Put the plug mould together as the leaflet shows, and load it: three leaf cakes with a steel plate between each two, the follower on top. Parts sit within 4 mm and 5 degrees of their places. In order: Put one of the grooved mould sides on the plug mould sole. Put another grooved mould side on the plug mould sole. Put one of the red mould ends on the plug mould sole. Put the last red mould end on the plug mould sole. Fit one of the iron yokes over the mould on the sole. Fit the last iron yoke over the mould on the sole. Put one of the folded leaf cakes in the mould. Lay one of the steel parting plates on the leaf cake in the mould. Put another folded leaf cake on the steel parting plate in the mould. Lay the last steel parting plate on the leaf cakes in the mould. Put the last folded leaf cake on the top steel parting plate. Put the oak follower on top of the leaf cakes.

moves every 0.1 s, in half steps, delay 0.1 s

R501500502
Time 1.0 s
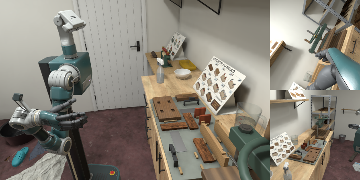C528 R439589397584489553553506416096t515488623i521606624m504606625r487607622l472604602e388667431

E490503
E464510
E432519
E406526
E398528
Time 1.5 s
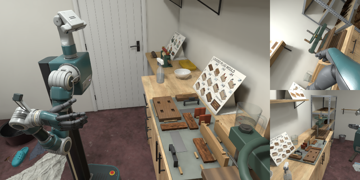C528 R439589397584489553553506416096t515488623i521606624m504606625r487607622l472604602e388667431

E412524
E443516
hold
hold
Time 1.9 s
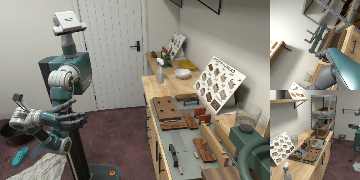C528 R439589397584489553553506416096t515488623i521606624m504606625r487607622l472604602e388667431

hold
hold
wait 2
R500498503
R500490503e499490499
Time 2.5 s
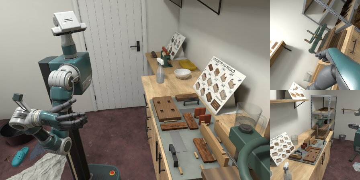C528 R439589397584489553553506416096t515488623i521606624m504606625r487607622l472604602e388667431

R500476503e500476500
R500462503e500462500
R500450503e500454494
R500444503e497450489
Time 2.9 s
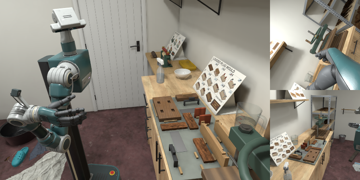C528 R439582397584489553554506416096t515488623i521606624m504606625r487607622l472604602e388660431

R500446503e497452489
R500452503e499456496
R500458503e501458501
R500456503e501456501
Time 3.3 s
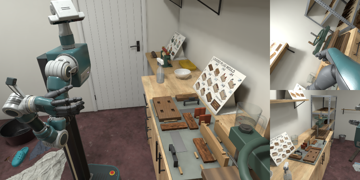C528 R439571397584489553553506416096t515488623i521606624m504606625r487607622l472604602e388650429

R500456503e501456501
R500456503e500456500
R500458503e501458501
R501462504e500460506
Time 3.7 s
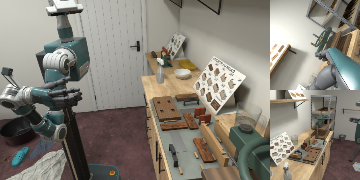C528 R439561397584489553553506416096t515488623i521606624m504606625r487607622l472604602e388641430

R501472504e503466514
hold
hold
hold
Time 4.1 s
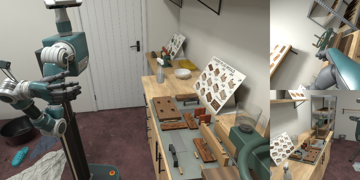C528 R439559398584489553553506416096t515488623i521606624m504606625r487607622l472604602e388637432

hold
hold
hold
R500498503 B505505504
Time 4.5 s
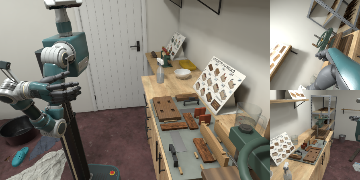C528 R439559397584489553553506416096t515488623i521606624m504606625r487607622l472604602e388637432

B514514512
B525526522
B534535529
B540542535
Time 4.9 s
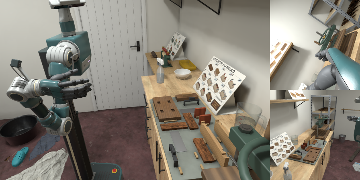C528 R454559407581489557558506419096t515488623i521606624m504606625r487607622l472604602e402637439

B543546537
B544547538
B542545536
B537540533
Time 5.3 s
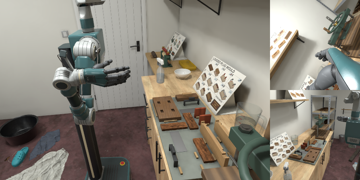C528 R485559432575489566566506425096t515488623i521606624m504606625r487607622l472604602e429637457

B530533528
B522523520
B512512511
hold
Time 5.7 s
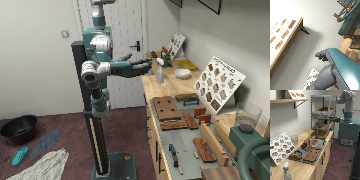C528 R501559448570489570571506430096t515488623i521606624m504606625r487607622l472604602e443637469

hold
hold
hold
hold
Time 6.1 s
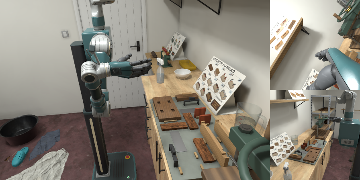C528 R499559446571489570571506430096t515488623i521606624m504606625r487607622l472604602e443637468

hold
hold
hold
hold
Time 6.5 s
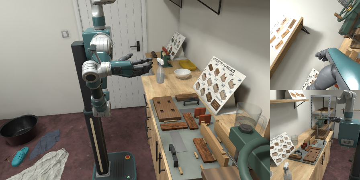C528 R500559447571489570571506430096t515488623i521606624m504606625r487607622l472604602e443637469

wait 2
Rr500499500
Ri501500500m501500500r500480501l501492504
Ri502500500m502500500r501448487l503463506
Ri502500500r502438457l507439486
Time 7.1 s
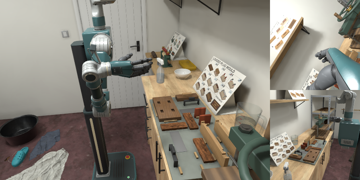C528 R500559447571489570571506430096t515488623i522605624m505606625r488582621l473591608e443637469

Rr502459447l506447460
Rr502486461l505474456
Rr501498487
Rr500500498
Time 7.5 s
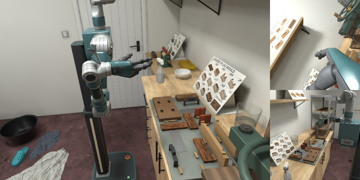C528 R500559447571489570571506430096t515488623i523606624m506606625r490540569l479539565e443637469

Rt500502501i500494501m500497500r500500497l500500495
Rt500508501i500489501m500492500
R499498503t500511501i501486501m500488500
Rt500512501i501488500m500488500
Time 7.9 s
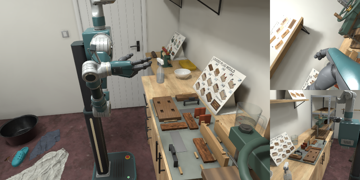C528 R500559447571489570571506430086t515495624i523594626m506599625r490540566l479539560e443637468

Rt500512500i500489500m500488500
Rt500512500i500489500m500488500
Rt500512500i500488500m501488500
Rt500512500i500488500m501488500
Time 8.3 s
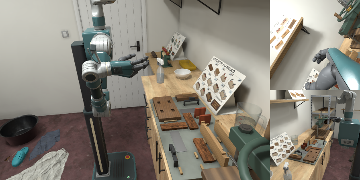C528 R500559447571489570571506430057t515510624i524580626m506583625r490540566l479539560e443637468

Rt500511500i500495500m500488500
R500498504t500510500i500495500m500495500
R499498506t500502500i500497500m500495500
Rt500503500
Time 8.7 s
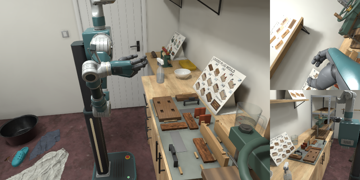C528 R500559447571489570571506430036t515521625i524572626m506573625r490540566l479539560e443637468

Rt500502499i500497499
Rt500510498i499495499m500495499r500501498l500501498
Rt500501500i500499500m500499500r500501500l500501500
Ri500502501
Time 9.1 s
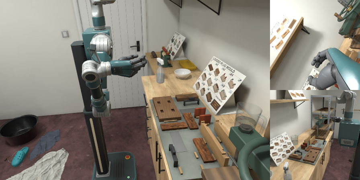C528 R500559447571489570571506430026t515527623i523567625m507568625r490540565l479539559e443637468

R502496503505498497500m500502500r500500501l500500501
R504488502513496494500
R506480501521492489500e507502503
R509474499531490485500e508502505
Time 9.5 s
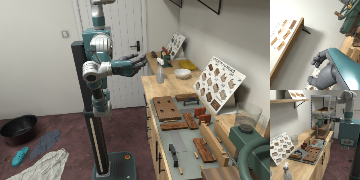C528 R500556447568481571573509432032t515523624i524570626m507570625r490540566l478539560e444637469

R510468496540484482500e513504509
R510462494550480478500e518504510
R510458486559474477500e522504512
R509456480568470473500e526504515
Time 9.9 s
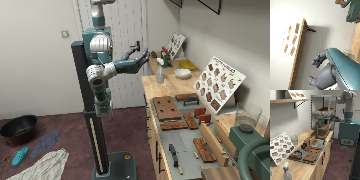C528 R502546444549442565586519452032t515523624i524570626m507570625r490540566l478539560e447638471

R510454470577464473500e530506517
R511460458586456472500e532506520
R514466447592448470500e534504521
R519476433600440468500e538504523
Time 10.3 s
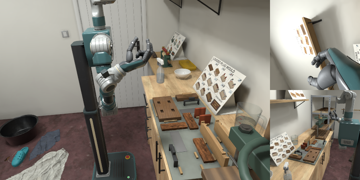C528 R503537434521408534598519489032t515523624i524570626m507570625r490540566l478539560e454639475

R531490421606432466500e541502524
R549508410612424465500e545500523
R571528406616418462500e549498521
R596546409617418464500e554494518
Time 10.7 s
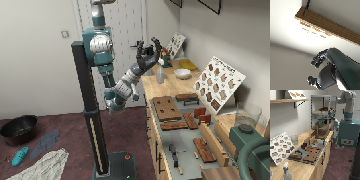C528 R512538413498408460588479543032t515523624i524570626m507570625r490540566l478539560e463639480

R621562419612424467500e555490512
R642572436606436473500e555486505
R659580456599446485500
R669582479589456498500
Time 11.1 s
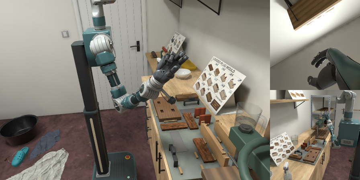C528 R542555396517460410556429542032t515523624i524570626m507570625r490540566l478539560e475636481

R670584499577466510500
R665584519567472524500
R654584535557478535500e547468470
R636584544547482544500e547464470
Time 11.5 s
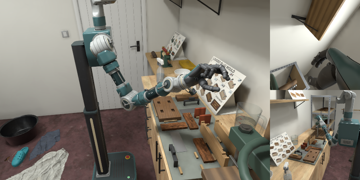C528 R578574398538511408560422515032t515523624i524570626m507570625r490540566l478539560e486631478

R619582553538484549500e545464470
R596582555530486552500e537462465
R575580555526488552500e534464464
R554576551521490553500e532464468
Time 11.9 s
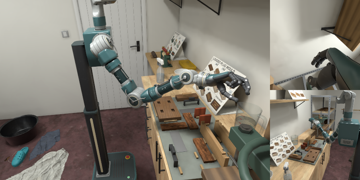C528 R602596412535549420585448506032t515523624i524570626m507570625r490540566l478539560e495623473

R534568547519490552500e530464472
R521560541515492547500e527466476
R508554535513494544500e522468479
R499548529510496539500e519472481
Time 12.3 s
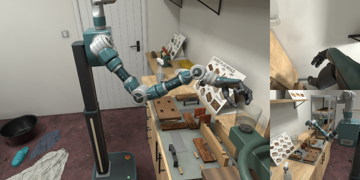C528 R606608419521565427597475506032t515523624i524570626m507570625r490540566l478539560e500617469

R495538522507498533500e516474485
R493530519505498527500e516480488
R491520515505498523500e514484491
R490514511503500517500e510486494
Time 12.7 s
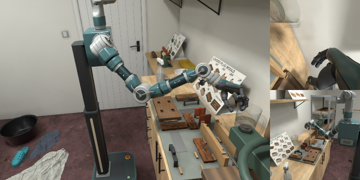C528 R604616423508571430600496508032t515523624i524570626m507570625r490540566l478539560e502614466

R494506506503500508500
R495502503
R497498502500500500500
hold
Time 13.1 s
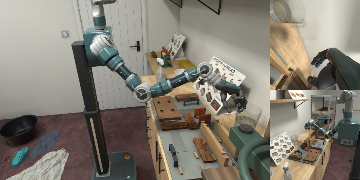C528 R604617423505572431600500508032t515523624i524570626m507570625r490540566l478539560e503613466

hold
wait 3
R494496502
hold
hold
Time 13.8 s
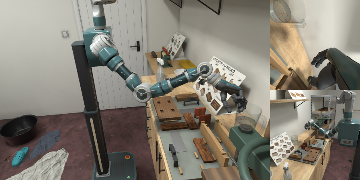C528 R604616423505572431600500507032t515523624i524570626m507570625r490540566l478539560e503613466

hold
R498520504
R499540506
R500556507500498500500
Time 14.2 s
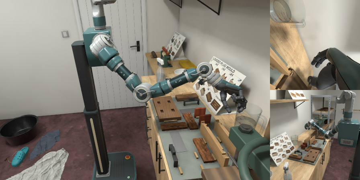C528 R603619424505572431600500507032t515523624i524570626m507570625r490540566l478539560e502614466

R499554506
R499558506
R499558506
R500560507501498497500
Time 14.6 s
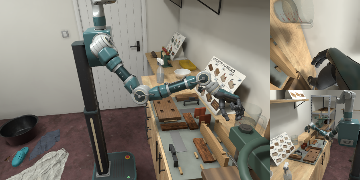C528 R604633424506572431600500508032t515523624i524570626m507570625r490540566l478539560e499617468

R500558507
R499556506
R497556507
R499550506
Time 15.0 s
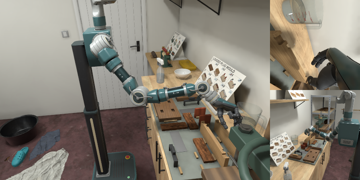C528 R605644425507572431600499509032t515523624i524570626m507570625r490540566l478539560e497620469

R498542504
R498536504
R498536504
R497534502
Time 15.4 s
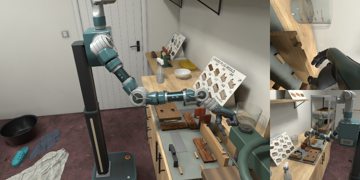C528 R605653426507572431600499509032t515523624i524570626m507570625r490540566l478539560e496621471

R497530502t500503500i500496499m500498500
R497520502t500506500i500493499m500496500
R497508502i500494500m500496500
Rt500505500i500496500m500496500
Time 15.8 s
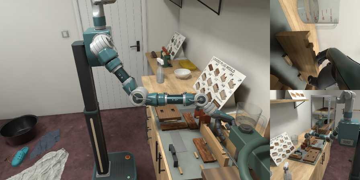C528 R605659426507572431600499509025t515527624i524565625m507568625r490540566l478539560e496621471

Rt500504500i500496500m500496500
Rt500504500i500495500m500496500
Rt500504500i500495500m500496500
Rt500499500i500501500m500496500
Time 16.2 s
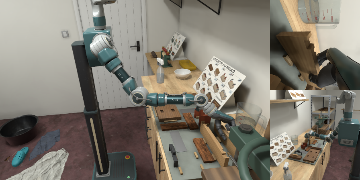C528 R605659426507572431600499509016t515531625i524562626m507562625r490540566l478539560e496621471

Ri500501499m500495500
Rt500505499i499496499m500499500
Rt501514496i499492498m499497498r500500498l501500498
Rt502521493i499489497m499494496r500500497
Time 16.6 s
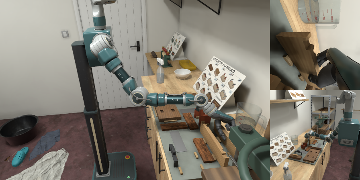C528 R605659426507572431600499509015t515531625i524561625m507561626r490540566l478539560e496621471

Rt502522493i498489497m499492496l501500497
R497494502i498488496r500500497
R497478502t501520493r500500497l501500497
R497456502r500500497
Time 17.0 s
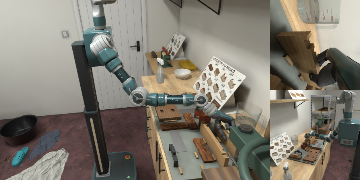C528 R605658426507572431600499509013t515533624i524561626m506561625r490540562l479539557e496621471

R492428510r500500497l500500498
R483410522r500500497l500500498
R468410546
R451424569r499501498l500501498
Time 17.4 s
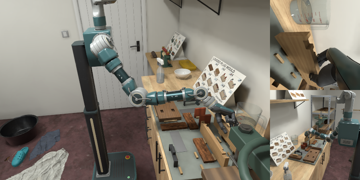C528 R603644428507572431600498509013t515533624i524561626m506561625r491540559l479540554e494623470

R437446584499500503500
R432462590
R429478594499500503500t502520493r500501499l500501499
R429488597499500503500
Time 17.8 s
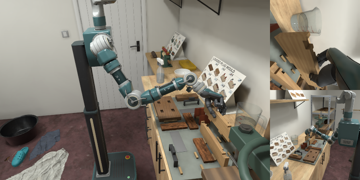C528 R588633447507572431600499510013t515533624i524560626m506561625r490541557l478541552e485630475

R429494597
R427498598499500503500r500502499l500501499
R427502598
R427504598499502503500e462520522
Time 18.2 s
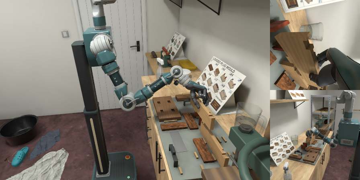C528 R575633464507572431599500510013t515533624i524561626m506561625r490543556l478542551e476636483

R427506598499502503500e464514511
R428508595e470510498
R426508596499500503500e470510509
R428508595e479508511
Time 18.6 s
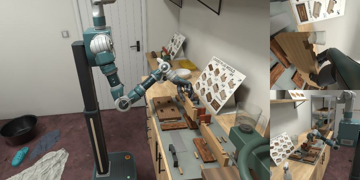C528 R560634483506572431600501510013t515533624i524561626m506561625r490543556l478542551e468639484

R427508598e484506515
R427510598499502503500e481508526
R426514596
R428520595499500503500
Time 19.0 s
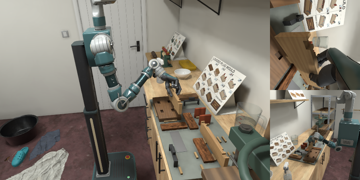C528 R546636502505572431600503509013t515533624i524560626m506561625r490543556l478542551e463641490

R432532588t502519493i497487495
R443544574499500503500
R463550547
R483546522
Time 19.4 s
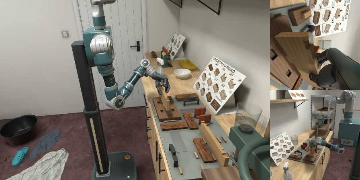C528 R533644518503572431599504509013t515533624i523560625m506561625r490543556l478542551e455643496

R494528506
hold
hold
hold
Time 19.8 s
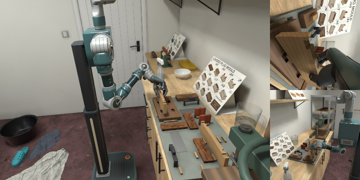C528 R532649519503572431599505509013t515533624i523560625m506561625r490543556l478542551e453643496

R497500502502500499500
R494504499503500498500
R493508497502502496500
R492508495502502496500
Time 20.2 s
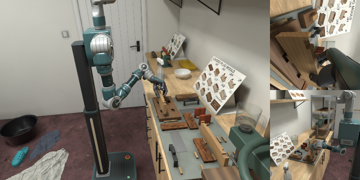C528 R532650519504573432600503509013t515533624i523560625m506561625r490543556l478542551e452643495

R493508497502500496500
R494508499502500496500
R498510501
R498510501
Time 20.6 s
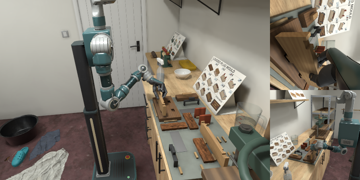C528 R531652518505574433600501508013t515533624i523560625m506561625r490543556l478542551e449643494

R497510502
R497508502
R497508502e503500493
R498508501
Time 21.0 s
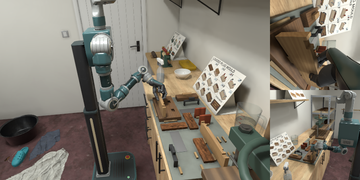C528 R531654518505574433600501508013t515533624i523560625m506561625r490543556l478542551e449643493

R499508503
R498506504
hold
R497500502
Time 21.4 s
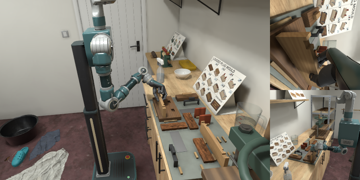C528 R531655518505574433600501508014t514532624i523561626m506561625r490543556l478542551e449643492

hold
Rt502514496i499490497m500494498
Rt501505499i500497499m500498499
Rt500499500i500501500m500501500
Rt500499500i500501500m500501500
R498496501t500498500i499502500m500502500
R499474498t500498500i500502500m500502500
R505452492
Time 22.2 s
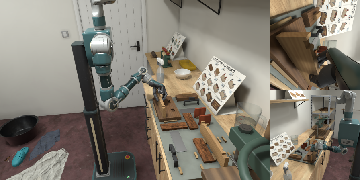C528 R531654518505574433600501508018t514530625i523563626m506563625r490543556l478542551e449643492

R519440467502500499500t500493500i500507500m500507500r500499502l500499501
R538442436503500501500t501494500i500506500r500498506l501498505
R549456410504502500500r500499504l501497505
R552474403506500501500i501502500r500497504l501498505e529488444
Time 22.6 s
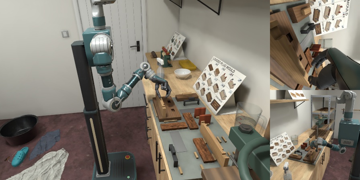C528 R538643506505575435600501508031t515524625i523570626m506570625r490541560l478540555e455642488

R553486400506500498500r500498504l500500503e523484438
R554492402506500498500m501500500l500500503e518484439
R554494402506500498500
R556494401506500498500r500500502
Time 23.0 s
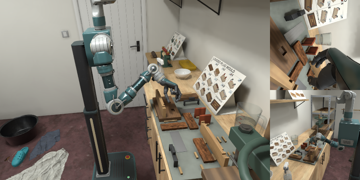C528 R550641486505578438600500508032t515523625i524570626m506570625r490539564l478539559e460639476

R555496399506500498500l501500501
R553496400506500498500r500501501
R553494400r500501501
R553494400504500500500
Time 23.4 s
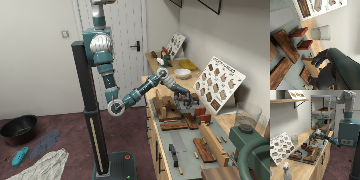C528 R563641462505581441600500508032t515523625i524570626m507570625r490540566l479539560e464634466

R553494400506500498500
R553496400506500498500
R553496400505500497500
R553496400505500497500
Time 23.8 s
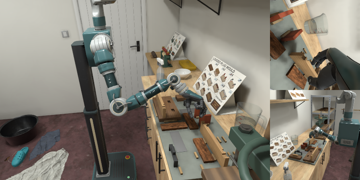C528 R574641444505583444600500508032t515523625i524570626m507570625r490540566l479539560e471628458

R551500404506498498500
R548506411506498498500
R534520434
R518530465
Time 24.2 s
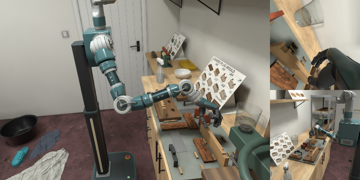C528 R584642425506585448600499509032t515523625i524570626m507570625r490540566l479539560e478622453

R505522490
R500506500
hold
R497500502500500500500
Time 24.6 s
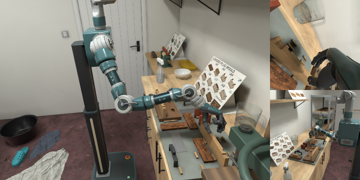C528 R585645424506585448600498509032t515523625i524570626m507570625r490540566l479539560e478622453

R497502502
R498514504
R498526504
R498532504
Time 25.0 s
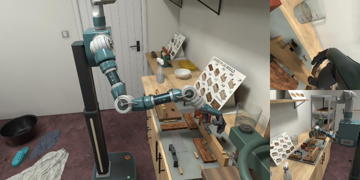C528 R585648424506585448600498509032t515523625i524570626m507570625r490540566l479539560e478622454

R497530502
R497528502
R497528502
R498528504
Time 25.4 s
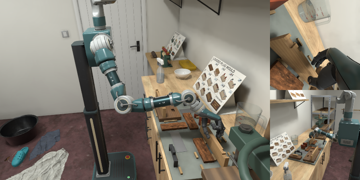C528 R585655424506585448600498509032t515523625i524570626m507570625r490540566l479539560e477624455

R498526504t500504500i500496500m500497500
R498516501t500506500i500494500m500495500
R498506501i500493500
Rt500505500i500493500m500495500
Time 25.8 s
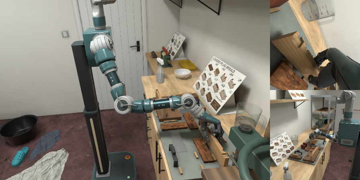C528 R585659424506585448600499509022t515528625i524565626m507566625r490540566l479539560e477624456

Rt500505500i500493500m500495500
Ri500493499m500495500
R497498502t500500499i500499499m500495500
Rt500500499m500495500
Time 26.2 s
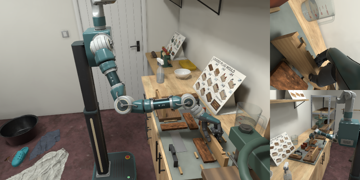C528 R585659424506585448600498509016t515530625i524560626m507561625r490540566l479539560e477624456

Rt500506499i499496499m500499500
Rt501515497i499492498m499497498r500500498l500500498
Rt502522494i498489497m499494496r500500497
Rt502522492i498488496m499491495l500500497
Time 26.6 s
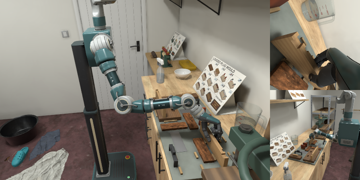C528 R585659424506585448600498509013t515532625i524560626m506560625r490540564l479539558e477625456

Ri497487496m499490496r500500497
R497494502r500500497l501500498
R497478502m500490496l501501498
R498456504500498500500r500500497l501501498
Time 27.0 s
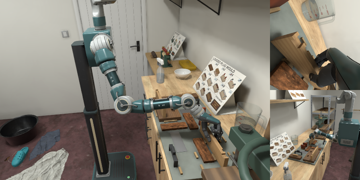C528 R585658424506585448600499509013t515532624i523560626m506560625r491540561l479540555e477624456

R495430510500492500500
R489414521500482500500t502521493i498487495r500500497l500500498
R485424533499472498500
R482444540500464500500r499501498l500500498
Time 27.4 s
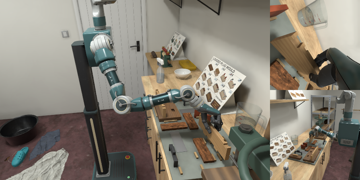C528 R583642429514585449597498524013t515532624i524559626m507560625r491540558l479540553e475621450

R480466543500460500500
R480474543500460500500
R480482543500460500500t503521493r500501499l500501499
R479486542500458500500
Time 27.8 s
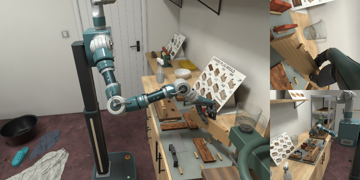C528 R580638436526585454588498547013t515532624i524559626m507560625r490541557l479541552e469618444

R479490542500458500500
R479492542502460499500r500502499
R481494541502460499500
R481496541500460500500
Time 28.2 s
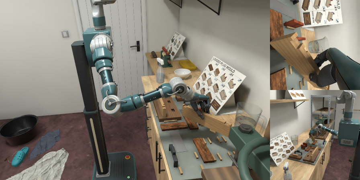C528 R577637445539584463571498571013t515532625i524559626m507560625r490543556l478541551e464615439

R482498542500458500500
R480498543500458500500
R479500542500460500500e498494494
R481498541500460500500e503496498
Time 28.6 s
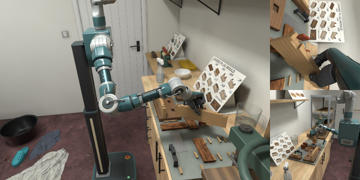C528 R574637454548584476547498588013t515532625i524559626m507560625r490543556l478541551e462612436

R481498541500460500500
R481498541500460500500
R481500541500460500500
R483498541500460500500
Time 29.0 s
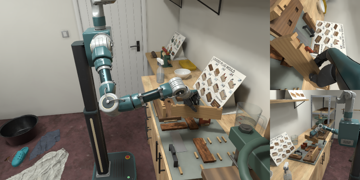C528 R570637463554584492516499599013t515532625i524559626m507560625r490543556l478541551e463611436

R482498542500460500500
R482498542500460500500
R481498541500460500500
R482498540500460500500
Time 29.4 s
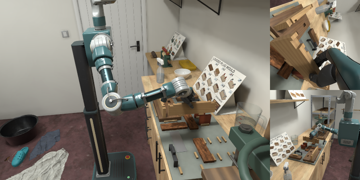C528 R567637472554584507488499599013t515532625i524559626m507560625r490543556l478541551e467610436

R483498541500460500500
R483498541500460500500
R483498541498460501500
R483498541498458501500
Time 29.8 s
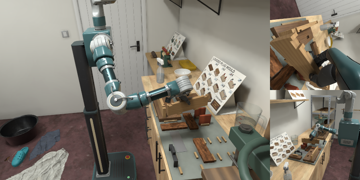C528 R564637480551584521463500593013t515532625i524559626m507560625r490543556l478541551e473610438

R483498541499458498500
R483498541499460498500
R483498541500460500500
R484498543500460500500
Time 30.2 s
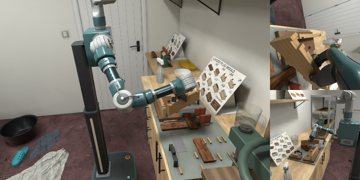C528 R561637488544583534438501578013t515532625i524559626m507560625r490543556l478541551e480610441

R484498543500460500500
R484498543497460499500
R484498543497460499500e539486513
R484500543499460498500e540480510
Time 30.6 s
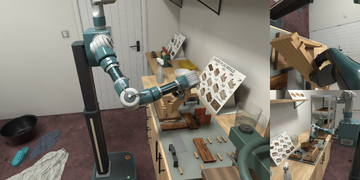C528 R558637497533584544418502557013t515532625i524559626m507560625r490543556l478541551e488609445

R485500540500460500500e540474508
R486500542500460500500e541470509
R486502542499460498500e543468508
R484506543499460498500e544468513
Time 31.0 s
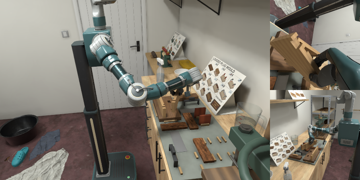C528 R555638506519584551405503531013t515532625i524559626m507560625r490543556l478541551e496604447

R484508543500460500500t504521493i498487495e542472518
R487510544500460500500e541480528
R487520544499462498500e539488532
R487528539499466498500e534490531
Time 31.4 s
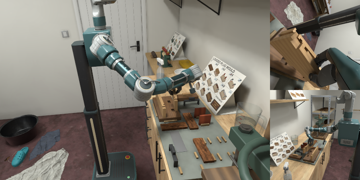C528 R551642516503584554400504499013t515532625i525559626m507560625r490543556l478541551e504599452

R488536526499476498500e522500527
R492538514499488498500e510508520
R495528503500496500500e502508511
hold
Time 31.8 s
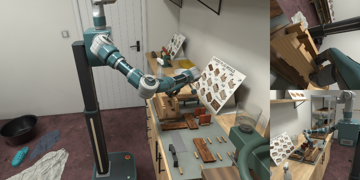C528 R550649518498584555400504491013t515532625i525559626m507560625r490543556l478541551e507600456

R497498502
hold
R498498504
R497502502498500501500
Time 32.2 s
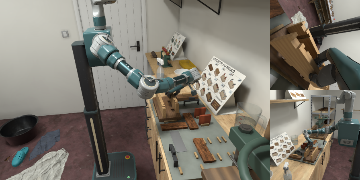C528 R550649518498584554400504491013t515532625i525559626m507560625r490543556l478541551e507600456

R494506502497502502500
R489508502496502505500
R489508502
R492506503498500504500
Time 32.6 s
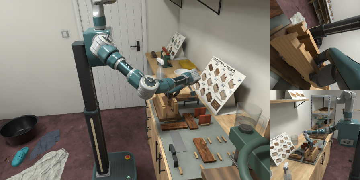C528 R549651518497585553400501492013t515532625i525559626m507560625r490543556l478541551e506601457

R497506502
R498508501
R498510501
R497510502
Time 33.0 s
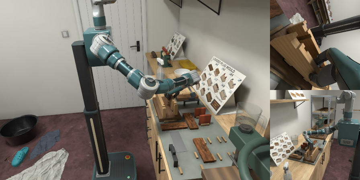C528 R549653518496585552400500492013t515532625i525559626m507560625r490543556l478541551e507602458

R497508502
R497508502
R498508501
hold
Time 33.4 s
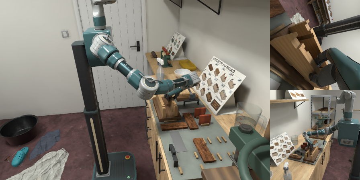C528 R549655518496585552400500492013t515532625i525559626m507560625r490543556l478541551e506602458

R497500502
R497500502
hold
Rt503518494m499492496
Rt501508498i499494498m499496498
Rt500499500i500501500m500501500
R497498502
Rt500499500i500502500m500502500
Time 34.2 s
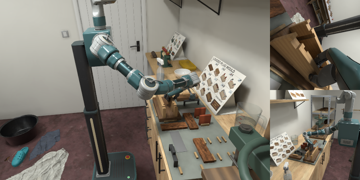C528 R549655518496585552400500492016t515529625i525560626m507561625r490543556l478541551e506603458

R498480504t500499500i500502500m500502500
R499456503i500501500m500501500
R507442493502510499500t500495500i500507500m500506500r500499502l500499502
R517442478503522498500t500496500i499506500r500498504l500499503
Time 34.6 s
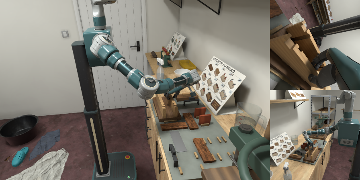C528 R550647517498585553400500496023t515526625i525565626m507565625r490542557l478541552e507601456

R525456465503532498500t500498500r500499503
R530474462502536496500r500499506l501499505
R530490462502538496500
R531496464503540498500l500500503e478490469
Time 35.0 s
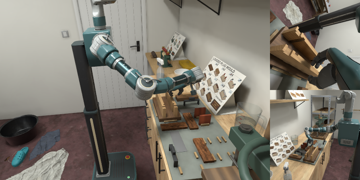C528 R556642510512584553402502519027t515526625i524568626m507568625r490541563l479539557e503598449

R532500461503540498500r500500502l500500502
R532500461504538495500r500500502
R531500464504538495500
R531500464502540496500l500500501
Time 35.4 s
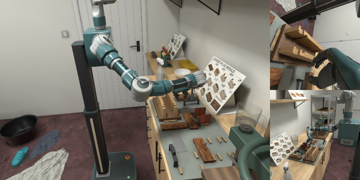C528 R565642501530582549412503548027t515526625i524568626m507568625r490541565l479539559e498597444

R530500462503540498500r500499501
R532500461502538496500
R533500463502538496500
R533500465504540495500
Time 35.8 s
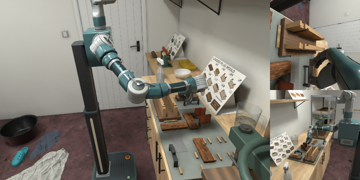C528 R572642494542580542427503568027t515526625i524568626m507568625r490540566l478539560e493597440

R531500464504540495500
R531500464502540496500
R533500465502538496500
R533500465502538496500e485496488
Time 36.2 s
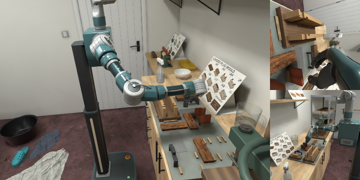C528 R580643485554578530449502586027t515526625i524568626m507568625r490540566l478539560e489597437

R533500463502538496500e488494489
R534500464504540495500
R533506465504540495500
R531512466502538496500
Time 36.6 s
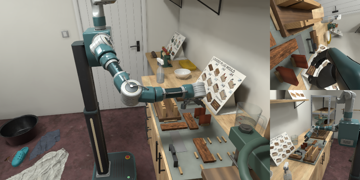C528 R588644477562577516475500597027t515526625i524568626m507568625r490540566l478539560e486597435

R525518472501530497500
R515526483502520499500
R506524494502510499500
hold
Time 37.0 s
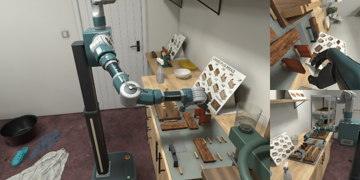C528 R592649472565576507491499600027t515526625i524568626m507568625r490540566l478539560e486599436

hold
hold
R496514505
R496530509498498501500
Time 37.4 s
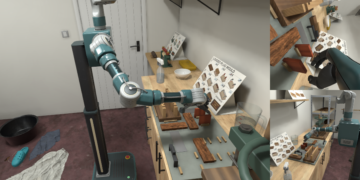C528 R592649472565576507491499600027t515526625i524568626m507568625r490540566l478539560e486599436

R496538509
R496534505
R495534503
R497530502t500505500i500495500m500497500
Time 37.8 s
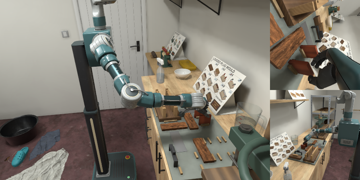C528 R592657473564576507490499599027t515526625i524568626m507568625r490540566l478539560e486603439

R497518502t500507500i500493500m500495500
R497508502i500493500m500495500
Rt500506500i500493500m500495500
Rt500506500i500493500m500495500
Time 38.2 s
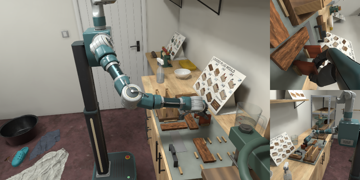C528 R592660473564576507490499599013t515533625i524560626m507562625r490540566l478539560e487604440

Rt500506499i500493499m500495500
Rt500501499i500497499m500494500
Rm500494500
Rt500508498i499494498m499499499
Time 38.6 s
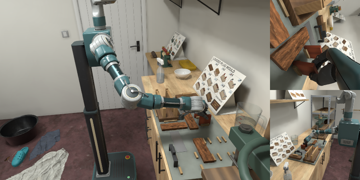C528 R592660473564576507490499599009t515532625i525557626m507557626r490540566l478539560e487604440

Rt501514496i498493498m499499498r500501498l501500498
Rt501518495i498492498m499497497r500500497
Rt501515495i498491497l501500497
Rt501514496r500500497
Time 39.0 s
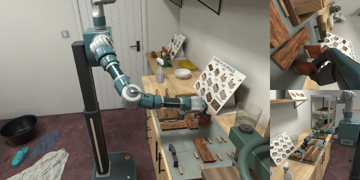C528 R592660473564576507490499599007t515535625i525557627m506558625r491540564l479540557e487604440

R498494501m500494497r500500497l500500498
R498478501l500500498
R498458504m500495498r500500497l500500498e499478484
R490432514
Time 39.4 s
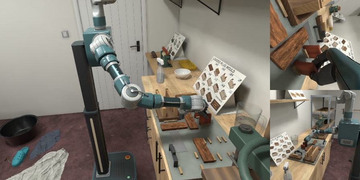C528 R592655474564576507490499600007t514535625i525556626m506558625r491540560l479540554e486602439

R479416527r499500497l500501498
R463418550
R447430569
R436448583t503514496r500501499l500501498
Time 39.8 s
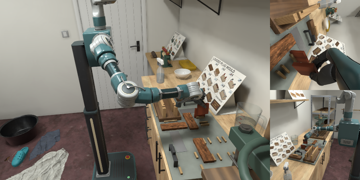C528 R583639484564576507490500600007t514535625i525556626m507558625r490540558l478541553e481595431

R432458588502500499500
R430470591
R430474591r500501499e487482487
R428482593e493488493
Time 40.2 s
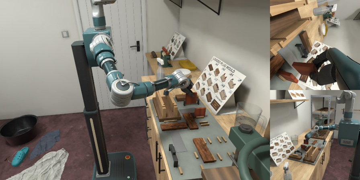C528 R571634500565576507490499600007t514535625i525556626m507558625r490541557l478541551e477590427

R428484593
R428486595m499494497r500502499
R428486595502498499500
R425488595
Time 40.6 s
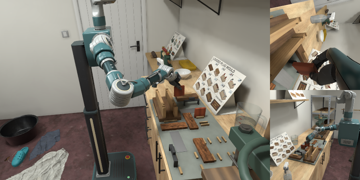C528 R556631519565576507490499599007t514535625i525556626m506558625r490543556l478541551e477593429

R427488594
R429492590
R436500583
R454516558
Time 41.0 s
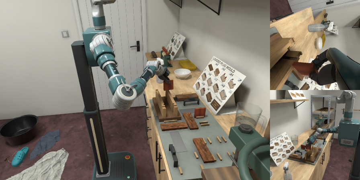C528 R542629536565576508490498599007t514535625i525556626m506558625r490543556l478541551e480604436

R473526531
R487522513
hold
hold
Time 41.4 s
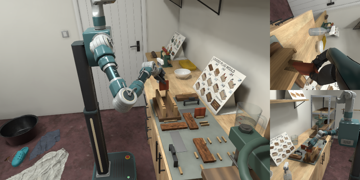C528 R539633540565576508490498599007t514535625i525556626m506558625r490543556l478541551e479608439

hold
hold
hold
R498500501
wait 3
R495504503503504501500
R492508503504508502500
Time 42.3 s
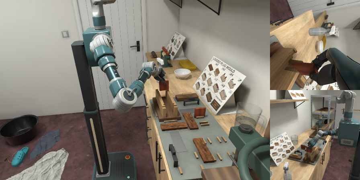C528 R539634540565576508491497600007t514535625i525556626m506558625r490543556l478541551e478608439

R491508501505508504500
R491508501505508504500
hold
Rt504514496i497490497
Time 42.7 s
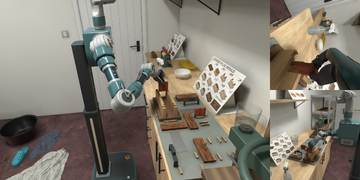C528 R538635540563577507496494600007t514535625i525556626m506558625r490543556l478541551e476610439

hold
hold
R497500502
hold
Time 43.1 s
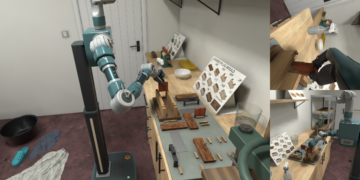C528 R538635540563577507496494600007t515535625i524556627m506558625r490543556l478541551e476610439

R497504502
R497508502
R497510502
hold
hold
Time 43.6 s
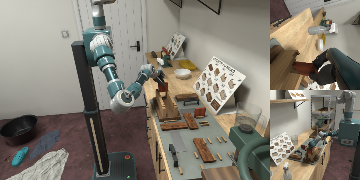C528 R537637540563577507496494600007t515535625i524556627m506558625r490543556l478541551e475611440

hold
R499514503498498501500
R499528503499496503500
R499542503499498503500
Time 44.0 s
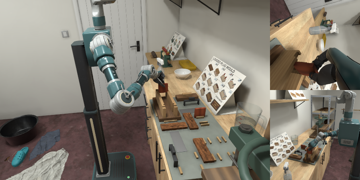C528 R538640540562578508495495600007t515535625i524556627m506558625r490543556l478541551e475611440

R498548501
R496552500t502515495m500495498
R496548500
R497538502
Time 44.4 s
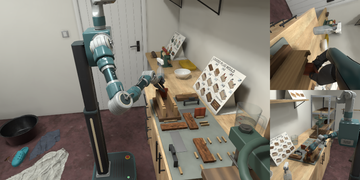C528 R538650540562578507495495600007t514535625i524556627m506558625r490543556l478541551e472613441

R498526501
hold
R497504502
hold
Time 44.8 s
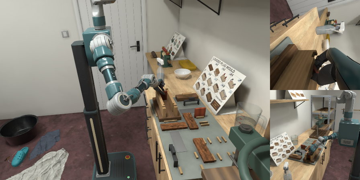C528 R538653540562578508495494600007t514535625i524556627m506558625r490543556l478541551e472614441

hold
R498500501t503511497i499493497m500496498
Rt501504499i500498499m500499499
Rt500499500i500501500m500501500
R498496501t500499500i499501500m500501500
R500474500t500498500i499502500m500502500
R507452496t500500499i499500500m499500500
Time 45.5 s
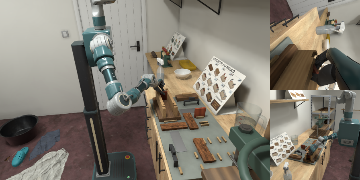C528 R538652540562578507495495600011t514533625i524559627m506560625r490543556l478541551e472613441

R531442474498498501500t500497500i500503500m500503500
R556446450t500493500i500509499m500508500r500499502l501498502
R575462431499500503500t501493500i500510498r500498506l501498505e527436464
R581480425498500504500i500506499m500504500r500499504l500498505e520446471
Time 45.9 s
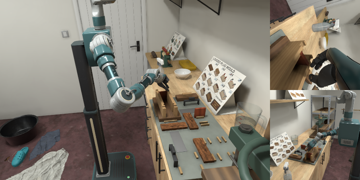C528 R550642529560579507494496600026t514527625i524568625m506567625r490541560l479539554e478603435

R582492424498498504500r500499503
R582498424r500498504l500500502
R581504425499498503500i500499500
R580504424498500504500l501500502
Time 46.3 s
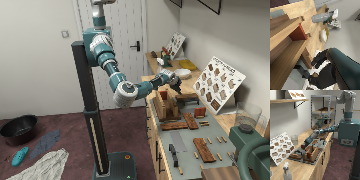C528 R565642515559581507492497600027t515526624i524568625m506567625r490539564l478539557e482595432

R581504425498500504500r500500502
R581504425497498502500t500501500l500500502
R577508428497498502500r500501501
R571514432498498504500l500500501
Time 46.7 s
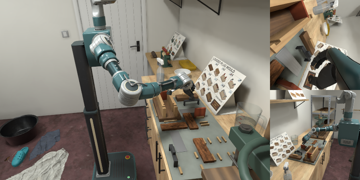C528 R585644497556582506491498600026t515526624i524567625m506567625r490540566l478539559e488595435

R550526452
R526532474
R506524491
hold
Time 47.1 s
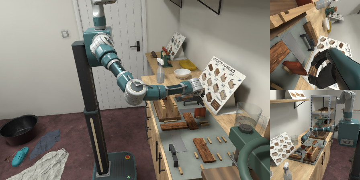C528 R591649492556583507491498600026t515527624i524567625m506567625r490540566l479539559e492598439

hold
R498498501
R498502501
R498514504
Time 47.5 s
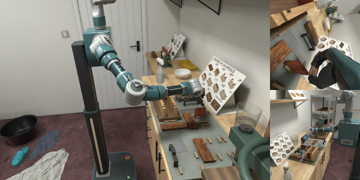C528 R591649492556583506491499600026t515527624i524567625m506567625r490540566l479539559e492598440

R495526503497498499500
R495534503
R497534502
R497534502
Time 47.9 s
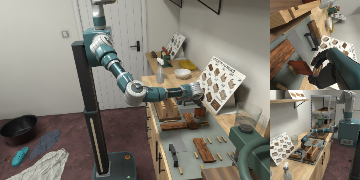C528 R590656492556583506490500599026t515527624i524567625m506567625r490540566l479539559e492601441

R497528502t500503500i500497500m500497500
R497518502t500505500i500495500m500495500
Rt500505500i500495500m500495500
R498500501t500505500i500495500m500495500
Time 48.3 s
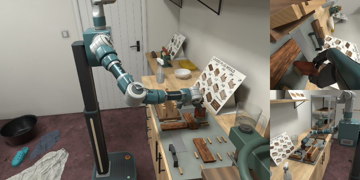C528 R590660492556583506490499600017t515531624i524563625m506563625r490540566l479539559e492603443

Rt500505500i500495500m500495500
Rt500505500i500495500m500495500
Rt500505500i500495500m500495500
Rt500503499i500499499m500499499
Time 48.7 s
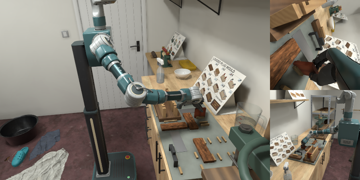C528 R590660492556583506490499600009t515534625i524558626m506558626r490540566l479539559e492603443

R497500502t501507497i499497498m500498498r500500499l500500499
Rt501512496i499496498m500496498r500500497l501500497
Rt501512496i499494498m500495498
Rr500500497l501501497
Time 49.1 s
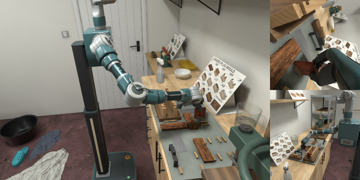C528 R590660492556583506490500600008t515536624i524559625m506559625r491540563l479539557e492603443

Rm500494497r500500497l501500498
R497494502l500500498
R498478501r500500497l500500498
R497458502
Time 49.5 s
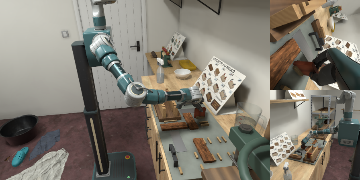C528 R590659492556583506490500600008t515536624i524558625m507558625r491540560l479539554e491602442

R489428505m499495498r499501497l500501498e496468474
R475408506e487456461
R450406508
R424418510r500501499l500501499
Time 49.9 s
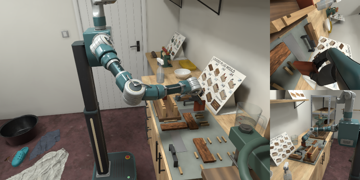C528 R585643492556583506490500600008t515536624i524558625m506558625r490541558l479540552e488594435

R403436514502500499500
R394452515
R387466517502498499500r500501499l500501499
R387472517
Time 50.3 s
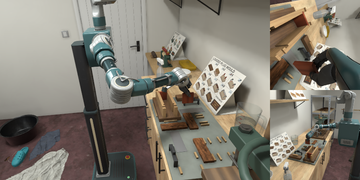C528 R564632494557582506490499600008t515536624i524558625m506558625r490542557l478541551e474583423

R389480516500498500500
R398490515
R425510512
R456524509
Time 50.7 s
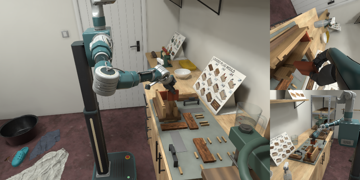C528 R544630497557582506490499599008t515536624i524558625m506558625r490542556l478542551e463569417

R483520506
R495508503
hold
hold
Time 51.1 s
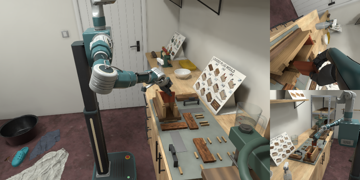C528 R542633497556582507490499599008t515536624i524558625m506558625r490542556l478542551e462569417

R495510503500498500500
R495520503500496500500
R495516503
R498506504
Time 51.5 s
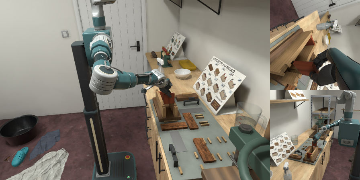C528 R542636497556582508488499599008t515536624i524558625m506558625r490542556l478542551e462570417

hold
hold
hold
R498500504498500501500
R496502505
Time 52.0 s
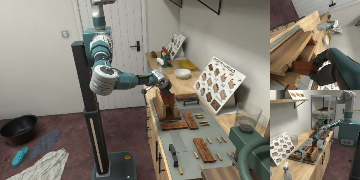C528 R542636497556582508488499599008t515536624i524558625m506558625r490542556l478542551e463570417

R496506505
R498508504
R499506503500500500500
R497504502
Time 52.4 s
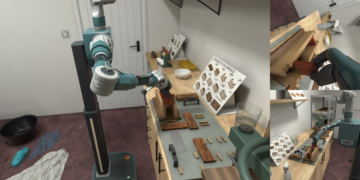C528 R542638497556583508488499599008t515536624i524558625m506558625r490542556l478542551e463572418

hold
hold
R498514504
R497530502502502499500
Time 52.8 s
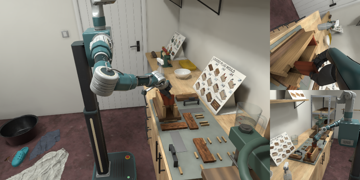C528 R541639497556583508488499599008t515536624i524558625m506558625r490542556l478542551e463572418

R497544502
R497548502
R496548505
R498544504
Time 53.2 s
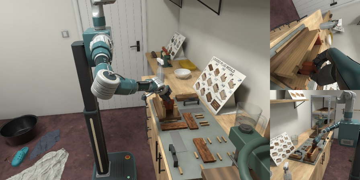C528 R542648497556582508489498599008t515536624i524558625m506558625r490542556l478542551e463577419

R497536502
R497526502
hold
hold
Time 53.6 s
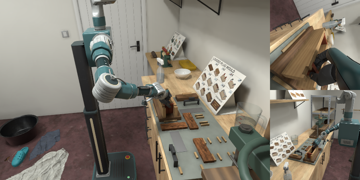C528 R542654497556582508489498599008t515536624i524558625m506558625r490542556l478542551e464580420

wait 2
Rt501505499i499497500m500497499
Rt501500500i500499500m500499500
Rt500499500i500501500m500501500
R498496504t500499500i500502500m500502500
R500478504t500498500i500503500m500503500
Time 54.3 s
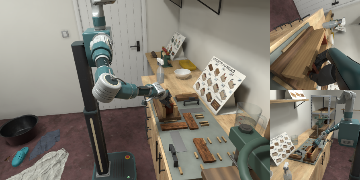C528 R541654497556583508489498599011t515534624i524560626m506560626r490542556l478542551e464580420

R505456508t500501500i500499500m500499500
R528444525t500496500i500504500m500504500r500500501l500500501e519496504
R554448544t500493500i500507500m500507500r500500503l501498503e540528518
R574466557t500492500r500499504l501497504e559556534
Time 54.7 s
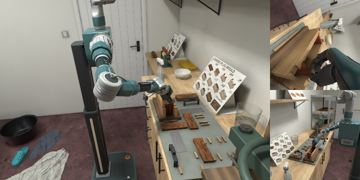C528 R547644501556582508489498599018t515530624i524564626m506564625r490542557l478542552e468581421

R583486564500502500500r500498507l500499503
R585500564i500502500r500499505l500499502
R583504564r500499504l500500502
R580508563499502498500r500500502
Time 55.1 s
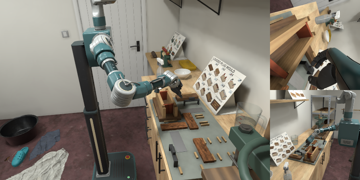C528 R567644515556583507489499599028t515525624i524568626m506568626r490540564l478539556e483595432

R580510563r500500502l500500502
R581514560501502497500
R573520556l500500502
R549530540
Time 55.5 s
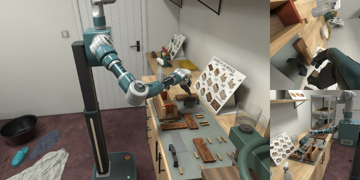C528 R582646526557582507490498600028t515525624i524568626m506568626r490540566l478539558e497603447

R526532522
R507522507l501500501
hold
hold
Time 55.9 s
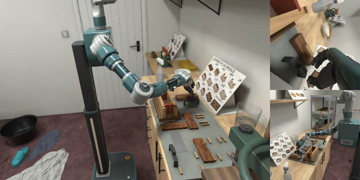C528 R586651529557582507490498600028t515525624i524568626m506568626r490540566l479539559e499605451

hold
R497512502
R495524503
R495530503
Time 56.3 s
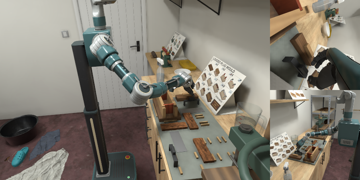C528 R586654529557582507490498600028t515525624i524568626m506568626r490540566l479539559e498606452

R497528502499500498500
R497528502
R497526502t500503500i500496500m500497500
R497516502t500506500i500494500m500494500
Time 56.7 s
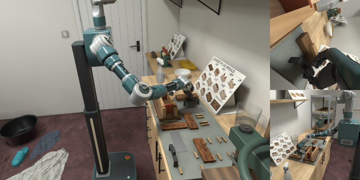C528 R586659529558582507490499600027t515526624i524568626m506567626r490540566l479539559e498608453

R497506502i500494500
Rt500505500i500494500m500494500
R497500502t500505500i500494500m500494500
Rt500505500i500494500m500494500
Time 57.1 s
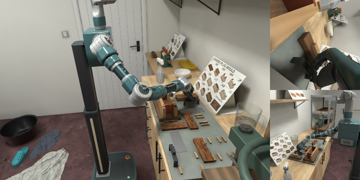C528 R585660529558581507490499600013t515532625i524560626m506560626r490540566l479539559e497609454

Rt501500500m500499500
Rt501506498i499497498m500497498
R498500501t501512496i499495497m500495497r500500497l500500498
Rt502516495i499493497m500494497
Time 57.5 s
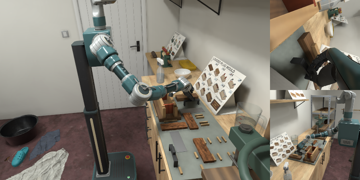C528 R585661529558581507490499600010t515533624i524558625m506558625r490540565l479539559e497609454

Ri499493498r500500497l501500497
Ri498492498m499493497r500500497
Rr500500497l501500498
R497496502r500500497l500500498
R498480501
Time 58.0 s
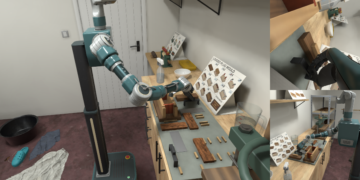C528 R585661529558582507490499600009t515534624i524558626m506558625r490540561l479540555e497609454

R499460503r500500497l500500498
R496430505
R488410507t501514495m500494497r500501498l500501498
R472398513e506462472
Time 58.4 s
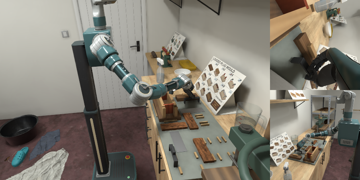C528 R585651529558581507490499600009t515534624i524558626m506558625r491540558l479540553e498605450

R452404521e501464471
R428422529r499501499l500501499
R414442536498500501500
R402462540
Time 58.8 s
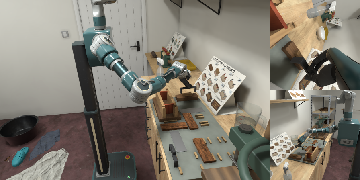C528 R574634533558581506490499600009t515534624i524558626m506558625r490541557l478541552e497599445

R398476541r500501499
R394486541498498501500
R394492541
R398500541
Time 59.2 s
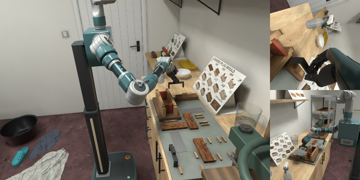C528 R553629541557582506490500599009t515534624i524558626m506558625r490542556l478541551e492602443

R409508536
R436518526
R465526515498498501500
R485520507
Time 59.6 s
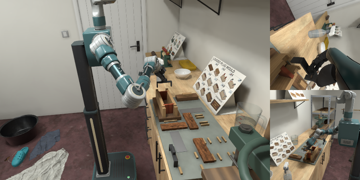C528 R537632547557582506490500599009t515534624i524558626m506558625r490542556l478541551e489607444

R495508503t500514496r500501500
hold
hold
R496506500503496501500
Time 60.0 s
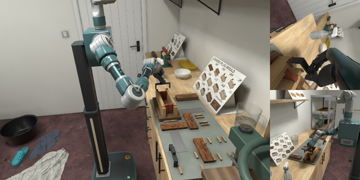C528 R537634547557582506489501599009t515534624i524558626m506558625r490543556l478541551e489607444

R494516499504494502500
R493524497
R496524500500498500500
R496520505494498499500
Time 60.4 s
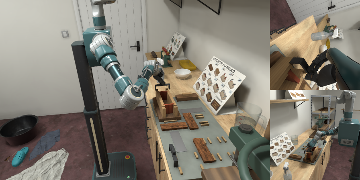C528 R536638546555583509486499599009t515534624i524558626m506558625r490543556l478541551e486607443

R497516507487500499500
R496516509477500498500
R495518510473500498500
R496514509473500498500
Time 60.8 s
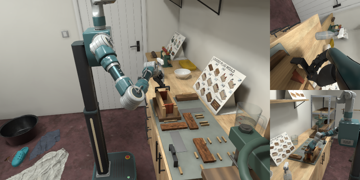C528 R536642547556583500486510598009t515534624i524558626m506558625r490543556l478541551e490610448

R497510507477500498500
R498504504486500497500
R497500502494500499500
hold
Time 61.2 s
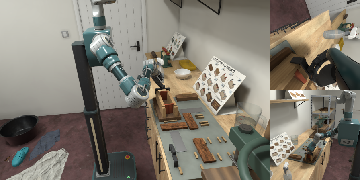C528 R536644547558581489486523596009t515534624i524558626m506558625r490543556l478541551e494611452

hold
R498500504
R496504505499502498500
R495506503498504497500
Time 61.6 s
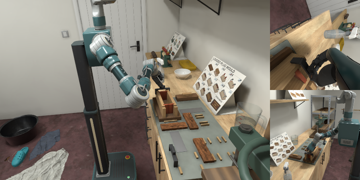C528 R536645548558581488487523596009t515534624i524558626m506558625r490543556l478541551e494611453

R493504504
R496502505502500499500
R497500502510500501500
R499500498520500502500
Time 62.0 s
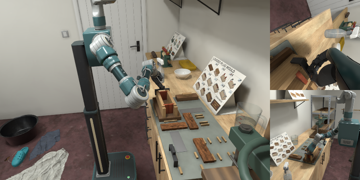C528 R536646548558581489488521597009t515534624i524558626m506558625r490543556l478541551e492612452

R497502495524500501500
R497508492524500501500
R498510494523500502500
R500506496515500502500
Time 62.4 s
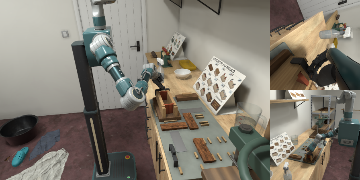C528 R536647547557582502488506599009t515534624i523558626m506558625r490543556l478541551e485611445

hold
hold
Rt500512496i499494497m500495498
Rt500505498i500497499m500498499
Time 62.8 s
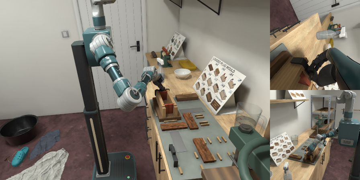C528 R536647547556582506488501599010t514534624i523558625m507558625r490543556l478541551e484610444

Rt500499500i500501500m500501500
R497496502t500499500m500501500
R498474501t500499500i500502500m500502500
R498452494501502502500t500498500i500502500m500502500
R499450465503514508500t500496500i500505500m500505500
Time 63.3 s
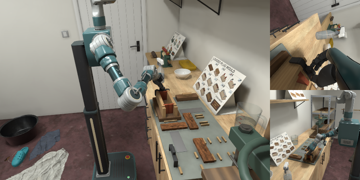C528 R536641545556583506489501599015t514531624i524561626m507561625r490543556l478541551e486608443

R497466431505526516500t500493500i500509500m500508500r500498504l500499504
R497484409507532519500t501495500i500507500r500499504l500499503
R497496405508532521500r500498507l501497504
R500502406507532522500l501499504
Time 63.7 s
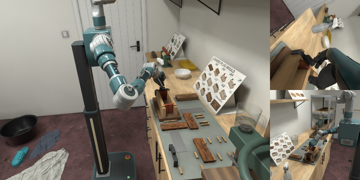C528 R535638529545589500509496600028t515526624i524569626m507568625r490541561l478540555e478598432

R501502407506534520500r500499505l500499504
R500504406506534520500r500500502
R497504405507534519500r500500502l500500502
R499504404508534521500
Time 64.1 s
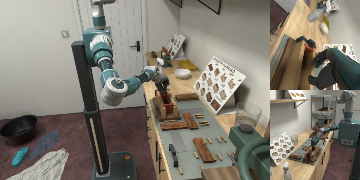C528 R535640506529596495536494593028t515525624i524569626m507568625r490540566l478539559e468583422

R500504403510534520500
R500502403512532519500
R499504401511532517500
R498504400511534517500
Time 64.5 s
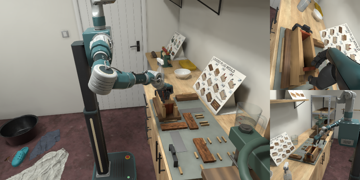C528 R535641488516599498555493583028t515525624i524569626m507568625r490540566l479539560e460565416

R496504401513534518500
R498504400515534516500
R498504400514534515500
R495504399516534514500
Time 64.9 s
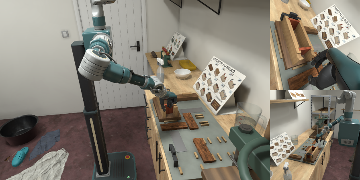C528 R534643467504600505574494567028t515525624i524569626m507568625r490540566l479539560e455551416

R496502401517534513500
R496504401519534512500
R495504402519532512500
R495504402519534512500
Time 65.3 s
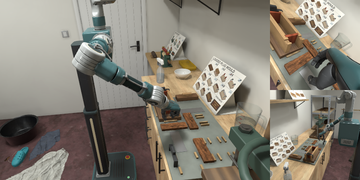C528 R534644446497598518588494547028t515525624i524569626m507568625r490540566l479539560e451547416

R495504402520534509500
R495504402520534509500
R494504404520532509500
R495506421517528508500
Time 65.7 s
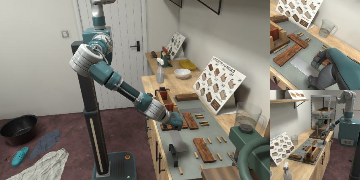C528 R534645426496594533597495524028t515525624i524569626m507568625r490540566l479539560e450549416

R495508439511522507500
R495510451510518505500
R494512457508516505500
R496514472507510503500
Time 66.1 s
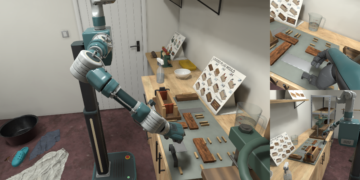C528 R533647414498591541600498510028t515525624i524569626m507568625r490540566l479539560e449556415

R495520484504506502500
R499520491503504501500
R497518492501504502500
hold
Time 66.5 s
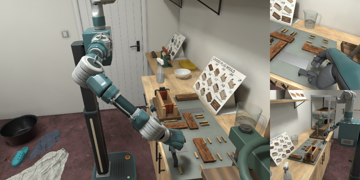C528 R533651411498590544600499506028t515525624i524569626m507568625r490540566l479539560e450561415

R497502502
hold
hold
R502506506
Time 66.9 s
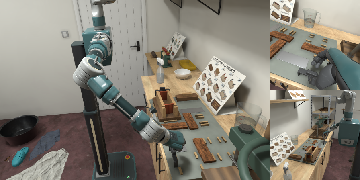C528 R533652411498590543600500506028t515525624i524569626m507568625r490540566l479539560e450561415

R503510508
R503504505
hold
hold
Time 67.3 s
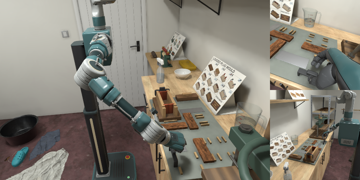C528 R534653411498590543600500506028t515525624i524569626m507568625r490540566l479539560e451562415

hold
hold
hold
R496494505e498508501
hold
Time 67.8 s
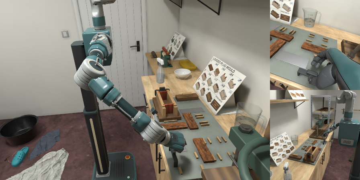C528 R534653411498590543600500506028t515525624i524569626m507568625r490540566l479539560e450563415

hold
hold
hold
R497496507490500499500
R497494507480500498500
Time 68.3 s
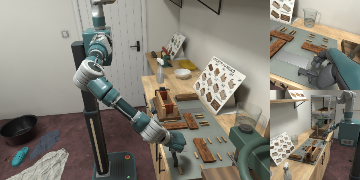C528 R534653411498591541600500506028t515525624i524569626m507568625r490540566l479539560e449564415

R495494510468500499500
R496492509463500497500
R499492510460500497500
R500492507460500497500
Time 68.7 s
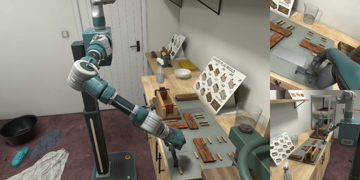C528 R534652412499598521600499506028t515525624i524569626m507568625r490540566l479539560e442562415

R501494509463498497500
R500494507466498498500
R501496509468500499500
R500496512473500498500
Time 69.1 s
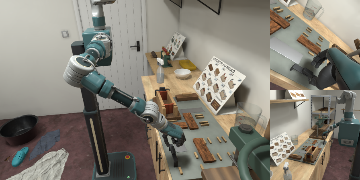C528 R534652412501600493600499507028t515525624i524569626m507568625r490540566l479539560e441557415

R500498512473500498500
R499500510470500498500
R499500510466500498500
R499500510463500497500
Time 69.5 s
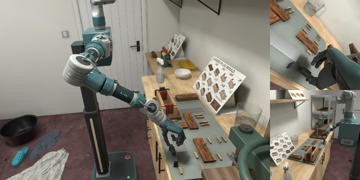C528 R534652413503596473600499507028t515525624i524569626m507568625r490540566l479539560e440559415

R501500509460500497500
R501500509460498497500
R503498508466498498500
R502498506476500499500
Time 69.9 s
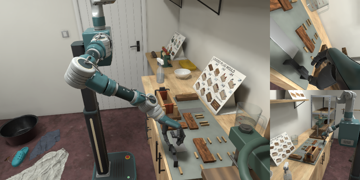C528 R535651413505587451600499508028t515525624i524569626m507568625r490540566l479539560e443561415

R500498504487500499500
hold
hold
hold
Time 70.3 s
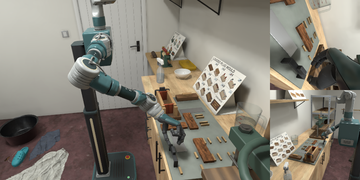C528 R535651413506583444600499508028t515525624i524569626m507568625r490540566l479539560e445561415

hold
R498500501
R500502500
hold
hold
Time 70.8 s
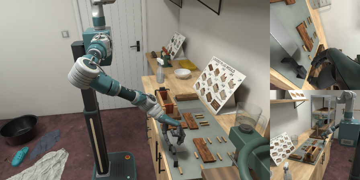C528 R535652413506583444600499508028t515525624i524569626m507568625r490540566l479539560e446561415

hold
R499512498500502500500e518496498
R500526496500504500500e532496499
R500536496e535498499
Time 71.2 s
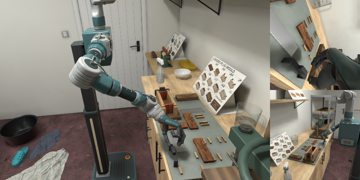C528 R535655412505583444600499507028t515525624i524569626m507568625r490540566l479539560e449560415

R499532498
R498530501
R498526501t500503500i500496500m500497500
R498516504t500505500i500493500m500495500
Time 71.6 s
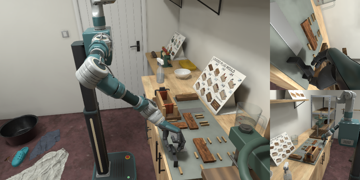C528 R536661412504583444600499506027t515526624i524568626m507568625r490540566l479539560e454561415

R497506502t500505500m500495500
Rt500505500i500493499m500495500
Rt500504500i500493499m500495500
Rt500504500i500494500m500495500
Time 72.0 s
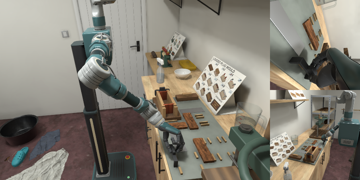C528 R535662412504583444600499506013t515531625i524558625m507560625r490540566l479539560e455561416

Rt500499500i500497500m500495500
Ri500501500m500495500
Rt500502499i500499499m500499499
Rt500509498i499496499m500499499r500500499l500500499
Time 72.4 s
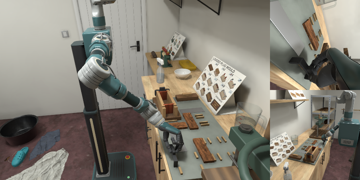C528 R536662412504583444600499506012t515530625i524558625m507557626r490540566l479539560e455561416

Rt501515496i499493498m499496497r500500497l501500497
Rt501517495i498491497m499493497
Rr500500497l501501497
R499496503r500500497l501500497
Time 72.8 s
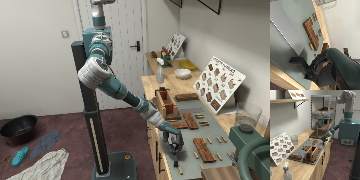C528 R536662412504583444600499506009t515533624i524557625m506557625r490540563l479539557e455561416

R499482506l500500498
R498464511498496501500r500500497l500500498
R498450530497484499500
R498446549499472498500t501513496m500494497r500500497l500501498
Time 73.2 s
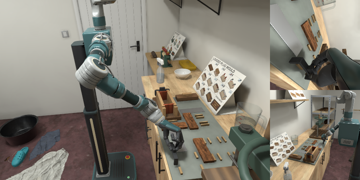C528 R536657414507582444599499511009t515533624i524557625m506557625r491540560l479540554e450560415

R500452564502464499500t501515495l500501498
R500462568500460500500r499501498
R502472570500460500500l500501499
R502476570500460500500l500501499
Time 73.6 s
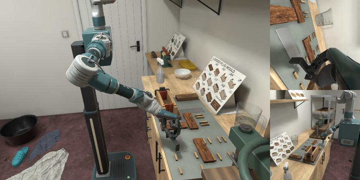C528 R536649428522582448593499537009t515533624i524557625m507557625r490541557l479541552e443558415

R502476570500460500500t501514496m499493497r500501499
R502476570500460500500
R502476570502460499500
R502478570503460501500r500502499
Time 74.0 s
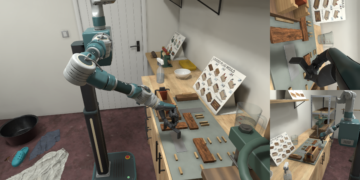C528 R538644442536582456579498562009t515533624i524557625m506557625r490542557l478541551e442556415

R502476567500458500500
R503476569500458500500
R503476569500460500500
R503478569502460499500
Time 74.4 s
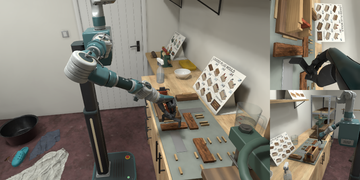C528 R539640456547583469557498582009t515533624i524557625m506557625r490543556l478541551e444554415

R503478564500462500500
R503480557500466500500
R502482556500468500500e524488501
R503482553500468500500
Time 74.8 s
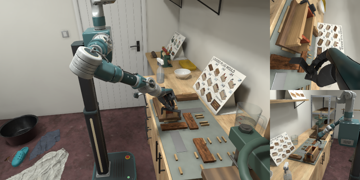C528 R540636468553583482535498594009t515533624i524557625m506557625r490543556l478541551e450550416

R502480556499468498500
R501482561500466500500
R502480570502462499500
R503482572502462499500
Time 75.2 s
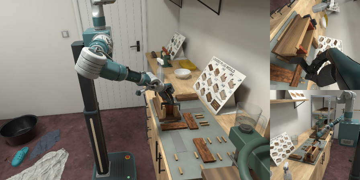C528 R540633480556583496512497599009t515533624i524557625m506557625r490543556l478541551e454553416

R503488569502462499500
R503504553500472500500
R502518534500482500500
R499518517
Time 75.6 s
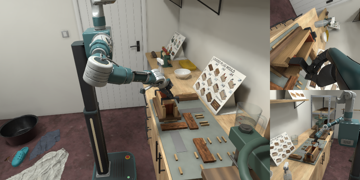C528 R542634491556582508490497599009t515533624i524557625m506557625r490543556l478541551e459562416

R496508509500496500500
R496498505
hold
hold
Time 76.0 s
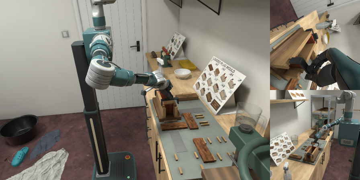C528 R541634491556582509489497599009t515533624i524557625m506557625r490543556l478541551e460563416

R499506503499500503500
R500518504497500507500
R500526504
R498524504499500503500
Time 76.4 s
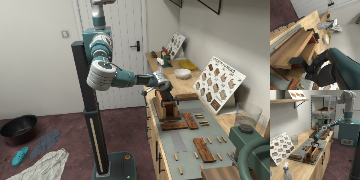C528 R542638491554584508489497599009t515533624i524557625m506557625r490543556l478541551e462566417

R496520505496500500500
R494518506490500499500
R495516510480500498500
R496518512473500498500
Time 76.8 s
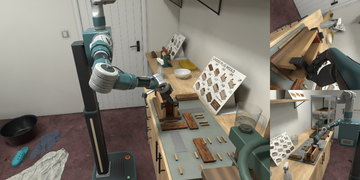C528 R541642492554584502489504599009t515533624i524557625m506557625r490543556l478541551e463569417

R498514511472500497500
R498512508476500496500
R498506504485500498500
hold
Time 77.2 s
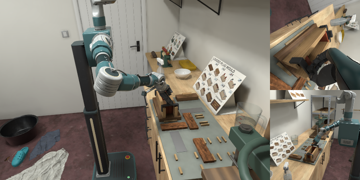C528 R542645492556582489489521597009t515533624i524557625m506557625r490543556l478541551e467573419

hold
hold
R498498504i498491497m500494498
R498502504498502501500
R496504505
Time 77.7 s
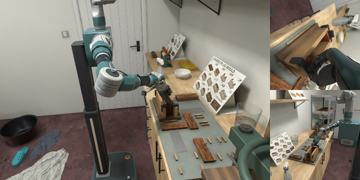C528 R542646492555582488490522597009t515533624i523557626m507557626r490543556l478541551e467574419

R496504505
R496502505503500501500
R497500502513500501500
R496500498520498502500
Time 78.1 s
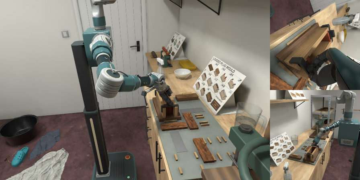C528 R542646493555583489490520597009t515533624i523557626m507557626r490543556l478541551e467574419

R497504495524498501500
R497508495524500501500
R498506494522502501500
hold
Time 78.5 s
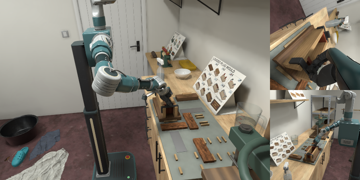C528 R541648492553584503489503599009t515532625i523556626m507557626r490543556l478541551e464571418

R498500501503500501500
hold
hold
R497500502500500500500t500510497i499494498m499496498
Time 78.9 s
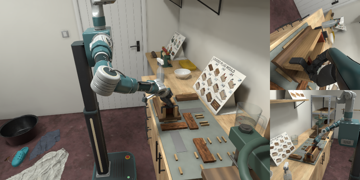C528 R542648491553584506490500599009t515532625i523556626m507557626r490543556l478541551e464571418

R497498502t500502500i500499500m500499500
Rt500499500i500501500m500501500
R498496504t500499500i500501500m500502500
R499484503t500499500i500502500m500502500
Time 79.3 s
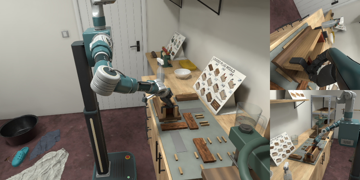C528 R542648491553584506490499599013t515530625i523558626m506558626r490543556l478541551e464571418

R499468503t500501500i500499500m500499500
R498448504t500497500i500503500m500503500
R497438507t500492499i500510499m500510499r500499502l501498502
R498442504t500487499i500516499m500516499r500498506l500498505
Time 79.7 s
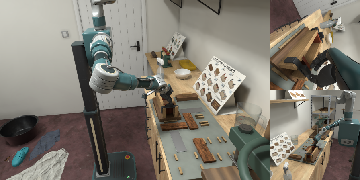C528 R542637491553584506489500599024t515526624i523564625m506565625r490542557l479540552e462567417

R498458504t500484500i500518500m500518500r500498504l500498505
R499476503t500483500i500518500m500518500r500497504
Rt500490500r500498503
Rm500506500r500499503l501500502
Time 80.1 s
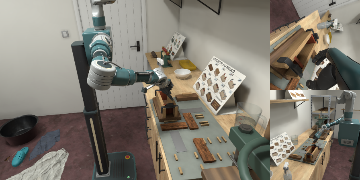C528 R542633491553584506489500599060t515509624i523584625m506584625r490539562l478539556e461564416

Rr500500502
Rr500500502
R502498503500502500500r500500502l500500502
R514498503500504500500r500501501
R532498501499508498500r500501501
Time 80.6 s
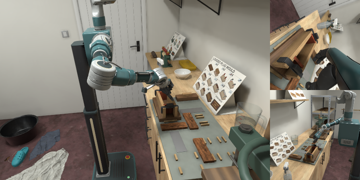C528 R542633491553585506490500600062t515508624i523585625m506585625r490539565l479539559e462565417

R551496499499512498500e520540509
R570494491498520497500e525552513
R582496484499528498500e525566517
R593494472502538499500e527574523
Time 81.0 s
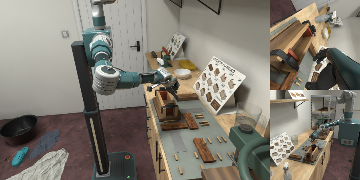C528 R555633489554584499501501600062t515508624i523585625m506585625r490540566l479539560e467576419

R594496455506550501500e524582530
R592500435508562502500e518588536
R581510418513572506500e509592541
R565524400517580508500e504592547
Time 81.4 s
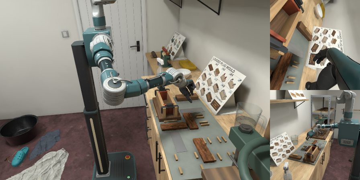C528 R576633475547586482544495590062t515508624i523585625m506585625r490540566l479539560e471594427

R542542386519584512500e496588550
R517558381521584515500e488584552
R493570384522582517500e485576552
R475576397520576516500e483564548
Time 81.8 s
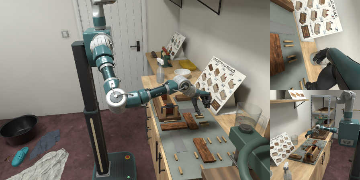C528 R581645451523594476587491549062t515508624i523585625m506585625r490540566l479539560e469611437

R464574414515566516500e484552543
R461562435511552514500e486540535
R468546456506538510500e490528525
R479524478503520505500e495514515
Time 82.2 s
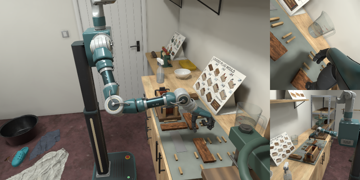C528 R575657437505598480599497514062t515508624i523585625m506585625r490540566l479539560e466619444

R491508494e499504506
hold
hold
R498496501
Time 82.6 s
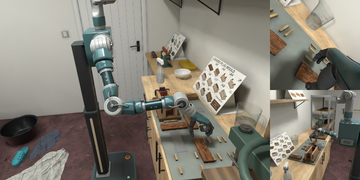C528 R573660435503598481600499509062t515508624i523585625m506585625r490540566l479539560e466620445

R498496501500502500500
hold
R498510504
R497530502
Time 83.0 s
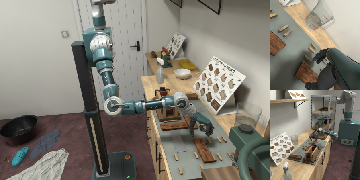C528 R573661435503598481600499508062t515508624i523585625m506585625r490540566l479539560e466620445

R497540502500502500500
R498538501
R498534501
R497530502t500502500i500499500m500499500
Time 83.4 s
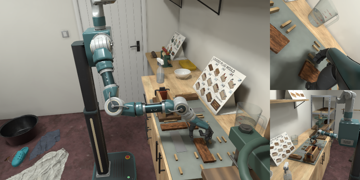C528 R573669435502598481600499507062t515508624i523585625m506585625r490540566l479539560e466622448

R497520502t500505500i500495500m500495500
R497510502t500505500i500499500
Rt500505500i500499500m500501500
R496504500498500501500t500504500m500501500
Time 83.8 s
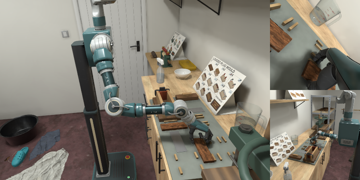C528 R574671435503598481600498507057t515512624i523585625m506584625r490540566l479539560e466623448

Ri500497500m500497500
Rt500506499i500494500m500492499r500500498l500500498
R497500502t501507499i500493500r500500497l501500497
Rt501509499m500492499
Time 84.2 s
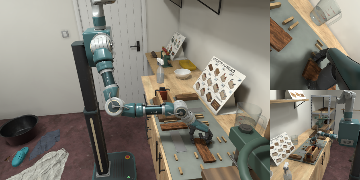C528 R574671435503598480600498507056t515514624i524585625m506584625r490540564l479539558e466623448

Rt501510499i499494500m500492499r500500497l501501497
Rt501511499i499493500r500500497
Rt501512499m500491499l500501498
Rt501513499i500492500m500490499r500501498l500501498
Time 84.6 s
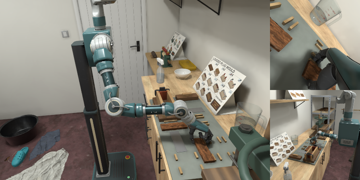C528 R574671435503598480600498507055t515514624i524584625m507584625r491540560l479540554e466623448

Rt502514499i500491500r500501498
Rt502516498m499489498l500501498
Rt502517497i499490499r499501498
Rt502518497m499488498l500501498
Ri499489499r500501498
Rr500501498
hold
Rr500501499
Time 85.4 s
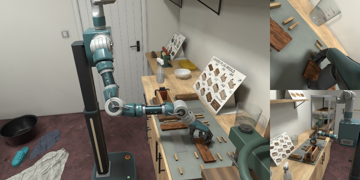C528 R574671435503598480600498507054t515515624i524584625m506583625r490543556l478542551e466623448

hold
hold
hold
hold
Rm501489499
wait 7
Rt501509499i499495500m500495500
Rt501500500i500500501m500499500
Rt500499500i500501500m500501500
Rt500499500i500501500m500501500
Rt500498500i500502499m500502500
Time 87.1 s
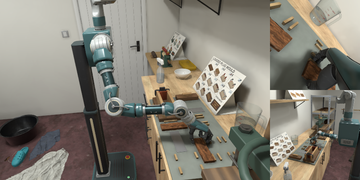C528 R574671435503598480600498507058t515513624i524586626m507585625r490543556l478542551e466623448

Rt500498500i500502500
R497490502t500498500
R497472502
R498458501
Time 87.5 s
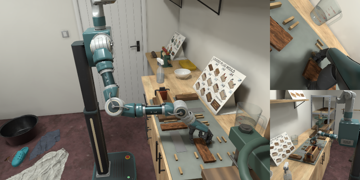C528 R573671435502598480600499507062t515511624i524588626m507587625r490543556l478542551e466623448

R498454501t500497500i500498500m500499500r500499502l500498502
R499464503i500497500r500498506l501498503
Rt500498500m500499500r500499505l500498505
Rr500499503l500500504
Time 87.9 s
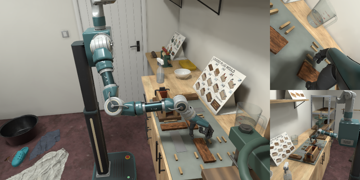C528 R573663435503598480600499507062t515509624i524586626m506586625r490541560l479540554e466621446

Rr500500502l500500502
Rr500500502l500500502
R497504502r500500502
R498516501500498500500r500500502l500500502
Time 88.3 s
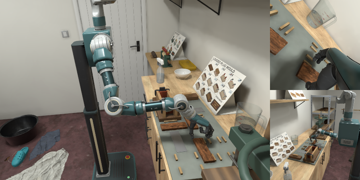C528 R573663435502598480600499507062t515509624i524586626m506586625r490541563l478540557e466621446

R499526503r500500502
R499528503502498499500
R497526502r500499502l501500501
R497524502
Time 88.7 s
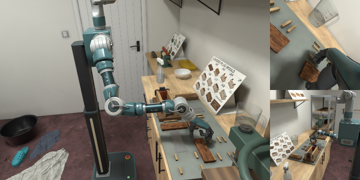C528 R574668435503598481600499508062t515509624i524586626m506586625r490541565l478540559e466622447

R497518502t500505500i500495500m500495500
R497510502i499500500
Rt500505500i500501500m500500501
Rt500499500i499500500m500500501
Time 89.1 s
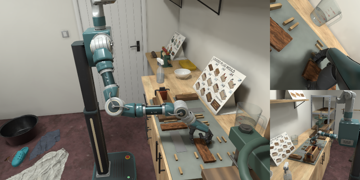C528 R574671435503598481600498508058t515512624i524585626m506584625r490540566l479540559e466623448

Rt500504500i500496500m500496500r500500499
Rt501512499i500492500m500492499r500500497l500500498
Rt501519497i500489499m500488497
Rt501519497i499489499r500500497l500500497
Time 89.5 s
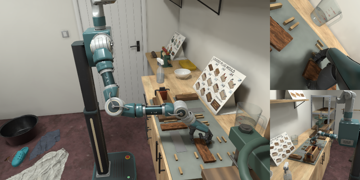C528 R574672435503598481600498508055t515515624i524584625m507585625r491540563l479540557e466623448

Rt501519497i499488499m499487498r500500497
Rt501519497l501500498
Rr500500497l501501498
Rr500500497l500501498
Rl500500498
Rr499501497l500500498
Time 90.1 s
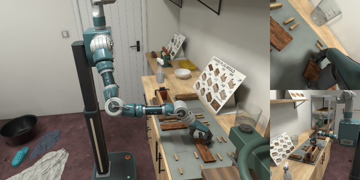C528 R574672435503598481600498508055t515515624i523584625m506584626r491540559l479540554e466623448

Rl500501498
Rl500501498
Rr500501499
Rr500502499l500501499
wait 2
Rr500501499
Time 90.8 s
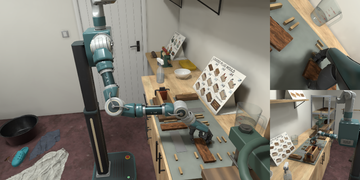C528 R574672435503598481600498508056t515514624i524585625m507585626r490543556l478542551e466623448

Rm500488498
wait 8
Rt501511499i500494500m500493499
Rt500501500i500499500m500499500
Rt500499500i500501500m500501500
Rt500498500i500501500m500501500
R498500501t500498500i500502500m500501500
Rt500497500i500502500m500502500
Ri500502500m500502500
Ri500503500
R498490501m500499500
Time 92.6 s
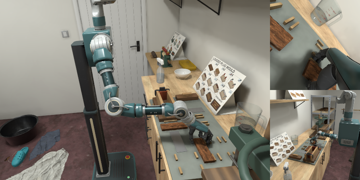C528 R573672435503598481600498508063t515511624i524588625m507589626r490543556l478542551e466623448

R499474503m500498500
R499460503t500497500i500499500r500499502l500499501
R499454503i500497500r500498506l501498505
R497462502r500499504l500499503
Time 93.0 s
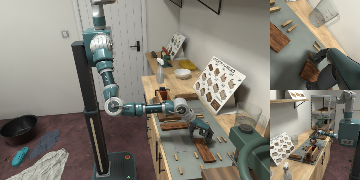C528 R573666435503598481600498508064t515508624i524588625m507587626r490542558l478541553e466621446

Ri500498500r500497504l501498505
Rr500499505l500499504
hold
R499498503r500501503l500500502
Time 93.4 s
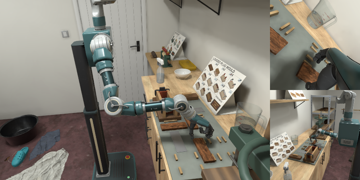C528 R573663435503598481600499508064t515508624i524587625m507587626r490540565l478539558e466621446

R496490505500498500500r500500502
R491474508500492500500l501500501
R484464512499484498500t500501500i500499500m500498500
R473466522499474498500
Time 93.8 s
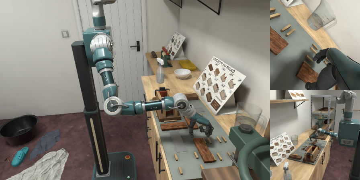C528 R572659436504598481599498514064t515508624i524586625m507587626r490540566l479539559e464619443

R465476527500466500500i500499500
R464484530500462500500
R464488530500462500500
R463492531501462502500
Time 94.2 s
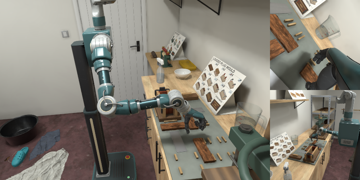C528 R565656441510598482592498538062t515508624i524586625m507585626r490540566l479539559e458615438

R463492531501462502500
R464492530500462500500
R463494528500462500500
R462494529500462500500
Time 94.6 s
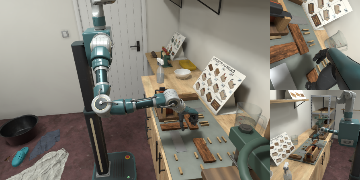C528 R558654447514598485579498562062t515508624i524586625m507585626r490540566l479539559e453611434

R462494529501462502500
R464492530501462502500
R464494530501462502500
R464494530500462500500
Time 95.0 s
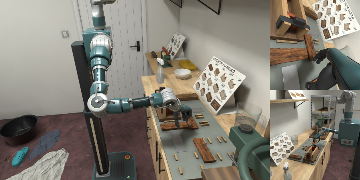C528 R551653453517598489559499581062t515508624i524586625m507585626r490540566l479539559e450608431

R462494529500462500500
R463494531500462500500
R463494531501462502500
R464494530501462502500
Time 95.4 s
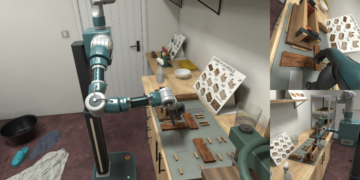C528 R543652460520598495531498595062t515508624i524586625m507585626r490540566l479539559e448606430

R463494528500462500500
R463496528500462500500
R464500530501464502500
R464504530501464502500
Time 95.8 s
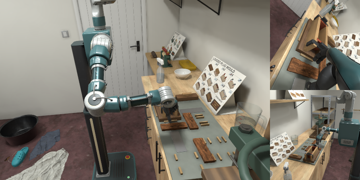C528 R536652465521598500508498600062t515508624i524586625m507585626r490540566l479539559e448604429

R468510525500468500500
R477520517500476500500
R488524510500486500500
R494514506
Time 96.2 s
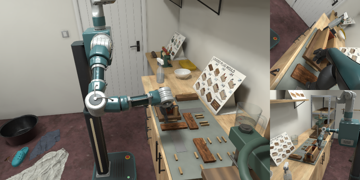C528 R532655468521598504490498600062t515508624i524586625m507585626r490540566l479539559e449605429

hold
hold
R498510501
R499524498500502500500
R500532500
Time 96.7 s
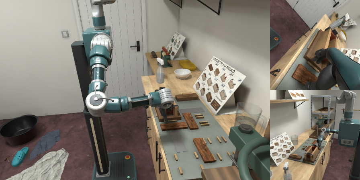C528 R532657469521598504490498599062t515508624i524586625m507585626r490540566l479539559e449606430

R498530501
R498530501
R497530502
R497532502
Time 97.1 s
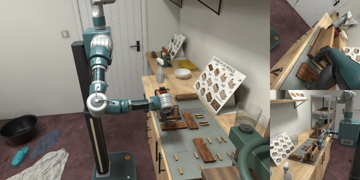C528 R532664468521598504491498600062t515508624i524586625m507585626r490540566l479539559e449609432

R498530501
R498530501
R497528502t500503500i500497500m500497500
R497518502t500505500i500495500m500495500
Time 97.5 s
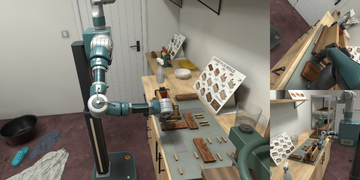C528 R532671468520598504491498600062t515508624i524586625m507585626r490540566l479539559e449611434

R498508501t500505500i500495500m500495499
R498504501497500499500t500504500i500495500m500494499
Rt500504500i500495500m500495500
Rt500504500i500495500m500495500
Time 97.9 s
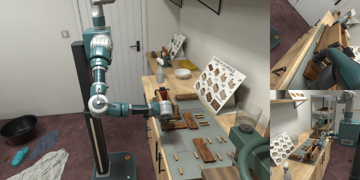C528 R532672469521598504491498600053t515513624i524583625m507579625r490540566l479539559e449612434

Rt500499500i500495500m500501500
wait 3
Rt500505500i500497501m500498500
Rt501513499i500493500m500494499r500501498l500500498
Rt501520497i499490499m499490498r500500497
Rt501519497i499488499l500500497
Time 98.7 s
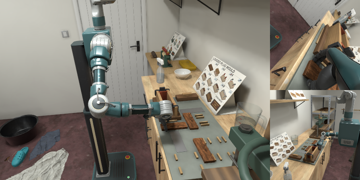C528 R532672469521598504491498600049t515516624i524583625m507579625r490540565l479539558e449612434

Rt501519496i499488499m499486497r500500497
Ri500489499r500500497l501500498
R499504498t500518496m500486497r500500497l501501498
Rr500500497l500501498
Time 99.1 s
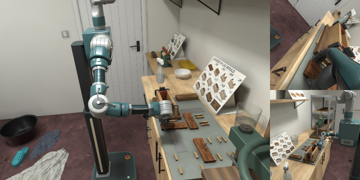C528 R532672469521598504491498600047t516518624i523580625m506579625r491540561l479540556e449612434

R499502498
R499486498r500501497l500500498
R499462498
R499430503t500520496i499492499l500501498
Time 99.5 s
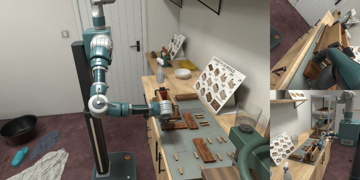C528 R532670468521598504491498600047t515516624i524578625m506578625r491540558l479540553e449610433

R499406506r499501499
R500394512501506502500
R500396519504512502500
R502416534506522506500r500501499l500500499
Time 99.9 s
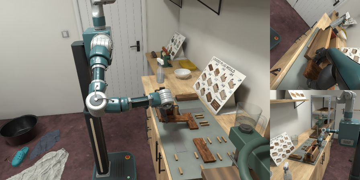C528 R532651469520598503494498600047t515516624i523578625m506578626r490541557l478541552e449603428

R504438545508530509500
R506456551509536511500
R507464552511536510500
R506470551511536510500e502518511
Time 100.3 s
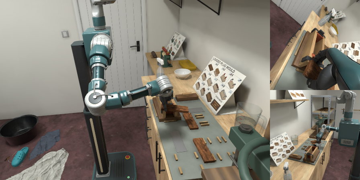C528 R533639478514599505515493599047t515516624i523578625m506578626r490542556l478541551e449603428

R506472551511536510500
R506474551511538510500
R506474551511538510500
R504476552509536511500
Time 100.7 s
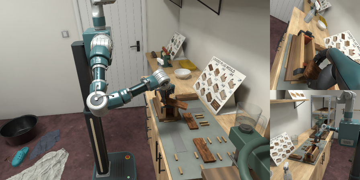C528 R535633489508599510544488589047t515516624i523578625m506578626r490542556l478541551e451606430

R504476552509536511500
R506474551511536510500
R504474552511536510500
R504476552511536510500
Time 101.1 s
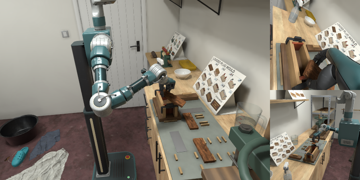C528 R536629498503599515563486576047t515516624i523578625m506578626r490542556l478541551e454609432

R504476552509538511500
R504476552509538511500e526530531
R503476550509536511500e530534536
R503478550511536510500
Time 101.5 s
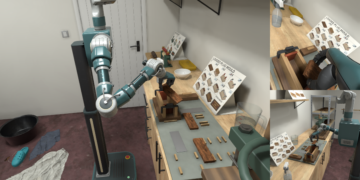C528 R537624508500598521582488556047t515516624i523578625m506578626r490542556l478541551e460615439

R503482550509536511500
R504486552509536511500
R504490552509536511500
R502498548508534509500
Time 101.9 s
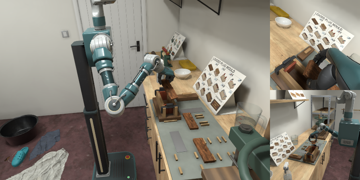C528 R538621519499596529594492532047t515516624i523578625m506578626r490542556l478541551e468622448

R502510544507532507500
R499526529504522507500
R496534517502510503500
R496526505t499520496m500487496r500501500
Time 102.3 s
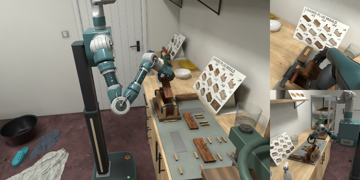C528 R539625526499594533599497513047t515516624i523578625m506578626r490542556l478541551e469627455

R497510502500502500500
hold
hold
R497510499502500499500
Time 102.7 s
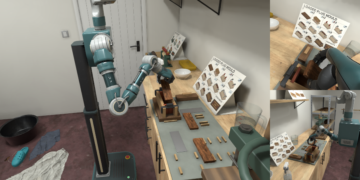C528 R539626526499594534599497512047t514516624i523578625m506578625r490543556l478541551e468628456

R496520498506502498500
R495528496
R496530500t502520496
R497538502
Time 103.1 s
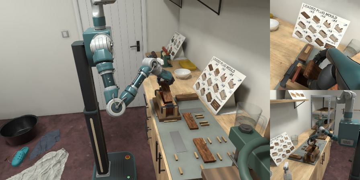C528 R539630526500593537599496511047t514516624i523578625m506578625r490543556l478541551e462629455

R498544504
R497548502
R496550498
R498550494
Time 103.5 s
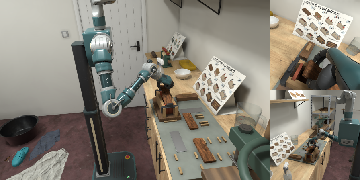C528 R539640527500593537599496511047t517516624i524578625m507577625r490543556l478541551e457630455

R498544494t498520496
R498528494
hold
Rt496520496i500492499
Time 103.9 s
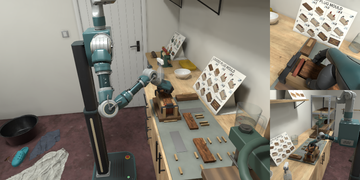C528 R539646527500593537599496511047t517516624i523578625m507577625r490543556l478541551e454630456

hold
hold
R499494491501502502500
R501490487504502502500
R502492480507502503500t495520496
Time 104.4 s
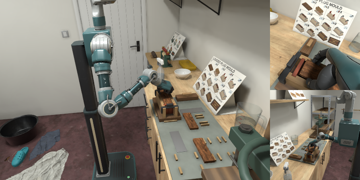C528 R539645527499592539599496511047t517516624i524578625m507577625r490543556l478541551e454630455

R503498472509502504500
R505506471508502502500
R503510479507502500500
hold
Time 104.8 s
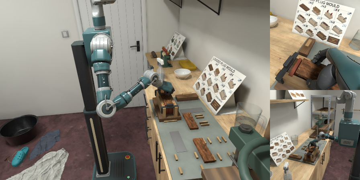C528 R539646523498589545599497510046t515516624i524577625m507577625r490543556l478541551e451628452

hold
Ri499497500
R501498494
hold
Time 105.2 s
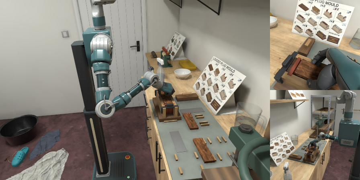C528 R539646523498589545600497509045t515517624i524574625m507578626r490543556l478541551e450628452

R503498498501502502500
R506496498503506505500
R506496498509506506500
R505496497515504505500
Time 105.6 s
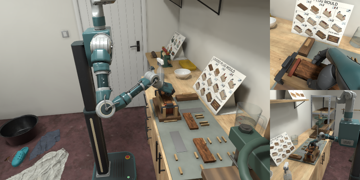C528 R540646523497587548600500507044t514517624i524574625m507578626r490543556l478541551e451629453

R502498492520502502500
R501498490522502501500t500520497i500499500m499485496
R501500487523500502500
R502500485523500502500
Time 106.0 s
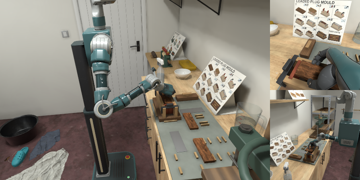C528 R540646523495579561600501507044t514517624i524573625m507579626r490543556l478541551e448628451

R501500483523500502500t500518496i499496499m500486495
R503500482522502501500
R503500479522502501500
R503500479522502501500
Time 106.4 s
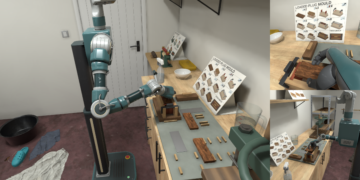C528 R540646521494568573600501507042t516518624i523570624m508579625r490543556l478541551e444626449

R503498482517502501500
R501500487513500501500t501519496i500497500m498487498
R499498498507500500500t502510498i500494499m499494501
R498498504t501490504i501503502m500505504r500497510l501498509
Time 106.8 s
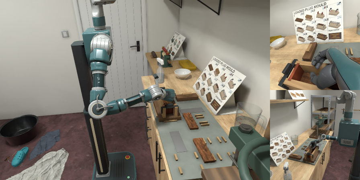C528 R541646518494560580600501507010t516539620i523566624m506563623r490543556l478541551e442625448

Rt500492504i501500501m500501503
Rt499494503i501499501m500499502
Rt500502501i500496500
Rt500504500i500496500m500495500
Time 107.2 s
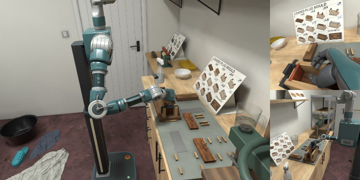C528 R541646518494560580600501507018t515531624i524566625m506563625r490540566l479539560e442626449

Rt500504500i500496500m500495500
Rt500504500i500496500m500495500
Rt500503500i500496500m500495500
Rt500503500i500496500m500495500
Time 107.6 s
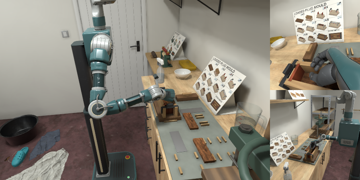C528 R541646518494560580600501507007t515536624i524561625m506557625r490540566l479539560e442626449

Rt500504500i500496500m500495500
Ri500496500m500495500
Rt500504500i500495500m500496500
R498488501t500492500i500505500m500510500
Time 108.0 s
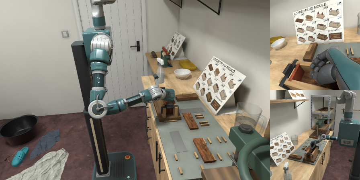C528 R541646518494560580600501507000t515540624i524556625m506552626r490540566l479539560e442626449

R498466497497500499500t500487500i500510500m500515500
R501454476490500499500t500495500i500504500m500507500
R503456441479500497500t500495500i500505500m500505500
R505468414471498495500t500492500i500508500m500508500
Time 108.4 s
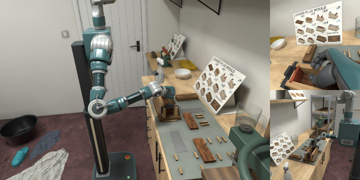C528 R541639512495566575600501507016t515531624i524563625m506563626r490540566l479539560e444621443

R505482402466498495500t500486500i500514500m500514500
R505494400465498496500t500483500i500516500m500516500
R505500400463498497500
R504504401463498497500
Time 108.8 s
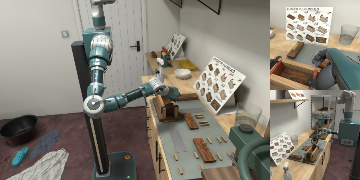C528 R543638490496582557600500508051t515514624i524580625m506580626r490540566l479539560e444609432

R504504401463498497500
R505506402465498496500
R505510402464498495500
R505518402464498495500
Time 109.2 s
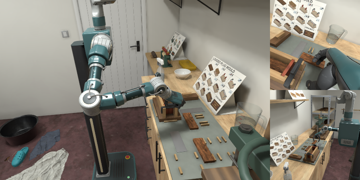C528 R544640468498594534600499509055t515512624i524581625m506581625r490540566l479539560e442600427

R504526405465498496500
R505538410466500498500
R504552417467500497500
R502568432475498497500
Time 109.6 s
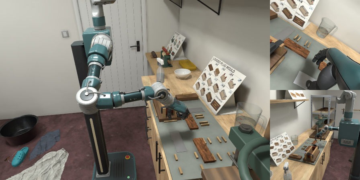C528 R546648448500599510599499510055t515512624i524581625m506581625r490540566l479539560e441597425

R499582453482498497500
R499580472487500499500
R498568489
R497542499
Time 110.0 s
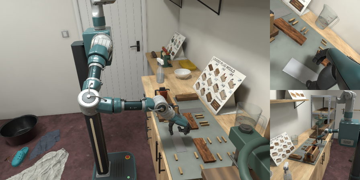C528 R546664440501600501599499511055t515512624i524581625m506581625r490540566l479539560e442602427

R498520504
R498502504
hold
hold
hold
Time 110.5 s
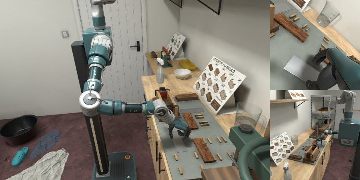C528 R546667441501600501599499511055t515512624i524581625m506581625r490540566l479539560e441603428

hold
R498498501
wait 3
R497508502
R496518500
R496522500500502500500
R498518501
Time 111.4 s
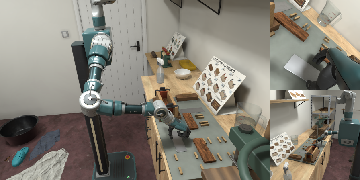C528 R546670440501600501599499510055t515512624i524581625m506581625r490540566l479539560e441604429

R497518502
R497516502t500504500i500497500m500497500
R497510502t500506500i500495500m500495500
Ri500495500m500495500
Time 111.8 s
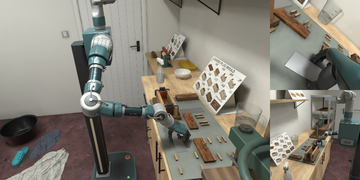C528 R546672440501600501600499510052t515513624i524580625m506580625r490540566l479539560e442606430

Ri500495500m500495500
R498506501t500505500i500499500m500498500
Ri500501500m500501500
Rm500501500
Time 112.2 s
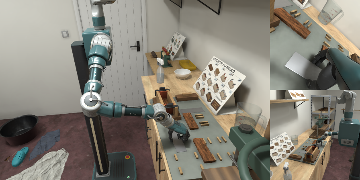C528 R546672440501600501600499510047t515514625i524577625m506577625r490540566l479539560e442606430

Rt500505500
Rt500505500
Rt500506500
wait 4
Rt500502499
Rt500509499i500496500m500496500r500500499l500500499
Rr500501498l500500498
Rm500497499r500500497l500500497
Rt500508499i500497499m500497499r500500497
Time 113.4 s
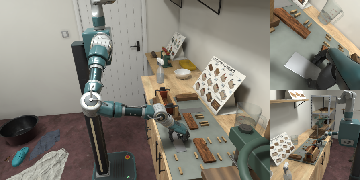C528 R546672440501600501600499510042t515518624i524575625m506575625r490540565l479539558e442606430

Rt500508499m500497499r500500498l500500498
Rt500507499i499497500m500497500
Rt500508499i499497500m500496500r500501498l500501499
Rt501509499l500501499
Rt501510498i500496499m500495499l500501498
R497506502500500500500t501512498r500501498
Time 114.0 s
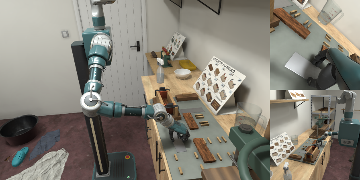C528 R546672440501600501600498510037t515521624i523572625m506574625r490541560l478541554e442606430

hold
Rt501514497i500496499m500493498l501500499
R498504504
R498492504t501516496i499494499r499501498l500500498
R499476506
R500448512502500499500t501518496i499493499m499491498l500501498
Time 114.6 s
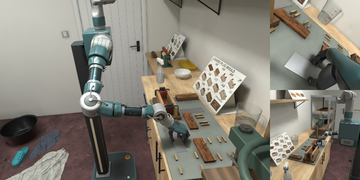C528 R546670440501600501600499510037t514522624i523572625m507575625r490543558l478541552e441605429

R498428523504500500500
R496418545512500500500t502518496r500500499
R493418568517500501500
R494424584521500503500
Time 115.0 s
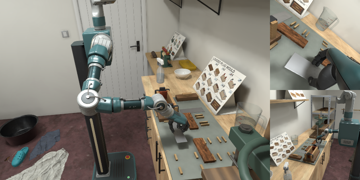C528 R545656449501600509600498509037t514522624i523572625m506575626r490543557l478542551e440600427

R493432594523500502500
R494440599524500501500
R491444602525500503500
R492448604525500503500
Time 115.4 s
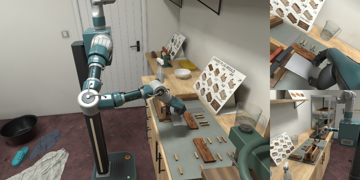C528 R544643469499597525600498509036t514522624i523572625m506575626r490543557l478542551e442602427

R491450605525500503500
R491452605527500502500
R492452607527500502500
R492458607527500502500
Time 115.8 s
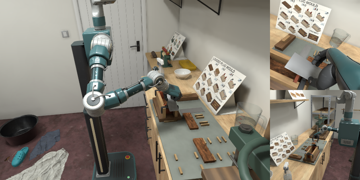C528 R542633491497591542600499509036t514522624i523572625m506575626r490543557l478542551e447607430

R491466605525500503500e529544534
R490488594523500502500
R491508576520500502500
R494526546
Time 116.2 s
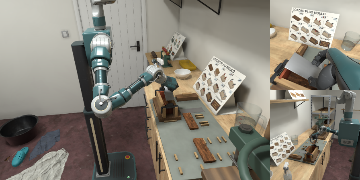C528 R541630512496582557600499509036t514522624i523572625m506575626r490543557l478542551e452616438

R497532518504500500500
R498522504
hold
hold
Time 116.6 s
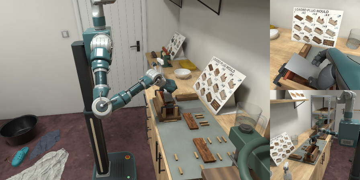C528 R541633512496581558600499509036t513522624i523572625m506575626r490543557l478542551e450618440

hold
R495510503501504502500
R493522504502508503500
R493530504
R497530502
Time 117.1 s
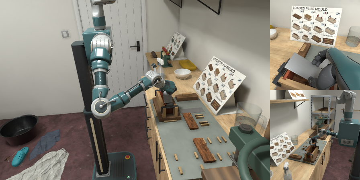C528 R540637513497581559600500505036t513522624i523572625m506575626r490543557l478542551e448620442

R498530501
R497532502
R496532500
R497528499
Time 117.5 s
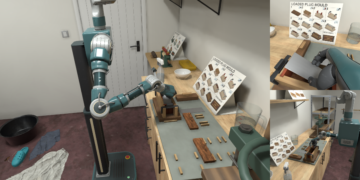C528 R540645513497581559600500505036t513522624i523572625m506575626r490543557l478542551e446621443

R499518498
hold
hold
Rm500490497r500501499
Rt503511498i500497500m500494498r500500501l500499501
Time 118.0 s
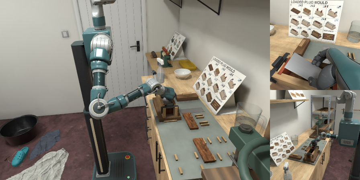C528 R540646512497581559600500505036t513522624i523572625m506575626r490543557l478542551e445621443

R497498502t502499500i500504500m500501499r500500504l501498503
Rt502491500i500509500m500506499r500498508l501498507
Rt501489500m500506500r500498507
R499496503t500491500
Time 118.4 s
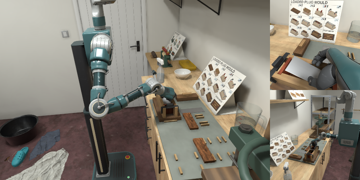C528 R540646512497581559600500505049t515516624i523579625m507580625r490541564l479539557e445621443

R501478502r500499502l500500502
R504458495t500498500i500502500m500501500
R522448472493500500500m500502500r500500501
R540456447487500499500
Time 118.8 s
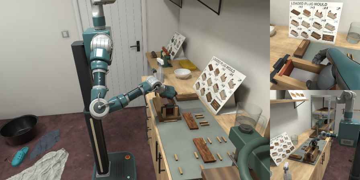C528 R541641511497581559600500505055t515512624i523582625m507582625r490540566l479539559e448619441

R556474427482500497500
R559496420482498497500
R560510419480498498500
R559516420480500498500
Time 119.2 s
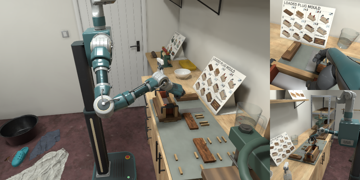C528 R553638496497587548600500506056t515511624i523582625m507583625r490540566l479539559e457612435

R557522422480500498500
R555528423482498497500
R553538426482498497500
R549548431482500497500
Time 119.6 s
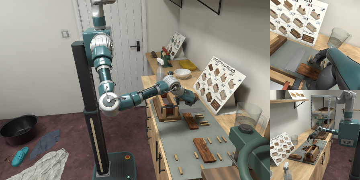C528 R565643479498593536600499507056t515511624i523582625m507583625r490540566l479539559e464609434

R540564444485500498500
R529574460490500499500
R513570480494500499500
R503554493
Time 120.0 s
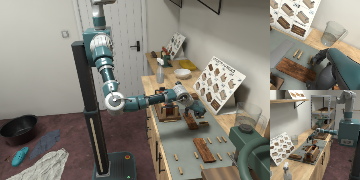C528 R574657467498596528600500508057t515511624i523582625m507583625r490540566l479539559e469612438

R497530502
hold
hold
R498498501
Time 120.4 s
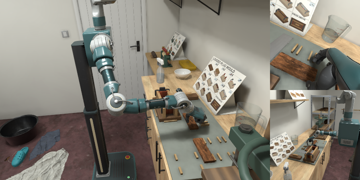C528 R574663467499596527600499508057t515511624i523582625m507583625r490540566l479539559e469614439

R498500501
R498510504
R497520507
R497526507
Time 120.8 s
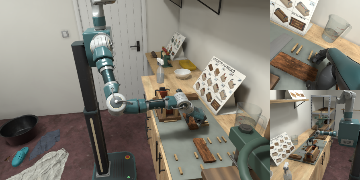C528 R574665468499596527600499508057t515511624i523582625m507583625r490540566l479539559e469614440

R499526506
R498526504
R497522502t500504500i500497500m500497500
R497514502t500506500i500495500m500495500
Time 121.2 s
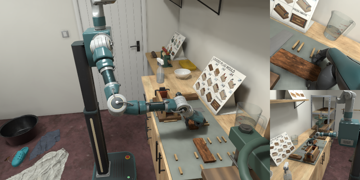C528 R574671468499596527600499508055t515512624i523582625m507583625r490540566l479539559e469616442

hold
R497500502t500500501i500495500m500495500
Ri501500500m499500500
Rt500508499i500497500m499497499r500500499
Rt501518497i500495500m499495499r500500497l500500497
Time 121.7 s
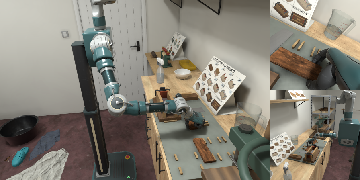C528 R574671468499596527600499508050t515514625i524579625m506579625r490540566l479539559e469616442

Rt501522496i499491499m500491498l501500497
Ri499490498r500500497
Rt501520496i499488498m500489498r500500497l501501498
Rl500500498
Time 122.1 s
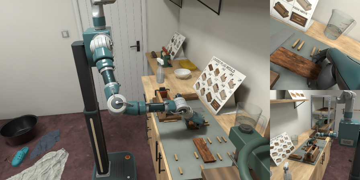C528 R574671468499596527600499508047t515517624i524578625m507579625r490540562l479540556e469616442

R498496504t502520496r500500497l500500498
R498482504l500500498
R498460504r500501497l500501498
R496428505
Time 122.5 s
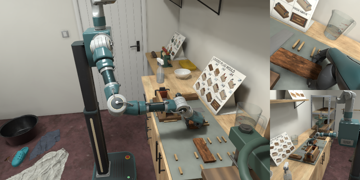C528 R574666468499596527600499508047t515516624i524578625m507578625r490541558l479540553e469615441

R492406510499502498500
R482396523494502499500r500501498l500501498
R470398538490500499500
R457406556488498500500
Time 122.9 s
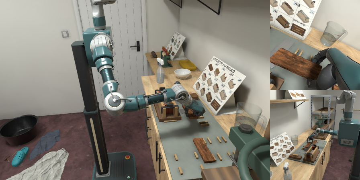C528 R570649472500597523600499507047t515516624i524578625m507578625r490542557l478541551e467609435

R446418567486498500500r499501499
R438436577483500499500e495496496
R432448583480500498500
R430456587481498500500
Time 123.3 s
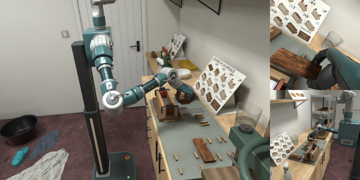C528 R558635486501599511600498507047t515516624i524578625m507578625r489542556l478541551e466608434

R428460588479498501500
R430468587479498501500
R435478581481498500500
R452500559487498499500
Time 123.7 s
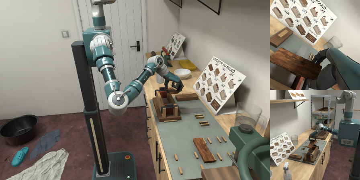C528 R543628503502600496600498508047t515516624i524578625m507578625r489542556l478541551e473612439

R472518534493500500500
R486518516
R494508506
hold
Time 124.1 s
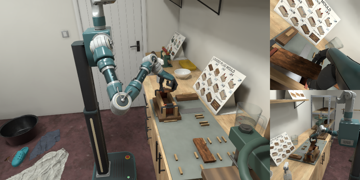C528 R541631506502600494600498508047t515516624i524578625m507578625r489542556l478541551e473615442

hold
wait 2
R498510504496498500500
R496522505493498500500
R496530505494498499500
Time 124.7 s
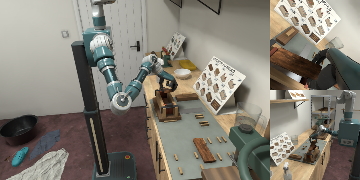C528 R541632506502600492600499509047t515516624i524578625m507578625r489542556l478541551e473615443

R496530505
R497532502
R498532501
R498532501
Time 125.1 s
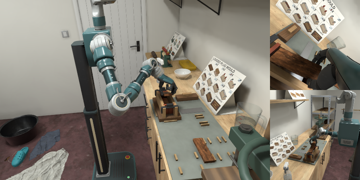C528 R540639506502600491600499509047t515516624i524578625m507578625r489542556l478541551e470617443

R498532504
R497532507
R495528508
R497518507
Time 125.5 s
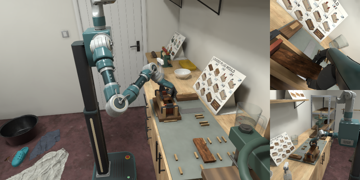C528 R541646507502600491600499509047t515516624i524578625m507578625r489542556l478541551e467618443

hold
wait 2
Rt501511498i499494499m500495499
R497496502t499500500i500499500m500499500
Rt500499500i500501500m500501500
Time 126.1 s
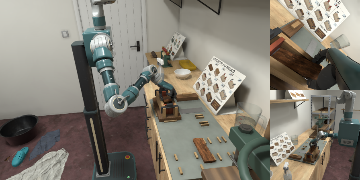C528 R540647507502600491600499509048t515516624i524578625m507578625r489542556l478541551e467618443

Rt500499500i500502500m500502500
Rt500499500i500502500m500502500
R498494501t500498500i500503500m500503500
R501476502499502498500t500495500i500504500m500505500r500500503l500499503
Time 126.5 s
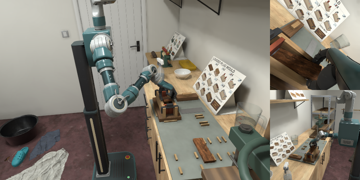C528 R540647507502600491600499509052t515514624i524580625m507580625r489542556l478541551e467618443

R505456504499508498500t500496500m500503500r500499504
R515458505502520499500r500498507l501498506
R528472506502530499500t500502500i500498500m499497500r501498508l501498507
R534488505502536499500t500506500i500497500m499498500r500499505l501499505
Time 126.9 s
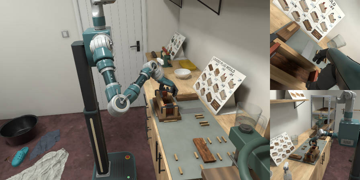C528 R543640507502600492600498500059t515510624i524584625m507584625r490541562l478539556e473621448

R534496505502538499500t500502500r500500503
R534504505502538499500t500505500i500497500m500498500
R534508505502538499500t500499500i500500501m500499500
R534512505502538499500i500501500e529512543
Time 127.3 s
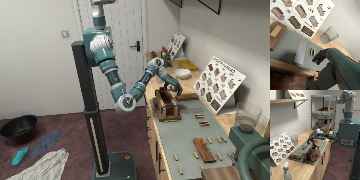C528 R551640508500600493596498473051t515514624i524580625m506581625r490540566l479539559e479625459

R535512504502540496500i500501500e529510543
R535514504501540497500
R533516503502538499500
R533516503501538497500
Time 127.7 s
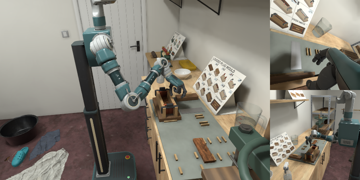C528 R558643508499600495585498447053t515513624i524581625m506581625r490540566l479539559e485627469

R533516503501538497500
R534518505502538496500
R534518505503538498500
R535520504502538499500
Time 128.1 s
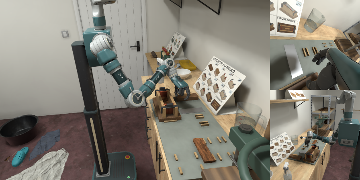C528 R566647509499600497567498426054t515513624i524581625m506581625r490540566l479539559e490628479

R535520504502538499500
R534522502501538497500
R533524503501538497500
R533528503502538496500
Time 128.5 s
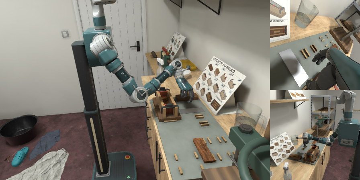C528 R574651509499600499544499410054t515513624i524581625m506581625r490540566l479539559e496627489

R534530505502538496500
R531538504502538499500
R529544505502534499500
R520550502501524497500e522482527
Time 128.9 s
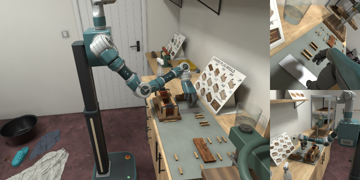C528 R582660510500600501516501401054t515513624i524581625m506581625r490540566l479539559e502623499

R508546502501512497500
R500528500
R497510502
R497500502500500500500
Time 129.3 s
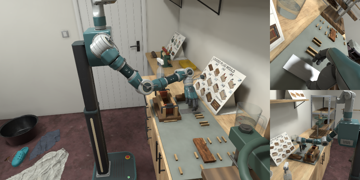C528 R584666510501600502510501401054t515513624i524581625m506581625r490540566l479539559e503622501

hold
hold
R499508503
R501516502497502499500
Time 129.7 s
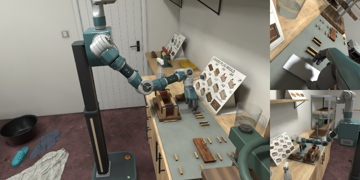C528 R584667510500600502510502401054t515513624i524581625m506581625r490540566l479539559e503622501

R499520503
R499516503
R499514503
R498512501t500503500i500497500m500497500
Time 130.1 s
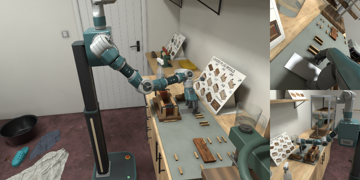C528 R584671510501600500509500400054t515513624i524581625m506581625r490540566l479539559e504622503

R497508502t500505500i500495500m500495500
R497506502i500495500
Rt500505500i500495500m500495500
R497506499i499500500m500501500
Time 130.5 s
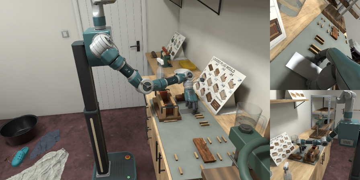C528 R584672511501600501509501400048t515514624i524577625m506577625r490540566l479539559e504622503

Ri500501500
Rt501505500
Rt501505500
Rt501506500
hold
hold
Rt501506500
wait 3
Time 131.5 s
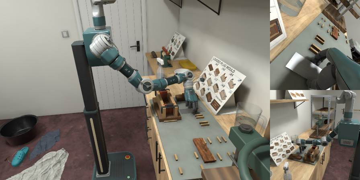C528 R585672511501600501509501400046t514517625i524577625m506578625r490540566l479539559e504622503

Rt501506499i500498500m500498500
Rt501509499i500496500m500497500r500500498l500500498
Rr500500497
Rt501508499i500496499m500497499l500500498
Rt501508499i500496499m500497499r500501498l500501498
Rr500501498
Rt501507499i500497500m500497500
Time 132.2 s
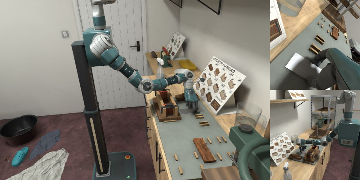C528 R585671511501600501509501400038t515521624i524573625m506574625r490541562l479540556e504622503

Rt501508499l501500499
Rt501509499i499497500m500496500r500500498l501500499
Rt501510498i499497499l501500498
Rt501512498i499496500m500496499r500501498
hold
Rt501514498i500496500m500495499r500501498l500501499
Rt502515497i500495499m500494499l500501499
hold
Rt502517496i499494499m500493498r500501498l500500499
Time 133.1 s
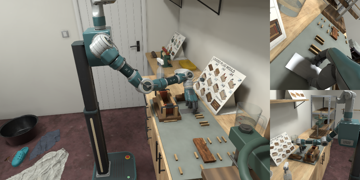C528 R585671511501600500509500400037t515521624i523572625m506574625r490543558l478541553e504621503

Rt502518496m500492498l500501498
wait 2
R496494500
R496478500
R497452499
R497428502
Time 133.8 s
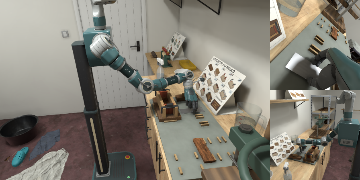C528 R584669510500600501509500400037t515522624i523572625m506575625r490543557l478542551e504622502

R498408504
R496400505502498499500
R486412504505486497500e492508505
R472434504508474495500e465532505
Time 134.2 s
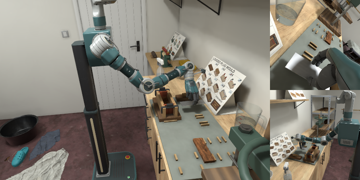C528 R584651511501600502511501401037t515522624i523572625m506575625r490543557l478542551e505621501

R460456504509466492500e453540489
R460468504508464490500
R462478503509464492500
R463482502511464491500
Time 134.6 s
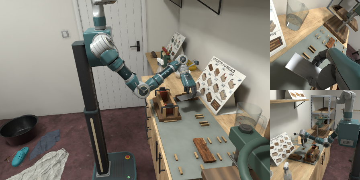C528 R577642511506599509534506406036t515522624i523572625m506575625r490543557l478542551e495629497

R464484504511464491500
R462484503511466491500
R462486503511466491500
R463488505511464491500
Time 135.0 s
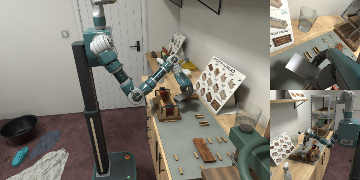C528 R569639512510598520560510420036t514522624i523572625m506575625r490543557l478542551e485633489

R463488505511464491500
R462486503511464491500e456510457
R462486503511464491500e458506456
R463488502511464491500e457504458
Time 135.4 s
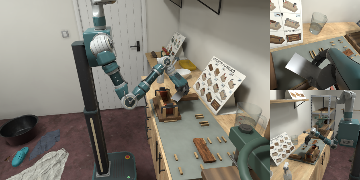C528 R561636512510595529579510439036t514522624i523572625m506575625r490543557l478542551e476636481

R464488504512466493500e457504461
R463488505512466493500
R463486505511464491500
R463488502511464491500
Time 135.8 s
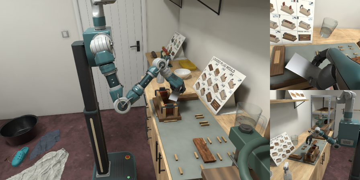C528 R555634513507592538591510459036t514522624i523572625m506575625r490543557l478542551e467636473

R463488502511464491500
R464490504511464491500
R464492504511466491500
R464494504511468491500
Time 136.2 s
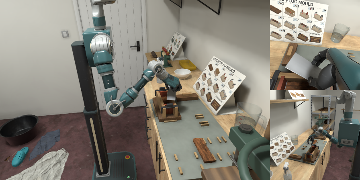C528 R547632513503589546599505484036t514522624i523572625m506575625r490543557l478542551e458635466

R469498503509470492500
R474504504507474493500
R483514503507484496500
R488520503503490498500
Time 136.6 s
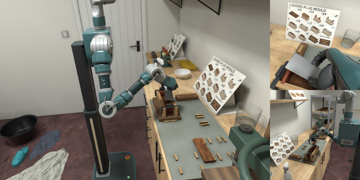C528 R541633514498586551600499505036t514522624i523572625m506575625r490543557l478542551e451634461

R492514503502496499500
hold
hold
R497508502498502501500
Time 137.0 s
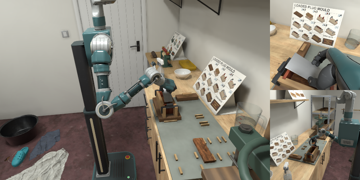C528 R541635514497585552600499507036t514522624i523572625m506575625r490543557l478542551e449634461

R495518503497504499500
R495526503
R495528503
R498528501
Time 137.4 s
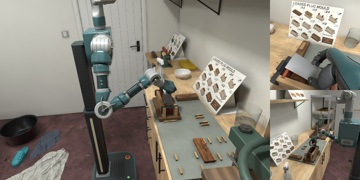C528 R540640514498586551600499505036t514522624i523572625m506575625r490543557l478542551e446634462

R498528501
R497528499
R497526499
R497516499
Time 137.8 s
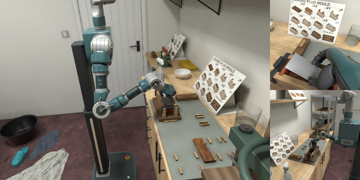C528 R540645514498586551600499505036t514522624i523572625m506575625r490543557l478542551e443635463

hold
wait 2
Rt502516496m499493498
R498498501t501506499i500500499m500498499r500499502l501498502
Rt501494500i501507500m500504500r500499505l501498506
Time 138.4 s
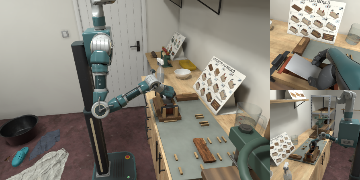C528 R540647514498586551600499505037t514522624i523572625m507575625r490542558l479541552e443635463

Rt501490500i501509500m500506500r500498508l501498507
R499498503l500499505
R499494503m500506500r500498503
R500474500498500501500r500500502l500500502
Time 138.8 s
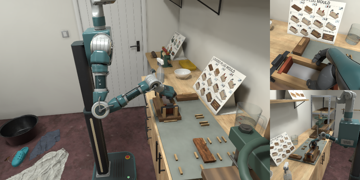C528 R541646514498586551600499505053t515513624i524581625m507581625r490540565l479539559e443635463

R504452491496500500500t500498500i500501500r500500501l500500501
R516448457490500499500t500496500i500504500m500503500
R529458425482498497500t500496500
R536480404476498499500
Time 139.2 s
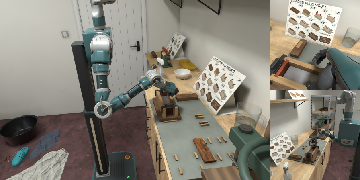C528 R544637505499589545600499506060t515510624i524584625m507584625r490540566l479539560e450631456

R538498398474500500500
R538512396475500497500
R538516398475498497500e513472464
R536518397473498498500e514474470
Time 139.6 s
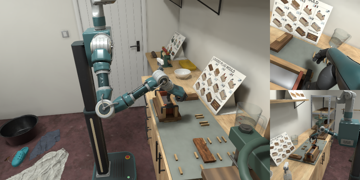C528 R553640480499597526600499507061t515509624i524585625m507585625r490540566l479539560e454624447

R538520398473500498500e515472472
R538520398472500497500
R536520397472500497500
R535520398475500497500
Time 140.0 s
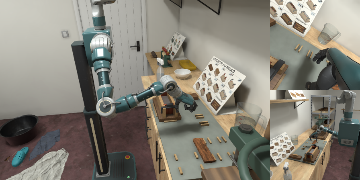C528 R561644461501600509600499507061t515509624i524585625m507585625r490540566l479539560e458618441

R536522399475500497500
R536524399473500498500
R534530400473500498500
R531544407475500497500
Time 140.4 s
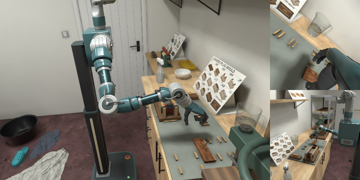C528 R569650439501600491600499508061t515508624i524585625m507585625r490540566l479539560e463613438

R529554418479500497500
R517558449486500497500
R506552480492500498500
R499532498
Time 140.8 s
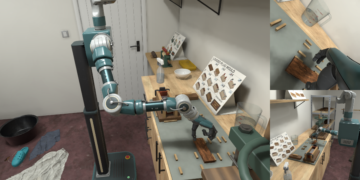C528 R574661426503598481600499508061t515508624i524585625m507585625r490540566l479539560e466614439

R497510502
hold
hold
R498512501
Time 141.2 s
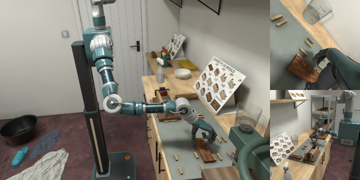C528 R574663426503598480600499508061t515508624i524585625m507585625r490540566l479539560e466614440

R498524501500498500500
R498528501
R498524501
R497524502
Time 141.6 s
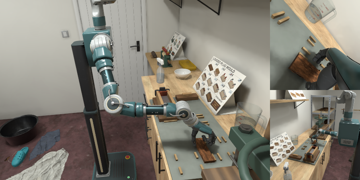C528 R574669426503598481600499509061t515508624i524585625m507585625r490540566l479539560e467616441

R497522502t500504500i500497500m500497500
R497514502t500506500i500495500m500495500
Ri500495500
R498500504t500505500i500495500m500495500
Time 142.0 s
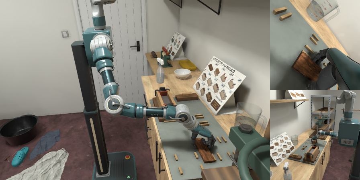C528 R574672426503598481600499509052t515513624i524581625m507581625r490540566l479539560e467617442

Rt500504500i500495500m500495500
Rt500499500i500499500
Rt500504500i500499500m500499500
Rt501513499i499495500m499496499r500500498l500500498
Rt502521497i499492499m499493498r500500497l501500497
Rt502520496i499491499m500491498
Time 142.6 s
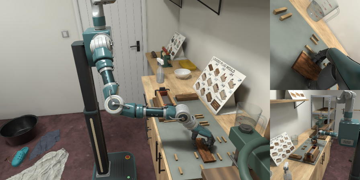C528 R574672426503598481600499509048t515516625i524578625m506579625r490540565l479539559e467617442

Rt501521496i499488498m500489497r500500497l501501497
Rt501520496r500500497
Rl500500498
R498496501r500500497l500500498
R498482501
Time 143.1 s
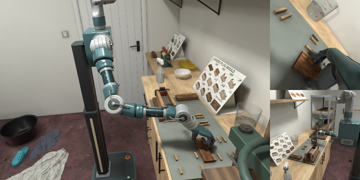C528 R574672426503598481600499509047t515516624i524578625m506578625r490540561l479540555e467617442

R496462505r500501497l500501498
R492440521502500499500
R483428541504500500500
R477428564506500501500r499501499l500501499
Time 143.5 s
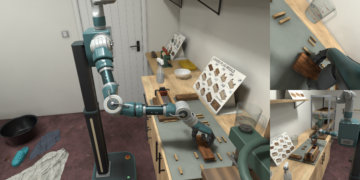C528 R572662429503598482600498509047t515516624i524578625m506578625r491541557l479541552e464615439

R471436582508500502500
R467448594510500501500e483512506
R465456598510500501500m500490498r500501499l500500499
R464460601510500501500
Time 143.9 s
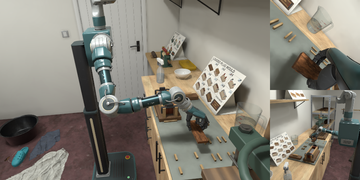C528 R567651445503599487600498509047t515516624i524578625m506578625r490542557l478542552e460617440

R464462601510500501500
R464464601509500504500
R464466601509500504500
R466462600510500501500
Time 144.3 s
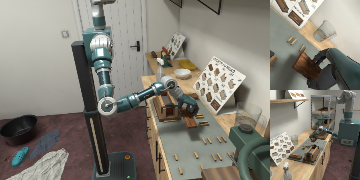C528 R559643468502600494600499508047t515516624i524578625m507578625r490542556l478541551e459620443

R462464602510500501500
R463464599510500501500
R464464601511498502500
R464464601511498503500
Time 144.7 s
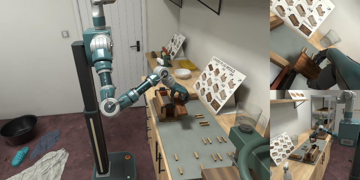C528 R552637485502600500600498508047t515516624i524578625m507578625r490542556l478541551e462624449

R464466601510500501500
R462470602510500501500
R462474602510500501500
R465492595508500502500
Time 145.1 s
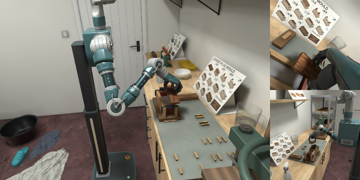C528 R545630506501600508600498509047t515516624i524578625m507578625r490542556l478541551e468629458

R470512583508500502500
R479530553
R487536525
R494526506
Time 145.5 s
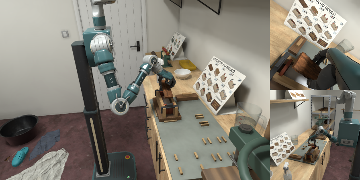C528 R540633520500599512600499508047t515516624i524578625m507578625r490542556l478541551e466633464

hold
hold
hold
hold
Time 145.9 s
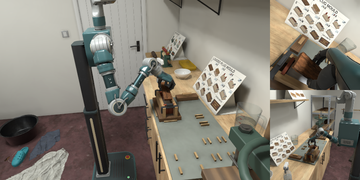C528 R540635521500599512600499508047t515516624i524578625m507578625r490542556l478541551e465633464

hold
R497508499504498500500
R497518499507498500500
R497526499507500500500
R498526501
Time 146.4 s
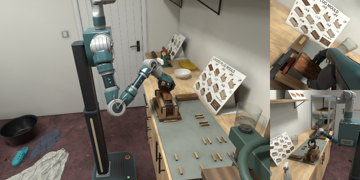C528 R540638520500599516600499509047t515516624i524578625m507578625r490542556l478541551e461633463

R498528501
R497528502
R497528499
R497526495
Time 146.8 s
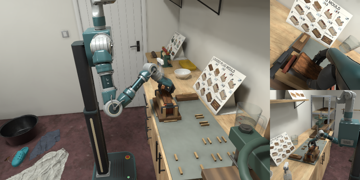C528 R540644520500599517600499509047t515516624i524578625m507578625r490542556l478541551e457634463

R498516497
hold
hold
hold
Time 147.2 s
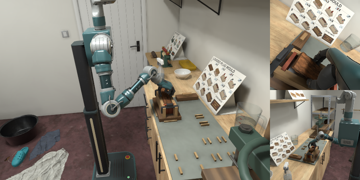C528 R540647520500599517600499509047t515516624i524578625m507578625r490542556l478541551e456634463

Rt500510499i500495500m500495499
Rt500499500i500499500m500499500
Ri500501500m500501500
Rt500499500i500502500m500502500
Rt500499500i500503500m500503500
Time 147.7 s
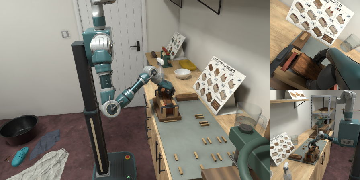C528 R540646520500599517600499509051t515514624i524580625m507580625r490542556l478541551e456634463

R498494501t500498500i500503500m500503500
R500478504499496498500t500495500i500504500m500504500r500500503l500500502
R508462509496490498500t501504500i500497500m500497500r500498510l501498509
R519462519493480493500t501510500i500490500m500490500
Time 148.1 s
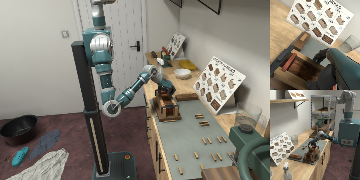C528 R541641521500599515599497514053t515513625i524581625m507581625r490541562l479540556e459633462

R528476525491470489500t500512500i500488500m500488500
R531488527490464488500t500504500i500498500m499498500l500500501
R533496526489464486500i500499500m500499500
R533500526489464486500t500499500i500499500m500499500
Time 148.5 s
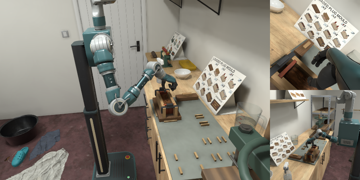C528 R547639525506599509593491535039t515520625i524574626m506574625r490540566l479539559e468630461

R531504527490464488500t500507499i499494499m500494499r500500499
R531506527490464488500t500502500i500498500m500498500r500499500
R531508527490464485500t500504500i500498500m500498500r500499500
R531508527490464485500t500499500i500501500m500500501r500500501
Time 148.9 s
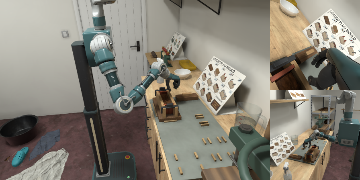C528 R555641530514599503580487559032t515524624i524570625m506570625r490540566l479539559e475627460

R531508527490464488500
R531508527490464488500
R533508526490464488500
R532510525489464486500m500500499
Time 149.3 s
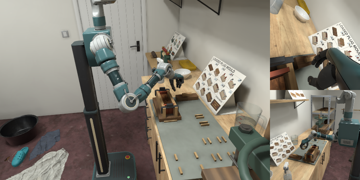C528 R562643535523597500561486578032t515523624i524571625m506570626r490540566l479539559e483624460

R530508526490464485500
R530508526491464486500
R531508527490464488500
R531510527490464488500
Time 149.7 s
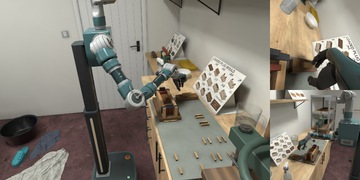C528 R570645540532595500537487592032t515523624i524571625m506570625r490540566l479539559e491620461

R531510527489464486500
R532512525489464486500
R532512525490464488500
R529516524490464488500
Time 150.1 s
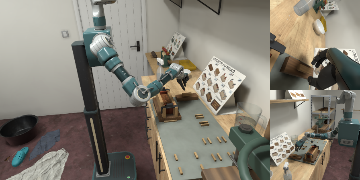C528 R577647546541591502511493599032t515523624i524571625m506570625r490540566l479539559e499616465

R528520522490466488500
R522528519494474490500
R513532513496484493500
R503522505498492497500
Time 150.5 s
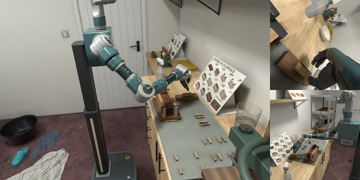C528 R583653550546588506492498600032t515523624i524571625m506570625r490540566l479539559e503615470

R499506503
R498500501499500498500
hold
hold
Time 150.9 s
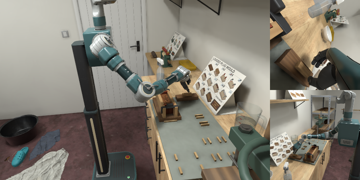C528 R583654550547588505491499600032t515523624i524571625m506570625r490540566l479539559e503615470

R496510505
R496524505
R495530503
R496528500
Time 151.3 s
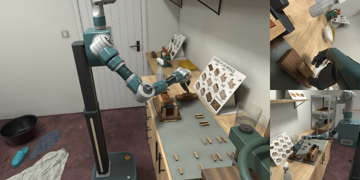C528 R583658550547588505491499600032t515523624i524571625m506570625r490540566l479539559e502616471

R497526502
R498524501t500502500i500499500m500498500
R497516502t500504500i500496500m500496500
R497506502t500504500m500496500
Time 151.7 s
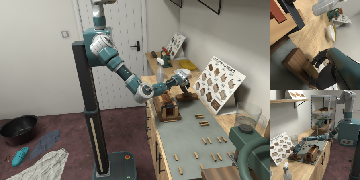C528 R583663550547588506491499600029t515525624i524570625m506568625r490540566l479539559e501618472

Rt500504500i500496500m500496500
Rt500504500i500496500m500496500
Ri500496500m500496500
Rt500504500i500496500m500496500
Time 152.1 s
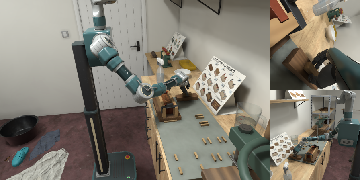C528 R583663550547588506491499600020t515529624i524565625m506564625r490540566l479539559e501618472

Rt500499500i500496500m500501500
R498500501t500503499i500499500m500498499
Rt501510497i499497499m500495498r500500498l500500499
Rt501517495i499494498m499492497r500500497l501500497
Rt501517495i499493498r500500497
Ri499492497m499492497r500500497
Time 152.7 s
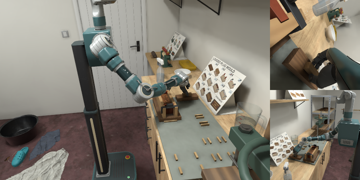C528 R583663550547588506491499600018t515531624i523563625m506563625r490540564l479539557e501618472

R499490503r500500497l500500498
R499472503r500500497l500500498
R497444502501502497500i499493498r500500497l500500498
R493416500502506499500r500500497l500501498
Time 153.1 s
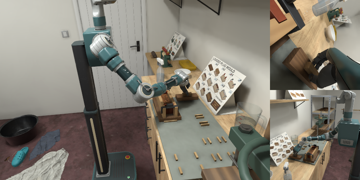C528 R583660550547588505491499600017t515531624i523563625m506563625r490540561l479540555e502616471

R484404493502514499500
R473406487502526499500r500501498l500501498
R462424481502534499500
R459440481502538499500e476512480
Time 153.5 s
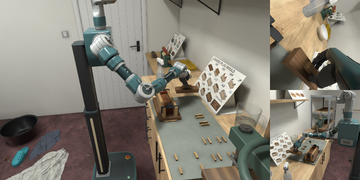C528 R579641547549587500504497600017t515531624i523563625m506563625r490540558l479541552e500614464

R461458480502538499500r500501499l500501499
R461468480502540499500
R460474478502540499500
R458478479502540499500r499501499
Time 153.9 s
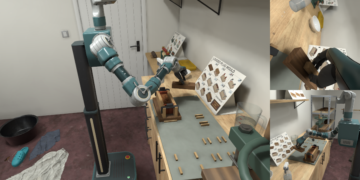C528 R570633541547587487535495594017t515531624i523563625m506563625r490541557l478542551e495618462

R460482478502538496500
R461484480501538497500
R461486480502538499500
R461488480502540499500
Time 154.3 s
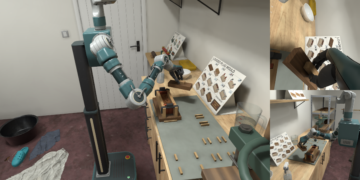C528 R563630536544587478556493582017t515531624i523563625m506563625r490542556l478542551e489622463

R459490481502540499500
R459490481501540497500
R461492480501538497500
R460494478502538499500
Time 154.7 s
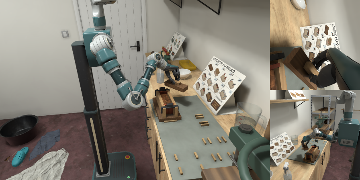C528 R555628531537587468577490563017t515531624i523563625m506563625r490542556l478542551e485627467

R462496477502538499500
R461496480500540500500
R461498480499540498500
R461502480502538499500
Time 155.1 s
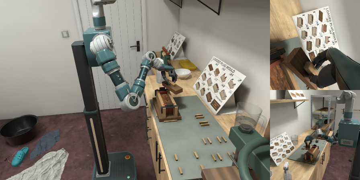C528 R548627525527588461592489539017t515531624i523563625m506563625r490542556l478542551e482631471

R462510477502538499500
R463518479500536500500
R472526485499528498500
R483536492499516498500
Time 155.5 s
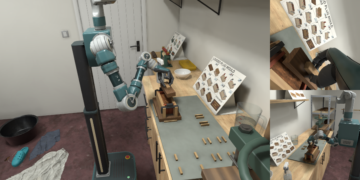C528 R540630520517589457598488513017t515531624i523563625m506563625r490542556l478542551e476634474

R492532498500508500500
R496518500
hold
hold
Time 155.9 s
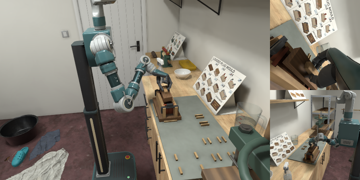C528 R539635519515589456599487508017t515531624i523563625m506563625r490542556l478542551e473635474

hold
R497500502497498499500t500515495i499492498m500492497r500501499
R497506502
R497510502496498500500
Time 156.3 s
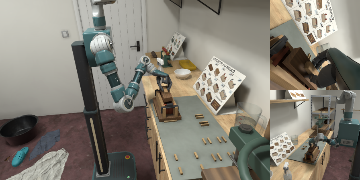C528 R539636519515588455599487509017t515531624i523563625m506563625r490543556l478542551e473635473

R497510502494498499500
R497510502
R497510502
R497508502501498502500
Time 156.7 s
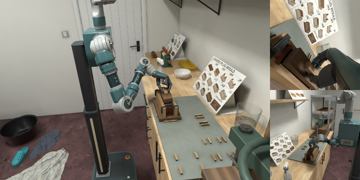C528 R539639519516587453599487510017t515531624i523563625m506563625r490543556l478542551e472635472

R497504502500498504500
R499504503499500510500
R502506503499500513500
R504508502499500513500
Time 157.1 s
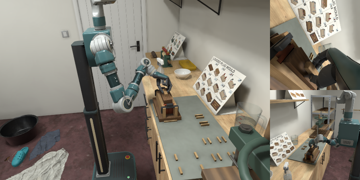C528 R539640519511588453599493511017t515531624i523563625m506563625r490543556l478542551e473635473

R502508503499500510500
R502508503500500507500
R501508502499500506500
R499510503
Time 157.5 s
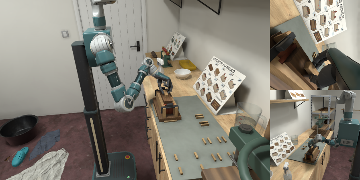C528 R540642519506588453599499511017t515531624i523563625m506563625r490543556l478542551e474635475

hold
R497502502
hold
hold
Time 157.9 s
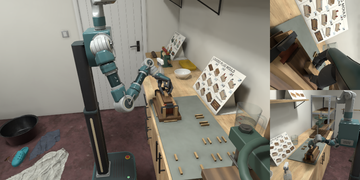C528 R540643519505588453599500511018t515530624i523563625m507563625r490543556l478542551e474635475

R498498501t500513496i499493497m500493497
Rt500505499i500497499m500497499
Rt500499500i500501500m500501500
R497494502t500499500
R497476502t500499500i500502500m500502500
R496454498t500501500i499500500m500500499
R491432478497500499500t500498500i500502500m500502500
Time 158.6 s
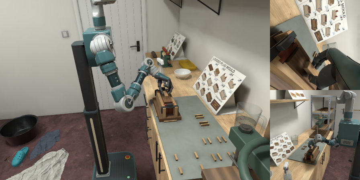C528 R540640519506588453599500511021t515529624i523565625m506565625r490543556l478542551e476635475

R483424454490500499500t500492500i500508500m500508500r500499502l500499502e488510522
R475434426487500499500t500486500i501513500m500514500r500499504l501498503e456522523
R466452413486500500500t500488500i501512500m500512500r500497505l501498506e444520505
R465462404482500497500r500499506e442512487
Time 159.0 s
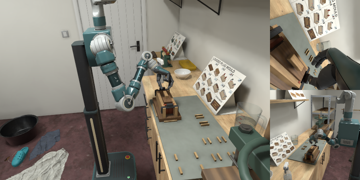C528 R536627507507585448599499511041t515519624i523575625m506575625r490542559l478540553e470637477

R468468409482500497500r500500504l500500503e442512494
R480482439487502499500r500500504l500500502e460508497
Rr500500502l500500502e485502498
R500498500r500500502
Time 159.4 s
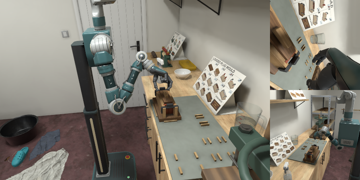C528 R531621490507580440599499510050t515515624i524579625m506579625r490540565l478539558e462639476

R499500503498500501500
R497500502
hold
hold
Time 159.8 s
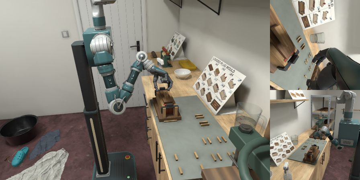C528 R532621491507579440599499511050t515515624i524579625m506579625r490541566l478540559e462639476

hold
hold
hold
hold
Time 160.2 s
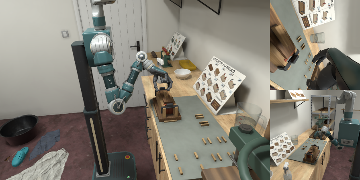C528 R532621491507579440599499510050t515515624i524579625m506579625r490541566l478540559e462639476

hold
hold
hold
hold
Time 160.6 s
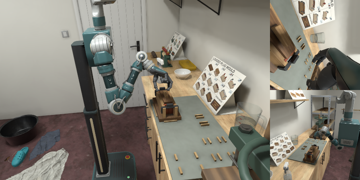C528 R532621491507579440599499510050t515515624i524579625m506579625r490541566l478540559e462639476

done
